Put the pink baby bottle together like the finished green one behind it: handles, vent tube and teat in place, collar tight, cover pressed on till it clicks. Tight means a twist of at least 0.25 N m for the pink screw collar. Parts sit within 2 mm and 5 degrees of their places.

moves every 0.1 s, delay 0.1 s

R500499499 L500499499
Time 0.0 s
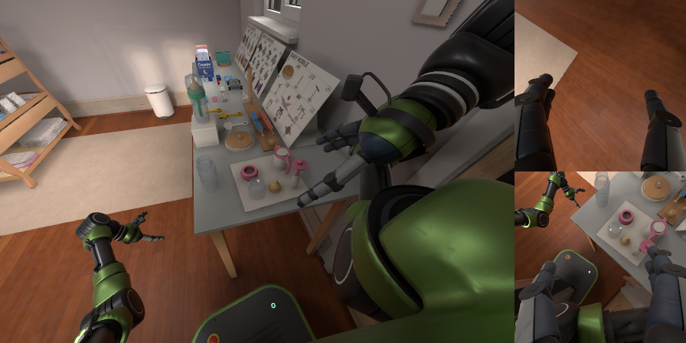C547 R525557304450582527545498589126t500425646i512574647m488574647e582579350 L371700344516578561569536437126t500575645i512426647m488426647e408647257

R500498499 L500498499
R500495499e498497501 L500495499e499495501
R500491499e498492501 L500490500e499490501
R500485498e498487501 L500485500e499484501
R500480498e498482501 L500480500e499479501
R500475499e498477501 L500475499e500476501
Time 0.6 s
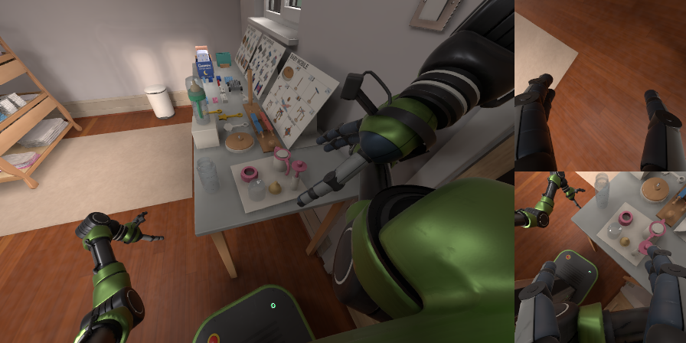C547 R525556304450582527545498589126t500425646i512574647m488574647e582579350 L371700344516578561569536437126t500575645i512426647m488426647e408646257

R500471499e498472501 L500470499e500474500
R500468499e498470502 L500468499e500474500
R500470499e498471501 L500470500e499474501
R500473499e498475501 L500473500e499474501
R500475499e498476501 L500474500e499474501
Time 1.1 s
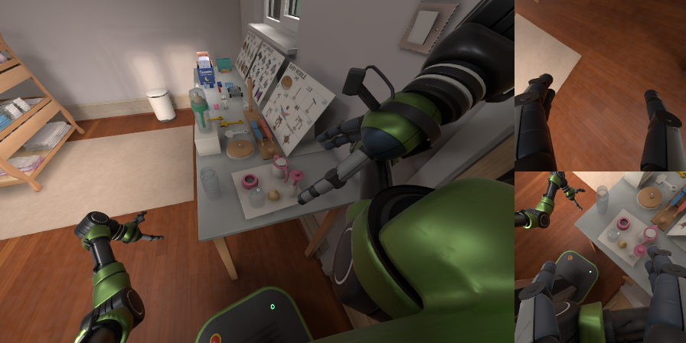C547 R525555304450582527545498589126t500425646i512574647m488574647e582578350 L371699344516578561569536437126t500575645i512426647m488426647e408647257

R500474499e498476501 L500474499e500474501
R500475498e498477501 L500475499e500474500
R500474498e498476501 L500474499e500474500
R500475498e498477501 L500475499e499474501
R500474499e498476501 L500473500e499474501
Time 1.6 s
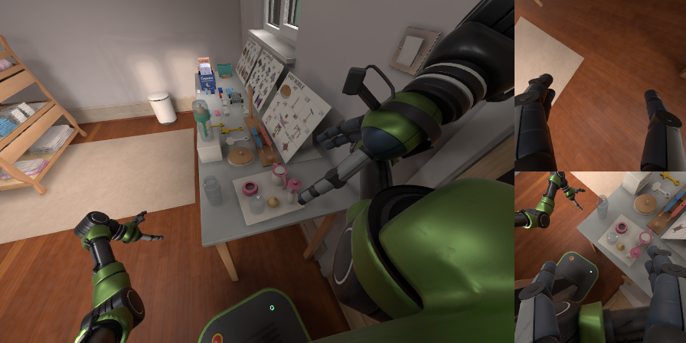C547 R525555304450582527545498589126t500425646i512574647m488574647e582578350 L371699344516578561569536437126t500575645i512426647m488426647e408647257

R500475499e497476501 L500474500e499474501
R500475499e497477501 L500474500e499474501
R500476499e497478501 L500476499e499474501
R500474499e498476501 L500475499e500474500
R500475498e498476501 L500475499e500474500
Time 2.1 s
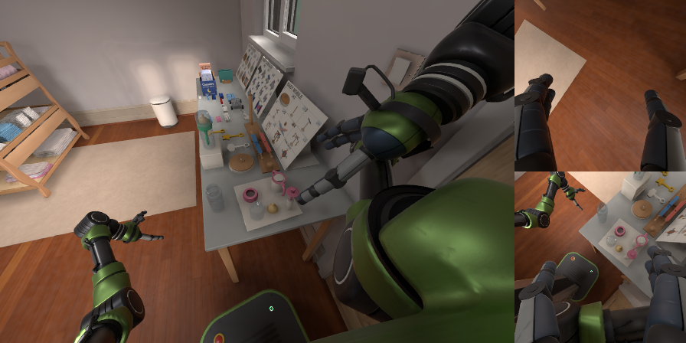C547 R525555304450583527545498589126t500425646i512574647m488574647e582578350 L371699344516578561569536437126t500575645i512426647m488426647e408647257

R500474498e498475501 L500473499e500474501
R500474498e498475501 L500473499e499474501
R500475499e497477501 L500474499e499474501
R500475499e497477501 L500475499e499474501
R500474499e497476501 L500474499e499474501
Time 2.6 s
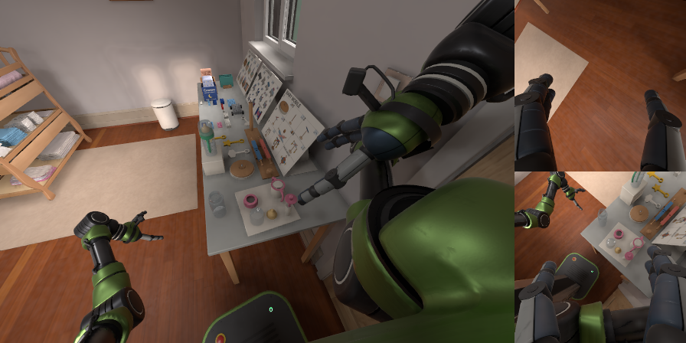C547 R525555304450583527545498589126t500425646i512574647m488574647e582577350 L371699344516578561569536437126t500575645i512426647m488426647e408647257

R500474499e498476501 L500475499e499474501
R500474498e498476501 L500475499e499474501
R500475498e498477501 L500474499e499474501
R500475498e498477501 L500474500e499474501
R501475499e497477501 L500474500e499474501
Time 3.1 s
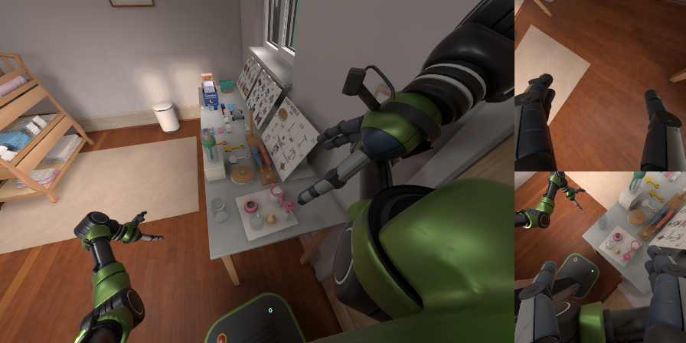C547 R525555304450582527545498589126t500425646i512574647m488574647e582578350 L371699344516578561569536437126t500575645i512426647m488426647e408647257

R501476499e497479501 L500476500e499474501
R500480499e497482500 L500480499e499474501
R500485498e497487500 L500485499e499478501
R500490498 L500490499e499486501
hold
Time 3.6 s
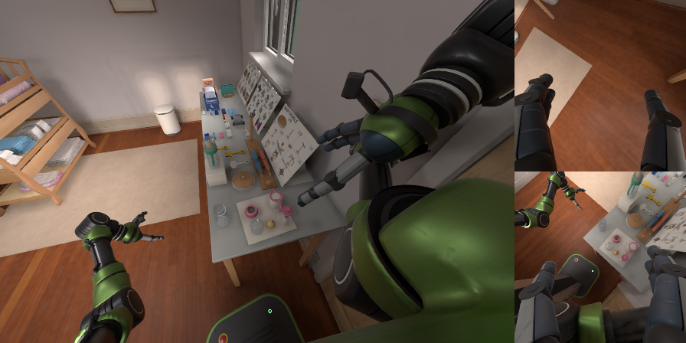C547 R525556304450582527545498589126t500425646i512574647m488574647e582579350 L371700344516578561569536437126t500575645i512426647m488426647e408647257

hold
hold
hold
R500497498 L500497499
R500494499e497496501 L500494499e500494501
R500489499e497491501 L500489499e500488501
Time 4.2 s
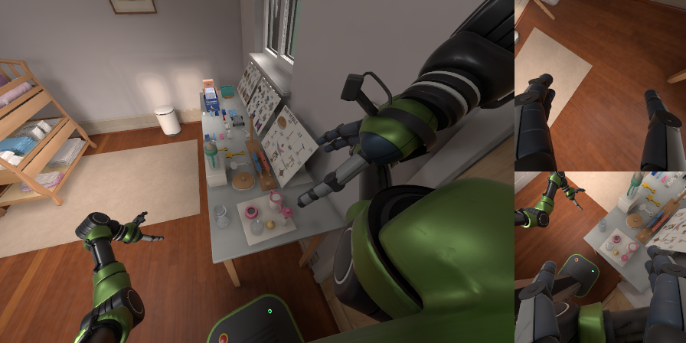C547 R525556304450583527545498589126t500425646i512574647m488574647e582579349 L371700344516578561569536437126t500575645i512426647m488426647e408647257

R500484499e497486501 L500484499e500482501
R500479498e497481501 L500479499e500478501
R500474498e497476501 L500474499e500476501
R500470498e497471502 L500469499e500475501
R500470498e497471502 L500469499e500475501
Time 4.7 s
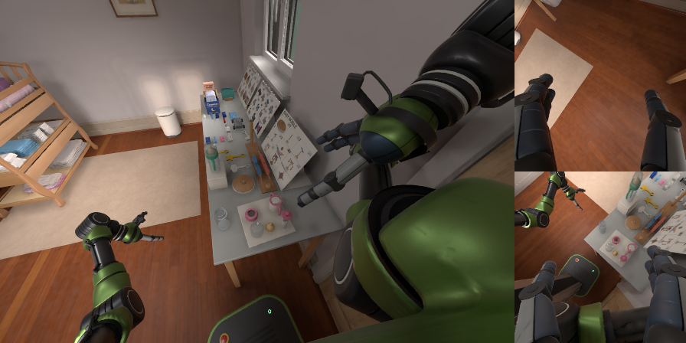C547 R525556304450582527545498589126t500425646i512574647m488574647e582579349 L371700344516578561569536437126t500575645i512426647m488426647e408647257

R500472498e497474502 L500472499e500475501
R500474499e497476501 L500474499e499475501
R500476499e497479501 L500476499e499475501
R500476499e497478501 L500475499e499475501
R500476498e497478501 L500476499e499475501
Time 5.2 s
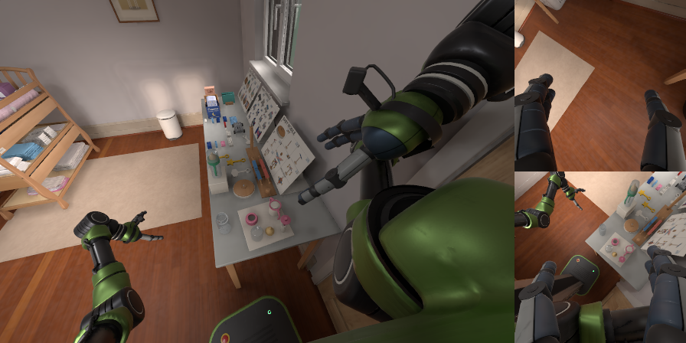C547 R525555304450583527545498589126t500425646i512574647m488574647e582577350 L371699344516578561569536437126t500575645i512426647m488426647e408647257

R500476498e497478501 L500476499e499475501
R500475498e497477501 L500475499e499475501
R500475498e497477501 L500474499e499475501
R500475498e497477501 L500474499e499475501
R500476498e497478501 L500475499e499475501
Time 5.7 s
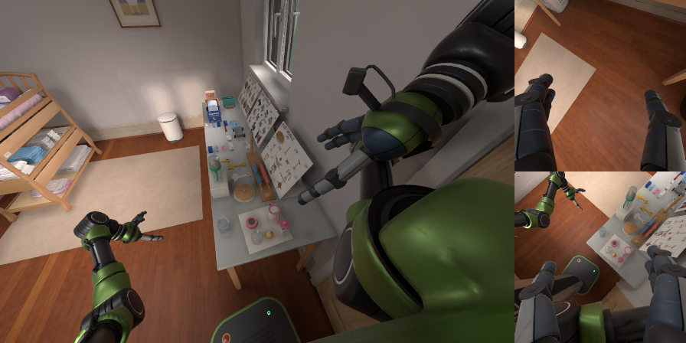C547 R525555304450583527545498589126t500425646i512574647m488574647e582577350 L371699344516578561569536437126t500575645i512426647m488426647e408647257

R500476499e497478501 L501476499e499475501
R501476499e497478501 L500476499e499474501
R500474499e497476501 L500475499e499474501
R500475498e497477501 L500475499e499474501
R500474498e497476501 L500473499e499474501
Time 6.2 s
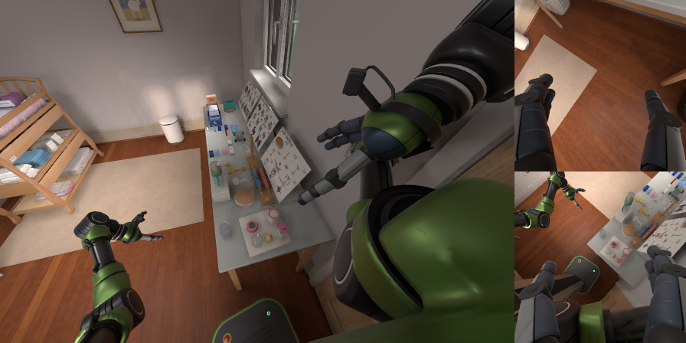C547 R525555304450583527545498589126t500425646i512574647m488574647e582578349 L371699344516578561569536437126t500575645i512426647m488426647e408647257

R500475498e497477501 L500475499e499474501
R500475498e497477501 L500475499e499474501
R500475498e497477501 L500475499e499474501
R500474498e497476501 L500473499e499474501
R500475498e497477501 L500474499e499474501
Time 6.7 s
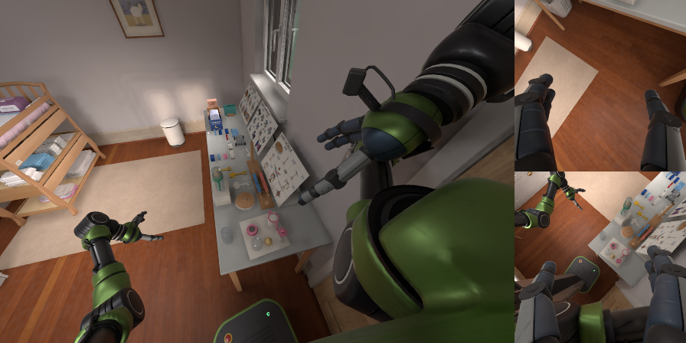C547 R525555304450582527545498589126t500425646i512574647m488574647e582578349 L371699344516578561569536437126t500575645i512426647m488426647e408647257

R500475498e497477501 L500475499e499474501
R500475498e497478501 L500475499e499474501
R500475499e496477501 L500475499e499474501
R500475499e496478501 L500475499e499474501
R500478498e496480501 L500477499e499474501
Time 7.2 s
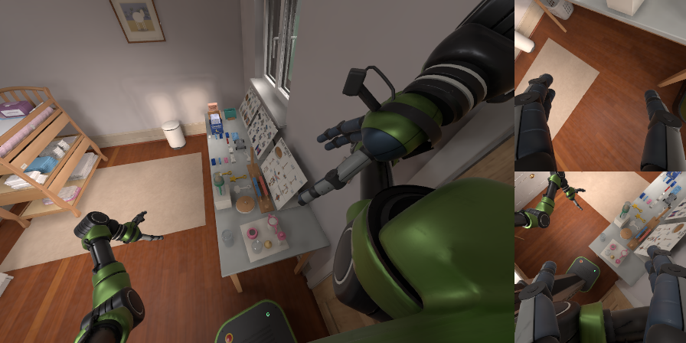C547 R525555303450582527545498589126t500425646i512574647m488574647e582576349 L371699344516578561569536437126t500575645i512426647m488426647e408646257

R500482498e497484500 L500481499e499475501
R500487498e497489501 L500487499e499481501
R501492498 L500492498e499489501
hold
hold
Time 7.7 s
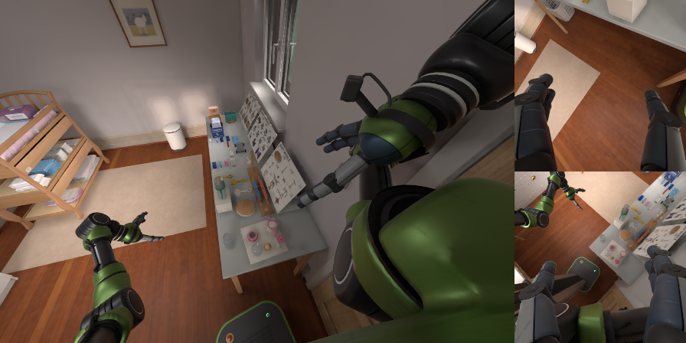C547 R525557304450582527545498589126t500425646i512574647m488574647e582580349 L371701344516578561569536437126t500575645i512426647m488426647e408647257

L500499499
hold
hold
R500499499497499500500t500501500i500499500m500499500 L502499500t500498500i500502500m500502500
R500498499494497500500t500510500i500490500m500490500 L505500502501499501500t500490500i500510500m500510500
R500498500489494500500t500512500i500488500m500488500 L508502505501498501500t500488500i500512500m500512500
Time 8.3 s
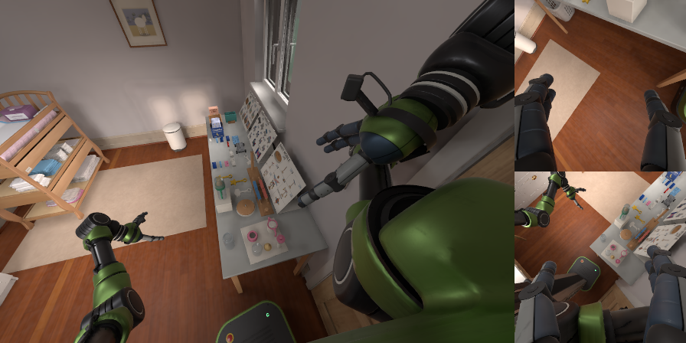C547 R525557304450583525545500589126t500426646i512573647m488573647e582580349 L371700344516578561569536437126t500574646i512427647m488427647e408647257

R500499501485492499500t500511500i500489500m500489500 L511504507502498502500t500489500i500511500m500511500
R500499502482490499500t500510499i500490499m500490499 L514505509503498502500t500489500i500511500m500511500
R499500502481489498500t500511500i500489500m500489500 L517506510504497502500t500498500i500502500m500502500
R499501501480488498500t500511500i500489500m500489500 L521506512504497502500t500488501i500509501m500509501
R499501501480488498500t500502500i500498500m500498500 L525507512505497502500t500496500i500504500m500504500
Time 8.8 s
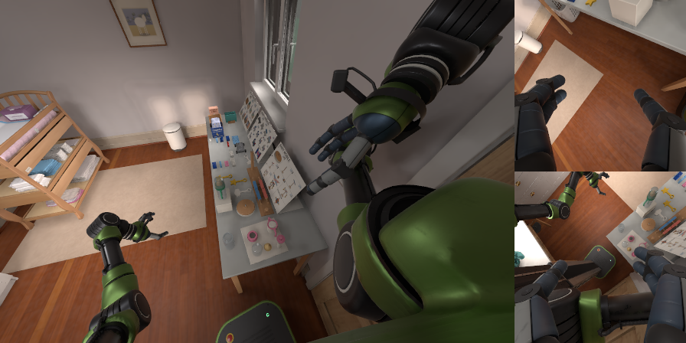C547 R525556304450586497532522592093t500444646i512554647m488554647e570590352 L376703348511576564570540441100t500559646i512442647m488442647e412649255

R499502501481488497500t500512500i500491500m500491500 L527507512506497502500
R499502502481488497500t500504500i500496500m500496500 L528507512506496502500t500497500i500502500m500502500
R499503502481488497500 L528506511506496501500t500485499i500511500m500511500
R499503502481487496500t500509500i500492500m500492500 L529506510506496501500t500497500i500502500m500502500
R499503502481487496500t500499500i500500499m500500499 L529505509507497501500t500504499i500498499m500498499
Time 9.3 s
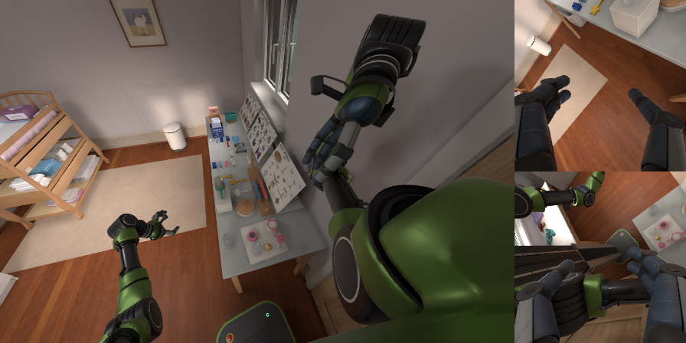C547 R525557305456583466518546587078t500453646i512547647m488547647e555604351 L387706354506571570572546447084t500550646i512449647m488449647e420653252

R499503502482487496500i500501500m500501500 L530506508507496501500
R499504502482487496500 L531505507507496500500
R499504502482487496500i500502500m500502500 L531504506507496500500
R499504503482487495500 L531503504507496500500
R498504503482486495500 L532502503507496500500
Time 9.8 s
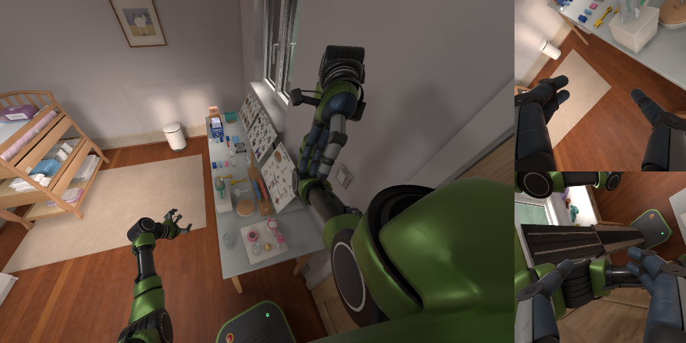C547 R525559305471571436505568573078t500452646i512547647m488547647e543617345 L400708358501564577574551456089t500554645i512447646m488447646e428657246

R498504504482486495500 L532502502507495499500
R498505504482486495500 L532502500507495499500
R499505505482486495500 L532502499508495498500
R499505506482486495500 L532501497508495498500
R499505506482486495500 L532500495508495498500
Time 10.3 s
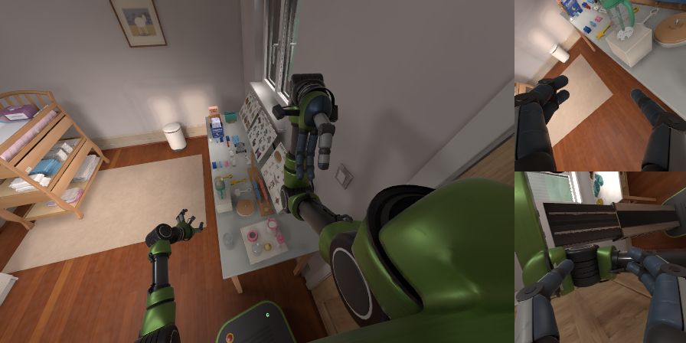C547 R525561307491551414498586551078t500452646i512547647m488547647e533628336 L414709359495556583577555467090t500554645i512447646m488447646e435660239

R498505507483487495500 L532500494507494497500
R498506508483486494500 L531499492507494497500
R498507508483486494500 L531499490508494496500
R498507509482486494500 L530499488508493496500
R497507509482486494500 L529499486507493495500
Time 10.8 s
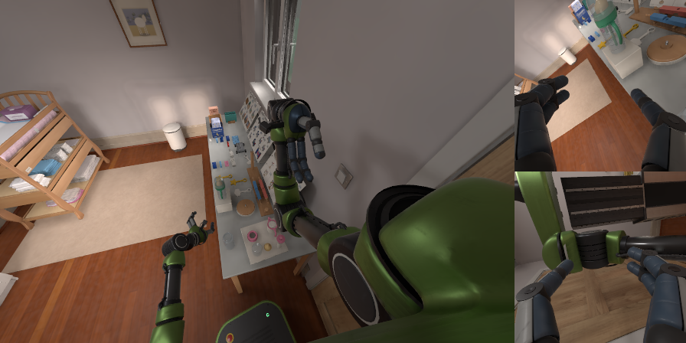C547 R525563312516523404498597523078t500452646i512547647m488547647e528639325 L429709357489546588582554482090t500554645i512447646m488447646e440662228

R497508510482486494500 L527498485507493495500
R497508511483486495500 L526498483507493495500
R496509512483487495500 L523498482507493495500
R496510513482486494500 L522498481507493495500
R496511513482486494500 L519498480506493495500
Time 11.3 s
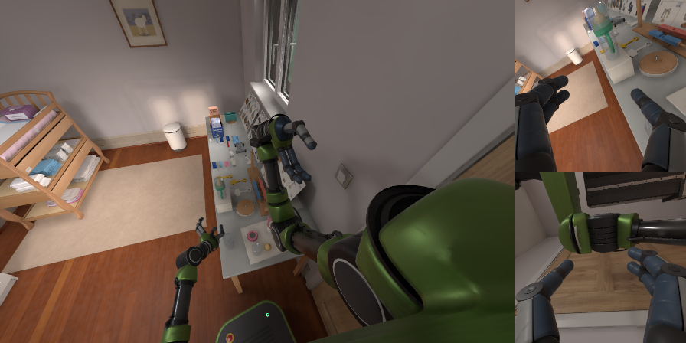C547 R524566317537495407504600496078t500452646i512547647m488547647e525647313 L440709350482538591587549497090t500554645i512447646m488447646e443663217

R496512513482486494500 L518499479506493494500
R495513514483487494500 L516499478506493494500
R494514515483487494500 L514500478506493494500
R494515515482486494500 L512500477505492494500
R493516516482486494500 L510500476505492494500
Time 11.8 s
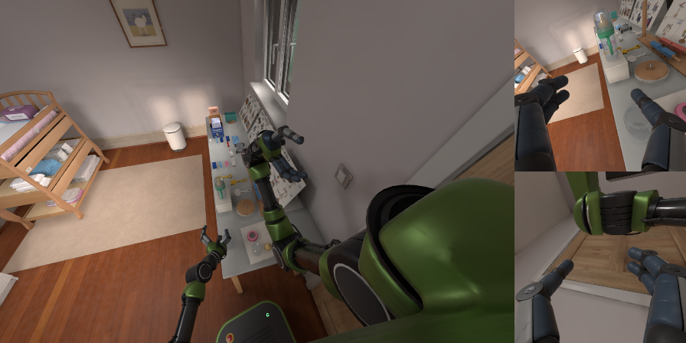C547 R522571325553467422517594471078t500452646i512547647m488547647e526654300 L447708342475532591591540511090t500554645i512447646m488447646e443662206

R493518516482486494500 L509500476505492494500
R493519516482487494500 L507501476505493494500
R492521515482487493500 L506503475505493493500
R492522516482487493500 L504503475505493493500
R491523516482487494500 L503504475505492494500
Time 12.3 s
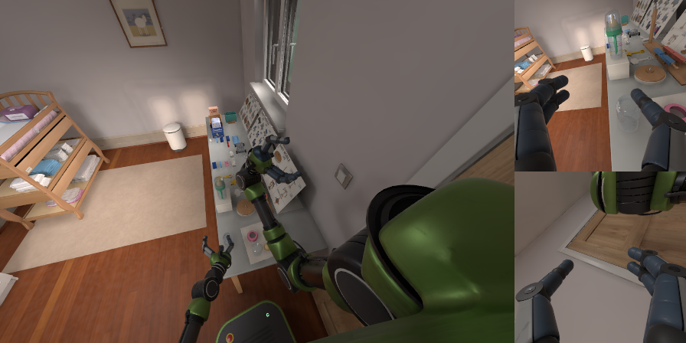C547 R519578332562445444531583453078t500452646i512547647m488547647e530659287 L450709332467529590592531523090t500554645i512447646m488447646e440660197

R492524516482487494500 L501505475505492494500
R491526515482487494500 L501506475505493494500
R491528515482487494500 L499508474505493493500
R490529514481487494500 L497510474505492494500
R490530514481487493500 L496512474505492494500
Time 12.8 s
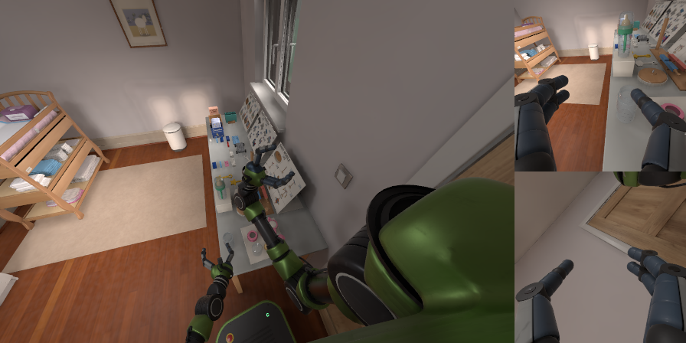C547 R515590342564426478551562440078t500452646i512547647m488547647e536662275 L450712321459526588591519537090t500554645i512447646m488447646e435658191

R490532513481488493500 L495514475506493494500
R491533513481488493500 L495516475506494494500
R491534512481488494500 L495518478506495495500
R491535512481488494500 L496518481505495495500
R490537511481488494500 L496518485504496496500
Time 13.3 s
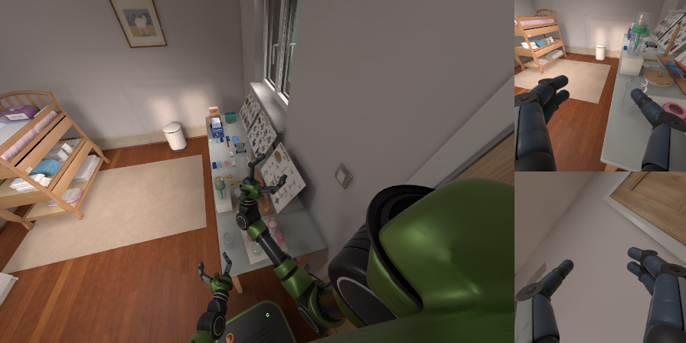C547 R510604349557419513568537437078t500452646i512547647m488547647e544663264 L448719310453523585588507547090t500554645i512447646m488447646e430657188

R490537510482488494500 L497517488503498497500
R491535509483488494500 L498515491503499498500
R492531507485490495500 L500513493502499498500
R494524505487492496500 L500510495
R496517503491495497500 L500507496501500499500
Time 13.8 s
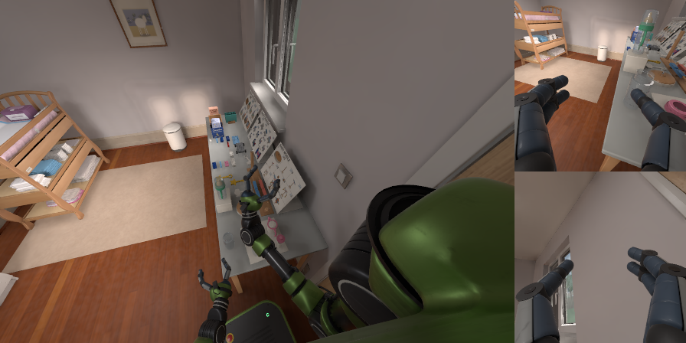C547 R506619354546421540580517442078t500452646i512547647m488547647e551662256 L447725306451521585587501549090t500554645i512447646m488447646e429658191

R498509501495497498500 L500504498
L500502499
R500501500
hold
hold
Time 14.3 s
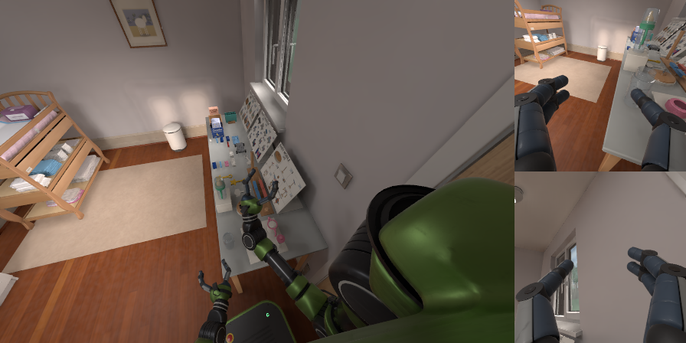C547 R504624355541423549583509445078t500452646i512547647m488547647e553661254 L446727305452521585587500549090t500554645i512447646m488447646e430658192

hold
hold
R501499498
L501499499
hold
R501499499
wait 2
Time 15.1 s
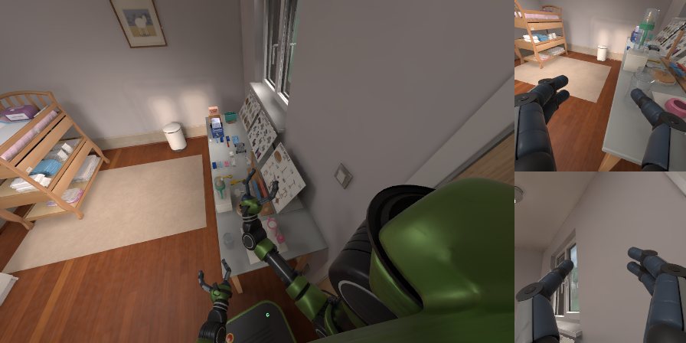C547 R504623355541423549583510445078t500452646i512547647m488547647e553661254 L447727305452521585587500549090t500554645i512447646m488447646e429658192

B500502497
B501506490
B501513478
B502521467
R497499498500500500500 B503528456
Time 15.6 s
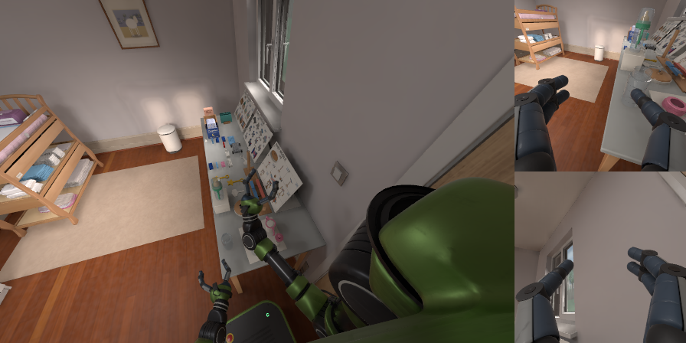C547 R504623355542423549583510445078t500452646i512547647m488547647e553661254 L446727305452521585587500549090t500554645i512447646m488447646e429658191

B504533447
B505538438
B506542432
B506545427
B506546424
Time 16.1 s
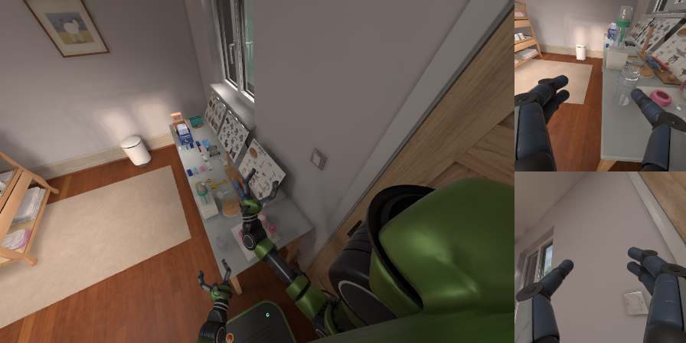C547 R504623355542423549583510445078t500452646i512547647m488547647e554661256 L446727305452521585587500549090t500554645i512447646m488447646e432658191

B507547422
B507548422
B507547424
B506544429
B505540435
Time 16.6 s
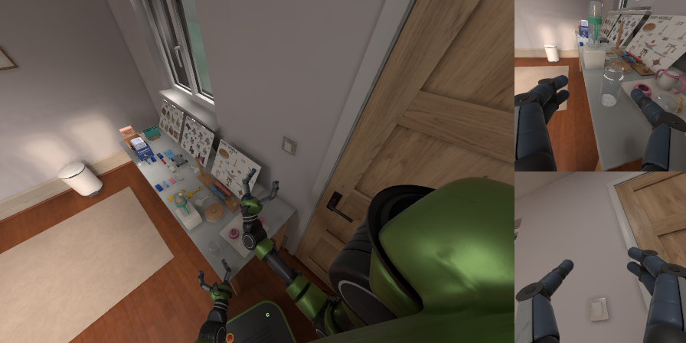C547 R505623355542423549583510445078t500452646i512547647m488547647e555661256 L447727306452521585587500549090t500554645i512447646m488447646e433658191

B504535442
B504530450
B503525459
B502518470
B501511482
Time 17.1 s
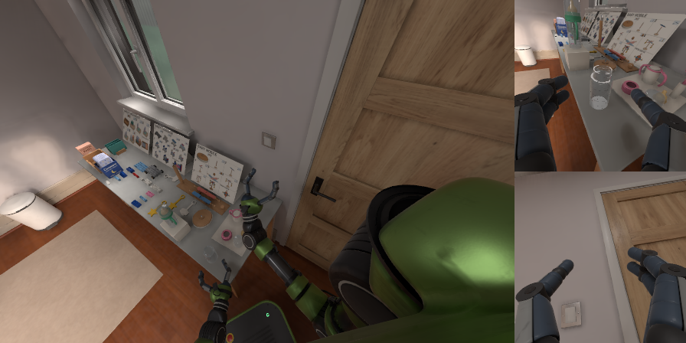C547 R505623355541423549583510445078t500452646i512547647m488547647e554661254 L447727305452521585587500549090t500554645i512447646m488447646e430658192

hold
L502499500
hold
hold
hold
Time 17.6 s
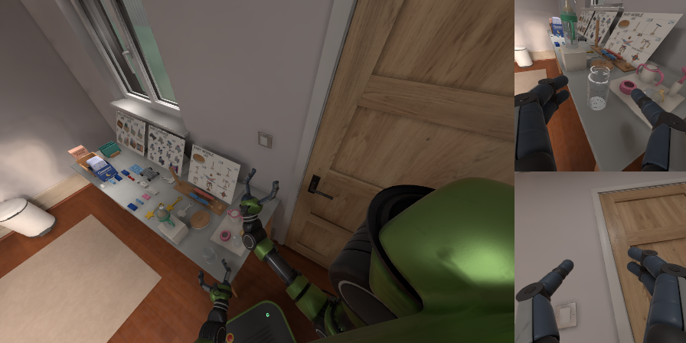C547 R504623355542423549583510445078t500452646i512547647m488547647e553661253 L446727305452521585587500549090t500554645i512447646m488447646e429658192

hold
R497504501498498499500
R494510503495497498500 L500501499
R490519506490494497500 L501502500
R486526509486491496500 L501502500
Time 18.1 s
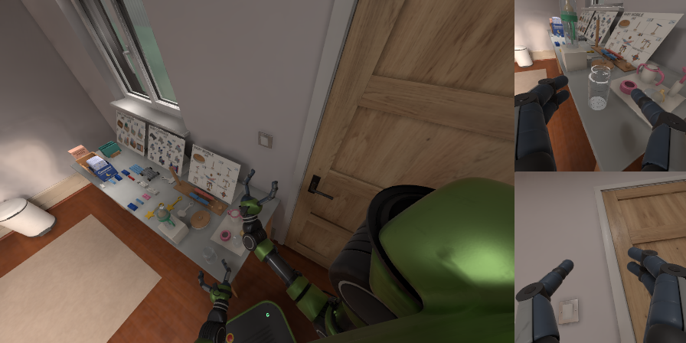C547 R503625356539425553584506446078t500452646i512547647m488547647e554661253 L447727305452521585587500549090t500554645i512447646m488447646e430658192

R484532511483489495500 L501502500
R482535512481489494500 L500503499
R482536512480489494500 L500504499
R481536513480488494500 L500505499
R482537513480488495500 L501506499
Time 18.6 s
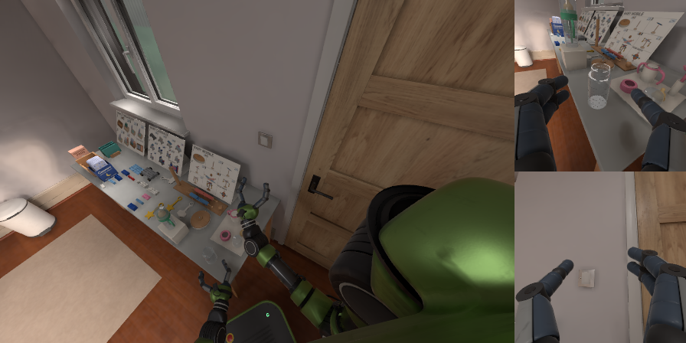C547 R495640362524439576591487461078t500452646i512547647m488547647e557661251 L446729305452521585587500549090t500554645i512447646m488447646e430658193

R484537513480488494500 L501507499
R484537513480489494500 L501507499
R484538513480489494500 L500508499
R484538513480488494500 L500508499
R484537513480488494500 L500509499
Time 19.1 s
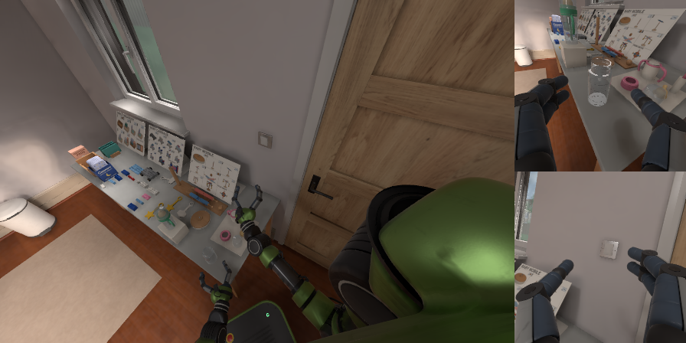C547 R487658368505464593594471484078t500452646i512547647m488547647e557660249 L447732305452521585587500549090t500554645i512447646m488447646e431659195

R484537512480488495500 L501509500
R484537512481488495500 L501510499
R484537511481487495500 L501510499
R484537512481487495500 L500509499500501500500
R485538512480487494500 L500509499
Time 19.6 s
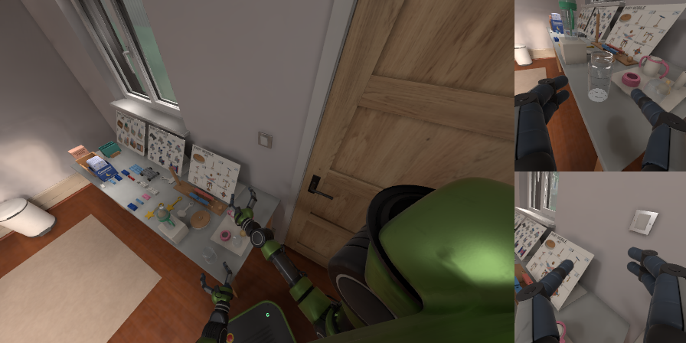C547 R479675374485492599592462511078t500452646i512547647m488547647e554661251 L447736305452521585587500549090t500554645i512447646m488447646e432660198

R485538512480488494500 L500509499
R486539511480488494500 L501508499
R487539511480488494500 L501507500
R488539511480488494500 L501507500
R488539510480488494500 L500507499
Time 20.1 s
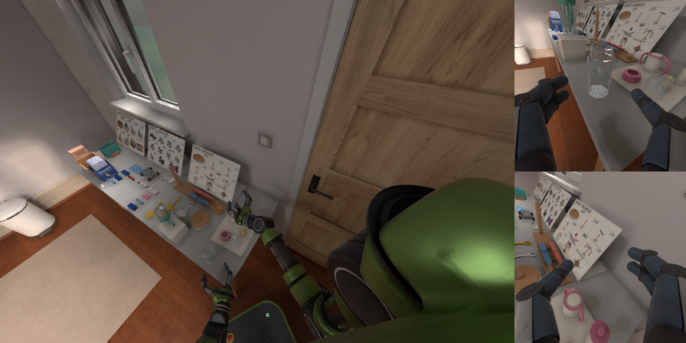C547 R472693379468523592584462539078t500452646i512547647m488547647e547662258 L447740305452521585587500549090t500554645i512447646m488447646e434661201

R488540510481488494500 L500506499
R489540509481488494500 L500505499
R490541509480488494500 L501505499
R491541509480489494500 L501505499
R492542508480488494500 L500504499
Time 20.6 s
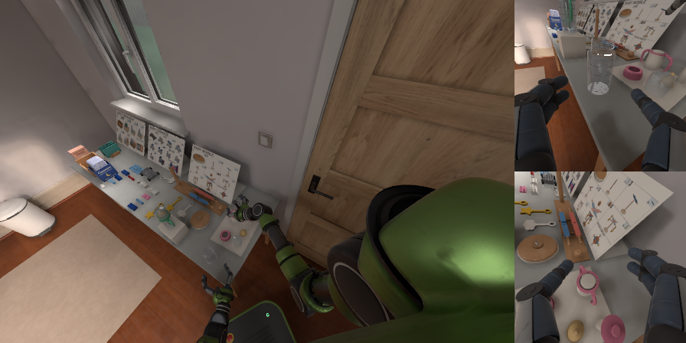C547 R467712383456551574571470563078t500452646i512547647m488547647e539662274 L447743304452521585587500549090t500554645i512447646m488447646e435661203

R494541506481488494500 L500503499
R496538505482489494500 L500503499
R497534503484491495500 L501502499
R498526502487493496500 L501502499
R499518500491495497500
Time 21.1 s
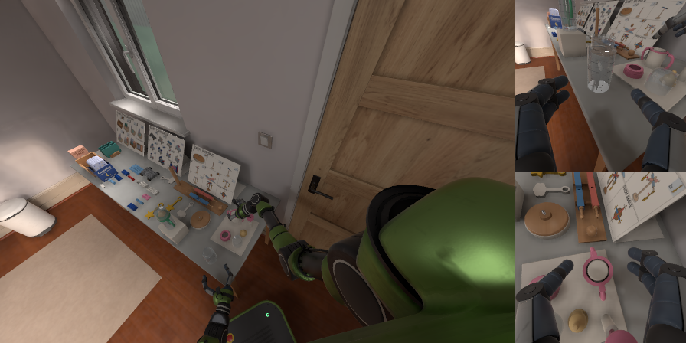C547 R464729385451570552559483579078t500452646i512547647m488547647e532657295 L447744304452521585587500549090t500554645i512447646m488447646e436661205

R500509499495497498500
hold
hold
hold
R500501501 L497501504
R500504501 L493502511
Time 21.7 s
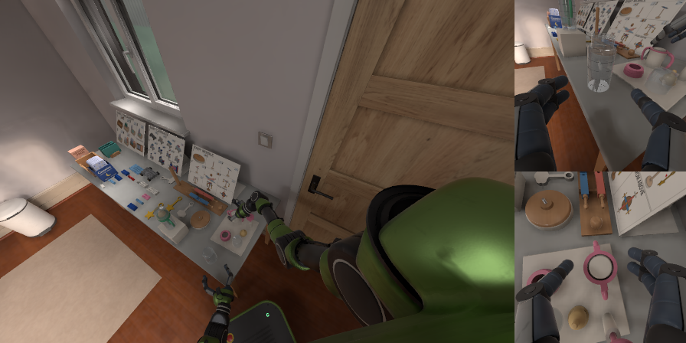C547 R464734385450575543555488583078t500452646i512547647m488547647e529654302 L447745304452521585587500549090t500554645i512447646m488447646e436662205

R500507502 L488504521
R501510501 L484506528
R500511501 L482507532
R500511500 L482508531
R500510499 L484507528
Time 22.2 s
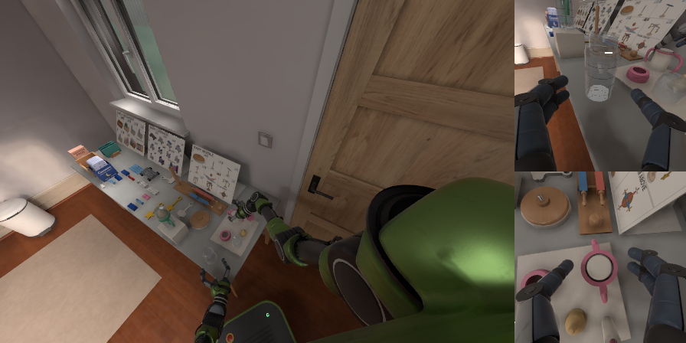C547 R464737386450575543555488583078t500452646i512547647m488547647e528652305 L443747312453521586587500549090t500554645i512447646m488447646e442662212

R500508499 L487505523
R500506499 L490503517
R501504499 L493502512
R501502498 L496501506
hold
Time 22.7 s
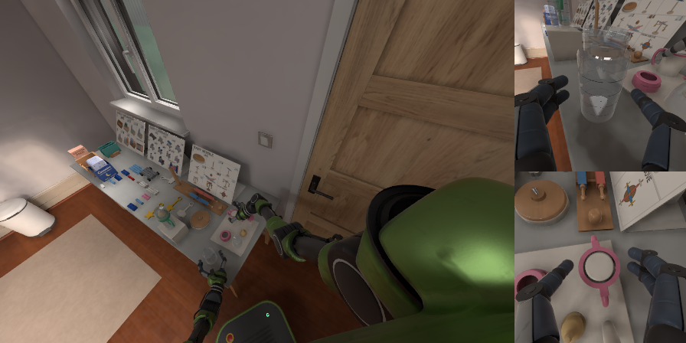C547 R464741386450575543555488583078t500452646i512547647m488547647e527650308 L436749323453521586587500548090t500554645i512447646m488447646e444662225

hold
R500499499
hold
Rt500509500m500491500
Rt500511500m500487500
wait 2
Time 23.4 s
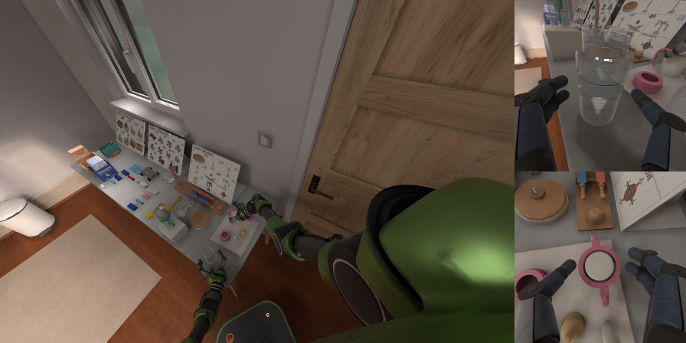C547 R464741386451575543555488583069t500458646i512547647m488541647e527650308 L436750324452521585587500549090t500554645i512447646m488447646e444662226

hold
Rt500502499m500497500
Rt500504499m500496500
Rm500495500
Rt500505499m500494500
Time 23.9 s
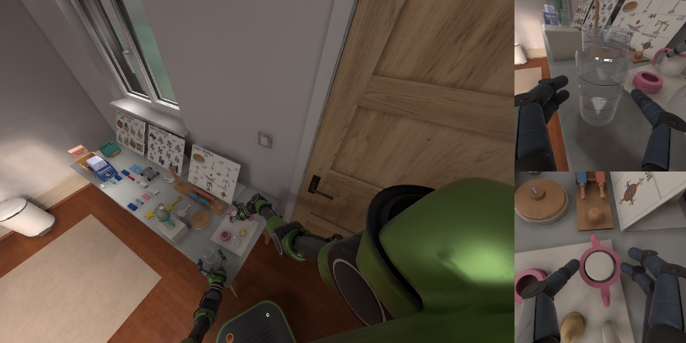C547 R464741386451575543555488583062t500462645i512547647m488536647e527650308 L436750324452521585587500549090t500554645i512447646m488447646e444662226

Rm500493499
Rm500492498
hold
hold
R500490499 L500500500t500491500i500509500m500509500
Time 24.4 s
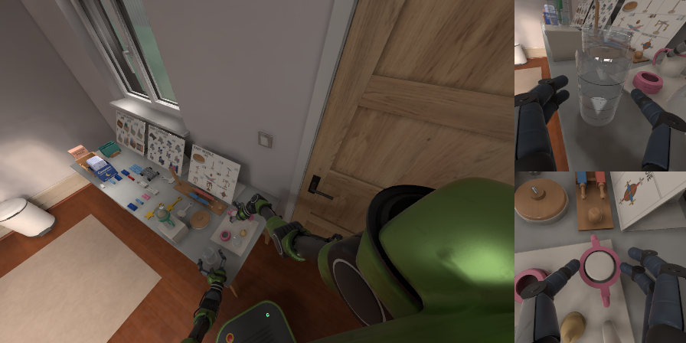C547 R464741386451575543555488583061t500463645i512547647m488535646e527650308 L436750324452521585587500549090t500554645i512447646m488447646e444662226

R500480499 Lt500487500i500513500m500513500
R499464497 Lt500487500i500513500m500513500
R498452494500501500500 Lt500488500i500512500m500512500
R492446482500504500500 Lt500489500i500512500m500512500
R486448468500507500500 Lt500493500i500505500m500505500
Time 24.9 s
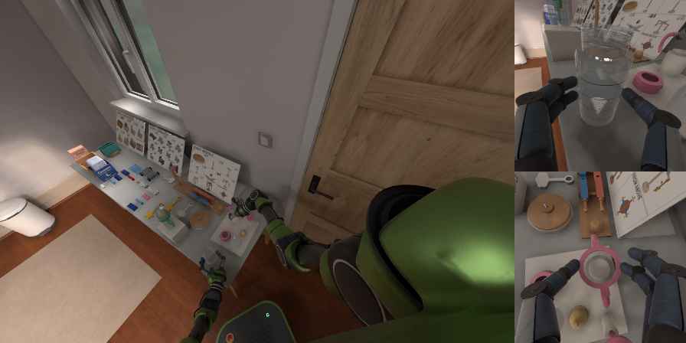C547 R463729385451576543555488583061t500463645i512547647m488535646e529654301 L436750324452521585587500549059t500538645i512462646m488462646e444662226

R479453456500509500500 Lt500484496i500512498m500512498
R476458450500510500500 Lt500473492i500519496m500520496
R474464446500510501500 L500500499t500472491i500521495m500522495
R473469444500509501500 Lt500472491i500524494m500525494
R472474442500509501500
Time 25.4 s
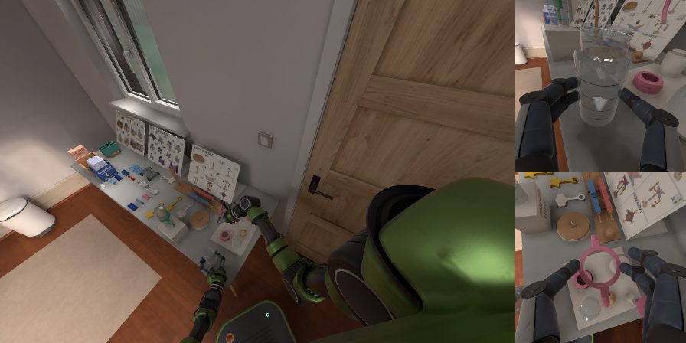C547 R455711368457576549565488575061t500463645i512547647m488535646e534661280 L436750324452521585587500549053t500535645i512464646m488464646e444662227

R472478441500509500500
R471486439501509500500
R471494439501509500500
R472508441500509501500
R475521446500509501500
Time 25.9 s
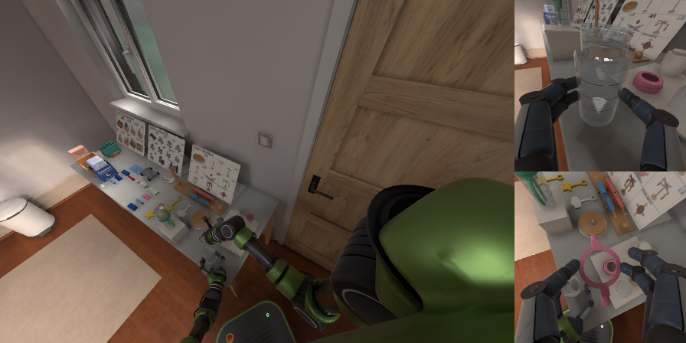C547 R441703341466576556576487564061t500463645i512547647m488535646e540663267 L436750325452521585587500549053t500534644i512465646m488464646e444662227

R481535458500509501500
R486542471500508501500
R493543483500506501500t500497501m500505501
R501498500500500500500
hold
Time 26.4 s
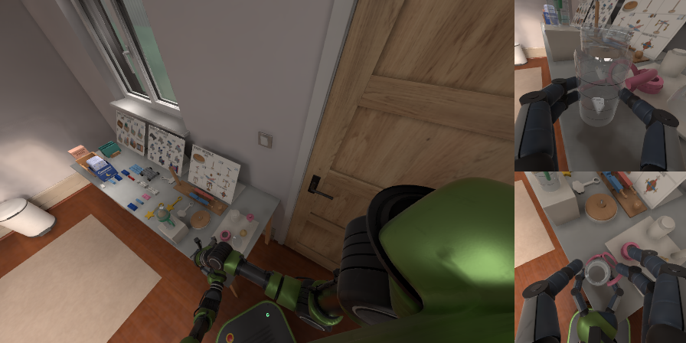C547 R435719326473576560583488554057t500465645i512547647m488531646e542663266 L436750325452521585587500549053t500534644i512465646m488464646e444662227

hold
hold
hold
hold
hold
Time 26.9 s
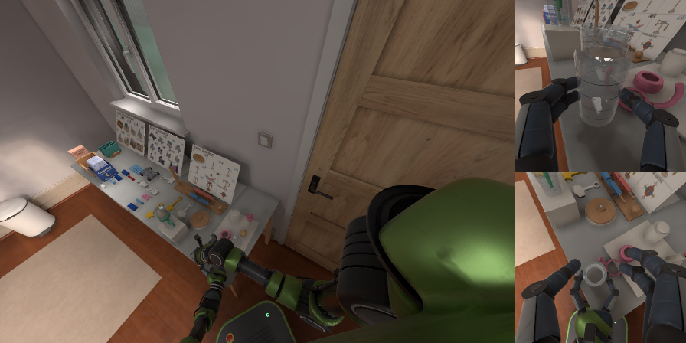C547 R435713328472576559582487556061t500463646i512547647m488534646e542663265 L436750325452521585587500549053t500534644i512465646m488464646e444662227

hold
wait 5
R501497501498500501500t500490500i500499500m500511500 Lt500485497i500513498m500514498
R501495503494501503500t500489500i500500501m500513500 L501499499t500499500i500501500m500501500
R502492506489501506500i500501500m500511500 L501499498t500501500i500499500m500499500
R503490509485502508500i500501500 L502499497t500502500i500497500m500497500
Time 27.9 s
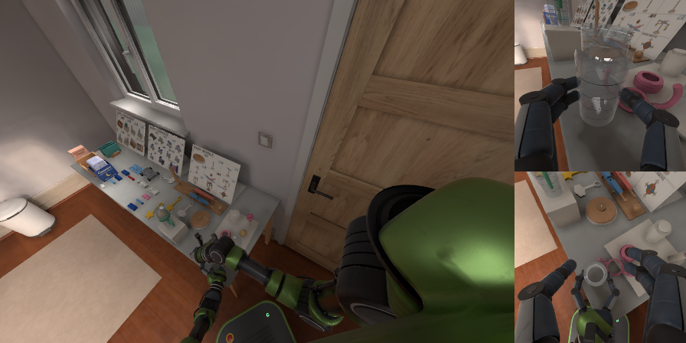C547 R435712329470577556583491556074t500455646i512547647m488544647e542663265 L436750324452521585587500549056t500536645i512464647m488463647e444662227

R503487511483502510500 L503498495t500503500i500497500m500497500
R503485512481503511500 L504498493t500507500i500493500m500493500
R503485512480503511500i500499500 L506497490t500510500i500492500m500492500
R503485512480503511500 L507496487t500508501m500494500
R504486512480503511500 L509495484501501499500
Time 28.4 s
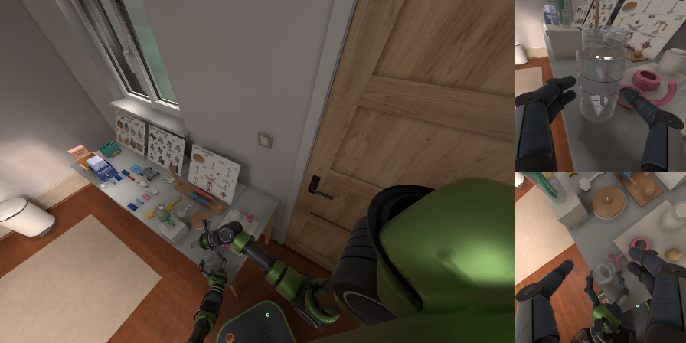C547 R436707333461584537584516552078t500452646i512548647m488547647e540663267 L437749322452521585587500549069t500543645i512457647m488457647e444663224

R504486513480503511500 L510494482502503499500
R504486513480503511500 L512493481503505497500
R503487513480503511500 L513492482504507496500
R503486512480503511500 L515490484504508495500
R503487512480503511500 L516488488505508495500
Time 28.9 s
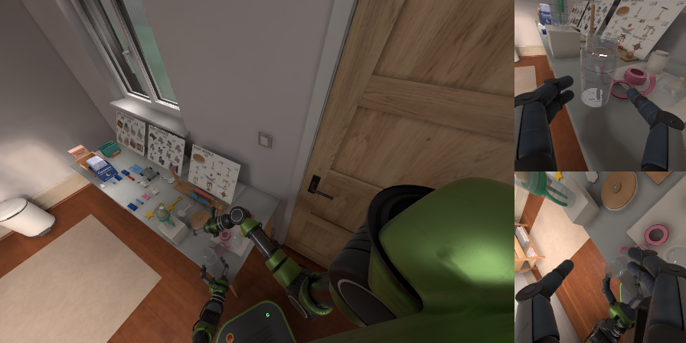C547 R437701338446583510580547537078t500452646i512547647m488547646e537662272 L442746314459520589590495543076t500547646i512454647m488454647e442663214

R504487512480503511500 L517486492505508495500
R504487512480503511500 L517484497505508495500
R504487513480503511500 L517483501505508496500
R504487512480503511500 L516483505505509495500
R503487512480503511500 L515483508505509495500
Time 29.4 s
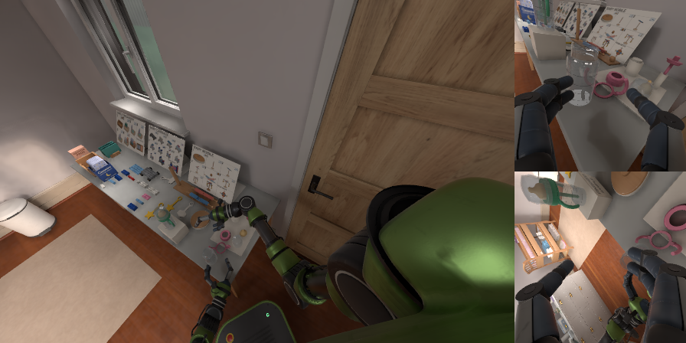C547 R439695343433573489571568515078t500452646i512547647m488547646e534661279 L450740313471516594594486531076t500547646i512454647m488454647e441662207

R503487512480503511500 L514483510505509495500
R503488512480503511500 L513484512506508495500
R504488512480503511500 L512485513505508495500
R504488511480503511500 L510486513505508495500
R503487512480503511500 L509487512504507496500
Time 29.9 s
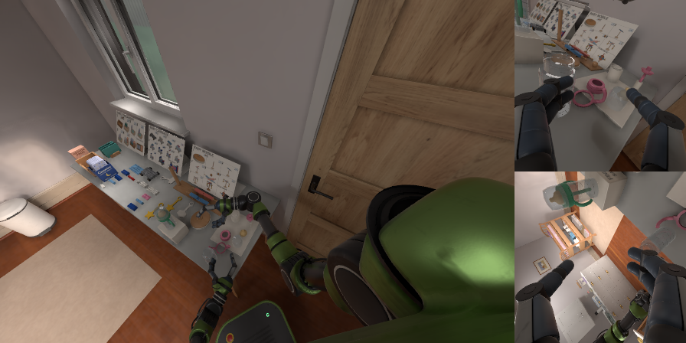C547 R439690348422556473560579492078t500452646i512547647m488547646e533660285 L455734317483511598595477519076t500547646i512454647m488454647e442662208

R503488511480503511500 L508489512504506497500
R503487511480503511500 L507491510503505497500
R503489510481503510500 L505492509503505497500
R502490508483502509500 L504493507503504498500
R502492506488502507500 L503495505502503498500
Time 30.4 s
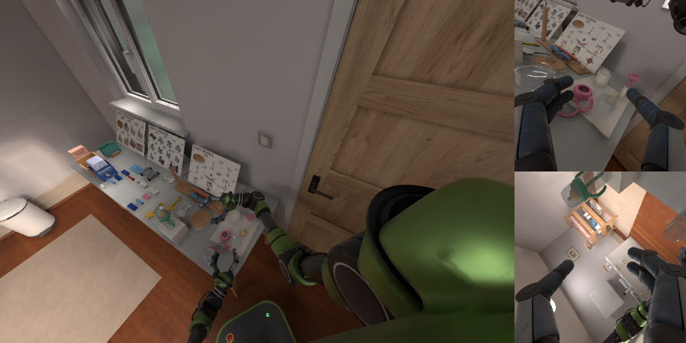C547 R440684353412530463544581462078t500452646i512547647m488547646e531658291 L459729323493506600595470508076t500547646i512454647m488454647e443662212

R502494504491501505500 L503496503
hold
hold
hold
hold
R500501499 L500502500
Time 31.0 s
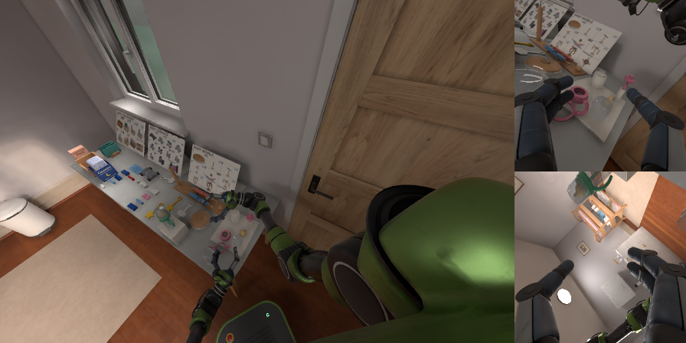C547 R441682355410521461539579453078t500452646i512547647m488547646e531657293 L460728324495505600595469506076t500547646i512454647m488454647e443663214

R500507499e500508500 L500508500e500508503
R500516499e500517500 L500516500e500517502
R500525499e499524501 L500525499e500524503
R500531499e499525503 L500530499e500526508
R500529499e499525502 L500528499e500526507
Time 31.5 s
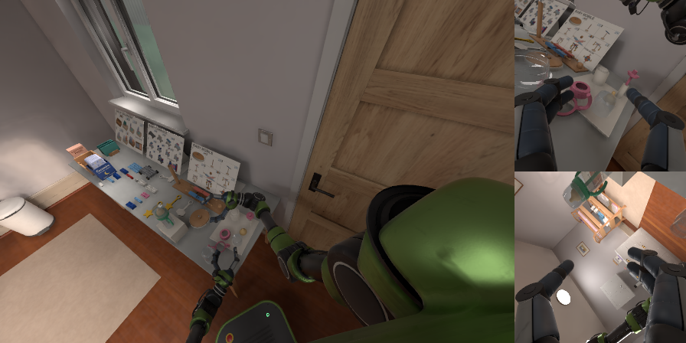C547 R441683355410521461539579453078t500452646i512547647m488547646e531656293 L460729324495505600595469506076t500547646i512454647m488454647e443661215

R500527499e499525501 L500526500e500525505
R500524499e500525500 L500525499e500525501
R501523499e500525500 L501523499e500525499
R501518499e501526498 L501518499e500525493
Re501518498 L500510499e500517493
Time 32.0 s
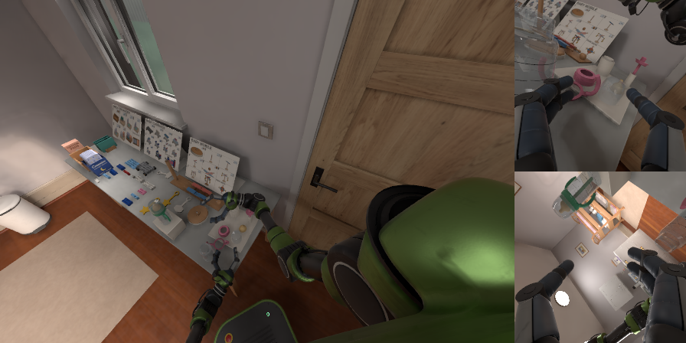C547 R441683355410521461539579453078t500452646i512547647m488547646e530656294 L460729324495505600595469506076t500547646i512454647m488454647e443662216

R500503499 Le500509496
L500500499
hold
hold
hold
L500500504501501500500t500496500i500504500m500504500
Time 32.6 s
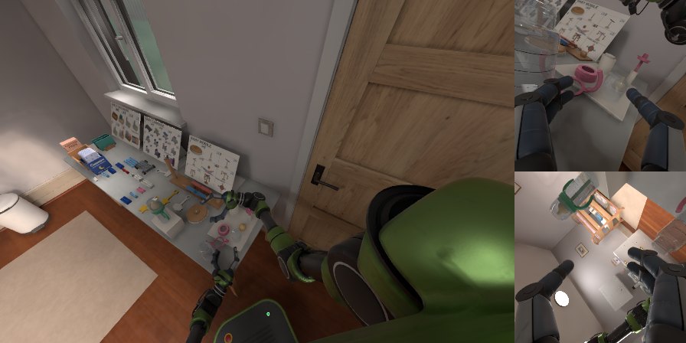C547 R441682355410521461539579453078t500452646i512547647m488547646e531657293 L460728324495505600595469506076t500547646i512454647m488454647e443663214

L500500508t500488500i500512500m500512500
L499500516i500512500m500512500
L499501520t500488500i500512500m500512500
L499501523t500488500i500512500m500512500
L500501521t500488500i500512500m500512500
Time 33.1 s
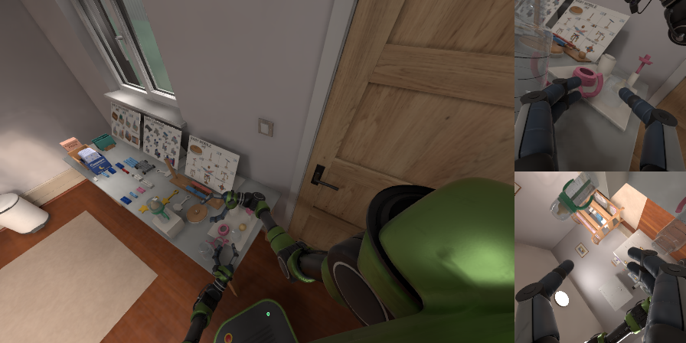C547 R441682355410521461539579453078t500452646i512547647m488547646e531657293 L459728330496504600595469505051t500534646i512467647m488467647e443663220

L500500518t500497499i500502499m500502499
L500499513t500488497i500509498m500509498
Lt500498500i500501500m500502500
Lt500489497i500509498m500509498
L500500499t500501501i500501501m500500501
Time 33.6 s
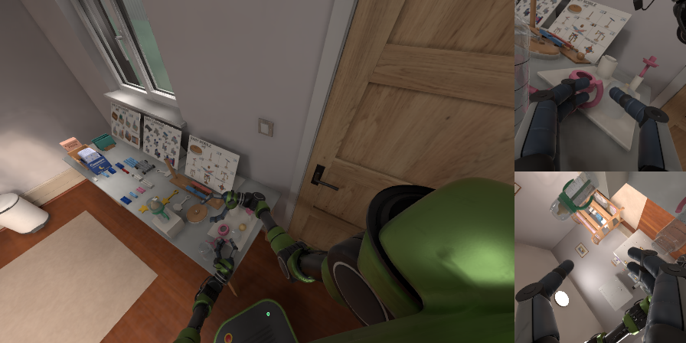C547 R441682355410521461539579453078t500452646i512547647m488547646e531657293 L459728336496504600595469505028t500522645i512477646m488477646e443662228

Lt500494498i500504499m500504499
Lt500488496i500509498m500509498
Lt500499501i500502501m500502501
Lt500501503i500502502m500502502
Lt500503504i500501502m500501502
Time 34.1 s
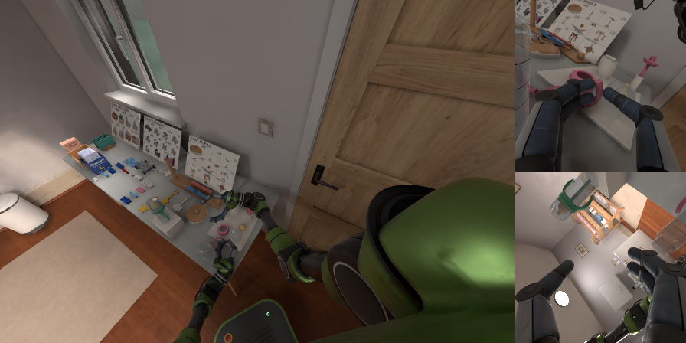C547 R441682355410521461539579453078t500452646i512547647m488547646e531657293 L459728336496504600595469505013t500514643i512483645m488483645e443662228

Lt500498502i500504501m500504501
Lt500495500i500505500m500505500
Lt500494500i500505500m500505500
Lt500494500i500506500m500506500
Lt500497499i500503499m500502499
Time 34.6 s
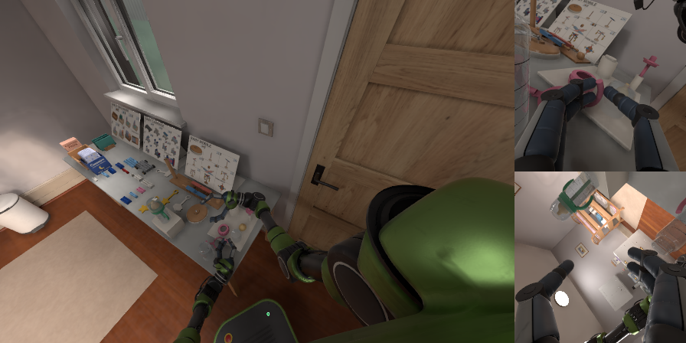C547 R441682355410521461539579453078t500452646i512547647m488547646e531657293 L459728336496504600595469505010t500513646i512486647m488487647e443662228

Lt500493496i500506497m500506497
Lt500488493i500509495m500509495
Lt500486493i500511495m500510495
Lt500487494m500510496
hold
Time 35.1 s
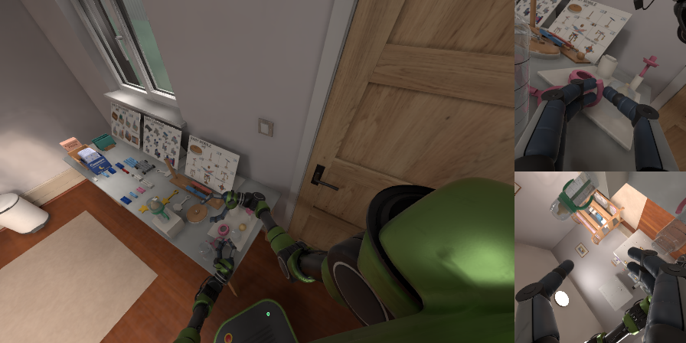C547 R441682355410521461539579453078t500452646i512547647m488547646e531657293 L459728336496504600595469505007t500512645i512487646m488488646e443662228

hold
R500497499 L500498500
R500491499e500492500 L500492500e500492500
R500482499e500484500 L500483499e500484499
R501474499e500477499 L500473499e500477495
R501470498e501475499 L500469499e500476492
R501472499e500475500 L500471499e500475496
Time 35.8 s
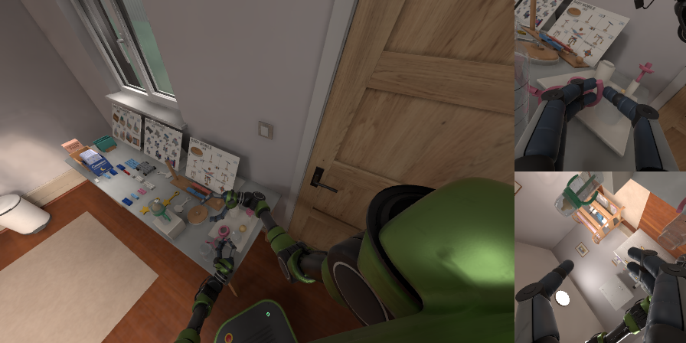C547 R441681355410521461539579453078t500452646i512547647m488547646e531659293 L459727336496505600595469505007t500512645i512487646m488488646e443663227

R500472499e500475500 L500472499e500475498
R500474499e500475501 L500474499e500475501
R500475499e499475501 L500475500e500475502
R500480499e499474502 L501480499e500474508
Re499480503 L501488499e500480511
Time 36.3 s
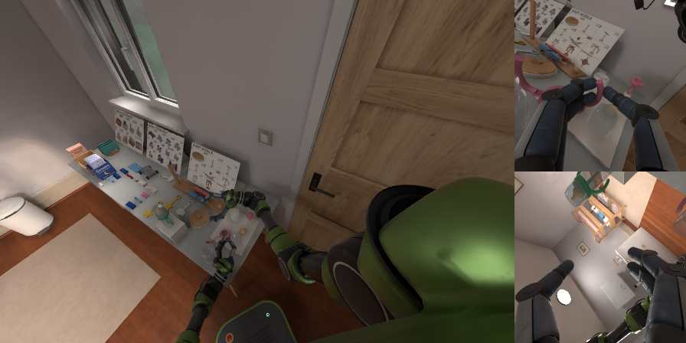C547 R441680355410521461539579453078t500452646i512547647m488547646e531659292 L459727336496505600595469505007t500512645i512487646m488488646e443663225

Le500489509
R500499499
hold
hold
hold
L500492499
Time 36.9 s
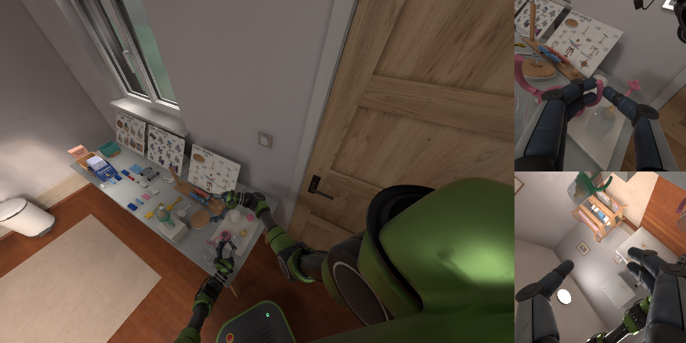C547 R441682355410521461539579453078t500452646i512547647m488547646e531657293 L459728336496504600595469505007t500512645i512487646m488488646e443662228

L499485499501500499500
L495477498505499495500
L490471497509498491500
L482466496512497487500
L475463496515497485500
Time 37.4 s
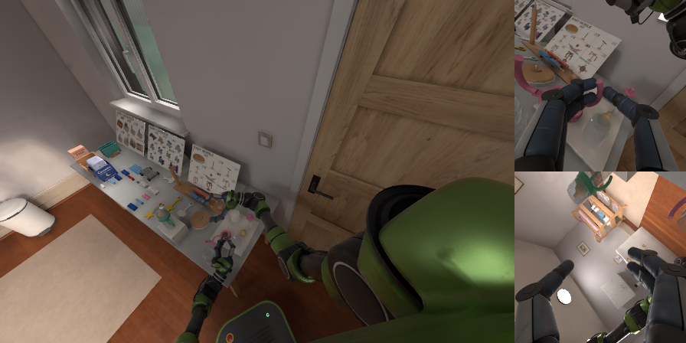C547 R441682355410521461539579453078t500452646i512547647m488547646e531657293 L458722336496500600593464504007t500512645i512487646m488488646e443663223

L471461495516496484500
L469461495517496483500
L468461494517496483500
L468462495517496483500
L468461495517495483500
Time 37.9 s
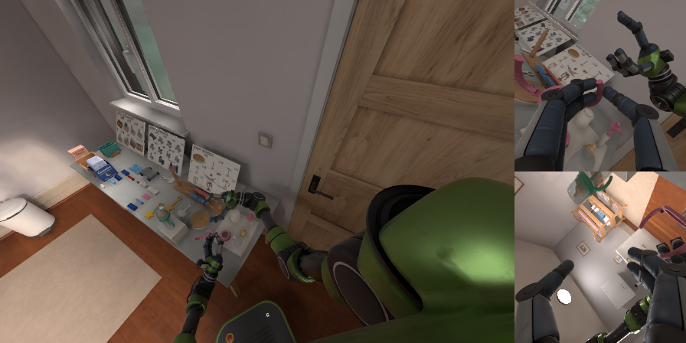C547 R441682355410521461539579453078t500452646i512547647m488547646e531657293 L445705334488480597581442498007t500512645i512487646m488488646e443663222

L469460496517495483500
L471459497517496483500
L474458499517496484500
L481458501516496484500
L488460503515496485500
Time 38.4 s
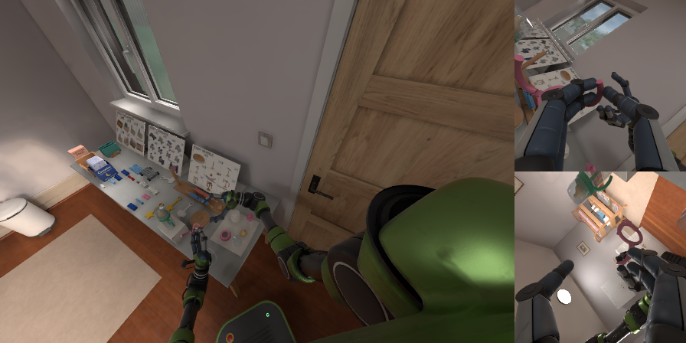C547 R441682355410521461539579453078t500452646i512547647m488547646e531657293 L432687333475461589565425486007t500512645i512487646m488488646e442663224

L497465504512497488500
L504472505510497490500
L508480505508498493500
L509487504506499495500
L506493502
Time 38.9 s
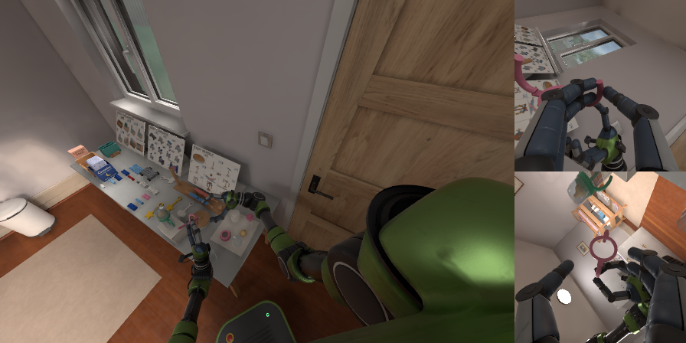C547 R441682355410521461539579453078t500452646i512547647m488547646e531657293 L429673335463452580551418474007t500512645i512487646m488488646e443662226

hold
hold
hold
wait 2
R495500496
R489501492
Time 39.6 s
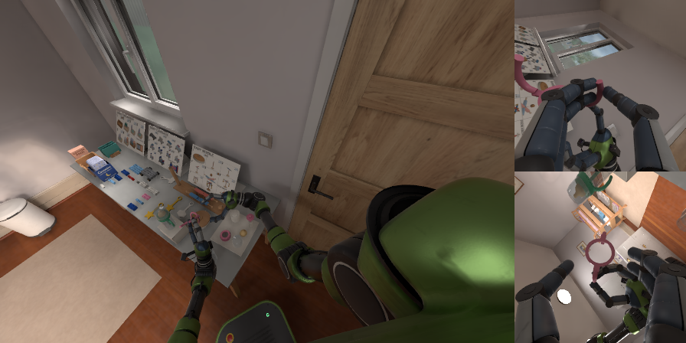C547 R441682355410521461539579453078t500452646i512547647m488547646e531657293 L431671336462451578549418472007t500512645i512487646m488488646e443662227

R482503488
R477504486
R476505487501500501500 L500499498500500499500
R478504489
R483503491 Lt500489495i500511495
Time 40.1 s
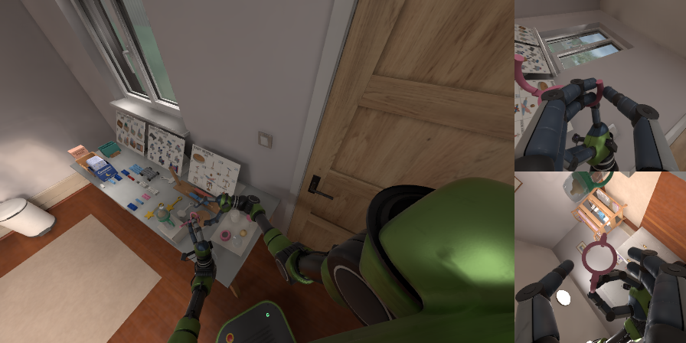C547 R433683351410521461539579453078t500452646i512547647m488547646e529657292 L431671336462451578549417472007t500512645i512487646m488488646e443662227

R488502494500500500500
R494501496
hold
hold
hold
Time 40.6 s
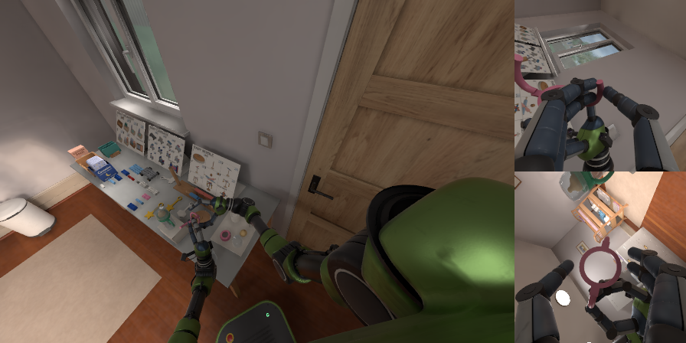C547 R428684349410521461539580454078t500452646i512547647m488547646e527657293 L431671336461451578549417472007t500512645i512488646m488488646e443662227

R500500498
R500500497
hold
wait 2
Rt500511500m500491500
Rt500512500m500486500
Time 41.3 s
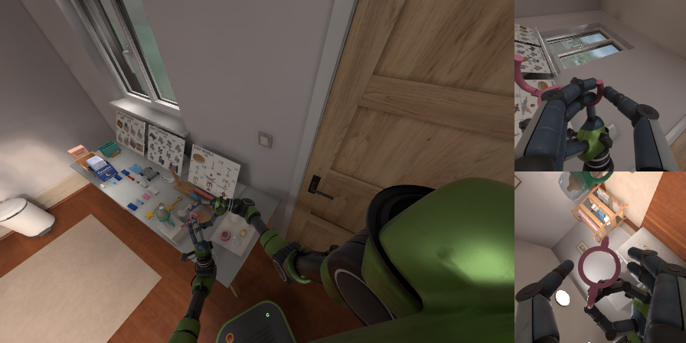C547 R428685348410521461539580454078t500452646i512547647m488547646e527657292 L431671336461451578549417472007t500512645i512488646m488488646e443662227

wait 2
Rt500503500m500495500
Rt500505500m500493500
Rt500507499m500490499
Rt500508499m500488499
Rt500509498m500486498
Rt500510498m500484497
hold
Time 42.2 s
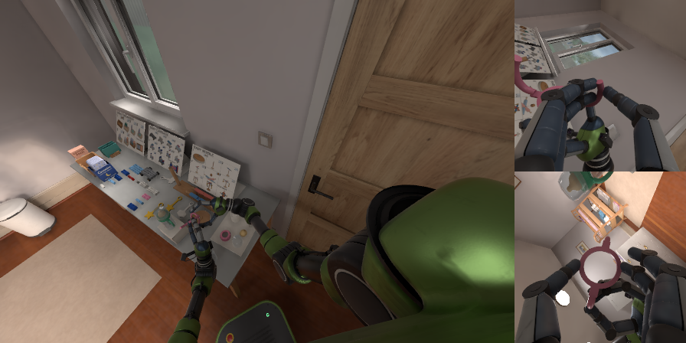C547 R428685348410521461539580454060t500464645i512547647m488535647e527657292 L431671336461451578549417472007t500512645i512488646m488488646e443662227

hold
Lt500494498i500505498m500505498
L502500498t500501500i500501500m500501500
L504503493t500502500i500499500m500498500
L507507487t500503500i500497500m500497500
L509511480498499502500t500503500i500496500m500496500
L511513476496499504500t500508500i500492500m500492500
R501500498503499498500 L510514477492498507500t500516500i500484500m500484500
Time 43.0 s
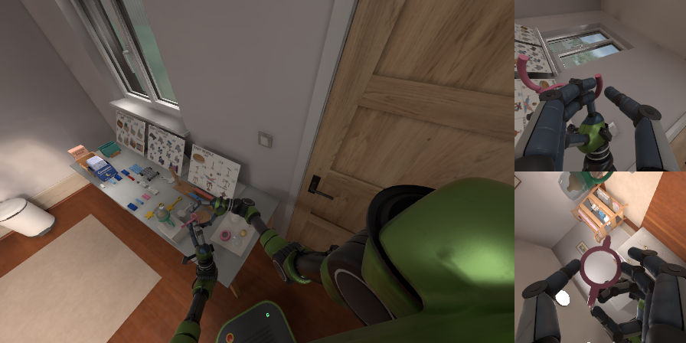C547 R428685348410521461539580454060t500464645i512547647m488535647e527657292 L433673332461452578549417473013t500515645i512485646m488485646e443662224

R501501496506499497500 L509512481488498509500t500523500i500478500m500478500
R502504494510498495500 L507512485486497510500t500527500i500473500m500473500
R502506492514498493500 L506512486485497511500t500525500i500475500m500474500
R502507491518497492500 L506514487485497511500
R503508490520497491500 L506515487484497512500
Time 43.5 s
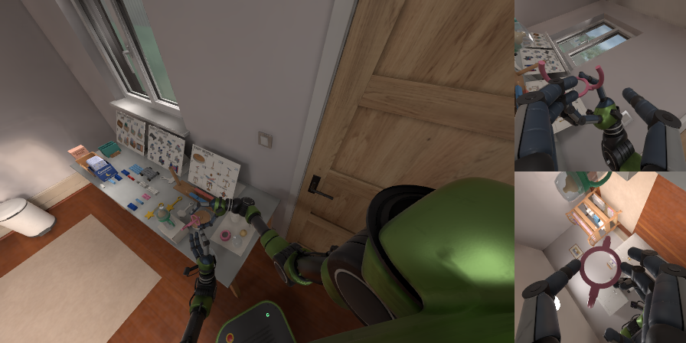C547 R428686347413530462544582463060t500464645i512547647m488535647e527657291 L436679325464461585560421489072t500545646i512456647m488456647e443662211

R503509489520497491500 L506516488484497512500
R503509489520497491500 L505517488484497511500m500499500
R503508489521497491500 L505518489485497511500
R503509489521496491500 L505519489485497511500
R503509489520496491500 L506520489485497512500
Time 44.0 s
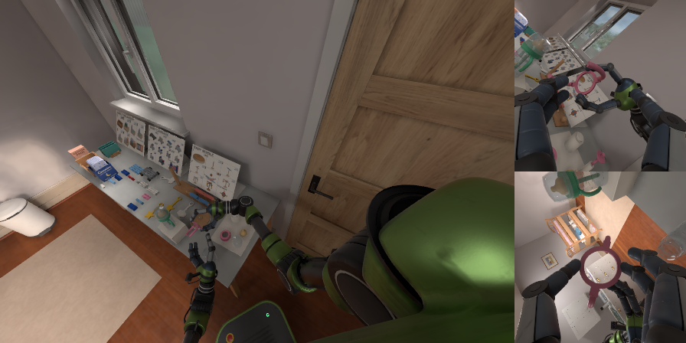C547 R429690343419550469555582487060t500464645i512547647m488535647e530659286 L438686320465474590572431508089t500554646i512448647m488447647e442661199

R503509489520497491500 L506521489484498511500
R502510488520497490500 L506522489484498511500
R502509488520497490500 L506523490484497511500
R503510488520497491500 L506525490485497511500
R503509489521497491500 L506527490485497511500
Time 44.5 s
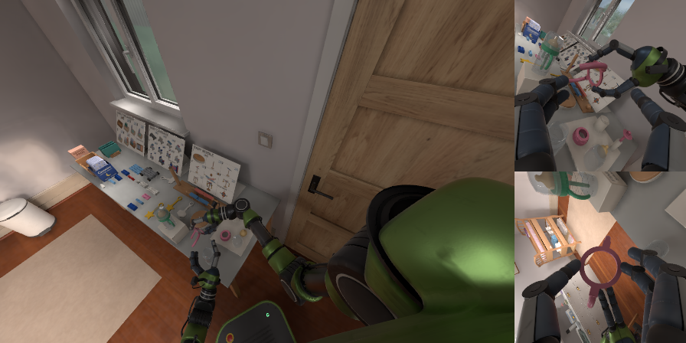C547 R431696339430570486568571518060t500464645i512547647m488535647e532661280 L441697316464491593583451528089t500554645i512448647m488447647e441658191

R503510489521496491500 L506529490484497511500
R502509489520496491500 L506531490484497511500
R503510488520497491500 L506534490484497511500
R503510488520497491500 L507538489484497511500
R503510487520497490500 L507544488484497511500
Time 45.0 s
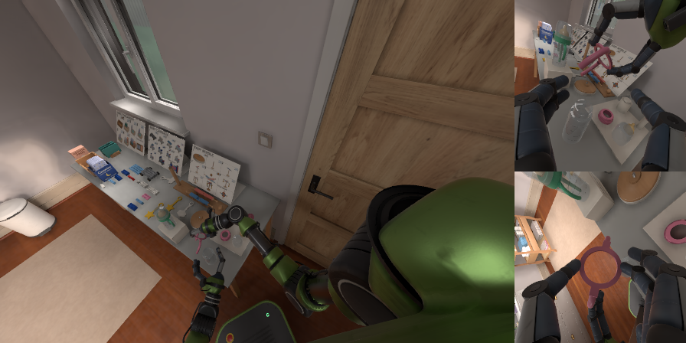C547 R432700335440580504574554539060t500464645i512547647m488535647e535662274 L443709312460505591587471540089t500554645i512448647m488447647e437657188

R503510488521497491500 L508548488485498510500
R503510488521497491500 L508550488488498509500
R503510489520497491500 L507550489490498507500
R503510489520497491500 L506545490493498505500
R503511488520497491500 L504539492495499503500
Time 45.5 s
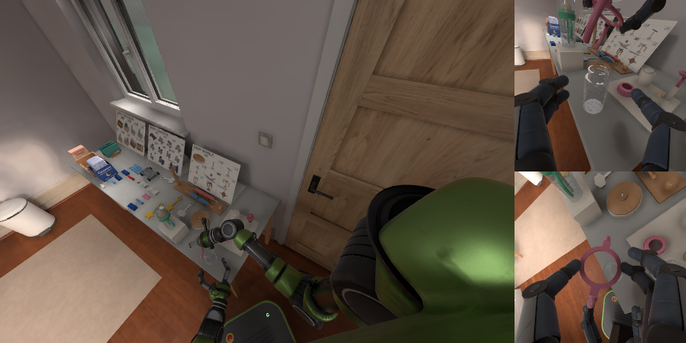C547 R433706330452582530578525557060t500464645i512547647m488535647e540663268 L446732307454518587588496547089t500554645i512448647m488447647e434659196

R503511488519497491500 L503529494
R503509489518497492500 L503521496
R502507491516497493500 L502511498
R502506492513497494500
R502505494510498495500
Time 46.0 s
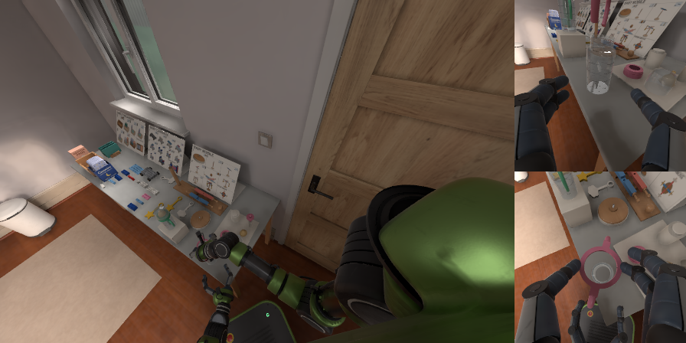C547 R434710326461577551577497563060t500464645i512547647m488535647e544663265 L447745305453520586588500548089t500554645i512448647m488447647e437662206

R501504495507499497500
R501502497
hold
hold
hold
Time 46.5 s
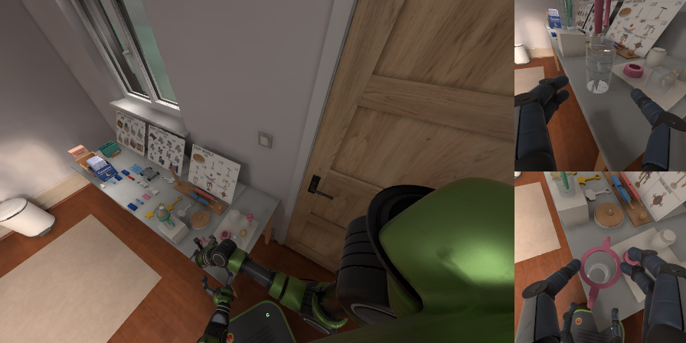C547 R435712325463573558576487564060t500464645i512547647m488535647e545663264 L447745305453520586588500548089t500554645i512448647m488447647e437662206

L496502506
L491504515
L484506527
L480508535499499500500
L479509536
L481508533
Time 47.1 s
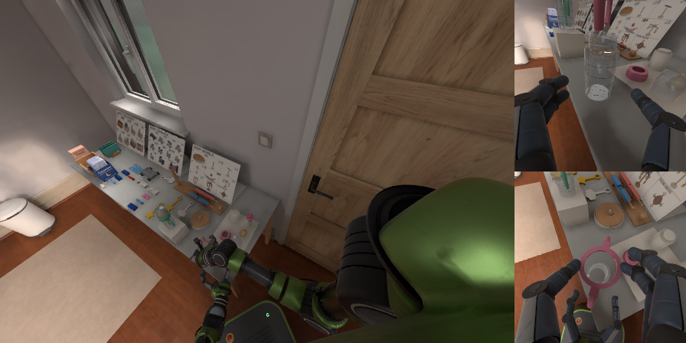C547 R435712325463573558576487564060t500464645i512547647m488535647e545663264 L442747313453520586588500548089t500554645i512448647m488447647e441662212

L485506525
L490503517500500500500
L495501509
hold
hold
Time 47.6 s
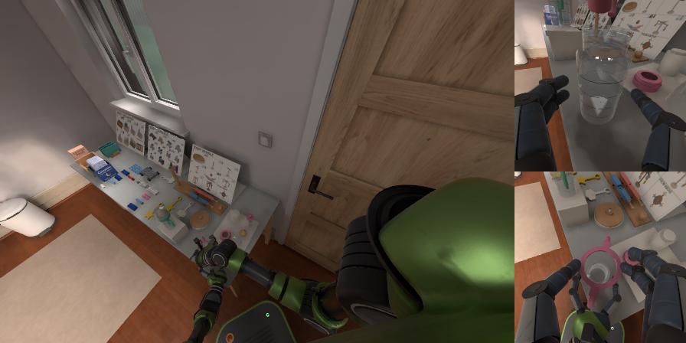C547 R435712325463573558576488564060t500464645i512547647m488535647e545663264 L436749323452521586587500549089t500554645i512448647m488447647e444662225

hold
R500505499 L500500499t500496500i500504500m500504500
R500512499 L500501499t500488500i500512500m500512500
R500520499 Lt500488500i500512500m500512500
R500526499 Lt500488500i500512500m500512500
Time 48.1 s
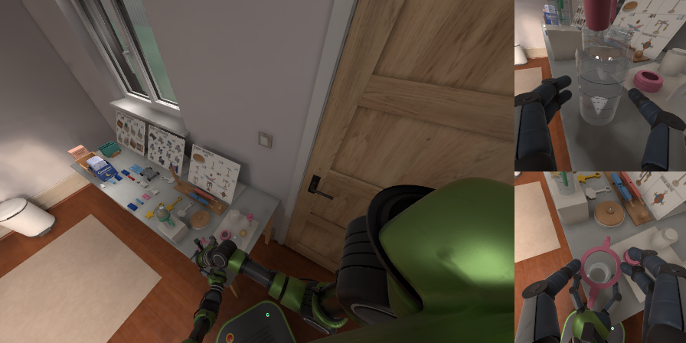C547 R435714325463573558576487564060t500464645i512547647m488535647e545663264 L436750323452521585587500549076t500547646i512454647m488453647e444662226

R500527498 Lt500488500i500512500m500512500
R500524499 Lt500499500i500501500m500501500
R500518499 Lt500492498i500506499m500506499
R501513499 Lt500482496i500513498m500513498
R501507499 Lt500472491i500522495m500522495
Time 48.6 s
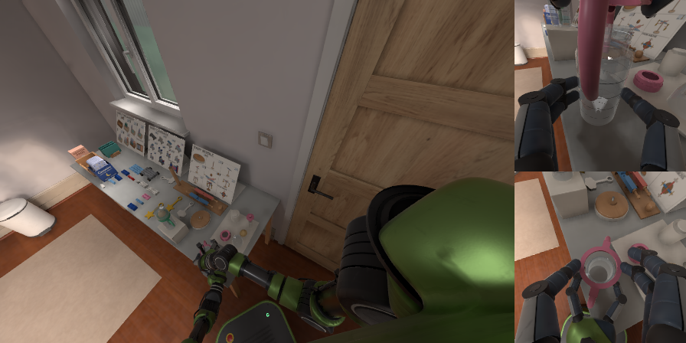C547 R434725325463573558576487564060t500464645i512547647m488535647e543663265 L436750323452521585587500549056t500537645i512463646m488463646e444662226

R501503499 Lt500473492i500522495m500522495
Lt500472492i500524495m500524495
hold
Li500524494
hold
R501501499
R501503499
R501505499
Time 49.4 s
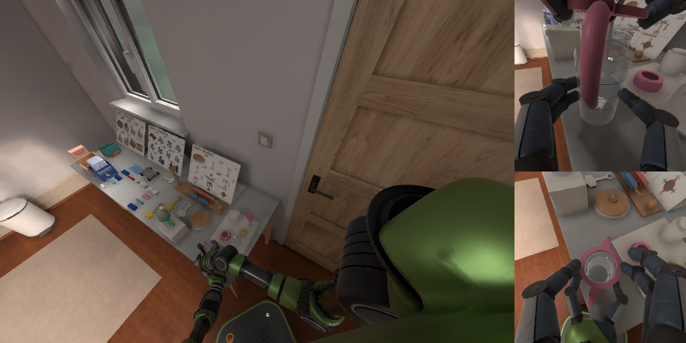C547 R435726325463573558576488564060t500464645i512547647m488535647e543663265 L436750323452521585587500549053t500534644i512464646m488464646e444662226

R500506499
R500507499
R500506499
R501506499
R501506500
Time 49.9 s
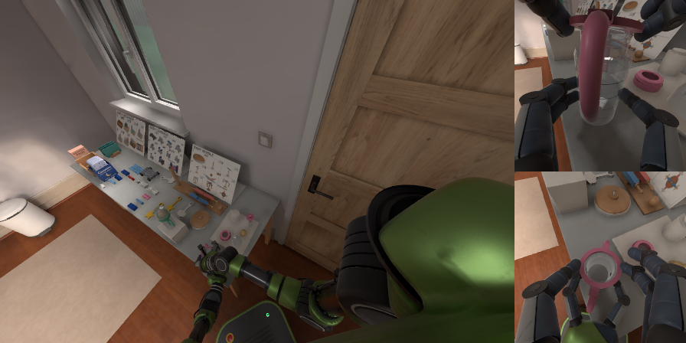C547 R435729325463573558576487564060t500464645i512547647m488535647e542663265 L436750323452521585587500549053t500534644i512464646m488464646e444662226

R501507500
R501508499t500500501m500497499
R499507499t500496501m500500499
R500505499t500491502m500507500
R501499499t500490501m500508501
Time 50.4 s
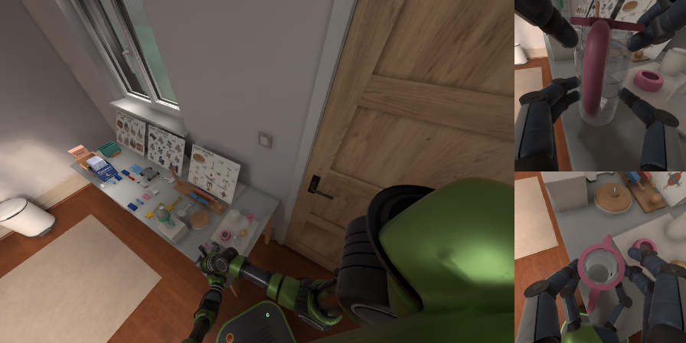C547 R434732325463573558576487564055t500467645i512547647m488530646e541663266 L436750323452521585587500549053t500534644i512464646m488464646e444662226

Rt500494500m500510502
Rt500501499m500507502
Rt500505499m500500501
Rt500505500m500495500
Rm500494499
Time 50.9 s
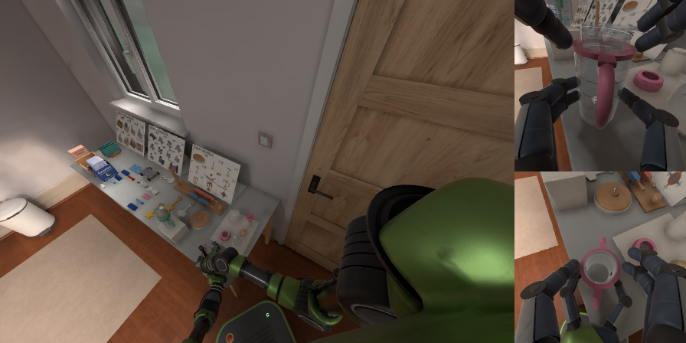C547 R435732325463573558576487564064t500462646i512547647m488539647e541663266 L436750323452521585587500549053t500534644i512464646m488464646e444662226

Rt500502500m500494499
Rt500504499m500491498
Rt500506499m500489498
Rt500507499m500487498
Rt500509499m500485498
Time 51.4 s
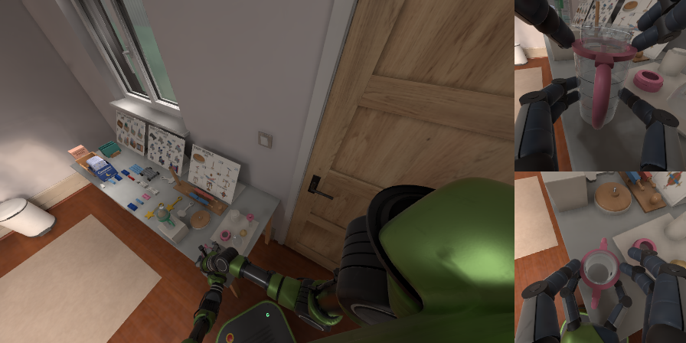C547 R435732325463573558576488564061t500463646i512547647m488535646e542663266 L436750323452521585587500549053t500534644i512464646m488464646e444662226

Rt500508499m500487498
Rt500503500m500495500
R500499499t500499500i500501500m500501500
R500498499t500498500i500502500m500503500
R500495499t500497500i500504500m500504500
R501489500t500496500i500505500m500504500
R503482501501500500500t500492500m500508500
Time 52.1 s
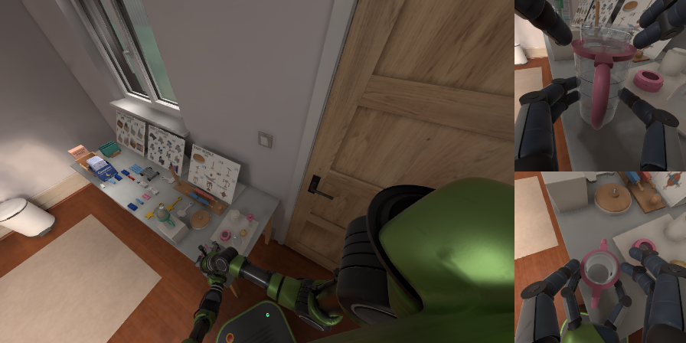C547 R435731325463573558576488564065t500461646i512549647m488537647e542663266 L436750323452521585587500549053t500534644i512464646m488464646e444662226

R510474508i500501500m500507500
R520469517501501500500i500497500
R531470528502501500500i500495500
R539476535i500494500
R544484539502501500500m500501500
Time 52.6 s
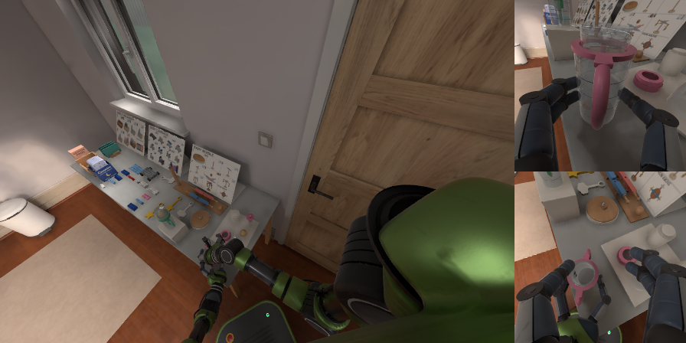C547 R440720330463572559576487564076t500454646i512549647m488544647e546663263 L436750323452521585587500549053t500534644i512464646m488464646e444662226

R546489540502501500500
R547494541502501500500
R547497541502501500500
R547500541502501500500
R546502541502502500500
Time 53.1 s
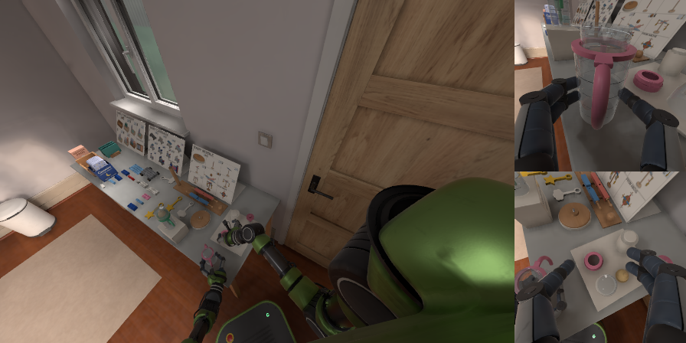C547 R462716350463571561576486563075t500454646i512545647m488545647e548662259 L436750323452521585587500549053t500534644i512464646m488464646e444662226

R546504541502502500500
R546506541502502500500
R542509537
R537511532502501499500
R528511524
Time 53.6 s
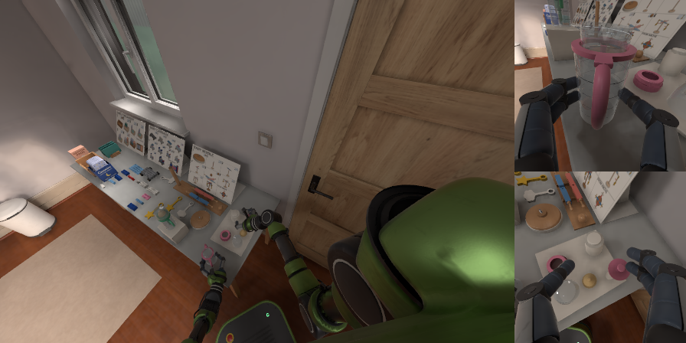C547 R482718368464569563578485561075t500454646i512545647m488545647e544663262 L436750323452521585587500549053t500534644i512464646m488464646e444662226

R519511516
R510507508501501500500
hold
hold
hold
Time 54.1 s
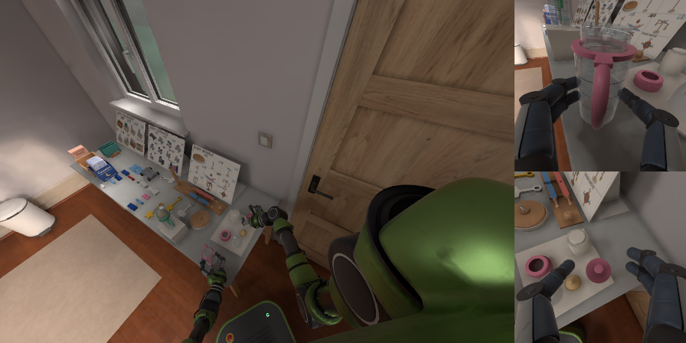C547 R488722373464568564578484560075t500454646i512545647m488545647e543663266 L436750323452521585587500549053t500534644i512464646m488464646e444662226

R501504500t500501500m500499500
R501510500499500500500t500507500i500495500m500495500
R501515500t500503500i500497500m500498500
R500516499t500508500i500494500m500494500
R500514499t500499500i500500499m500501500
R500511499t500498500i500501500m500501500
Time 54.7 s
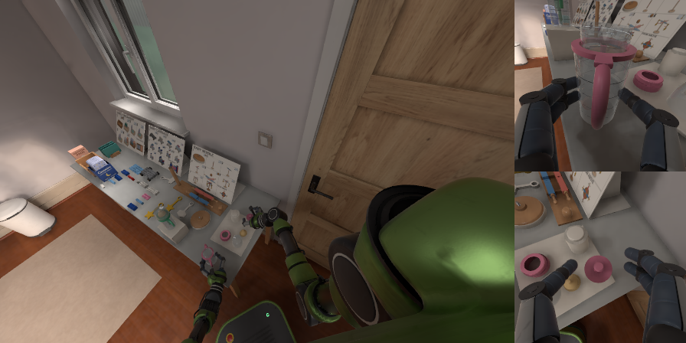C547 R488727374465568564578484560067t500458646i512542647m488542647e542663268 L436750323452521585587500549053t500534644i512464646m488464646e444662226

R500507499i500502500
hold
hold
hold
Rt500510500m500490500 Lt500474493i500525494m500524494
Rt500514500m500485500
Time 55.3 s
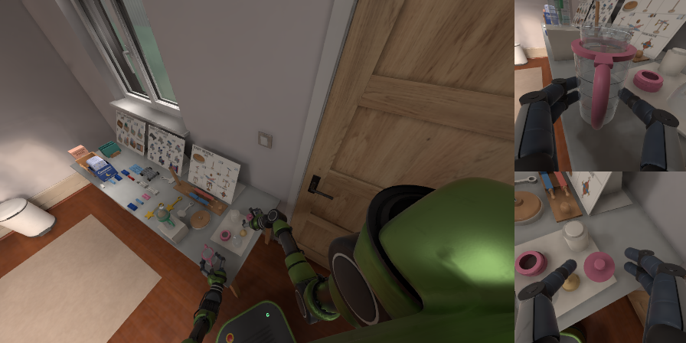C547 R488730373465568564578484560069t500457646i512542647m488542647e542663269 L436750323452521585587500549053t500534644i512464646m488464646e444662226

Rt500513500m500485500
hold
hold
Rt500503499m500495499
Rt500504499m500493499
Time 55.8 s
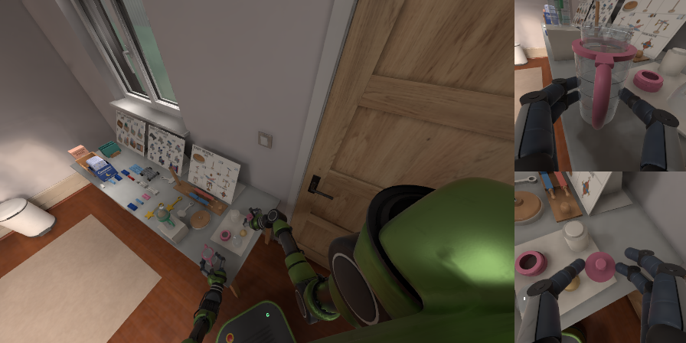C547 R488730373465568564578484560049t500470646i512542647m488529647e542663269 L436750323452521585587500549053t500535644i512465646m488464646e444662226

Rt500505499m500491498
Rt500506499m500490498
Rt500507499m500489497
Rm500488497
hold
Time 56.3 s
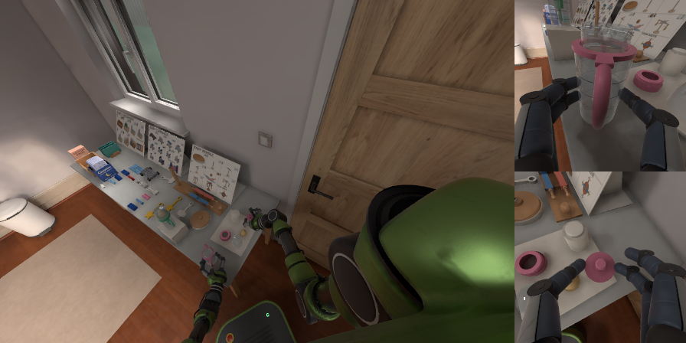C547 R488730373465568564578484560048t500471646i512542647m488527647e542663269 L436750323452521585587500549053t500535644i512465646m488464646e444662226

hold
R501491499
R501482499
R500467499
R499456498
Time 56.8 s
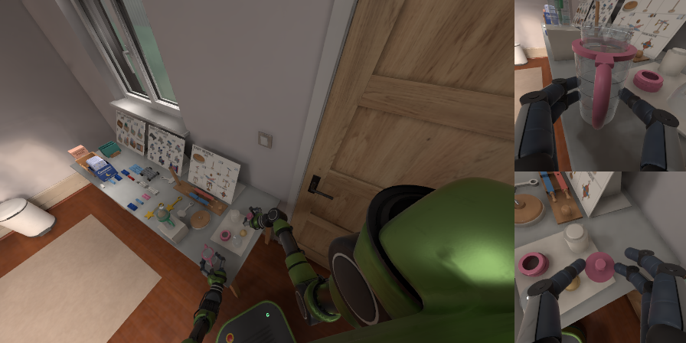C547 R488726373465568564578484560047t500470646i512542647m488527647e542663268 L436750323452521585587500549053t500535644i512465646m488464646e444662226

R495448495
R489446489
R478455478
R467465468
R459475461
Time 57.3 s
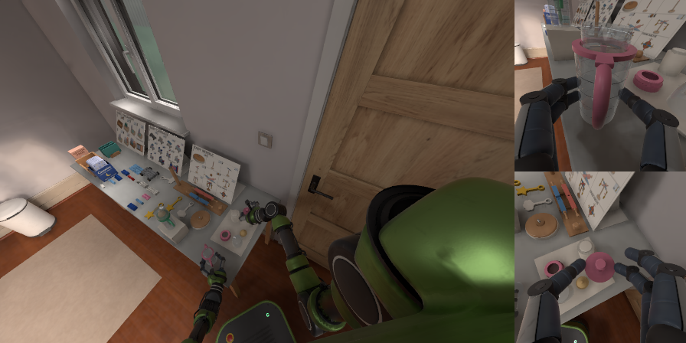C547 R483705369465569564578484560047t500470646i512542647m488527647e544663263 L436750323452521585587500549053t500535644i512465646m488464646e444662226

R456481458
R455485457501500500500
R455487457
R455490456
R455492456500499500500
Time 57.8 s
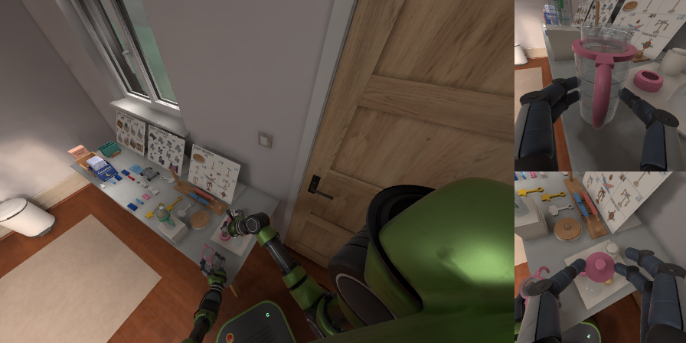C547 R464698351466568564578483560047t500470646i512542647m488527647e549662257 L436750323452521585587500549053t500535644i512465646m488464646e444662226

R455493457
R456494458
R459496460
R463499464
R469501469
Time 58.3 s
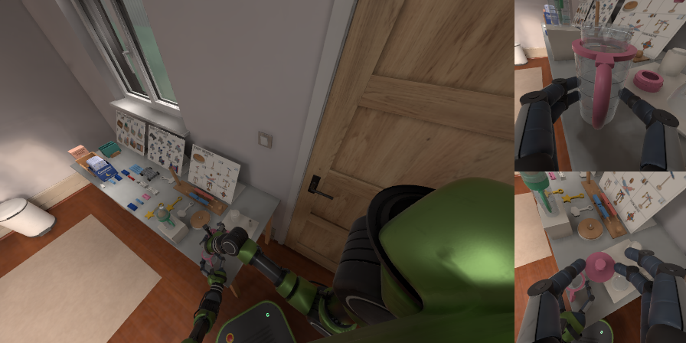C547 R445696333466568564578482560047t500470646i512542647m488527647e550662260 L436750323452521585587500549053t500535644i512465646m488465646e444662226

R475502475
R483505482
R489506488
R494504493
hold
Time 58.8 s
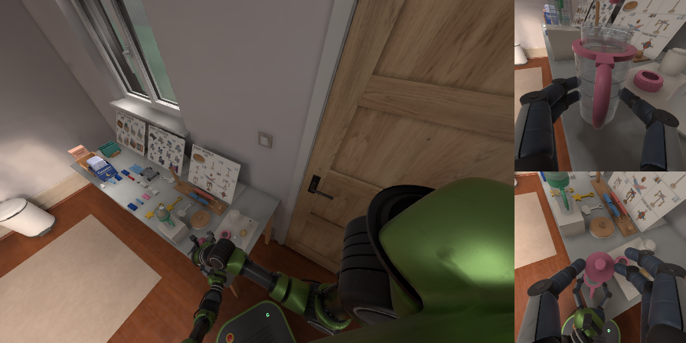C547 R436698324466568564578483560047t500470646i512542647m488527647e547663263 L436750323452521585587500549053t500535644i512465646m488465646e444662226

hold
hold
R501506500
R501515500
R501529500
R501539500
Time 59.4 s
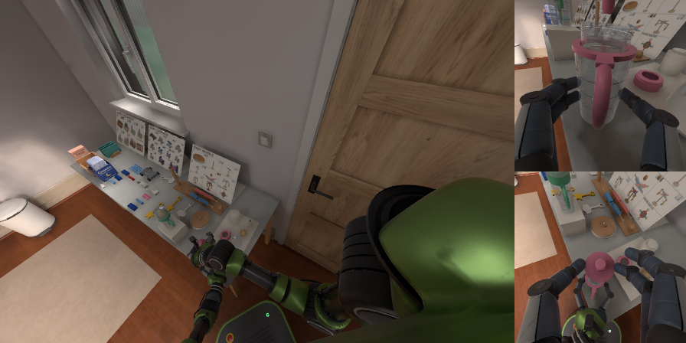C547 R435700324465569564578483560047t500470646i512542647m488527647e547663263 L436750323452521585587500549053t500535644i512465646m488465646e444662226

R501544500
R501543499
R501538499
R501531499
R501523499
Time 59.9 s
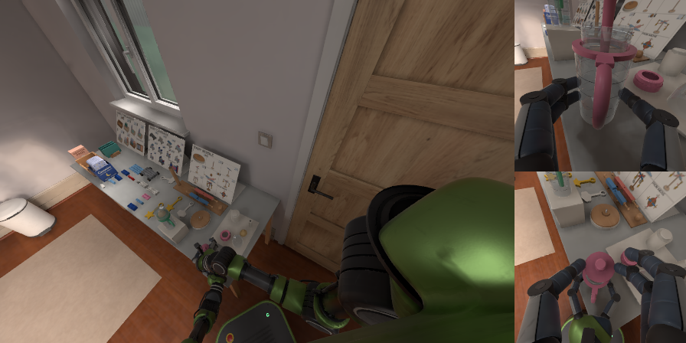C547 R435718324465569564578483560047t500470646i512542647m488527647e546663264 L436750323452521585587500549053t500535644i512465646m488465646e444662226

R501516499
R501509499
R500504499
hold
hold
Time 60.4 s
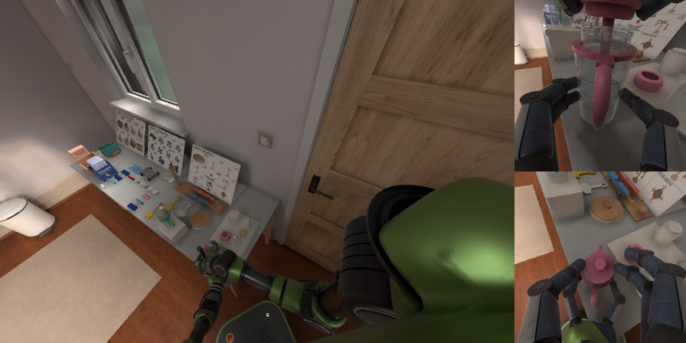C547 R435725324465568564578483560047t500470646i512542647m488527647e544663264 L436750323452521585587500549053t500535644i512465646m488465646e444662226

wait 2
R500501499
R500503499
R500505499
R500505499
R501505499
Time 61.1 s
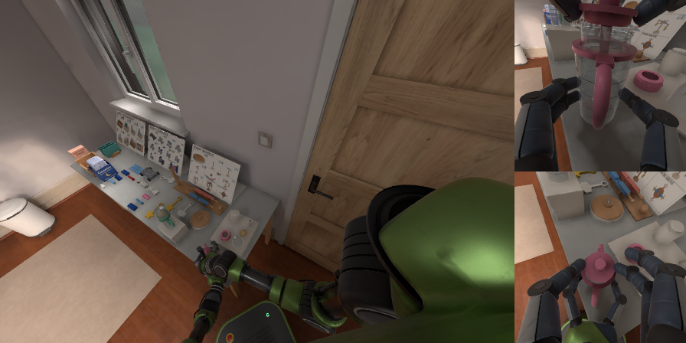C547 R435726324465569564578483560047t500470646i512542647m488527647e544663264 L436750323452521585587500549053t500535644i512465646m488465646e444662226

R501503499
hold
Rt500501500m500499500
hold
Rt500502499m500498499
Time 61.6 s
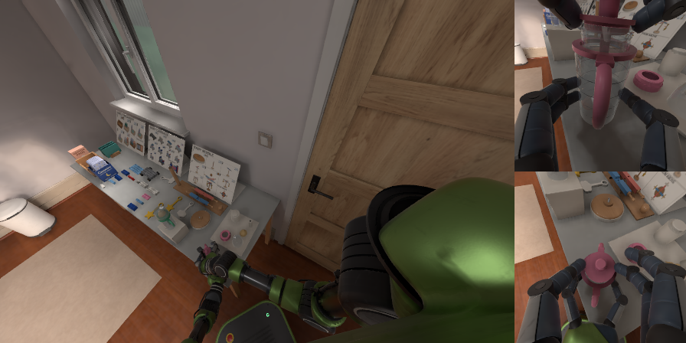C547 R435727324465568564578483560047t500470646i512542647m488527647e544663265 L436750323452521585587500549053t500535644i512465646m488465646e444662226

Rt500501499m500498499
Rt500501500m500499500
R500498499t500499500i500502500m500501500
R500496499t500497500i500503500m500502500
R500492499t500496500i500505500m500503500
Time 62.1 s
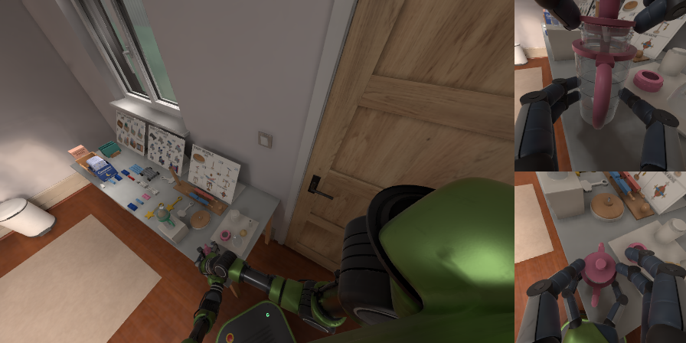C547 R435727324465569564578483560050t500469646i512543647m488529647e544663265 L436750323452521585587500549053t500535644i512465646m488465646e444662226

R501485500500502500500t500490500i500507500m500509500
R504477503499506500500i500504500m500509500
R510469508498512500500t500494500i500499500
R519471516498516499500i500496500
R529483525497519499500i500494500
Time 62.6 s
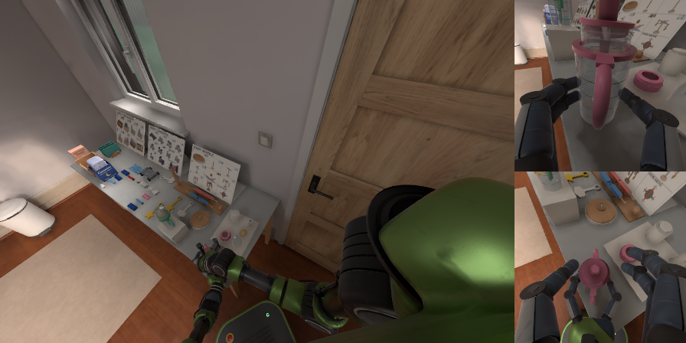C547 R437719326471570566583484554067t500460646i512548647m488538647e545663264 L436750323452521585587500549053t500535644i512465646m488465646e444662226

R536498532497521499500i500493500
R539511535497522499500i500494500
R538519534497522499500
R537525533497521499500
R536528532497521499500
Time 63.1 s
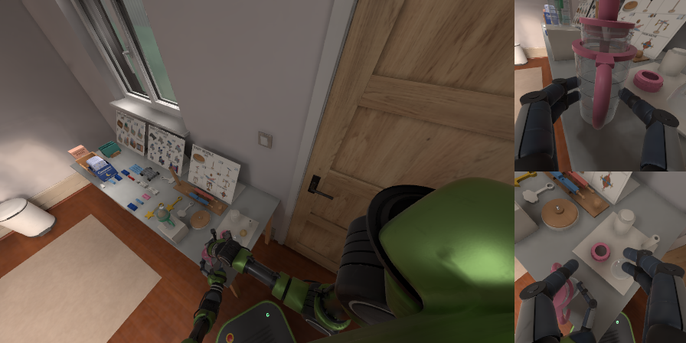C547 R453721340493574567595485526063t500460646i512540647m488539647e546663263 L436750323452521585587500549053t500535644i512465646m488465646e444662226

R535530531497521499500
R534532530497522499500
R533532530497522499500
R531532528497520500500
R528529525497518500500
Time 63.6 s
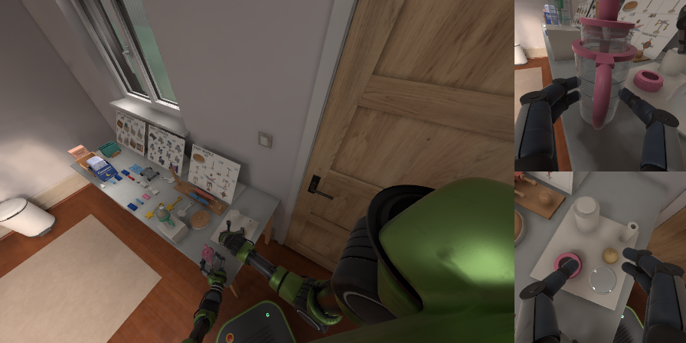C547 R469735354516577562599484495063t500460646i512540647m488539647e542663266 L436750323452521585587500549053t500535644i512465646m488465646e444662226

R523524520498515500500
R517517515499511499500
R511511508499507499500
R506505504
hold
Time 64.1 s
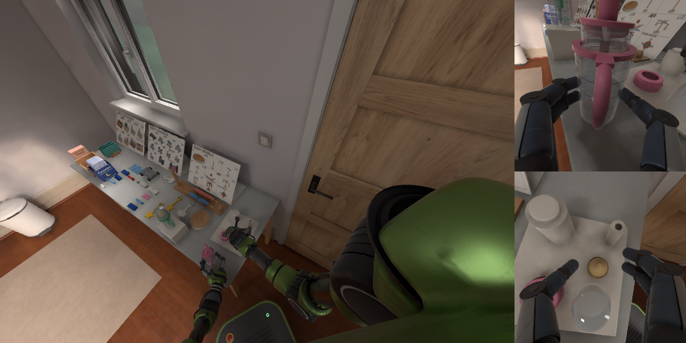C547 R477744361527579555596483478063t500460646i512540647m488539647e536662271 L436750323452521585587500549053t500535644i512465646m488465646e444662226

hold
hold
R500506500t500505500i500495500m500495500
R500513500
R500520500i500495500 Lt500474494i500524493
R500522499500500501500t500506499i500495499m500495499
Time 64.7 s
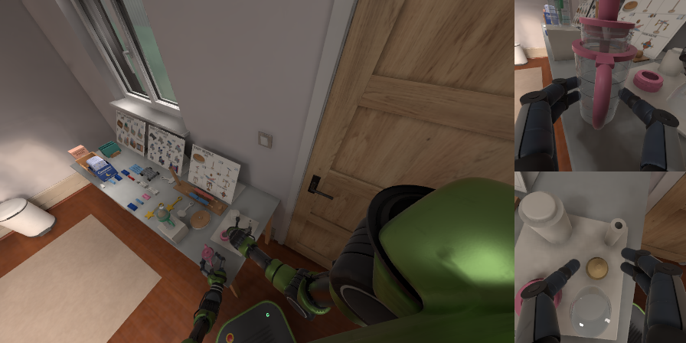C547 R477745362527579555596483477059t500461646i512538647m488537647e535662273 L436750323452521585587500549053t500535644i512465646m488465646e444662226

R500520498t500501500i500499500m500499500
R500515499
R500509499i500501500 Lt500472493m500522495
hold
hold
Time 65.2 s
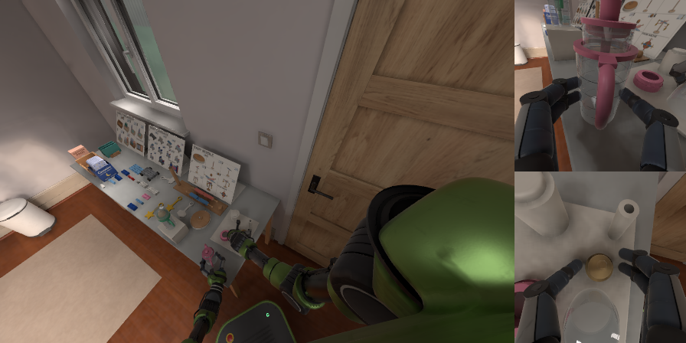C547 R477754362527579555596484477052t500465645i512534647m488534647e532661276 L436750323452521585587500549053t500536645i512466646m488465646e444662226

hold
Rt500501500m500491500
Rt500514500m500489500
Rt500516500
hold
Rt500508499
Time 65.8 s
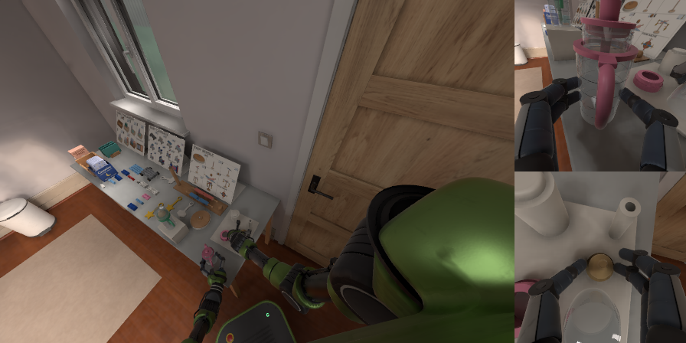C547 R477754362526579555596484477037t500475646i512534646m488525647e532661276 L436750323452521585587500549053t500535645i512466646m488465646e444662226

Rm500495499
Rm500492498
Rm500489497
Rm500486496
Rm500484495
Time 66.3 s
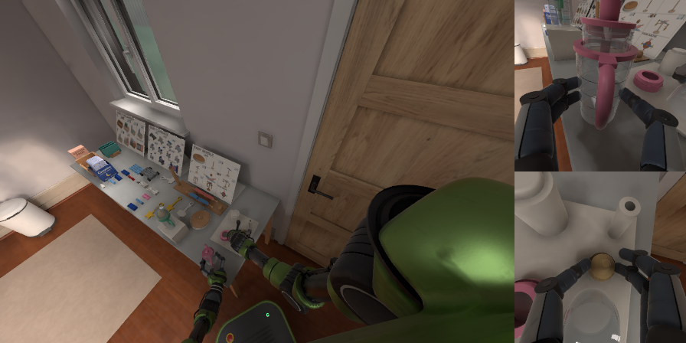C547 R477754362527579555596484477034t500479646i512534646m488525647e532661276 L436750323452521585587500549053t500535645i512466646m488465646e444662226

Rm500483495
hold
hold
R500492500500499500500
R500482499500498500500
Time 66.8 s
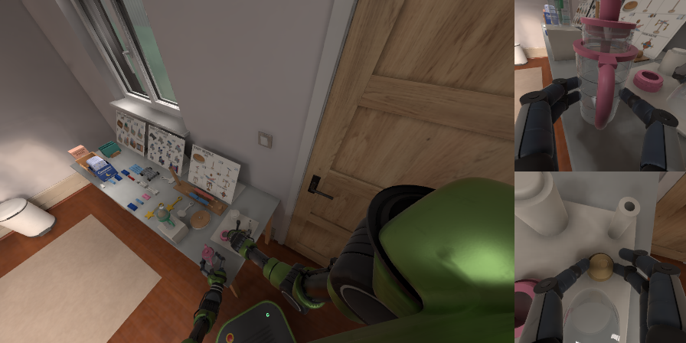C547 R477754362527579555596484477035t500477646i512534646m488523646e532661276 L436750323452521585587500549053t500535645i512466646m488465646e444662226

R500467499500496500500
R500455498501493500500
R498445496501491500500
R496440495501490499500
R493438492500489499500
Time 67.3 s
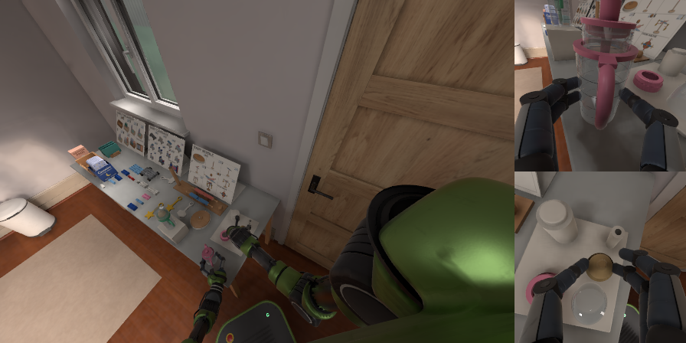C547 R476737361521579558598484486035t500476646i512534646m488522646e539662269 L436750323452521585587500549053t500535645i512466646m488465646e444662226

R490438490500489499500
R485441486500489500500
R481443482501489500500
R474449476501489500500
R469456471500490500500
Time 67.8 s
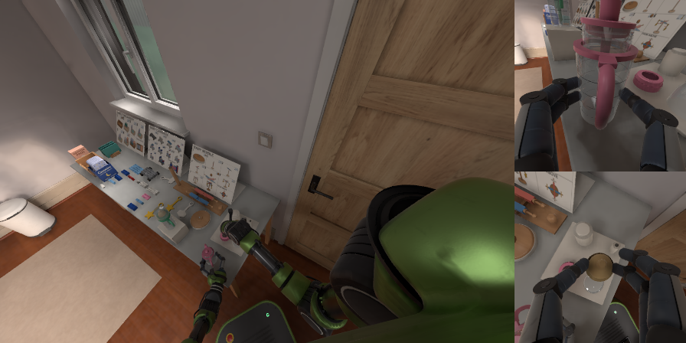C547 R471714356513578561599484501035t500476646i512534646m488522646e544663264 L436750323452521585587500549053t500535645i512466646m488465646e444662226

R462469466500490500500
R458480463500490500500
R455495460500489499500
R455506460500489500500
R457518461500489500500
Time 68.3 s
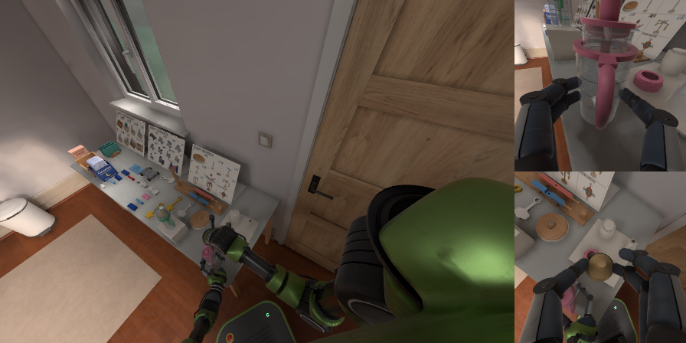C547 R452701340502578563597483518035t500476646i512534646m488522646e543663265 L436750323452521585587500549053t500535645i512466646m488465646e444662226

R460525463500489500500
R466530468500490500500
R473532474500491501500
R482532482500493501500
R489529489500494501500
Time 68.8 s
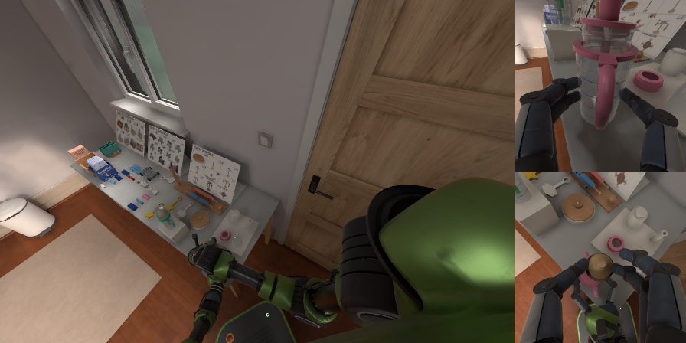C547 R437711327494578563593482531035t500476646i512534646m488522646e538663267 L436750323452521585587500549053t500535645i512466646m488465646e444662226

R495524494
R499517497
R501510499
hold
hold
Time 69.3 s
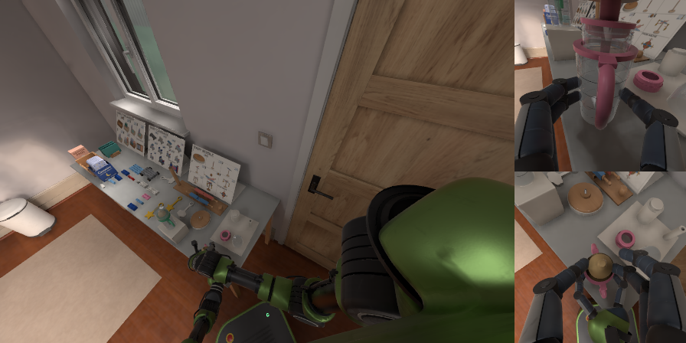C547 R434721325490577563592483536035t500476646i512534646m488522646e536662267 L436750323452521585587500549053t500535645i512466646m488465646e444662226

hold
R501501499
R502502499
R503504500
R502505500
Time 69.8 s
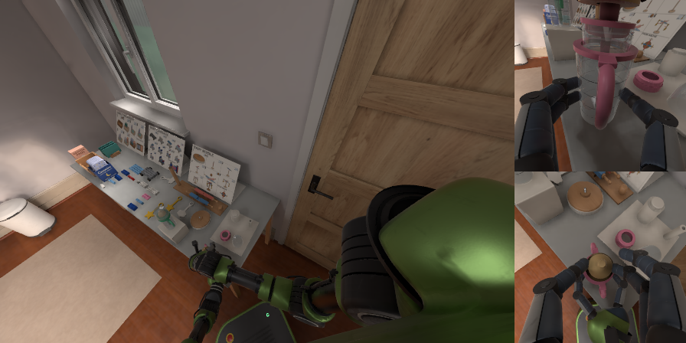C547 R435722324490578562592483536035t500476646i512534646m488522646e536662267 L436750323452521585587500549053t500535645i512466646m488465646e444662226

R501506500
R501505499
R501504499
hold
hold
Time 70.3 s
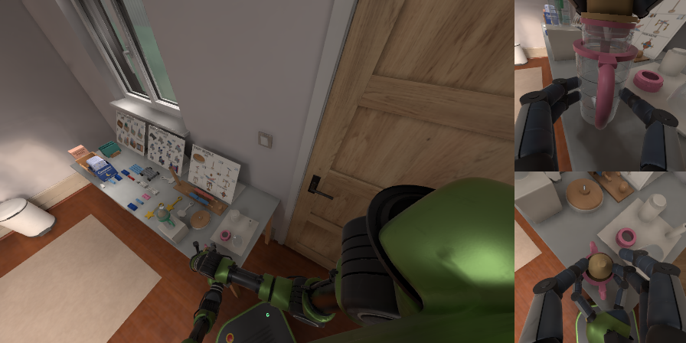C547 R435725325490577562592483536035t500476646i512534646m488522646e536662267 L436750323452521585587500549053t500535645i512466646m488465646e444662226

hold
R501499499t500504499m500501500
Rt500499500m500499500
R500497500t500498500i500502500m500501500
R500495500t500497500i500503500m500501500
R500486502501499499500t500496500i500505500m500503500
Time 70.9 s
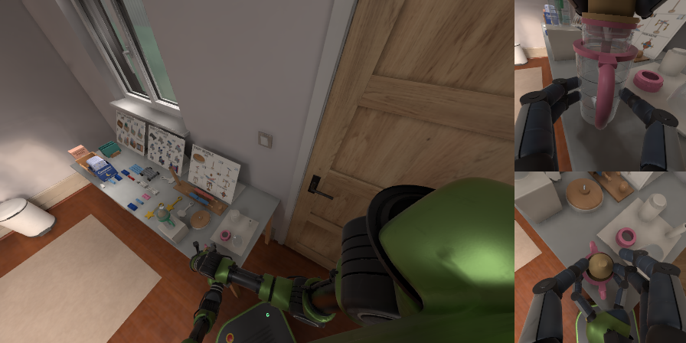C547 R435724325490578562592483536037t500476646i512534646m488524647e537662267 L436750323452521585587500549053t500535645i512466646m488465646e444662226

R500477504504497498500t500489499i500508500m500510500
R499466509508493496500t500482499i500516500m500517500
R499459513512489494500t500483499i500515500m500518500
R499457515515487493500i500509500
R499459515516486493500i500501500
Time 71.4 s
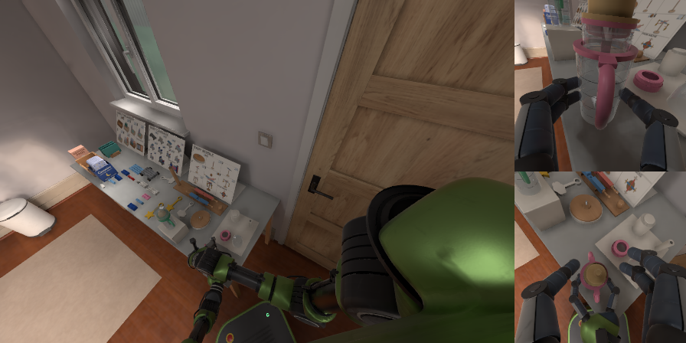C547 R435716327489574566589478539062t500461646i512546647m488535647e537662267 L436750323452521585587500549053t500535645i512466646m488465646e444662226

R499463515516485492500i500496500
R498465514516485492500i500494500
R498467512516485492500i500494500
R497469511516485492500
R497471510516484492500i500498500
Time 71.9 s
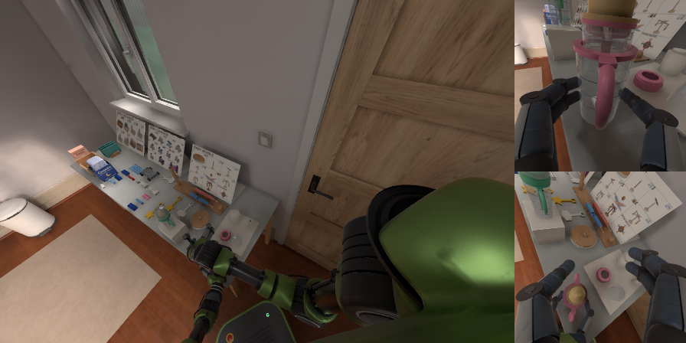C547 R433697335479557580574455551075t500454645i512547647m488545647e538663267 L436750323452521585587500549053t500535645i512466646m488465646e444662226

R496473509516484492500
R496475507516484492500
R495476506516485492500
R495477505516485491500
R495478504516485491500
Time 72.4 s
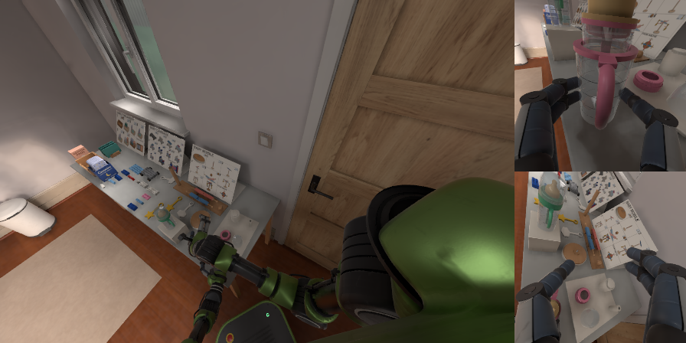C547 R431685339465540585554435553074t500454645i512545647m488545647e539663267 L436750323452521585587500549053t500535645i512466646m488465646e444662226

R494480503515484491500
R494481502515484491500
R494482501515484491500
R494484500515485491500
R494485499515485491500
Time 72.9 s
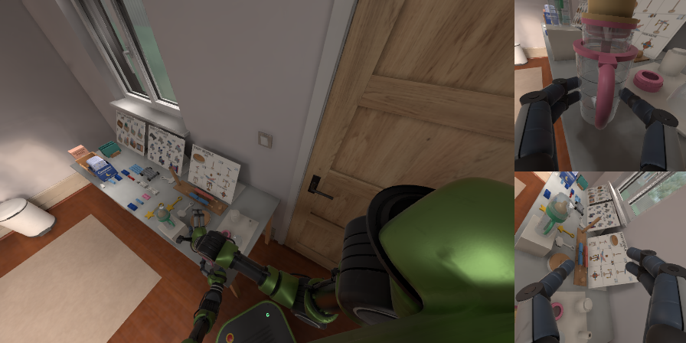C547 R428676340449527582531417546074t500454645i512545647m488545647e539663267 L436750323452521585587500549053t500535645i512466646m488465646e444662226

R494487499514484491500
R494488498514484490500
R494490497514484490500
R494491496514484490500
R494493496514484490500
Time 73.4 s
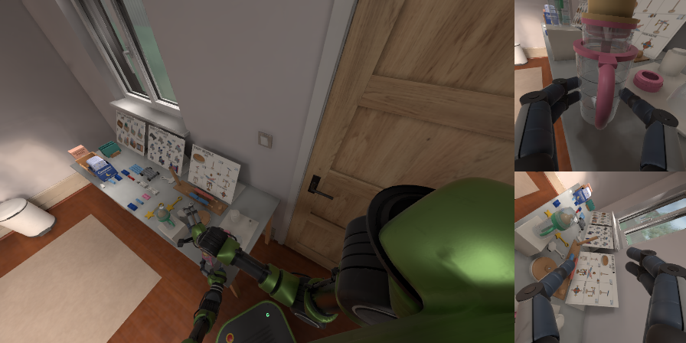C547 R425670340434518573508405531074t500454645i512545647m488545647e538663267 L436750323452521585587500549053t500535645i512466646m488465646e444662226

R495494496514484490500
R495495495514485490500
R496497494514485490500
R496499494514484489500
R497501494514484489500
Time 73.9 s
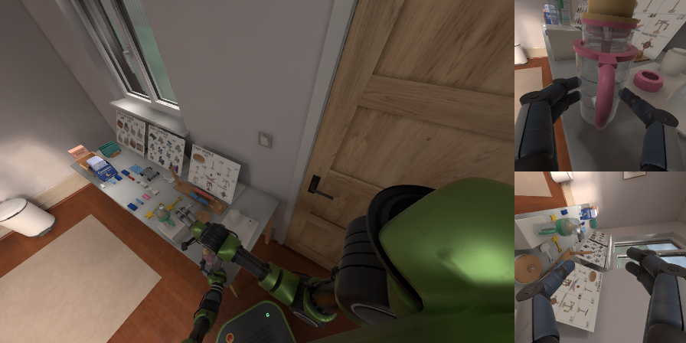C547 R422668338420515558488401510074t500454645i512545647m488545647e538663267 L436750323452521585587500549053t500535645i512466646m488465646e444662226

R497502494513484489500
R498504494513484489500
R498505495513484488500
R499506495513484488500
R499507495513484488500
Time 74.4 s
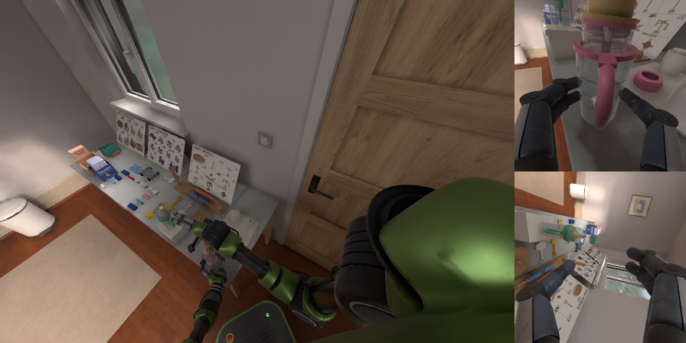C547 R420669335411520541472405485074t500454645i512545647m488545647e537662268 L436750323452521585587500549053t500535645i512466646m488465646e444662226

R500509495512485488500
R501511495512485488500
R502512496512484488500
R503513497512484487500
R504515498512484487500
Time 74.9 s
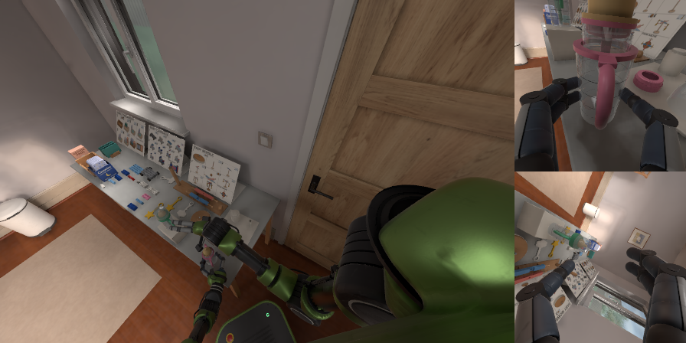C547 R420674333408531523462417459074t500454645i512545647m488545647e536662269 L436750323452521585587500549053t500535645i512466646m488465646e444662226

R505516498512485487500
R506517499511485487500
R507518500511485486500
R508520501511484486500
R508521502511484486500
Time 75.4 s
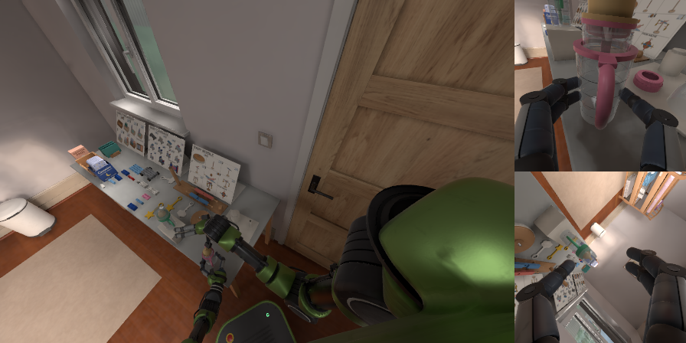C547 R421681332411545510459432439074t500454645i512545647m488545647e535662270 L436750323452521585587500549053t500535645i512466646m488465646e444662226

R509522503510485486500
R510522504510485485500
R511523506510485485500
R512524507510485485500
R513526508510485485500
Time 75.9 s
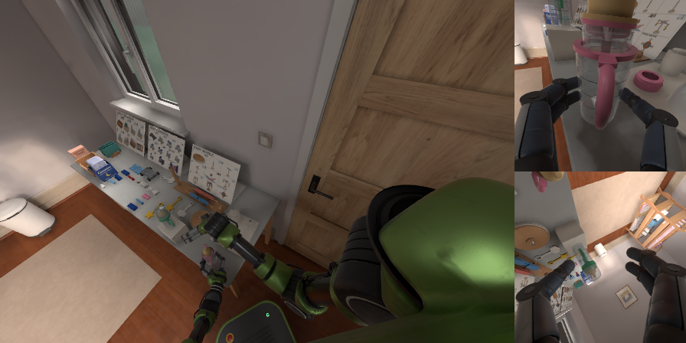C547 R426692334424564497465454418074t500454645i512545647m488545647e532662272 L436750323452521585587500549053t500535645i512466646m488465646e444662226

R514527509510485484500
R514527511509485484500
R515528513509486484500
R515529514509486484500
R515529514508487484500 Lt500471492m500521496
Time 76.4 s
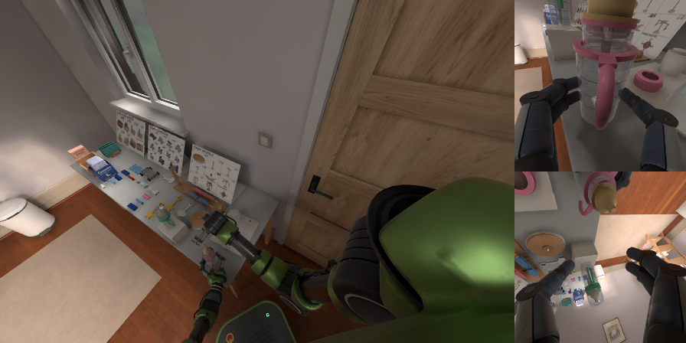C547 R432705338442581492477474406074t500454645i512545647m488545647e529661275 L436750323452521585587500549053t500535645i512466646m488465646e444662226

R511520509506491488500
R506509505503495494500
R503502501
hold
hold
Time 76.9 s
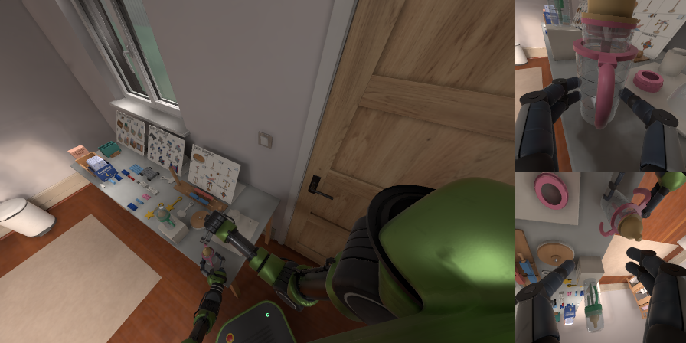C547 R437713342457590492486484402074t500454645i512545647m488545647e527660277 L436750323452521585587500549053t500535645i512466646m488465646e444662226

R506511505503496494500
R512523512505492488500
R516534518507488484500
R518538520507487483500
R519542521507487482500
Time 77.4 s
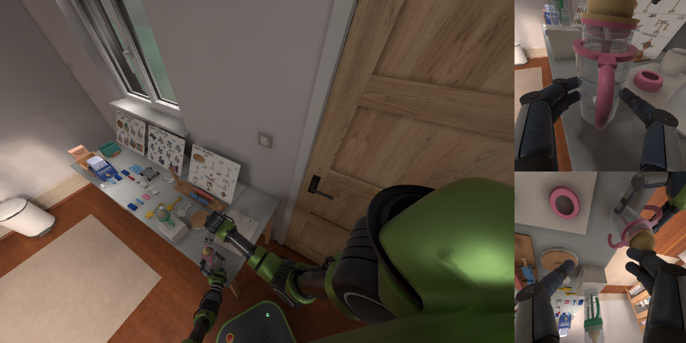C547 R439718345465593493491489401074t500454645i512545647m488545647e525660279 L436750323452521585587500549053t500535645i512466646m488465646e444662226

R519545521507487482500
R519546519506488484500
R517545516505489486500
R513537510504492490500
R509528506503494493500
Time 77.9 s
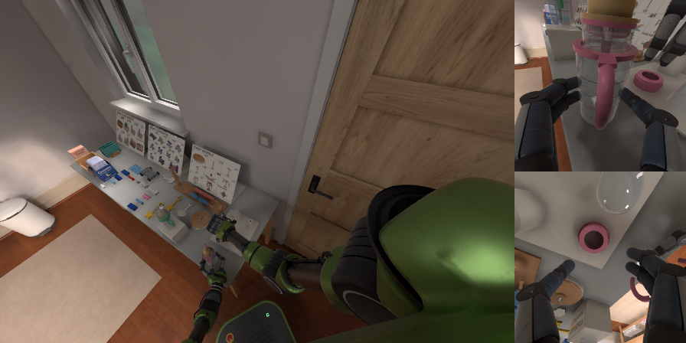C547 R448738354491600497509498400074t500454645i512545647m488545647e517656286 L436750323452521585587500549053t500535645i512466646m488465646e444662226

R505515502
R503506501
hold
hold
hold
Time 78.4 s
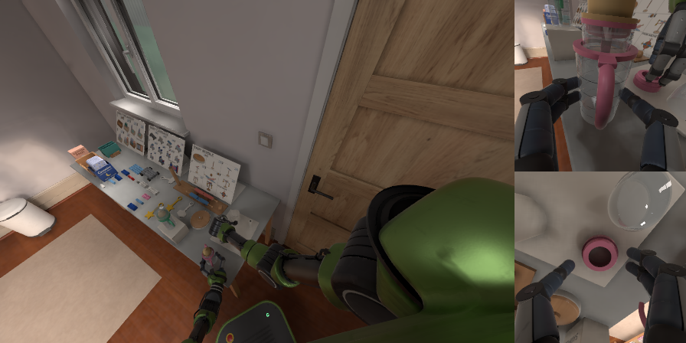C547 R451747357500600500515500401074t500454645i512545647m488545647e514654289 L436750323452521585587500549053t500535645i512466646m488465646e444662226

R499504499
R498510499
R498515499
R500517499
R501515499
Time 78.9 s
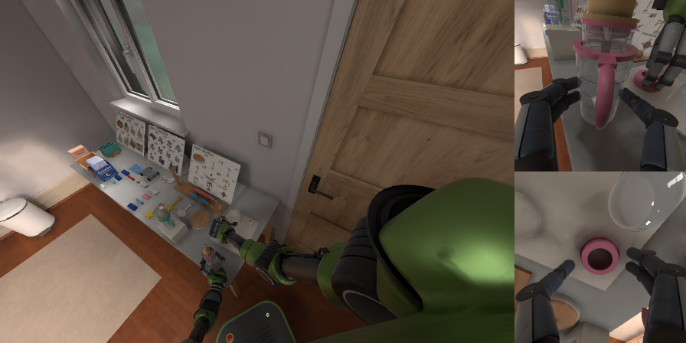C547 R450751357500600500515500401074t500454645i512545647m488545647e512653291 L436750323452521585587500549053t500535645i512466646m488465646e444662226

R501511499
R501506499
hold
R500500500
hold
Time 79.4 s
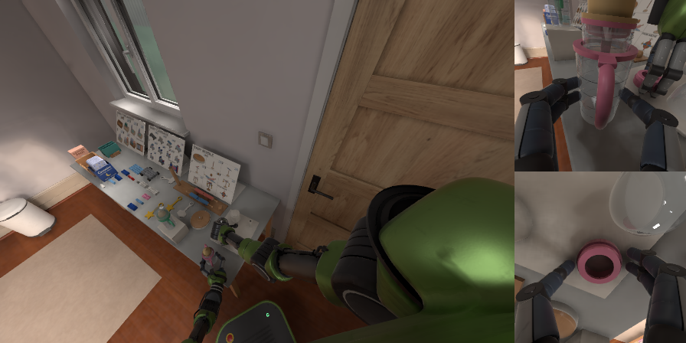C547 R451755356500600500515500401074t500454645i512545647m488545647e509651293 L436750323452521585587500549053t500535645i512466646m488465646e444662226

hold
Rt500504500i500496500m500496500
Rt500511500i500488500m500489500
Rt500508500i500495500m500495500
Rt500502500
Rt500502500i500498500m500498500
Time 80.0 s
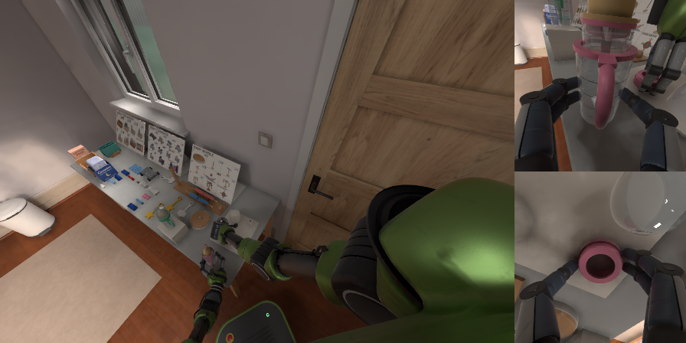C547 R451755357500600500515500401060t500461645i512538647m488538647e509651293 L436750323452521585587500549053t500535645i512466646m488465646e444662226

Rt500513498i500489499m500489499
Rt500524494i500481496m500481496
Rt500529491i500477495m500478495
Rt500525493i500479496m500480496
Rt500523494m500481496
Rt500520496i500481497m500483497
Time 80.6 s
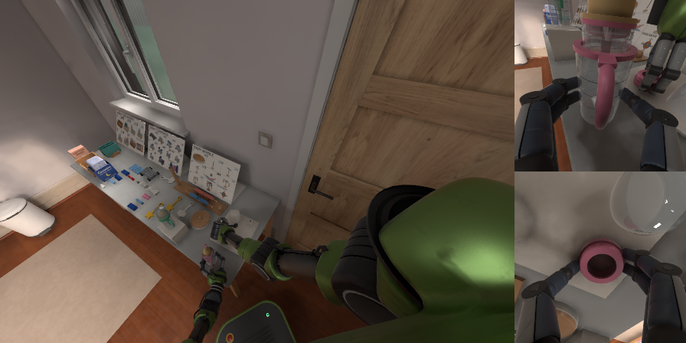C547 R451755357500600500515500401054t500465645i512537646m488536646e509651293 L436750323452521585587500549053t500535645i512466646m488465646e444662226

Rt500518496i500482497m500484497
Rt500517496i500483497m500485497
Rt500517497i500484498
R501498499t500516497m500486498
R501491499500501500500i500485498
R500482499500503500500
R499466498500508500500
R499454495500512500500
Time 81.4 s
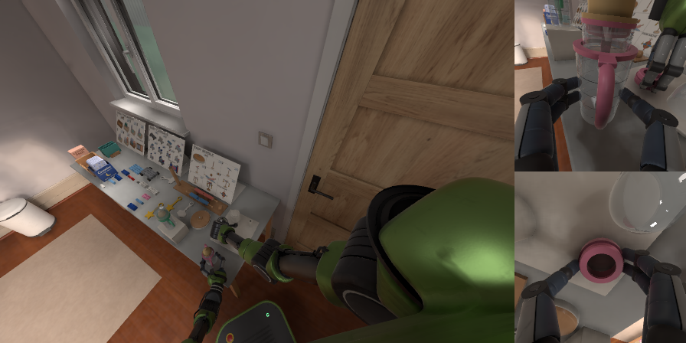C547 R451753357500600500514500401055t500464645i512537647m488536647e510652292 L436750323452521585587500549053t500535645i512466646m488465646e444662226

R497443490500516500500
R495440484500517500500
R491440478500518500500
R488442473500518500500
R484446466499519499500
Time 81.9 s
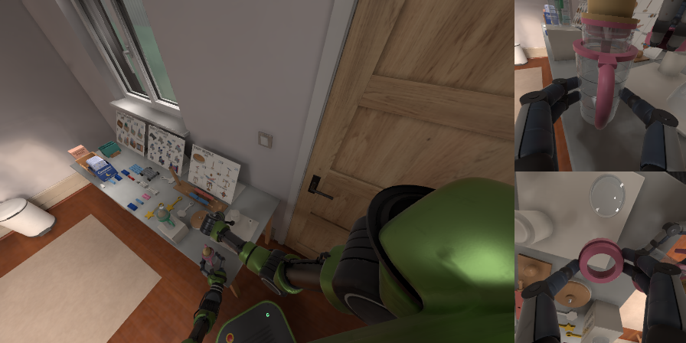C547 R449732353499600501494501400055t500464645i512537647m488536647e516656284 L436750323452521585587500549053t500535645i512466646m488465646e444662226

R482452460499519499500
R479461454499519499500
R477473450500518500500
R479492454500517500500
R483511462499515500500
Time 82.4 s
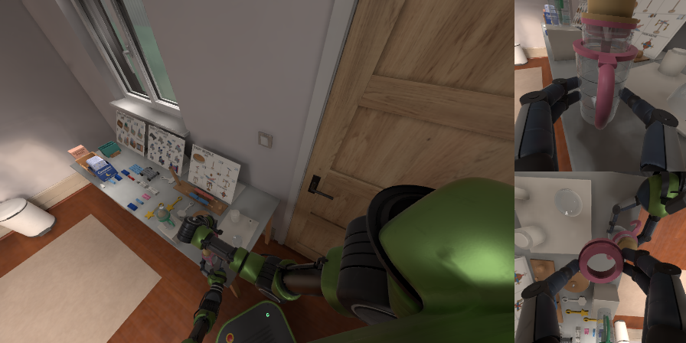C547 R441710335499600501464500407055t500464645i512537647m488536647e512656280 L436750323452521585587500549053t500535645i512466646m488465646e444662226

R490524477499510499500
R495528489
R499525497
R501519499
R501511499
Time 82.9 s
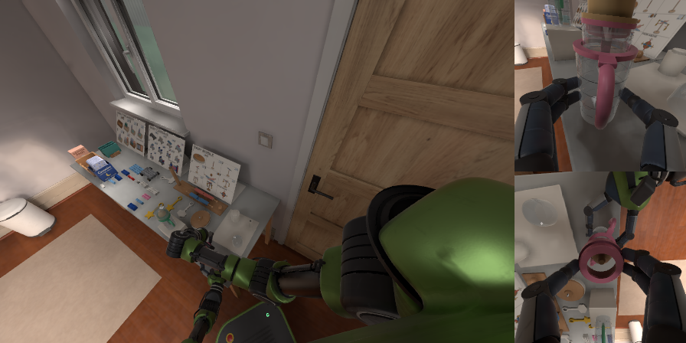C547 R436719325500600500452500413055t500464645i512537647m488536647e508654278 L436750323452521585587500549053t500535645i512466646m488465646e444662226

hold
hold
hold
hold
R500501500
R499503500
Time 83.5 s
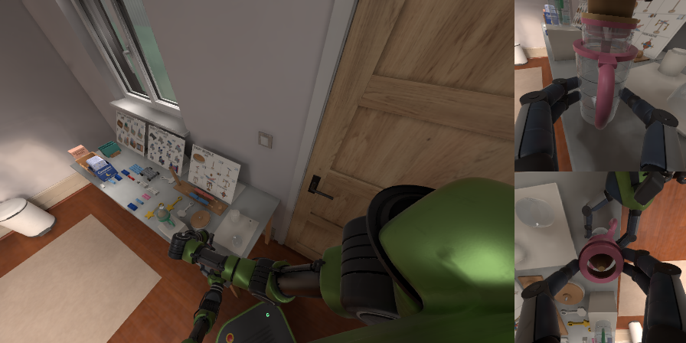C547 R436722325500600500452500412055t500464645i512537647m488536647e507654279 L436750323452521585587500549053t500535645i512466646m488465646e444662226

R499505500
R499506500
R500506499
R501506499
R501506499
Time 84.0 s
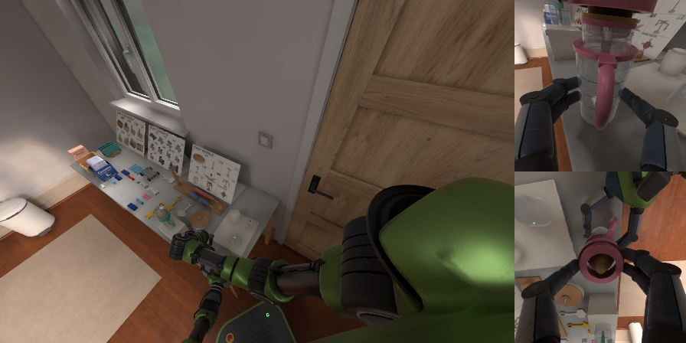C547 R435724325500600500452500412055t500464645i512537647m488536647e506654279 L436750323452521585587500549053t500535645i512466646m488465646e444662226

R501506500
R501506500
R501507500
R501507499
R501506499
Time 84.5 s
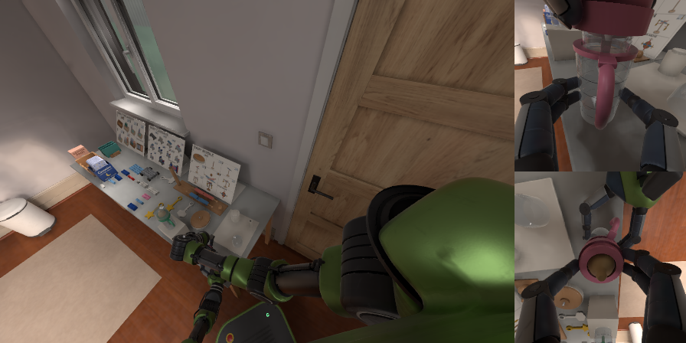C547 R435727325500600500452500412055t500464645i512537647m488536647e506654279 L436750323452521585587500549053t500535645i512466646m488465646e444662226

R501504499
hold
hold
R501502499500501500500
R501502499500508500500
R501502499500516500500
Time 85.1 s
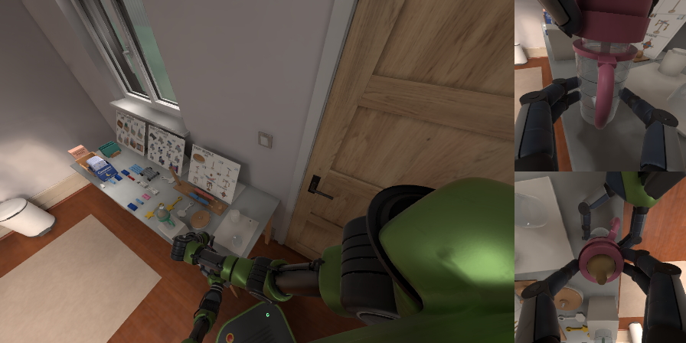C547 R435728325500600500451500413055t500464645i512537647m488535647e505653279 L436750323452521585587500549053t500535645i512466646m488465646e444662226

R502502499500528500500
R502502499500539500500
R502503499500549500500
R502503499500556500500
R502502498500560500500
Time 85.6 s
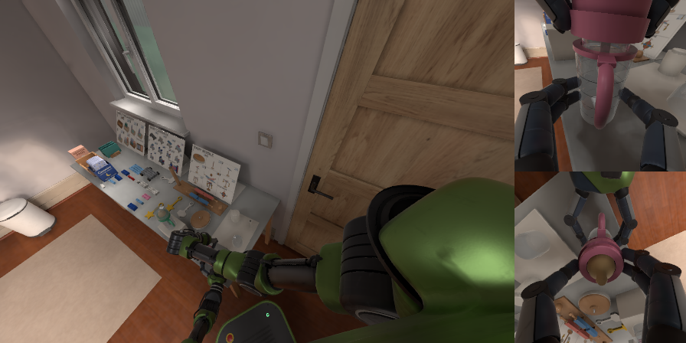C547 R435728325499600500414499449055t500464645i512536647m488535647e498649283 L436750323452521585587500549053t500535645i512465646m488465646e444662226

R502502498500562500500
R502502498499562500500
R502502498499562500500m500488498
R502502498499562500500
R501502497499562500500
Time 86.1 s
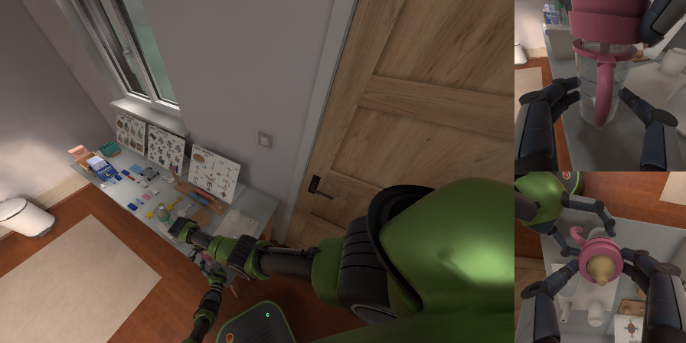C547 R435729325499600502407498538055t500464645i512536647m488535647e491642292 L436750323452521585587500549053t500535645i512465646m488465646e444662226

R501502497499563500500
R500502497499563501500
R500503498499562501500
R500503498499562501500
R500503498499562501500
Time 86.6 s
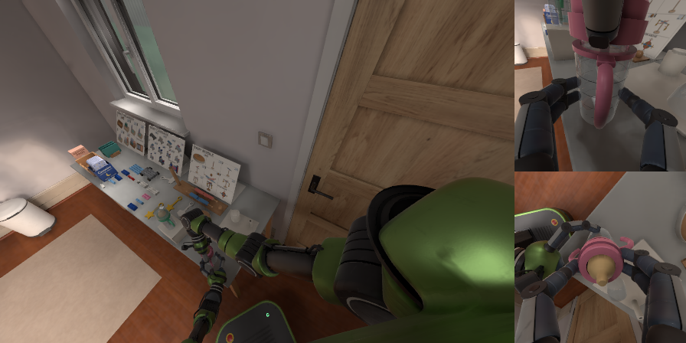C547 R435729325501600502467498594055t500464645i512536647m488535647e498645295 L436750323452521585587500549053t500535645i512465646m488465646e444662226

R500503498500563502500
R500502498500563502500
R500502499500562502500
R499502499500562501500
R499502499500562501500
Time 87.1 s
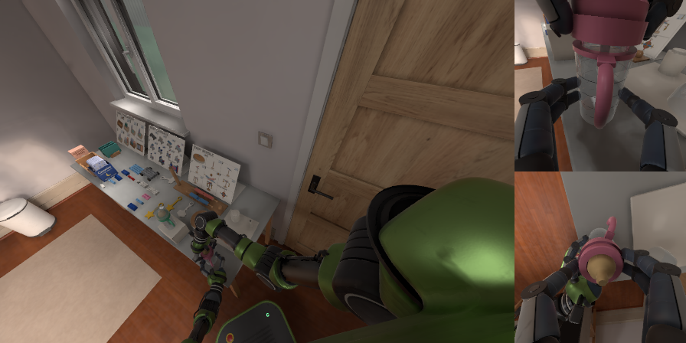C547 R435729324501600501564498577055t500464645i512536647m488535647e512654288 L436750323452521585587500549053t500535645i512465646m488464646e444662226

R499503499500562501500
R500503500500562502500
R500502500501561502500
R500502500501558502500
R499502500501542502500
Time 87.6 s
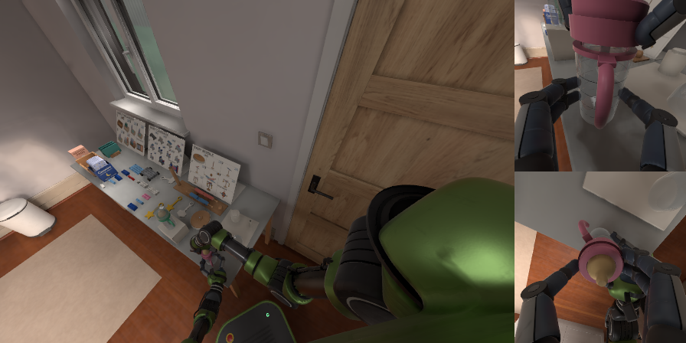C547 R435729325501600500600499495055t500464645i512536647m488535647e523659279 L436750324452521585587500549053t500535645i512465646m488465646e444662226

hold
hold
hold
hold
R500501500500499500500t500512498i500488498m500489498
R501500500500497500500t500505500i500495500m500496500
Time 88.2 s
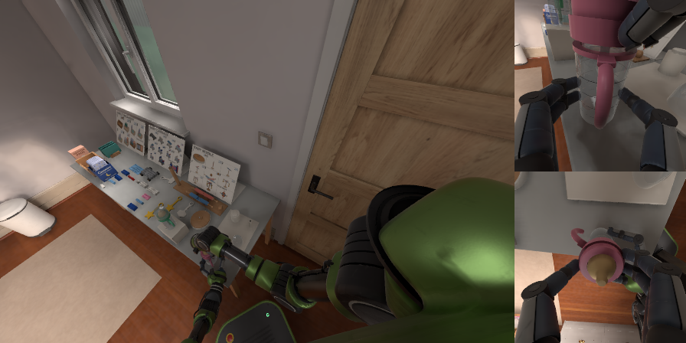C547 R434729325500600500595500468055t500464645i512537647m488536647e524660276 L436750323452521585587500549053t500535645i512465646m488464646e444662226

R501500500500491500500t500499500i500501500m500501500
R501499499501483500500t500498500i500502500m500502500
R501499499501467500500t500497500i500503500m500503500
R501499499500452500500t500496500i500504500m500504500
R500499499500441500500t500493500i500506500m500506500
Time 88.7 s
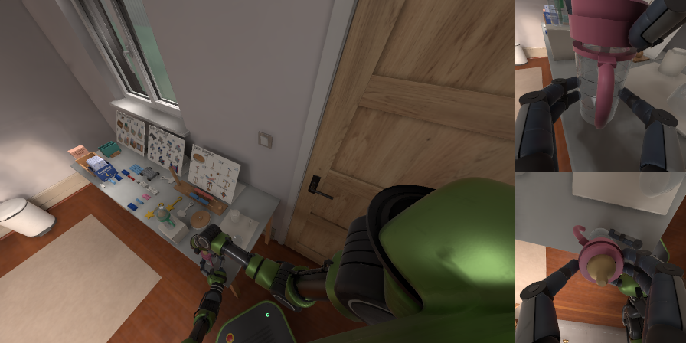C547 R435729324501600500599499487060t500462645i512539647m488538647e524660277 L436750323452521585587500549053t500535645i512465646m488465646e444662226

R500499499499437500500i500504500
R500498499499435500500i500502500
R501498499499434500500
R501498499499434500500t500499501
R502499499499434500500
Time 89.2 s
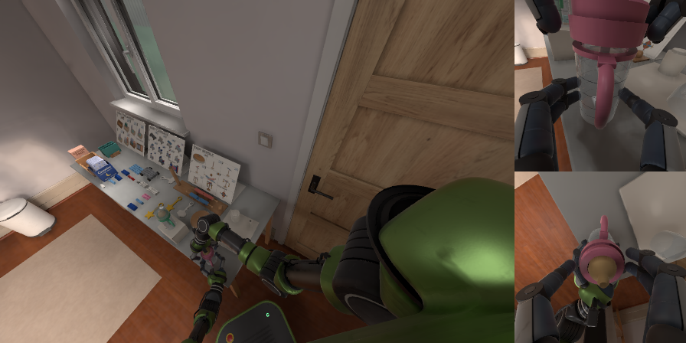C547 R435729324501600502569498572072t500455645i512544647m488544647e515656286 L436750323452521585587500549053t500535645i512465646m488465646e444662226

R502499499499435499500
R502499499500435499500
R502498500500435498500
R502499500500434498500
R501498500500434498500
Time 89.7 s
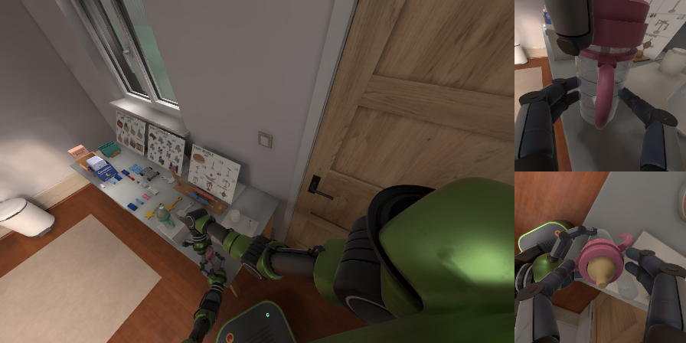C547 R435729324499600502477498597072t500455646i512544647m488544647e500647294 L436750323452521585587500549053t500535645i512465646m488465646e444662226

R501499500500434499500
R501498500501435499500
R502499500501435499500
R501499500501435499500
R501499501501434499500
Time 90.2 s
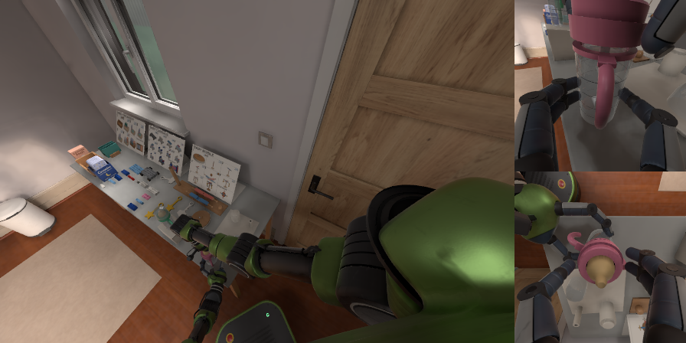C547 R435729325498600500406498534072t500455646i512544647m488544647e491642292 L436750323452521585587500549053t500535645i512465646m488465646e444662226

R501499501502434499500
R501499500502434499500
R501499500502434499500
R500499500501437499500
R500499500501455500500
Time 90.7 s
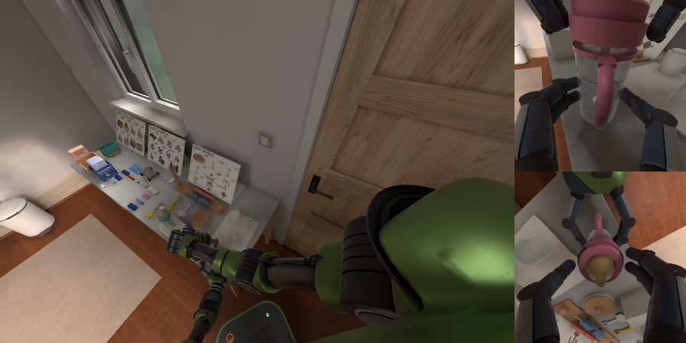C547 R435729325499600500415499448072t500455646i512544647m488544647e499649283 L436750323452521585587500549053t500535645i512465646m488465646e444662226

R501499500501476500500
hold
hold
R500500499
Rt500503500i500497500m500497500
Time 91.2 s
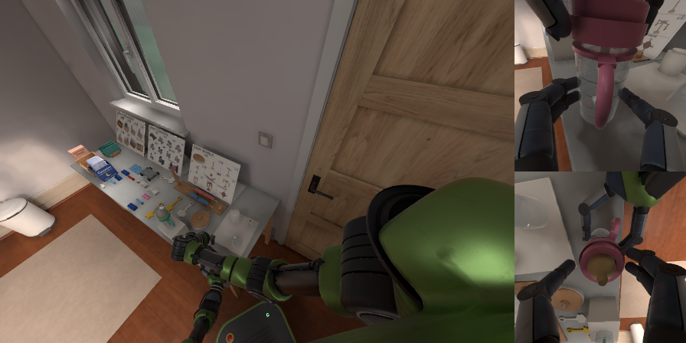C547 R435729325500600500451500413072t500455646i512544647m488544647e505653280 L436750323452521585587500549053t500535645i512465646m488465646e444662226

R501500499500501501500t500511500i500490500m500490500
R501499499500503501500t500506500i500495500m500495500
R501499499500507500500t500501500i500498500m500498500
R500499499500513500500t500501500i500499500m500499500
R500500499500529500500t500513498i500490499m500490499
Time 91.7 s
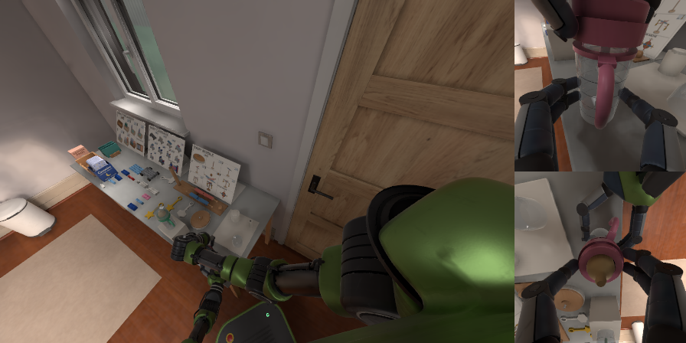C547 R435729325499600500448500415061t500461646i512539647m488538647e505653280 L436750323452521585587500549053t500535645i512465646m488465646e444662226

R501500499500547500500t500525494i500482497m500482497
R502500499500559500500t500530491i500477495m500478495
R502499499500564500500t500525493i500480496m500482496
R502499499500566500500t500522494m500483497
R502499498499566500500t500519495i500483497m500485497
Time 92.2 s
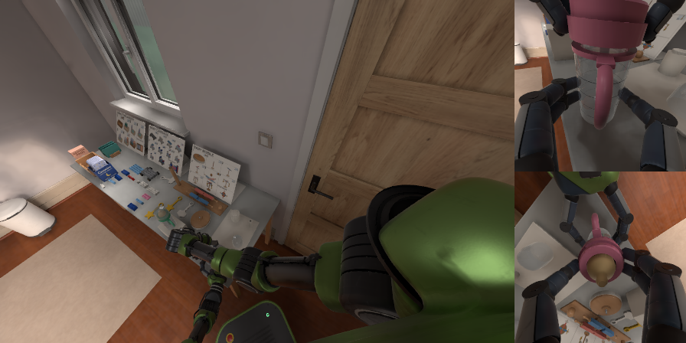C547 R435729325499600501410499457054t500465645i512537647m488535646e495646286 L436750323452521585587500549053t500535645i512465646m488465646e444662226

R502499498499566500500t500518496i500484497m500487498
R501499498499566500500t500517497i500485498m500488498
R501499498499566500500t500516497i500486498
R501499498499566501500
R501499498499566501500t500516497m500489498
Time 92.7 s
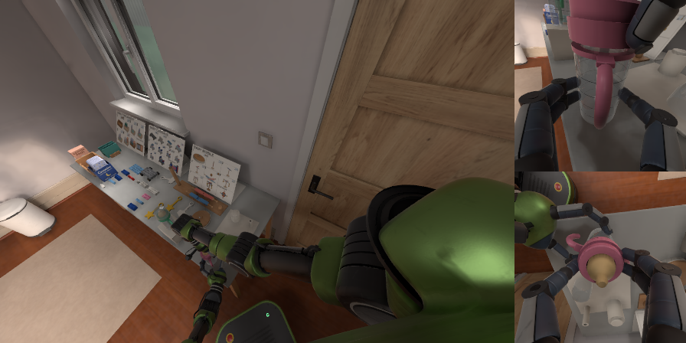C547 R435729325500600502421498561055t500464645i512537647m488535646e492641294 L436750323452521585587500549053t500534645i512465646m488464646e444662226

R500499498499566501500
R500499498499566501500
R499499498499566501500
R500499498499566501500
R499499498499566501500
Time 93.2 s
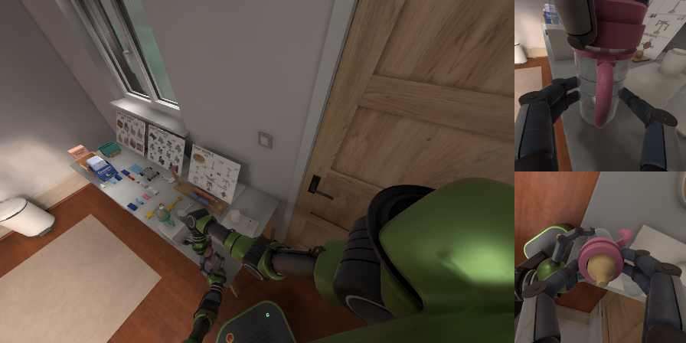C547 R435729324501600502499498600055t500464645i512537647m488535646e504649292 L436750323452521585587500549053t500534645i512465646m488464646e444662226

R500500499500566502500
R499500499500566502500
R499500499500566502500
R499499499500565501500
R499499500500563501500
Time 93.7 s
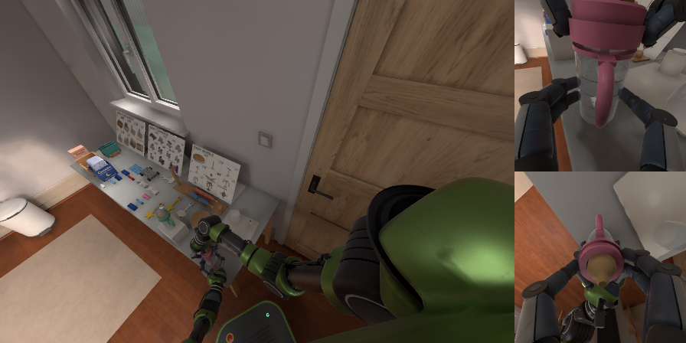C547 R435730324502600501589498546055t500464645i512537647m488535646e519658282 L436750323452521585587500549053t500534645i512465646m488464646e444662226

R499499500501560502500
R499499500501546502500
R499499500501527502500
hold
hold
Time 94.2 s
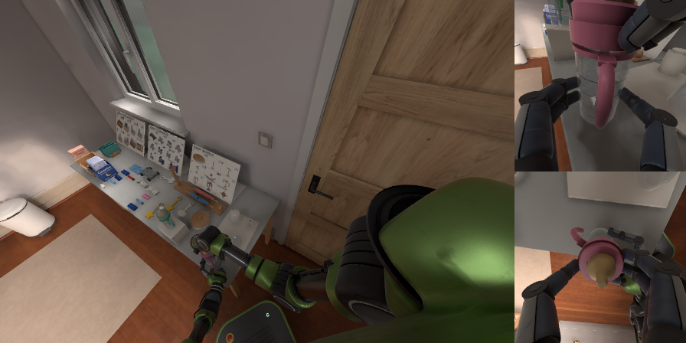C547 R434730324501600500595499470055t500464645i512537647m488535646e524660276 L436750323452521585587500549053t500534645i512465646m488464646e444662226

hold
Rt500514498i500487498
R501498499500498500500t500507499i500493499m500495499
R501497499500496500500t500499500i500500501m500501500
R501497499500490500500t500498500i500502500m500502500
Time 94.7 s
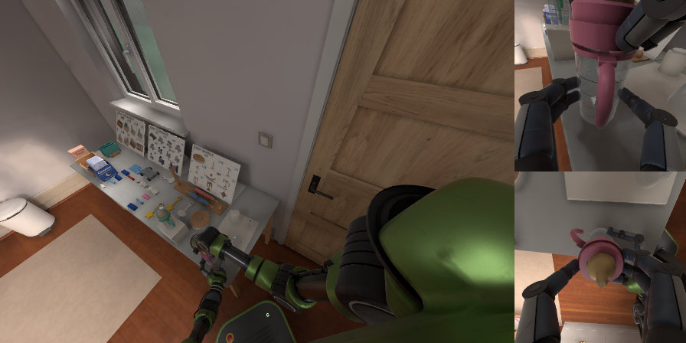C547 R434730325501600500595500467055t500464645i512537647m488535646e524660276 L436750323452521585587500549053t500534645i512465646m488464646e444662226

R501496499500483500500t500497500i500503500m500503500
R501498499500467500500t500497500i500503500m500503500
R501499499500452500500t500493500i500506500m500506500
R501500499500441500500i500504500m500507500
R501499498499436500500t500495500i500502499m500504500
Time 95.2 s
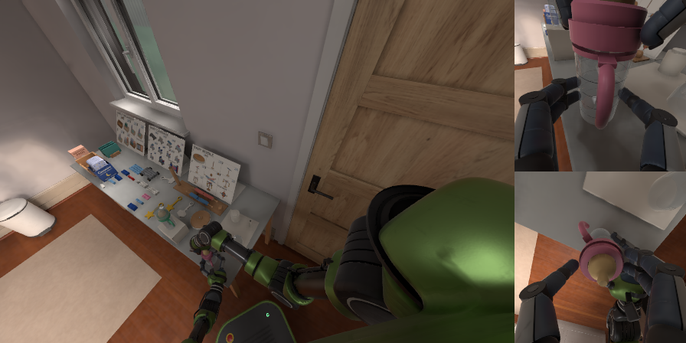C547 R435729324501600501599499511067t500458645i512543647m488541646e523660278 L436750323452521585587500549053t500534645i512465646m488464646e444662226

R501499499499435500500
R501499499499434500500
R501499499499434500500
R502499499499434499500
R502499499499434499500
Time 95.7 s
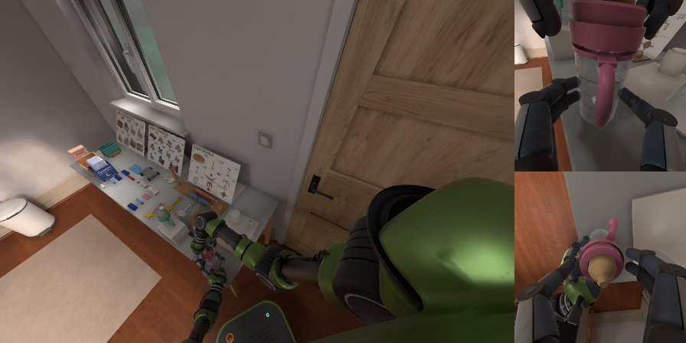C547 R435729324500600502545499589072t500455645i512544646m488544646e512654288 L436750323452521585587500549053t500534645i512465646m488464646e444662226

R502499499500434499500
R502498499500435499500
R502498499500435498500
R502499499500435498500
R502499500501434498500
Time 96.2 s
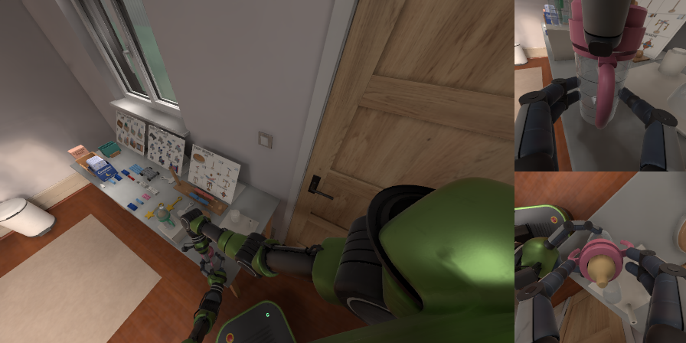C547 R435729324498600501449498586072t500455645i512544646m488544646e497645295 L436750323452521585587500549053t500534645i512465646m488464646e444662226

R502499500501434498500
R502499500501434498500
R501499500501434499500
R501499501501434499500
R501499500501434499500
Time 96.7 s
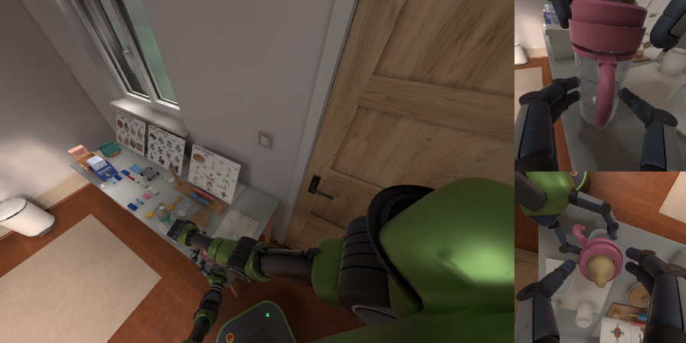C547 R435729325498600500400498504072t500455645i512544646m488544646e491642291 L436750323452521585587500549053t500534645i512465646m488464646e444662226

R500499500501434499500
R500500500501434499500
R500499500502437500500
R501499500502455500500
R502499500502476500500
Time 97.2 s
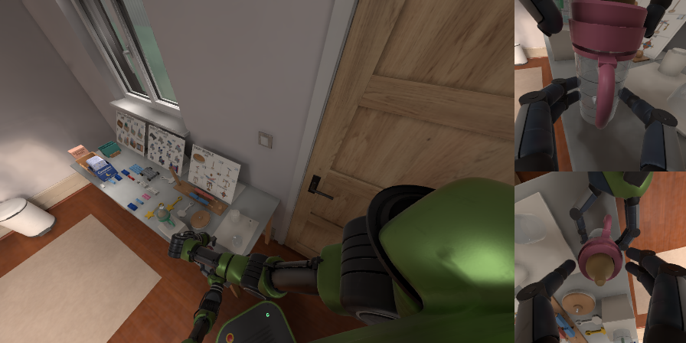C547 R435729325500600499441499419072t500455645i512544646m488544646e501651281 L436750323452521585587500549053t500534645i512465646m488464646e444662226

hold
hold
hold
R500500499500502501500t500504500i500496500m500496500
R500499499500503501500t500505500i500490500m500490500
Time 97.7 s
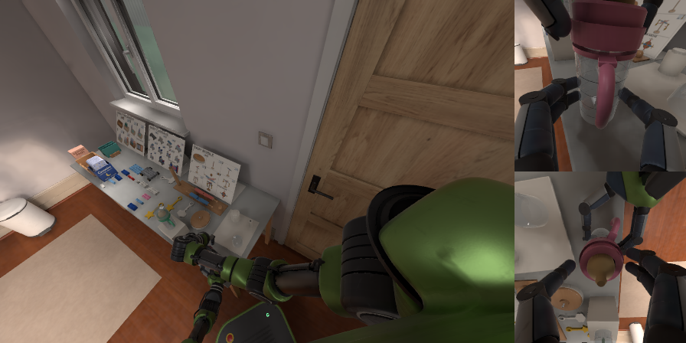C547 R435729325500600501452501413072t500455645i512544646m488544646e505653279 L436750323452521585587500549053t500534645i512465646m488464646e444662226

R501499499500507500500t500505500i500495500m500495500
R501499499500514500500t500505500i500495500m500495500
R501500499499530500500t500505500i500500501m500496500
R501500499499547501500t500505500
R501500500500558500500t500510498i500492499m500492499
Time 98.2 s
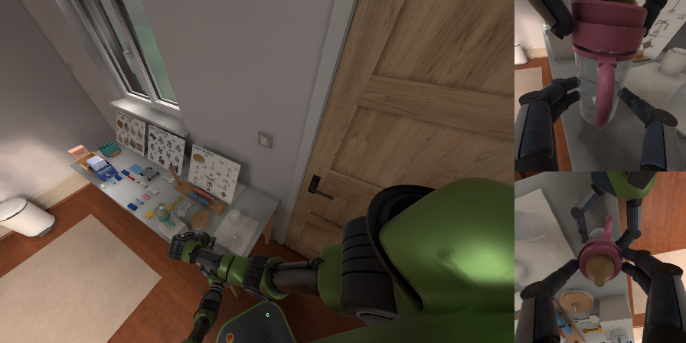C547 R435729325499600500432500427059t500462645i512538647m488537647e502652281 L436750323452521585587500549053t500534645i512465646m488464646e444662226

R502499499500563500500t500520495i500483497m500485497
R502499499500563500500t500527492i500478495m500480495
R502499499499564500500t500524494i500481496m500483496
R502498498499564500500m500482496
R501498498499564500500t500520496i500482497m500484498
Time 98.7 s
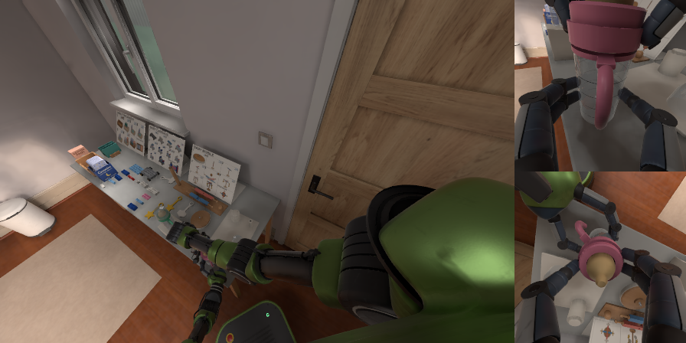C547 R435729325499600501401499513054t500464645i512536646m488534646e492643290 L436750323452521585587500549053t500534645i512465646m488464646e444662226

R501498498499563500500t500519496i500484497m500486498
R501499498499563500500t500517497
R501499498499564501500t500517497i500486498m500487498
R500499498499564501500t500516497m500488498
R500499498499564501500
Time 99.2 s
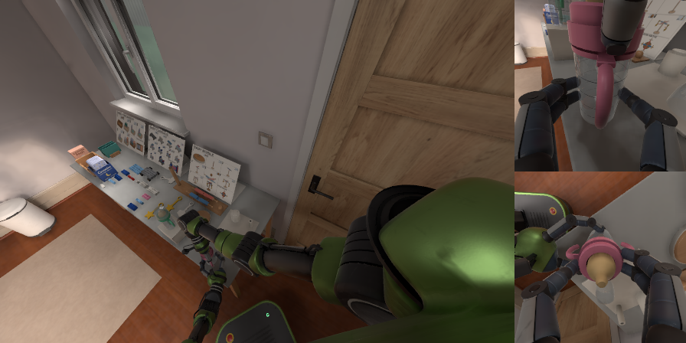C547 R435729324500600502455498589055t500464645i512536647m488534646e495643295 L436750323453521585587499549053t500534645i512464646m488464646e444662225

R500499498499564501500
R500499498499564501500
R499499498499564501500
R499499499499564501500
R499499499500564502500
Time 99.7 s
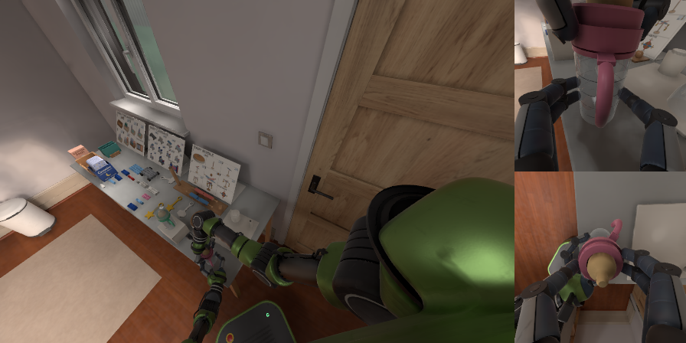C547 R435729324501600501548498587055t500464645i512537647m488535646e509652290 L436750323452521585587500549053t500534645i512464646m488464646e444662226

R500499499500563502500t500515497i500486498
R500499499500562502500m500488498
R499499500500554502500
R499499500500545501500
R499498500501533501500
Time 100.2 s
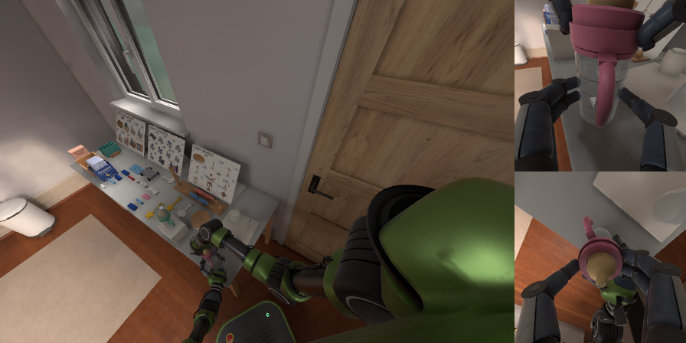C547 R435730324501600500598499522055t500464645i512537647m488534646e521659280 L436750323452521585587500549053t500534645i512465646m488464646e444662226

R499498500501524501500
R499498499501514501500
R500499499
hold
hold
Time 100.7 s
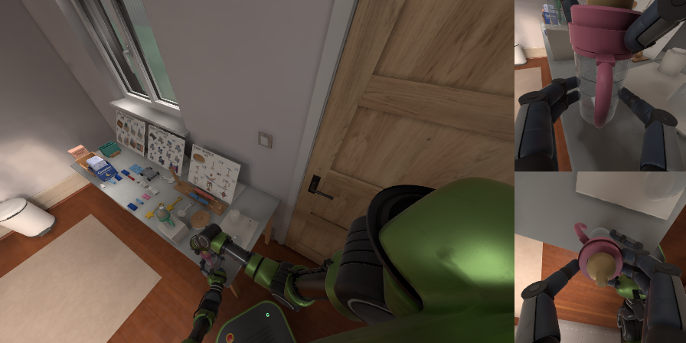C547 R434730324501600500599499488055t500464645i512537647m488535646e524660277 L436750323453521586588500548053t500534645i512464646m488464646e444662226

hold
R500498500t500508499i500493499m500494499
R500497500t500499500i500499500m500499500
Rt500498500i500501500m500501500
R501497500t500497500i500502500m500502500
R501497499t500497500i500503500m500503500
R501495499t500492500i500508500m500508500
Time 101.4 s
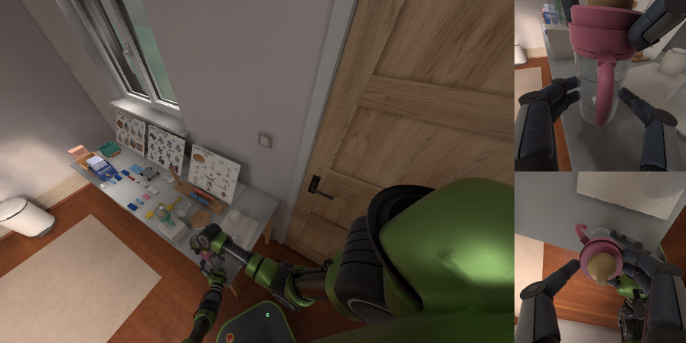C547 R434729324500600500599500488060t500462645i512539647m488538647e524660277 L436750323453521586587500548053t500534645i512464646m488464646e444662226

R501490499501499500500t500492500i500508500m500510500
R502483499503497500500i500505500m500507500
R504474500507494500500m500503500
R508467502511491501500
R516467507515488501500
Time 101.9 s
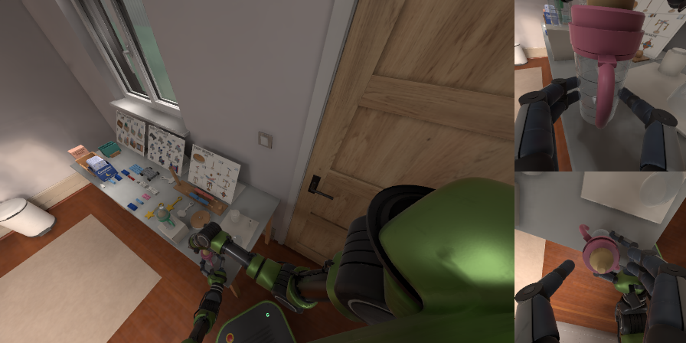C547 R435722325500600506600501492076t500454645i512546647m488546647e526660276 L436750323452521585587500549053t500534645i512464646m488464646e444662226

R524470512516487501500
R532481517517487501500
R536492520517487501500
R538504521517486501500
R537511521517486501500
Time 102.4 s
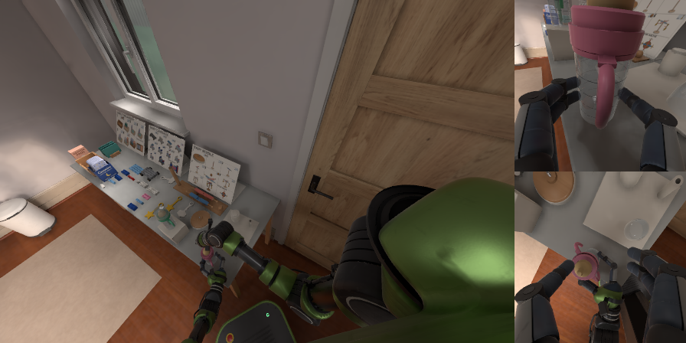C547 R446713332494595530599502512076t500453645i512546647m488546647e537662269 L436750323452521585587500549053t500534645i512464646m488464646e444662226

R536518520517487501500
R534523519517487501500
R532527517517487501500
R530530516517486501500
R527534514517486501500
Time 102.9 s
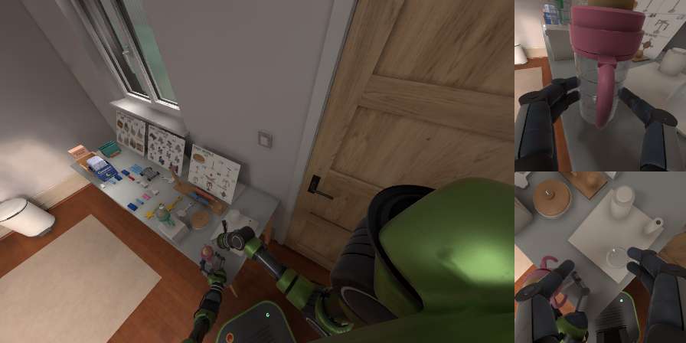C547 R460720341486586548595499531076t500453645i512546647m488546647e548663261 L436750323452521585587500549053t500534645i512464646m488464646e444662226

R524536512517487501500
R519535509515488501500
R513531506514490501500
R508525503511492501500
R504518501508494500500
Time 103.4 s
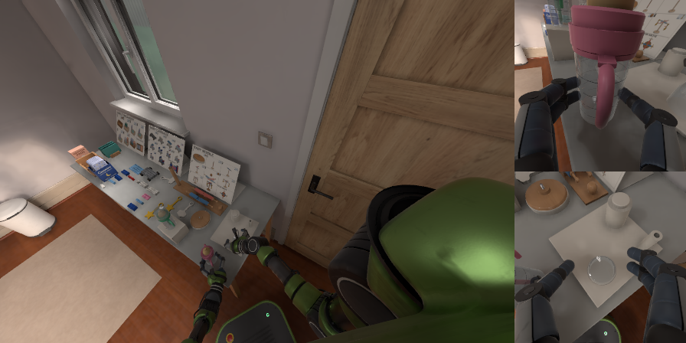C547 R469735346473573563588491547076t500453645i512546647m488546647e550662257 L436750323452521585587500549053t500534645i512464646m488464646e444662226

R502510500
hold
hold
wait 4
R499499499
hold
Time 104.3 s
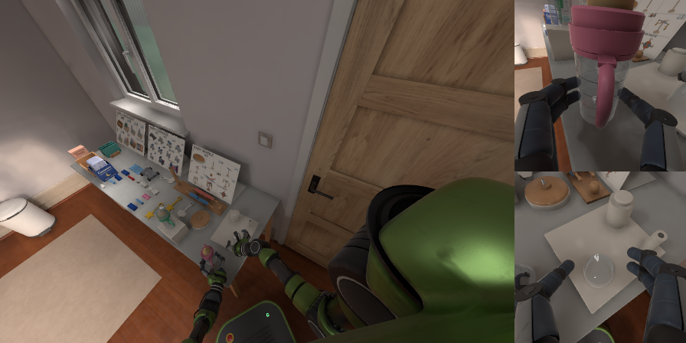C547 R470740347470568566585488551076t500453645i512546647m488546647e549662257 L436750323452521585587500549053t500534645i512464646m488464646e444662226

hold
hold
R501507500
R501515501
R501523501
R501526500
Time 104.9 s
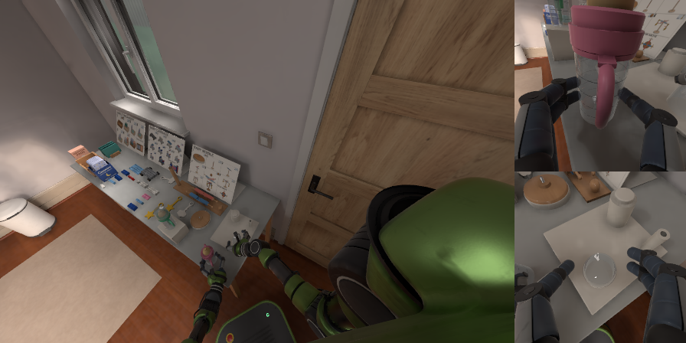C547 R470742347470568567585488551076t500453645i512546647m488546647e548662258 L436750323452521585587500549053t500534645i512464646m488464646e444662226

R500523499
R500517499
R500510498501500500500
hold
hold
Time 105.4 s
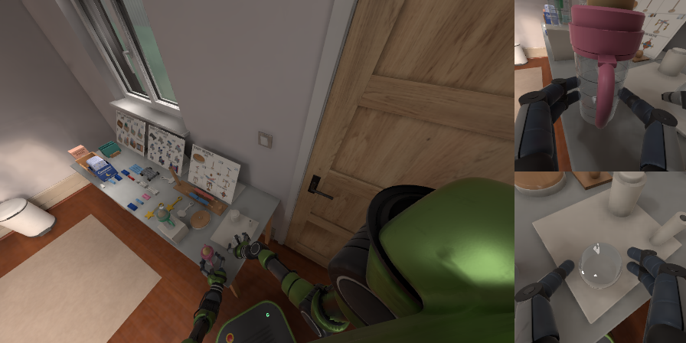C547 R470751347470568567585488551076t500453645i512546647m488546647e545663262 L436750323452521585587500549053t500534645i512464646m488464646e444662226

hold
Rt500511501m500491500
Rm500486500
hold
Rt500504500
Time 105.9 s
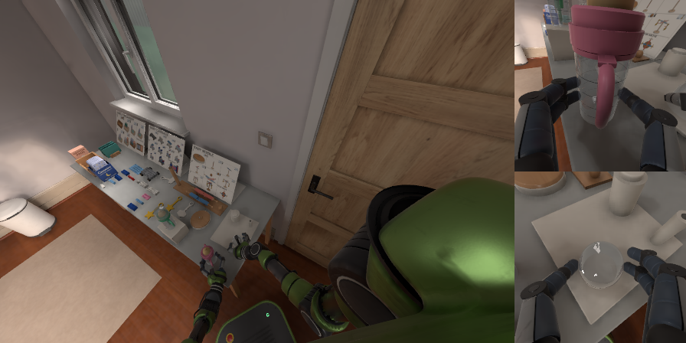C547 R470752347470568567585488551066t500460646i512546647m488540647e545663262 L436750323452521585587500549053t500534645i512464646m488464646e444662226

Rt500504499m500491499
Rt500507499m500487499
Rt500509498m500484498
Rt500511498m500481497
Rt500513497m500481496
Rt500515497
hold
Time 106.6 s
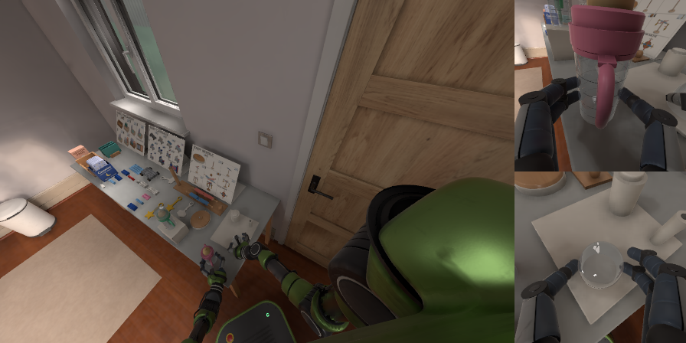C547 R470752347470568567585488551061t500463645i512546647m488536647e545663262 L436750323452521585587500549053t500534645i512464646m488464646e444662226

hold
R500491499
R500481499500499500500
R496466497500498500500
R492454494500497500500
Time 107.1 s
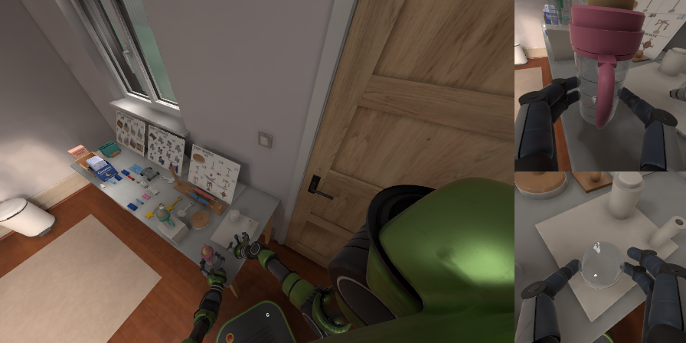C547 R470748347470568567585488551061t500464645i512546647m488537647e546663261 L436750323452521585587500549053t500534645i512464646m488464646e444662226

R485445489500496500500
R479442485500495500500
R472444481501495500500
R467448478501495500500
R462452475501495500500
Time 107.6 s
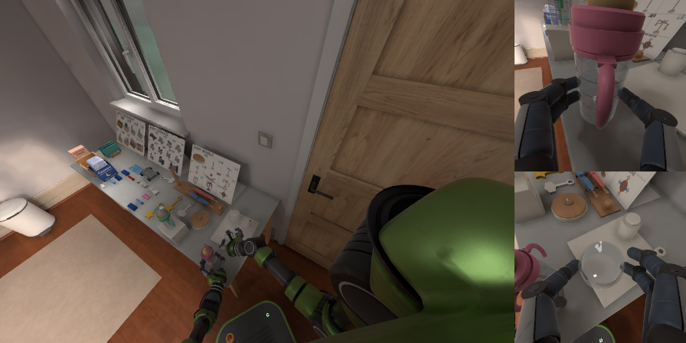C547 R461725341466568565581487557061t500464645i512546647m488537647e552662255 L436750323452521585587500549053t500534645i512464646m488464646e444662226

R459456473500495500500
R456462470500495500500
R454470470500495500500
R458487472500495500500
R465505476500496500500
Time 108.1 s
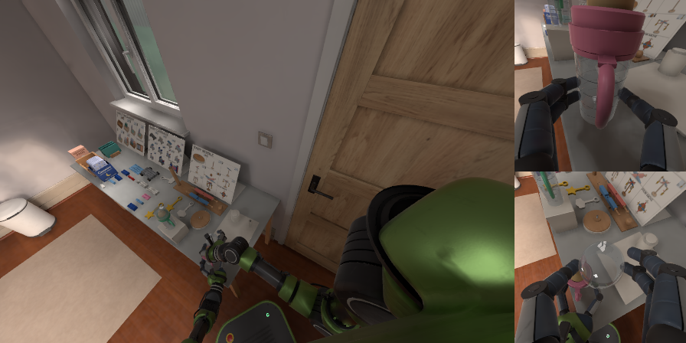C547 R442708329462568563577486562061t500464645i512546647m488537647e551662260 L436750323452521585587500549053t500534645i512464646m488464646e444662226

R478520484500497500500
R490527492
R498525497
R501519499
R501511499
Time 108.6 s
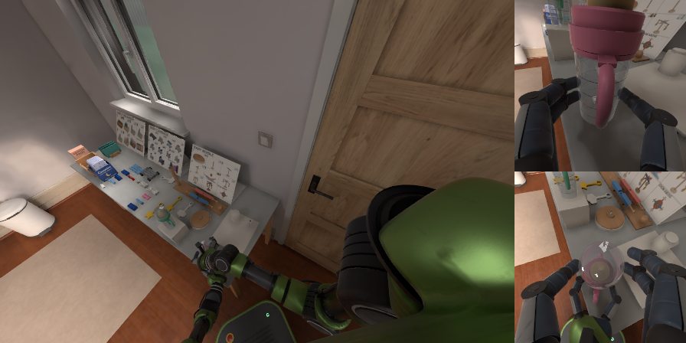C547 R435716324460568561575486564061t500464645i512546647m488537647e547663263 L436750323452521585587500549053t500534645i512464646m488464646e444662226

hold
hold
hold
Lt500472490i500524494m500523495
R501501499
R501503499
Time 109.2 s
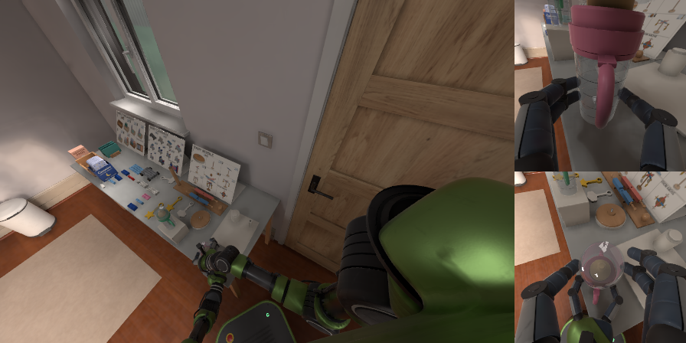C547 R435719324459568561575486565061t500464645i512546647m488537647e546663263 L436750323452521585587500549053t500534645i512464646m488464646e444662226

R501505499
R500506499
R500506499
R500506499
R501506499
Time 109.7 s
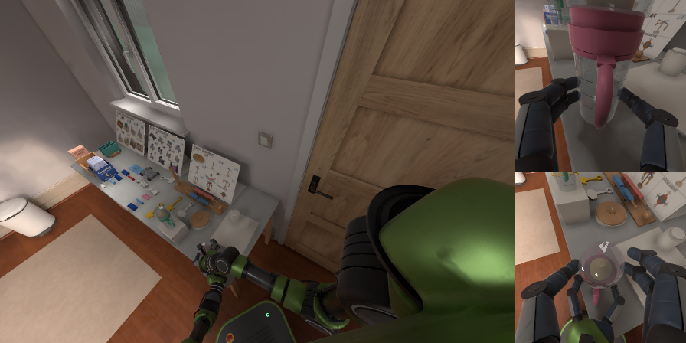C547 R435721324460568561575486565061t500464645i512546647m488537647e546663263 L436750323452521585587500549053t500534644i512464646m488464646e444662226

R501507499
R501507499
R500506499
R501507499
R500499499
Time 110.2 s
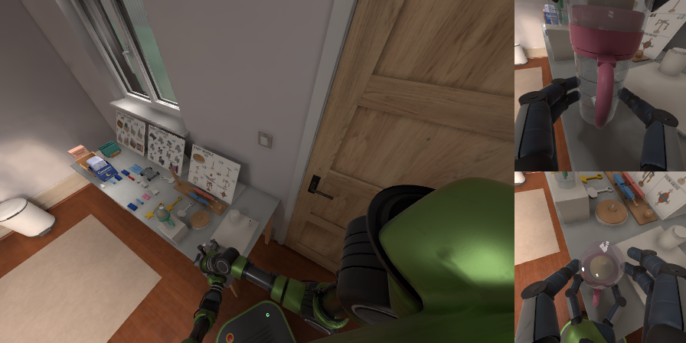C547 R434723324459567562575486565061t500464645i512546647m488537647e545663264 L436750324452521585587500549053t500534644i512464646m488464646e444662226

R501499499
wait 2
Lt500473491
hold
Rt500500501m500495500 Lt500475493i500522495m500521496
R501499499m500498500 Lt500489498i500510499m500510499
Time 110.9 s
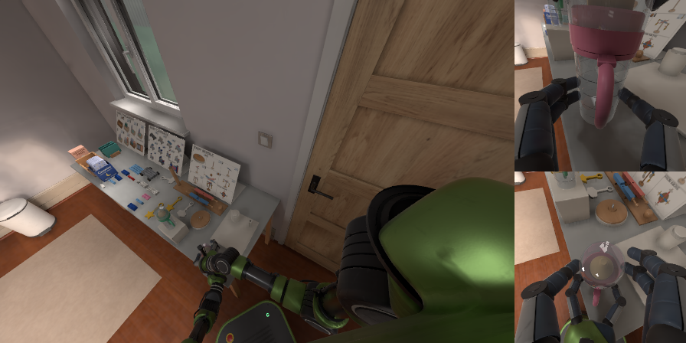C547 R435723324460568561575486565062t500463645i512546647m488538647e545663264 L436750323452521585587500549053t500534644i512464646m488464646e444662226

Rt500501500m500501500 L501499498t500501500i500499500m500499500
R501499499t500500499i500502500m500502500 Lt500502500i500498500m500498500
R501498498t500498499i500504500m500503500 L502499497t500502500i500497500m500497500
R502496498t500496500i500505500m500503500 L502499496t500503500i500496500m500496500
R502495497t500487500i500509500m500510500 L503498495t500510500i500491500m500491500
R503492495t500489501i500505500m500509500 L505497492t500517501i500485500m500485500
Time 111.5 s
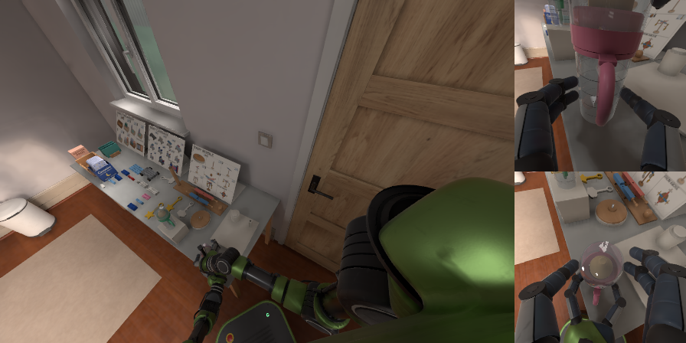C547 R435722324460568561575486565069t500460645i512550647m488541647e546663263 L436750322452521585587500549061t500538645i512460646m488460646e444662225

R504488493i500501499 L507496488i500488500m500488500
R508476487i500497499m500502499 L513494477
R512464481i500495500 L520491464
R515457477 L525489456
R516456477 L526488455
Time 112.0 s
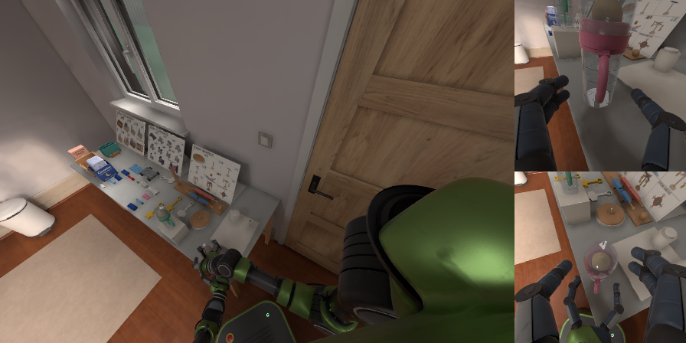C547 R438713319459568561575486565083t500450646i512551646m488549647e551662261 L442748313452521585587500549089t500554646i512447647m488447647e442663215

R513463481 L521490462
R509473486 L515493472
R505484492 L508496484
L504499493
hold
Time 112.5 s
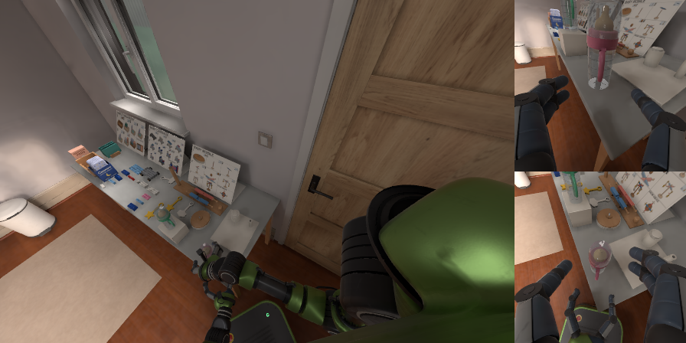C547 R442700313459568561575486565082t500450646i512549647m488549646e559661259 L449744301452521585587500549090t500554646i512447647m488447647e433661204

R501499499
hold
hold
hold
hold
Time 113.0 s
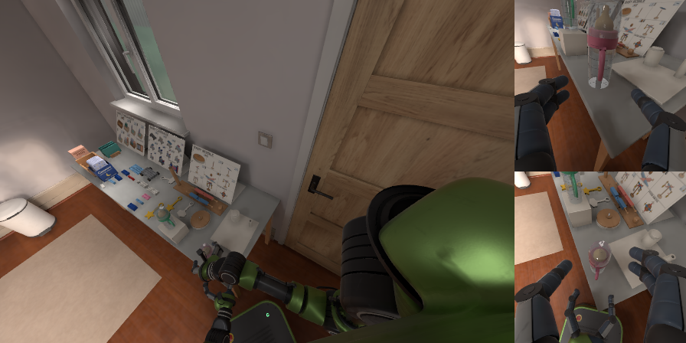C547 R443700312460568561575486565082t500450646i512549647m488549646e559661259 L449744300452521585587500549090t500554646i512447647m488447647e433661204

hold
hold
hold
hold
hold
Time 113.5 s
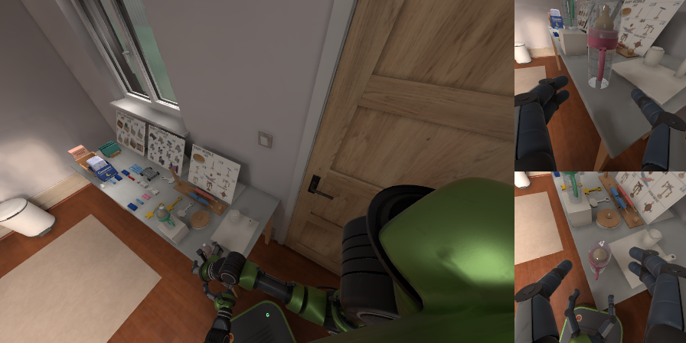C547 R443700312459568561575486565082t500450646i512549647m488549646e559661259 L449744300452521585587500549090t500554646i512447647m488447647e433661204

done
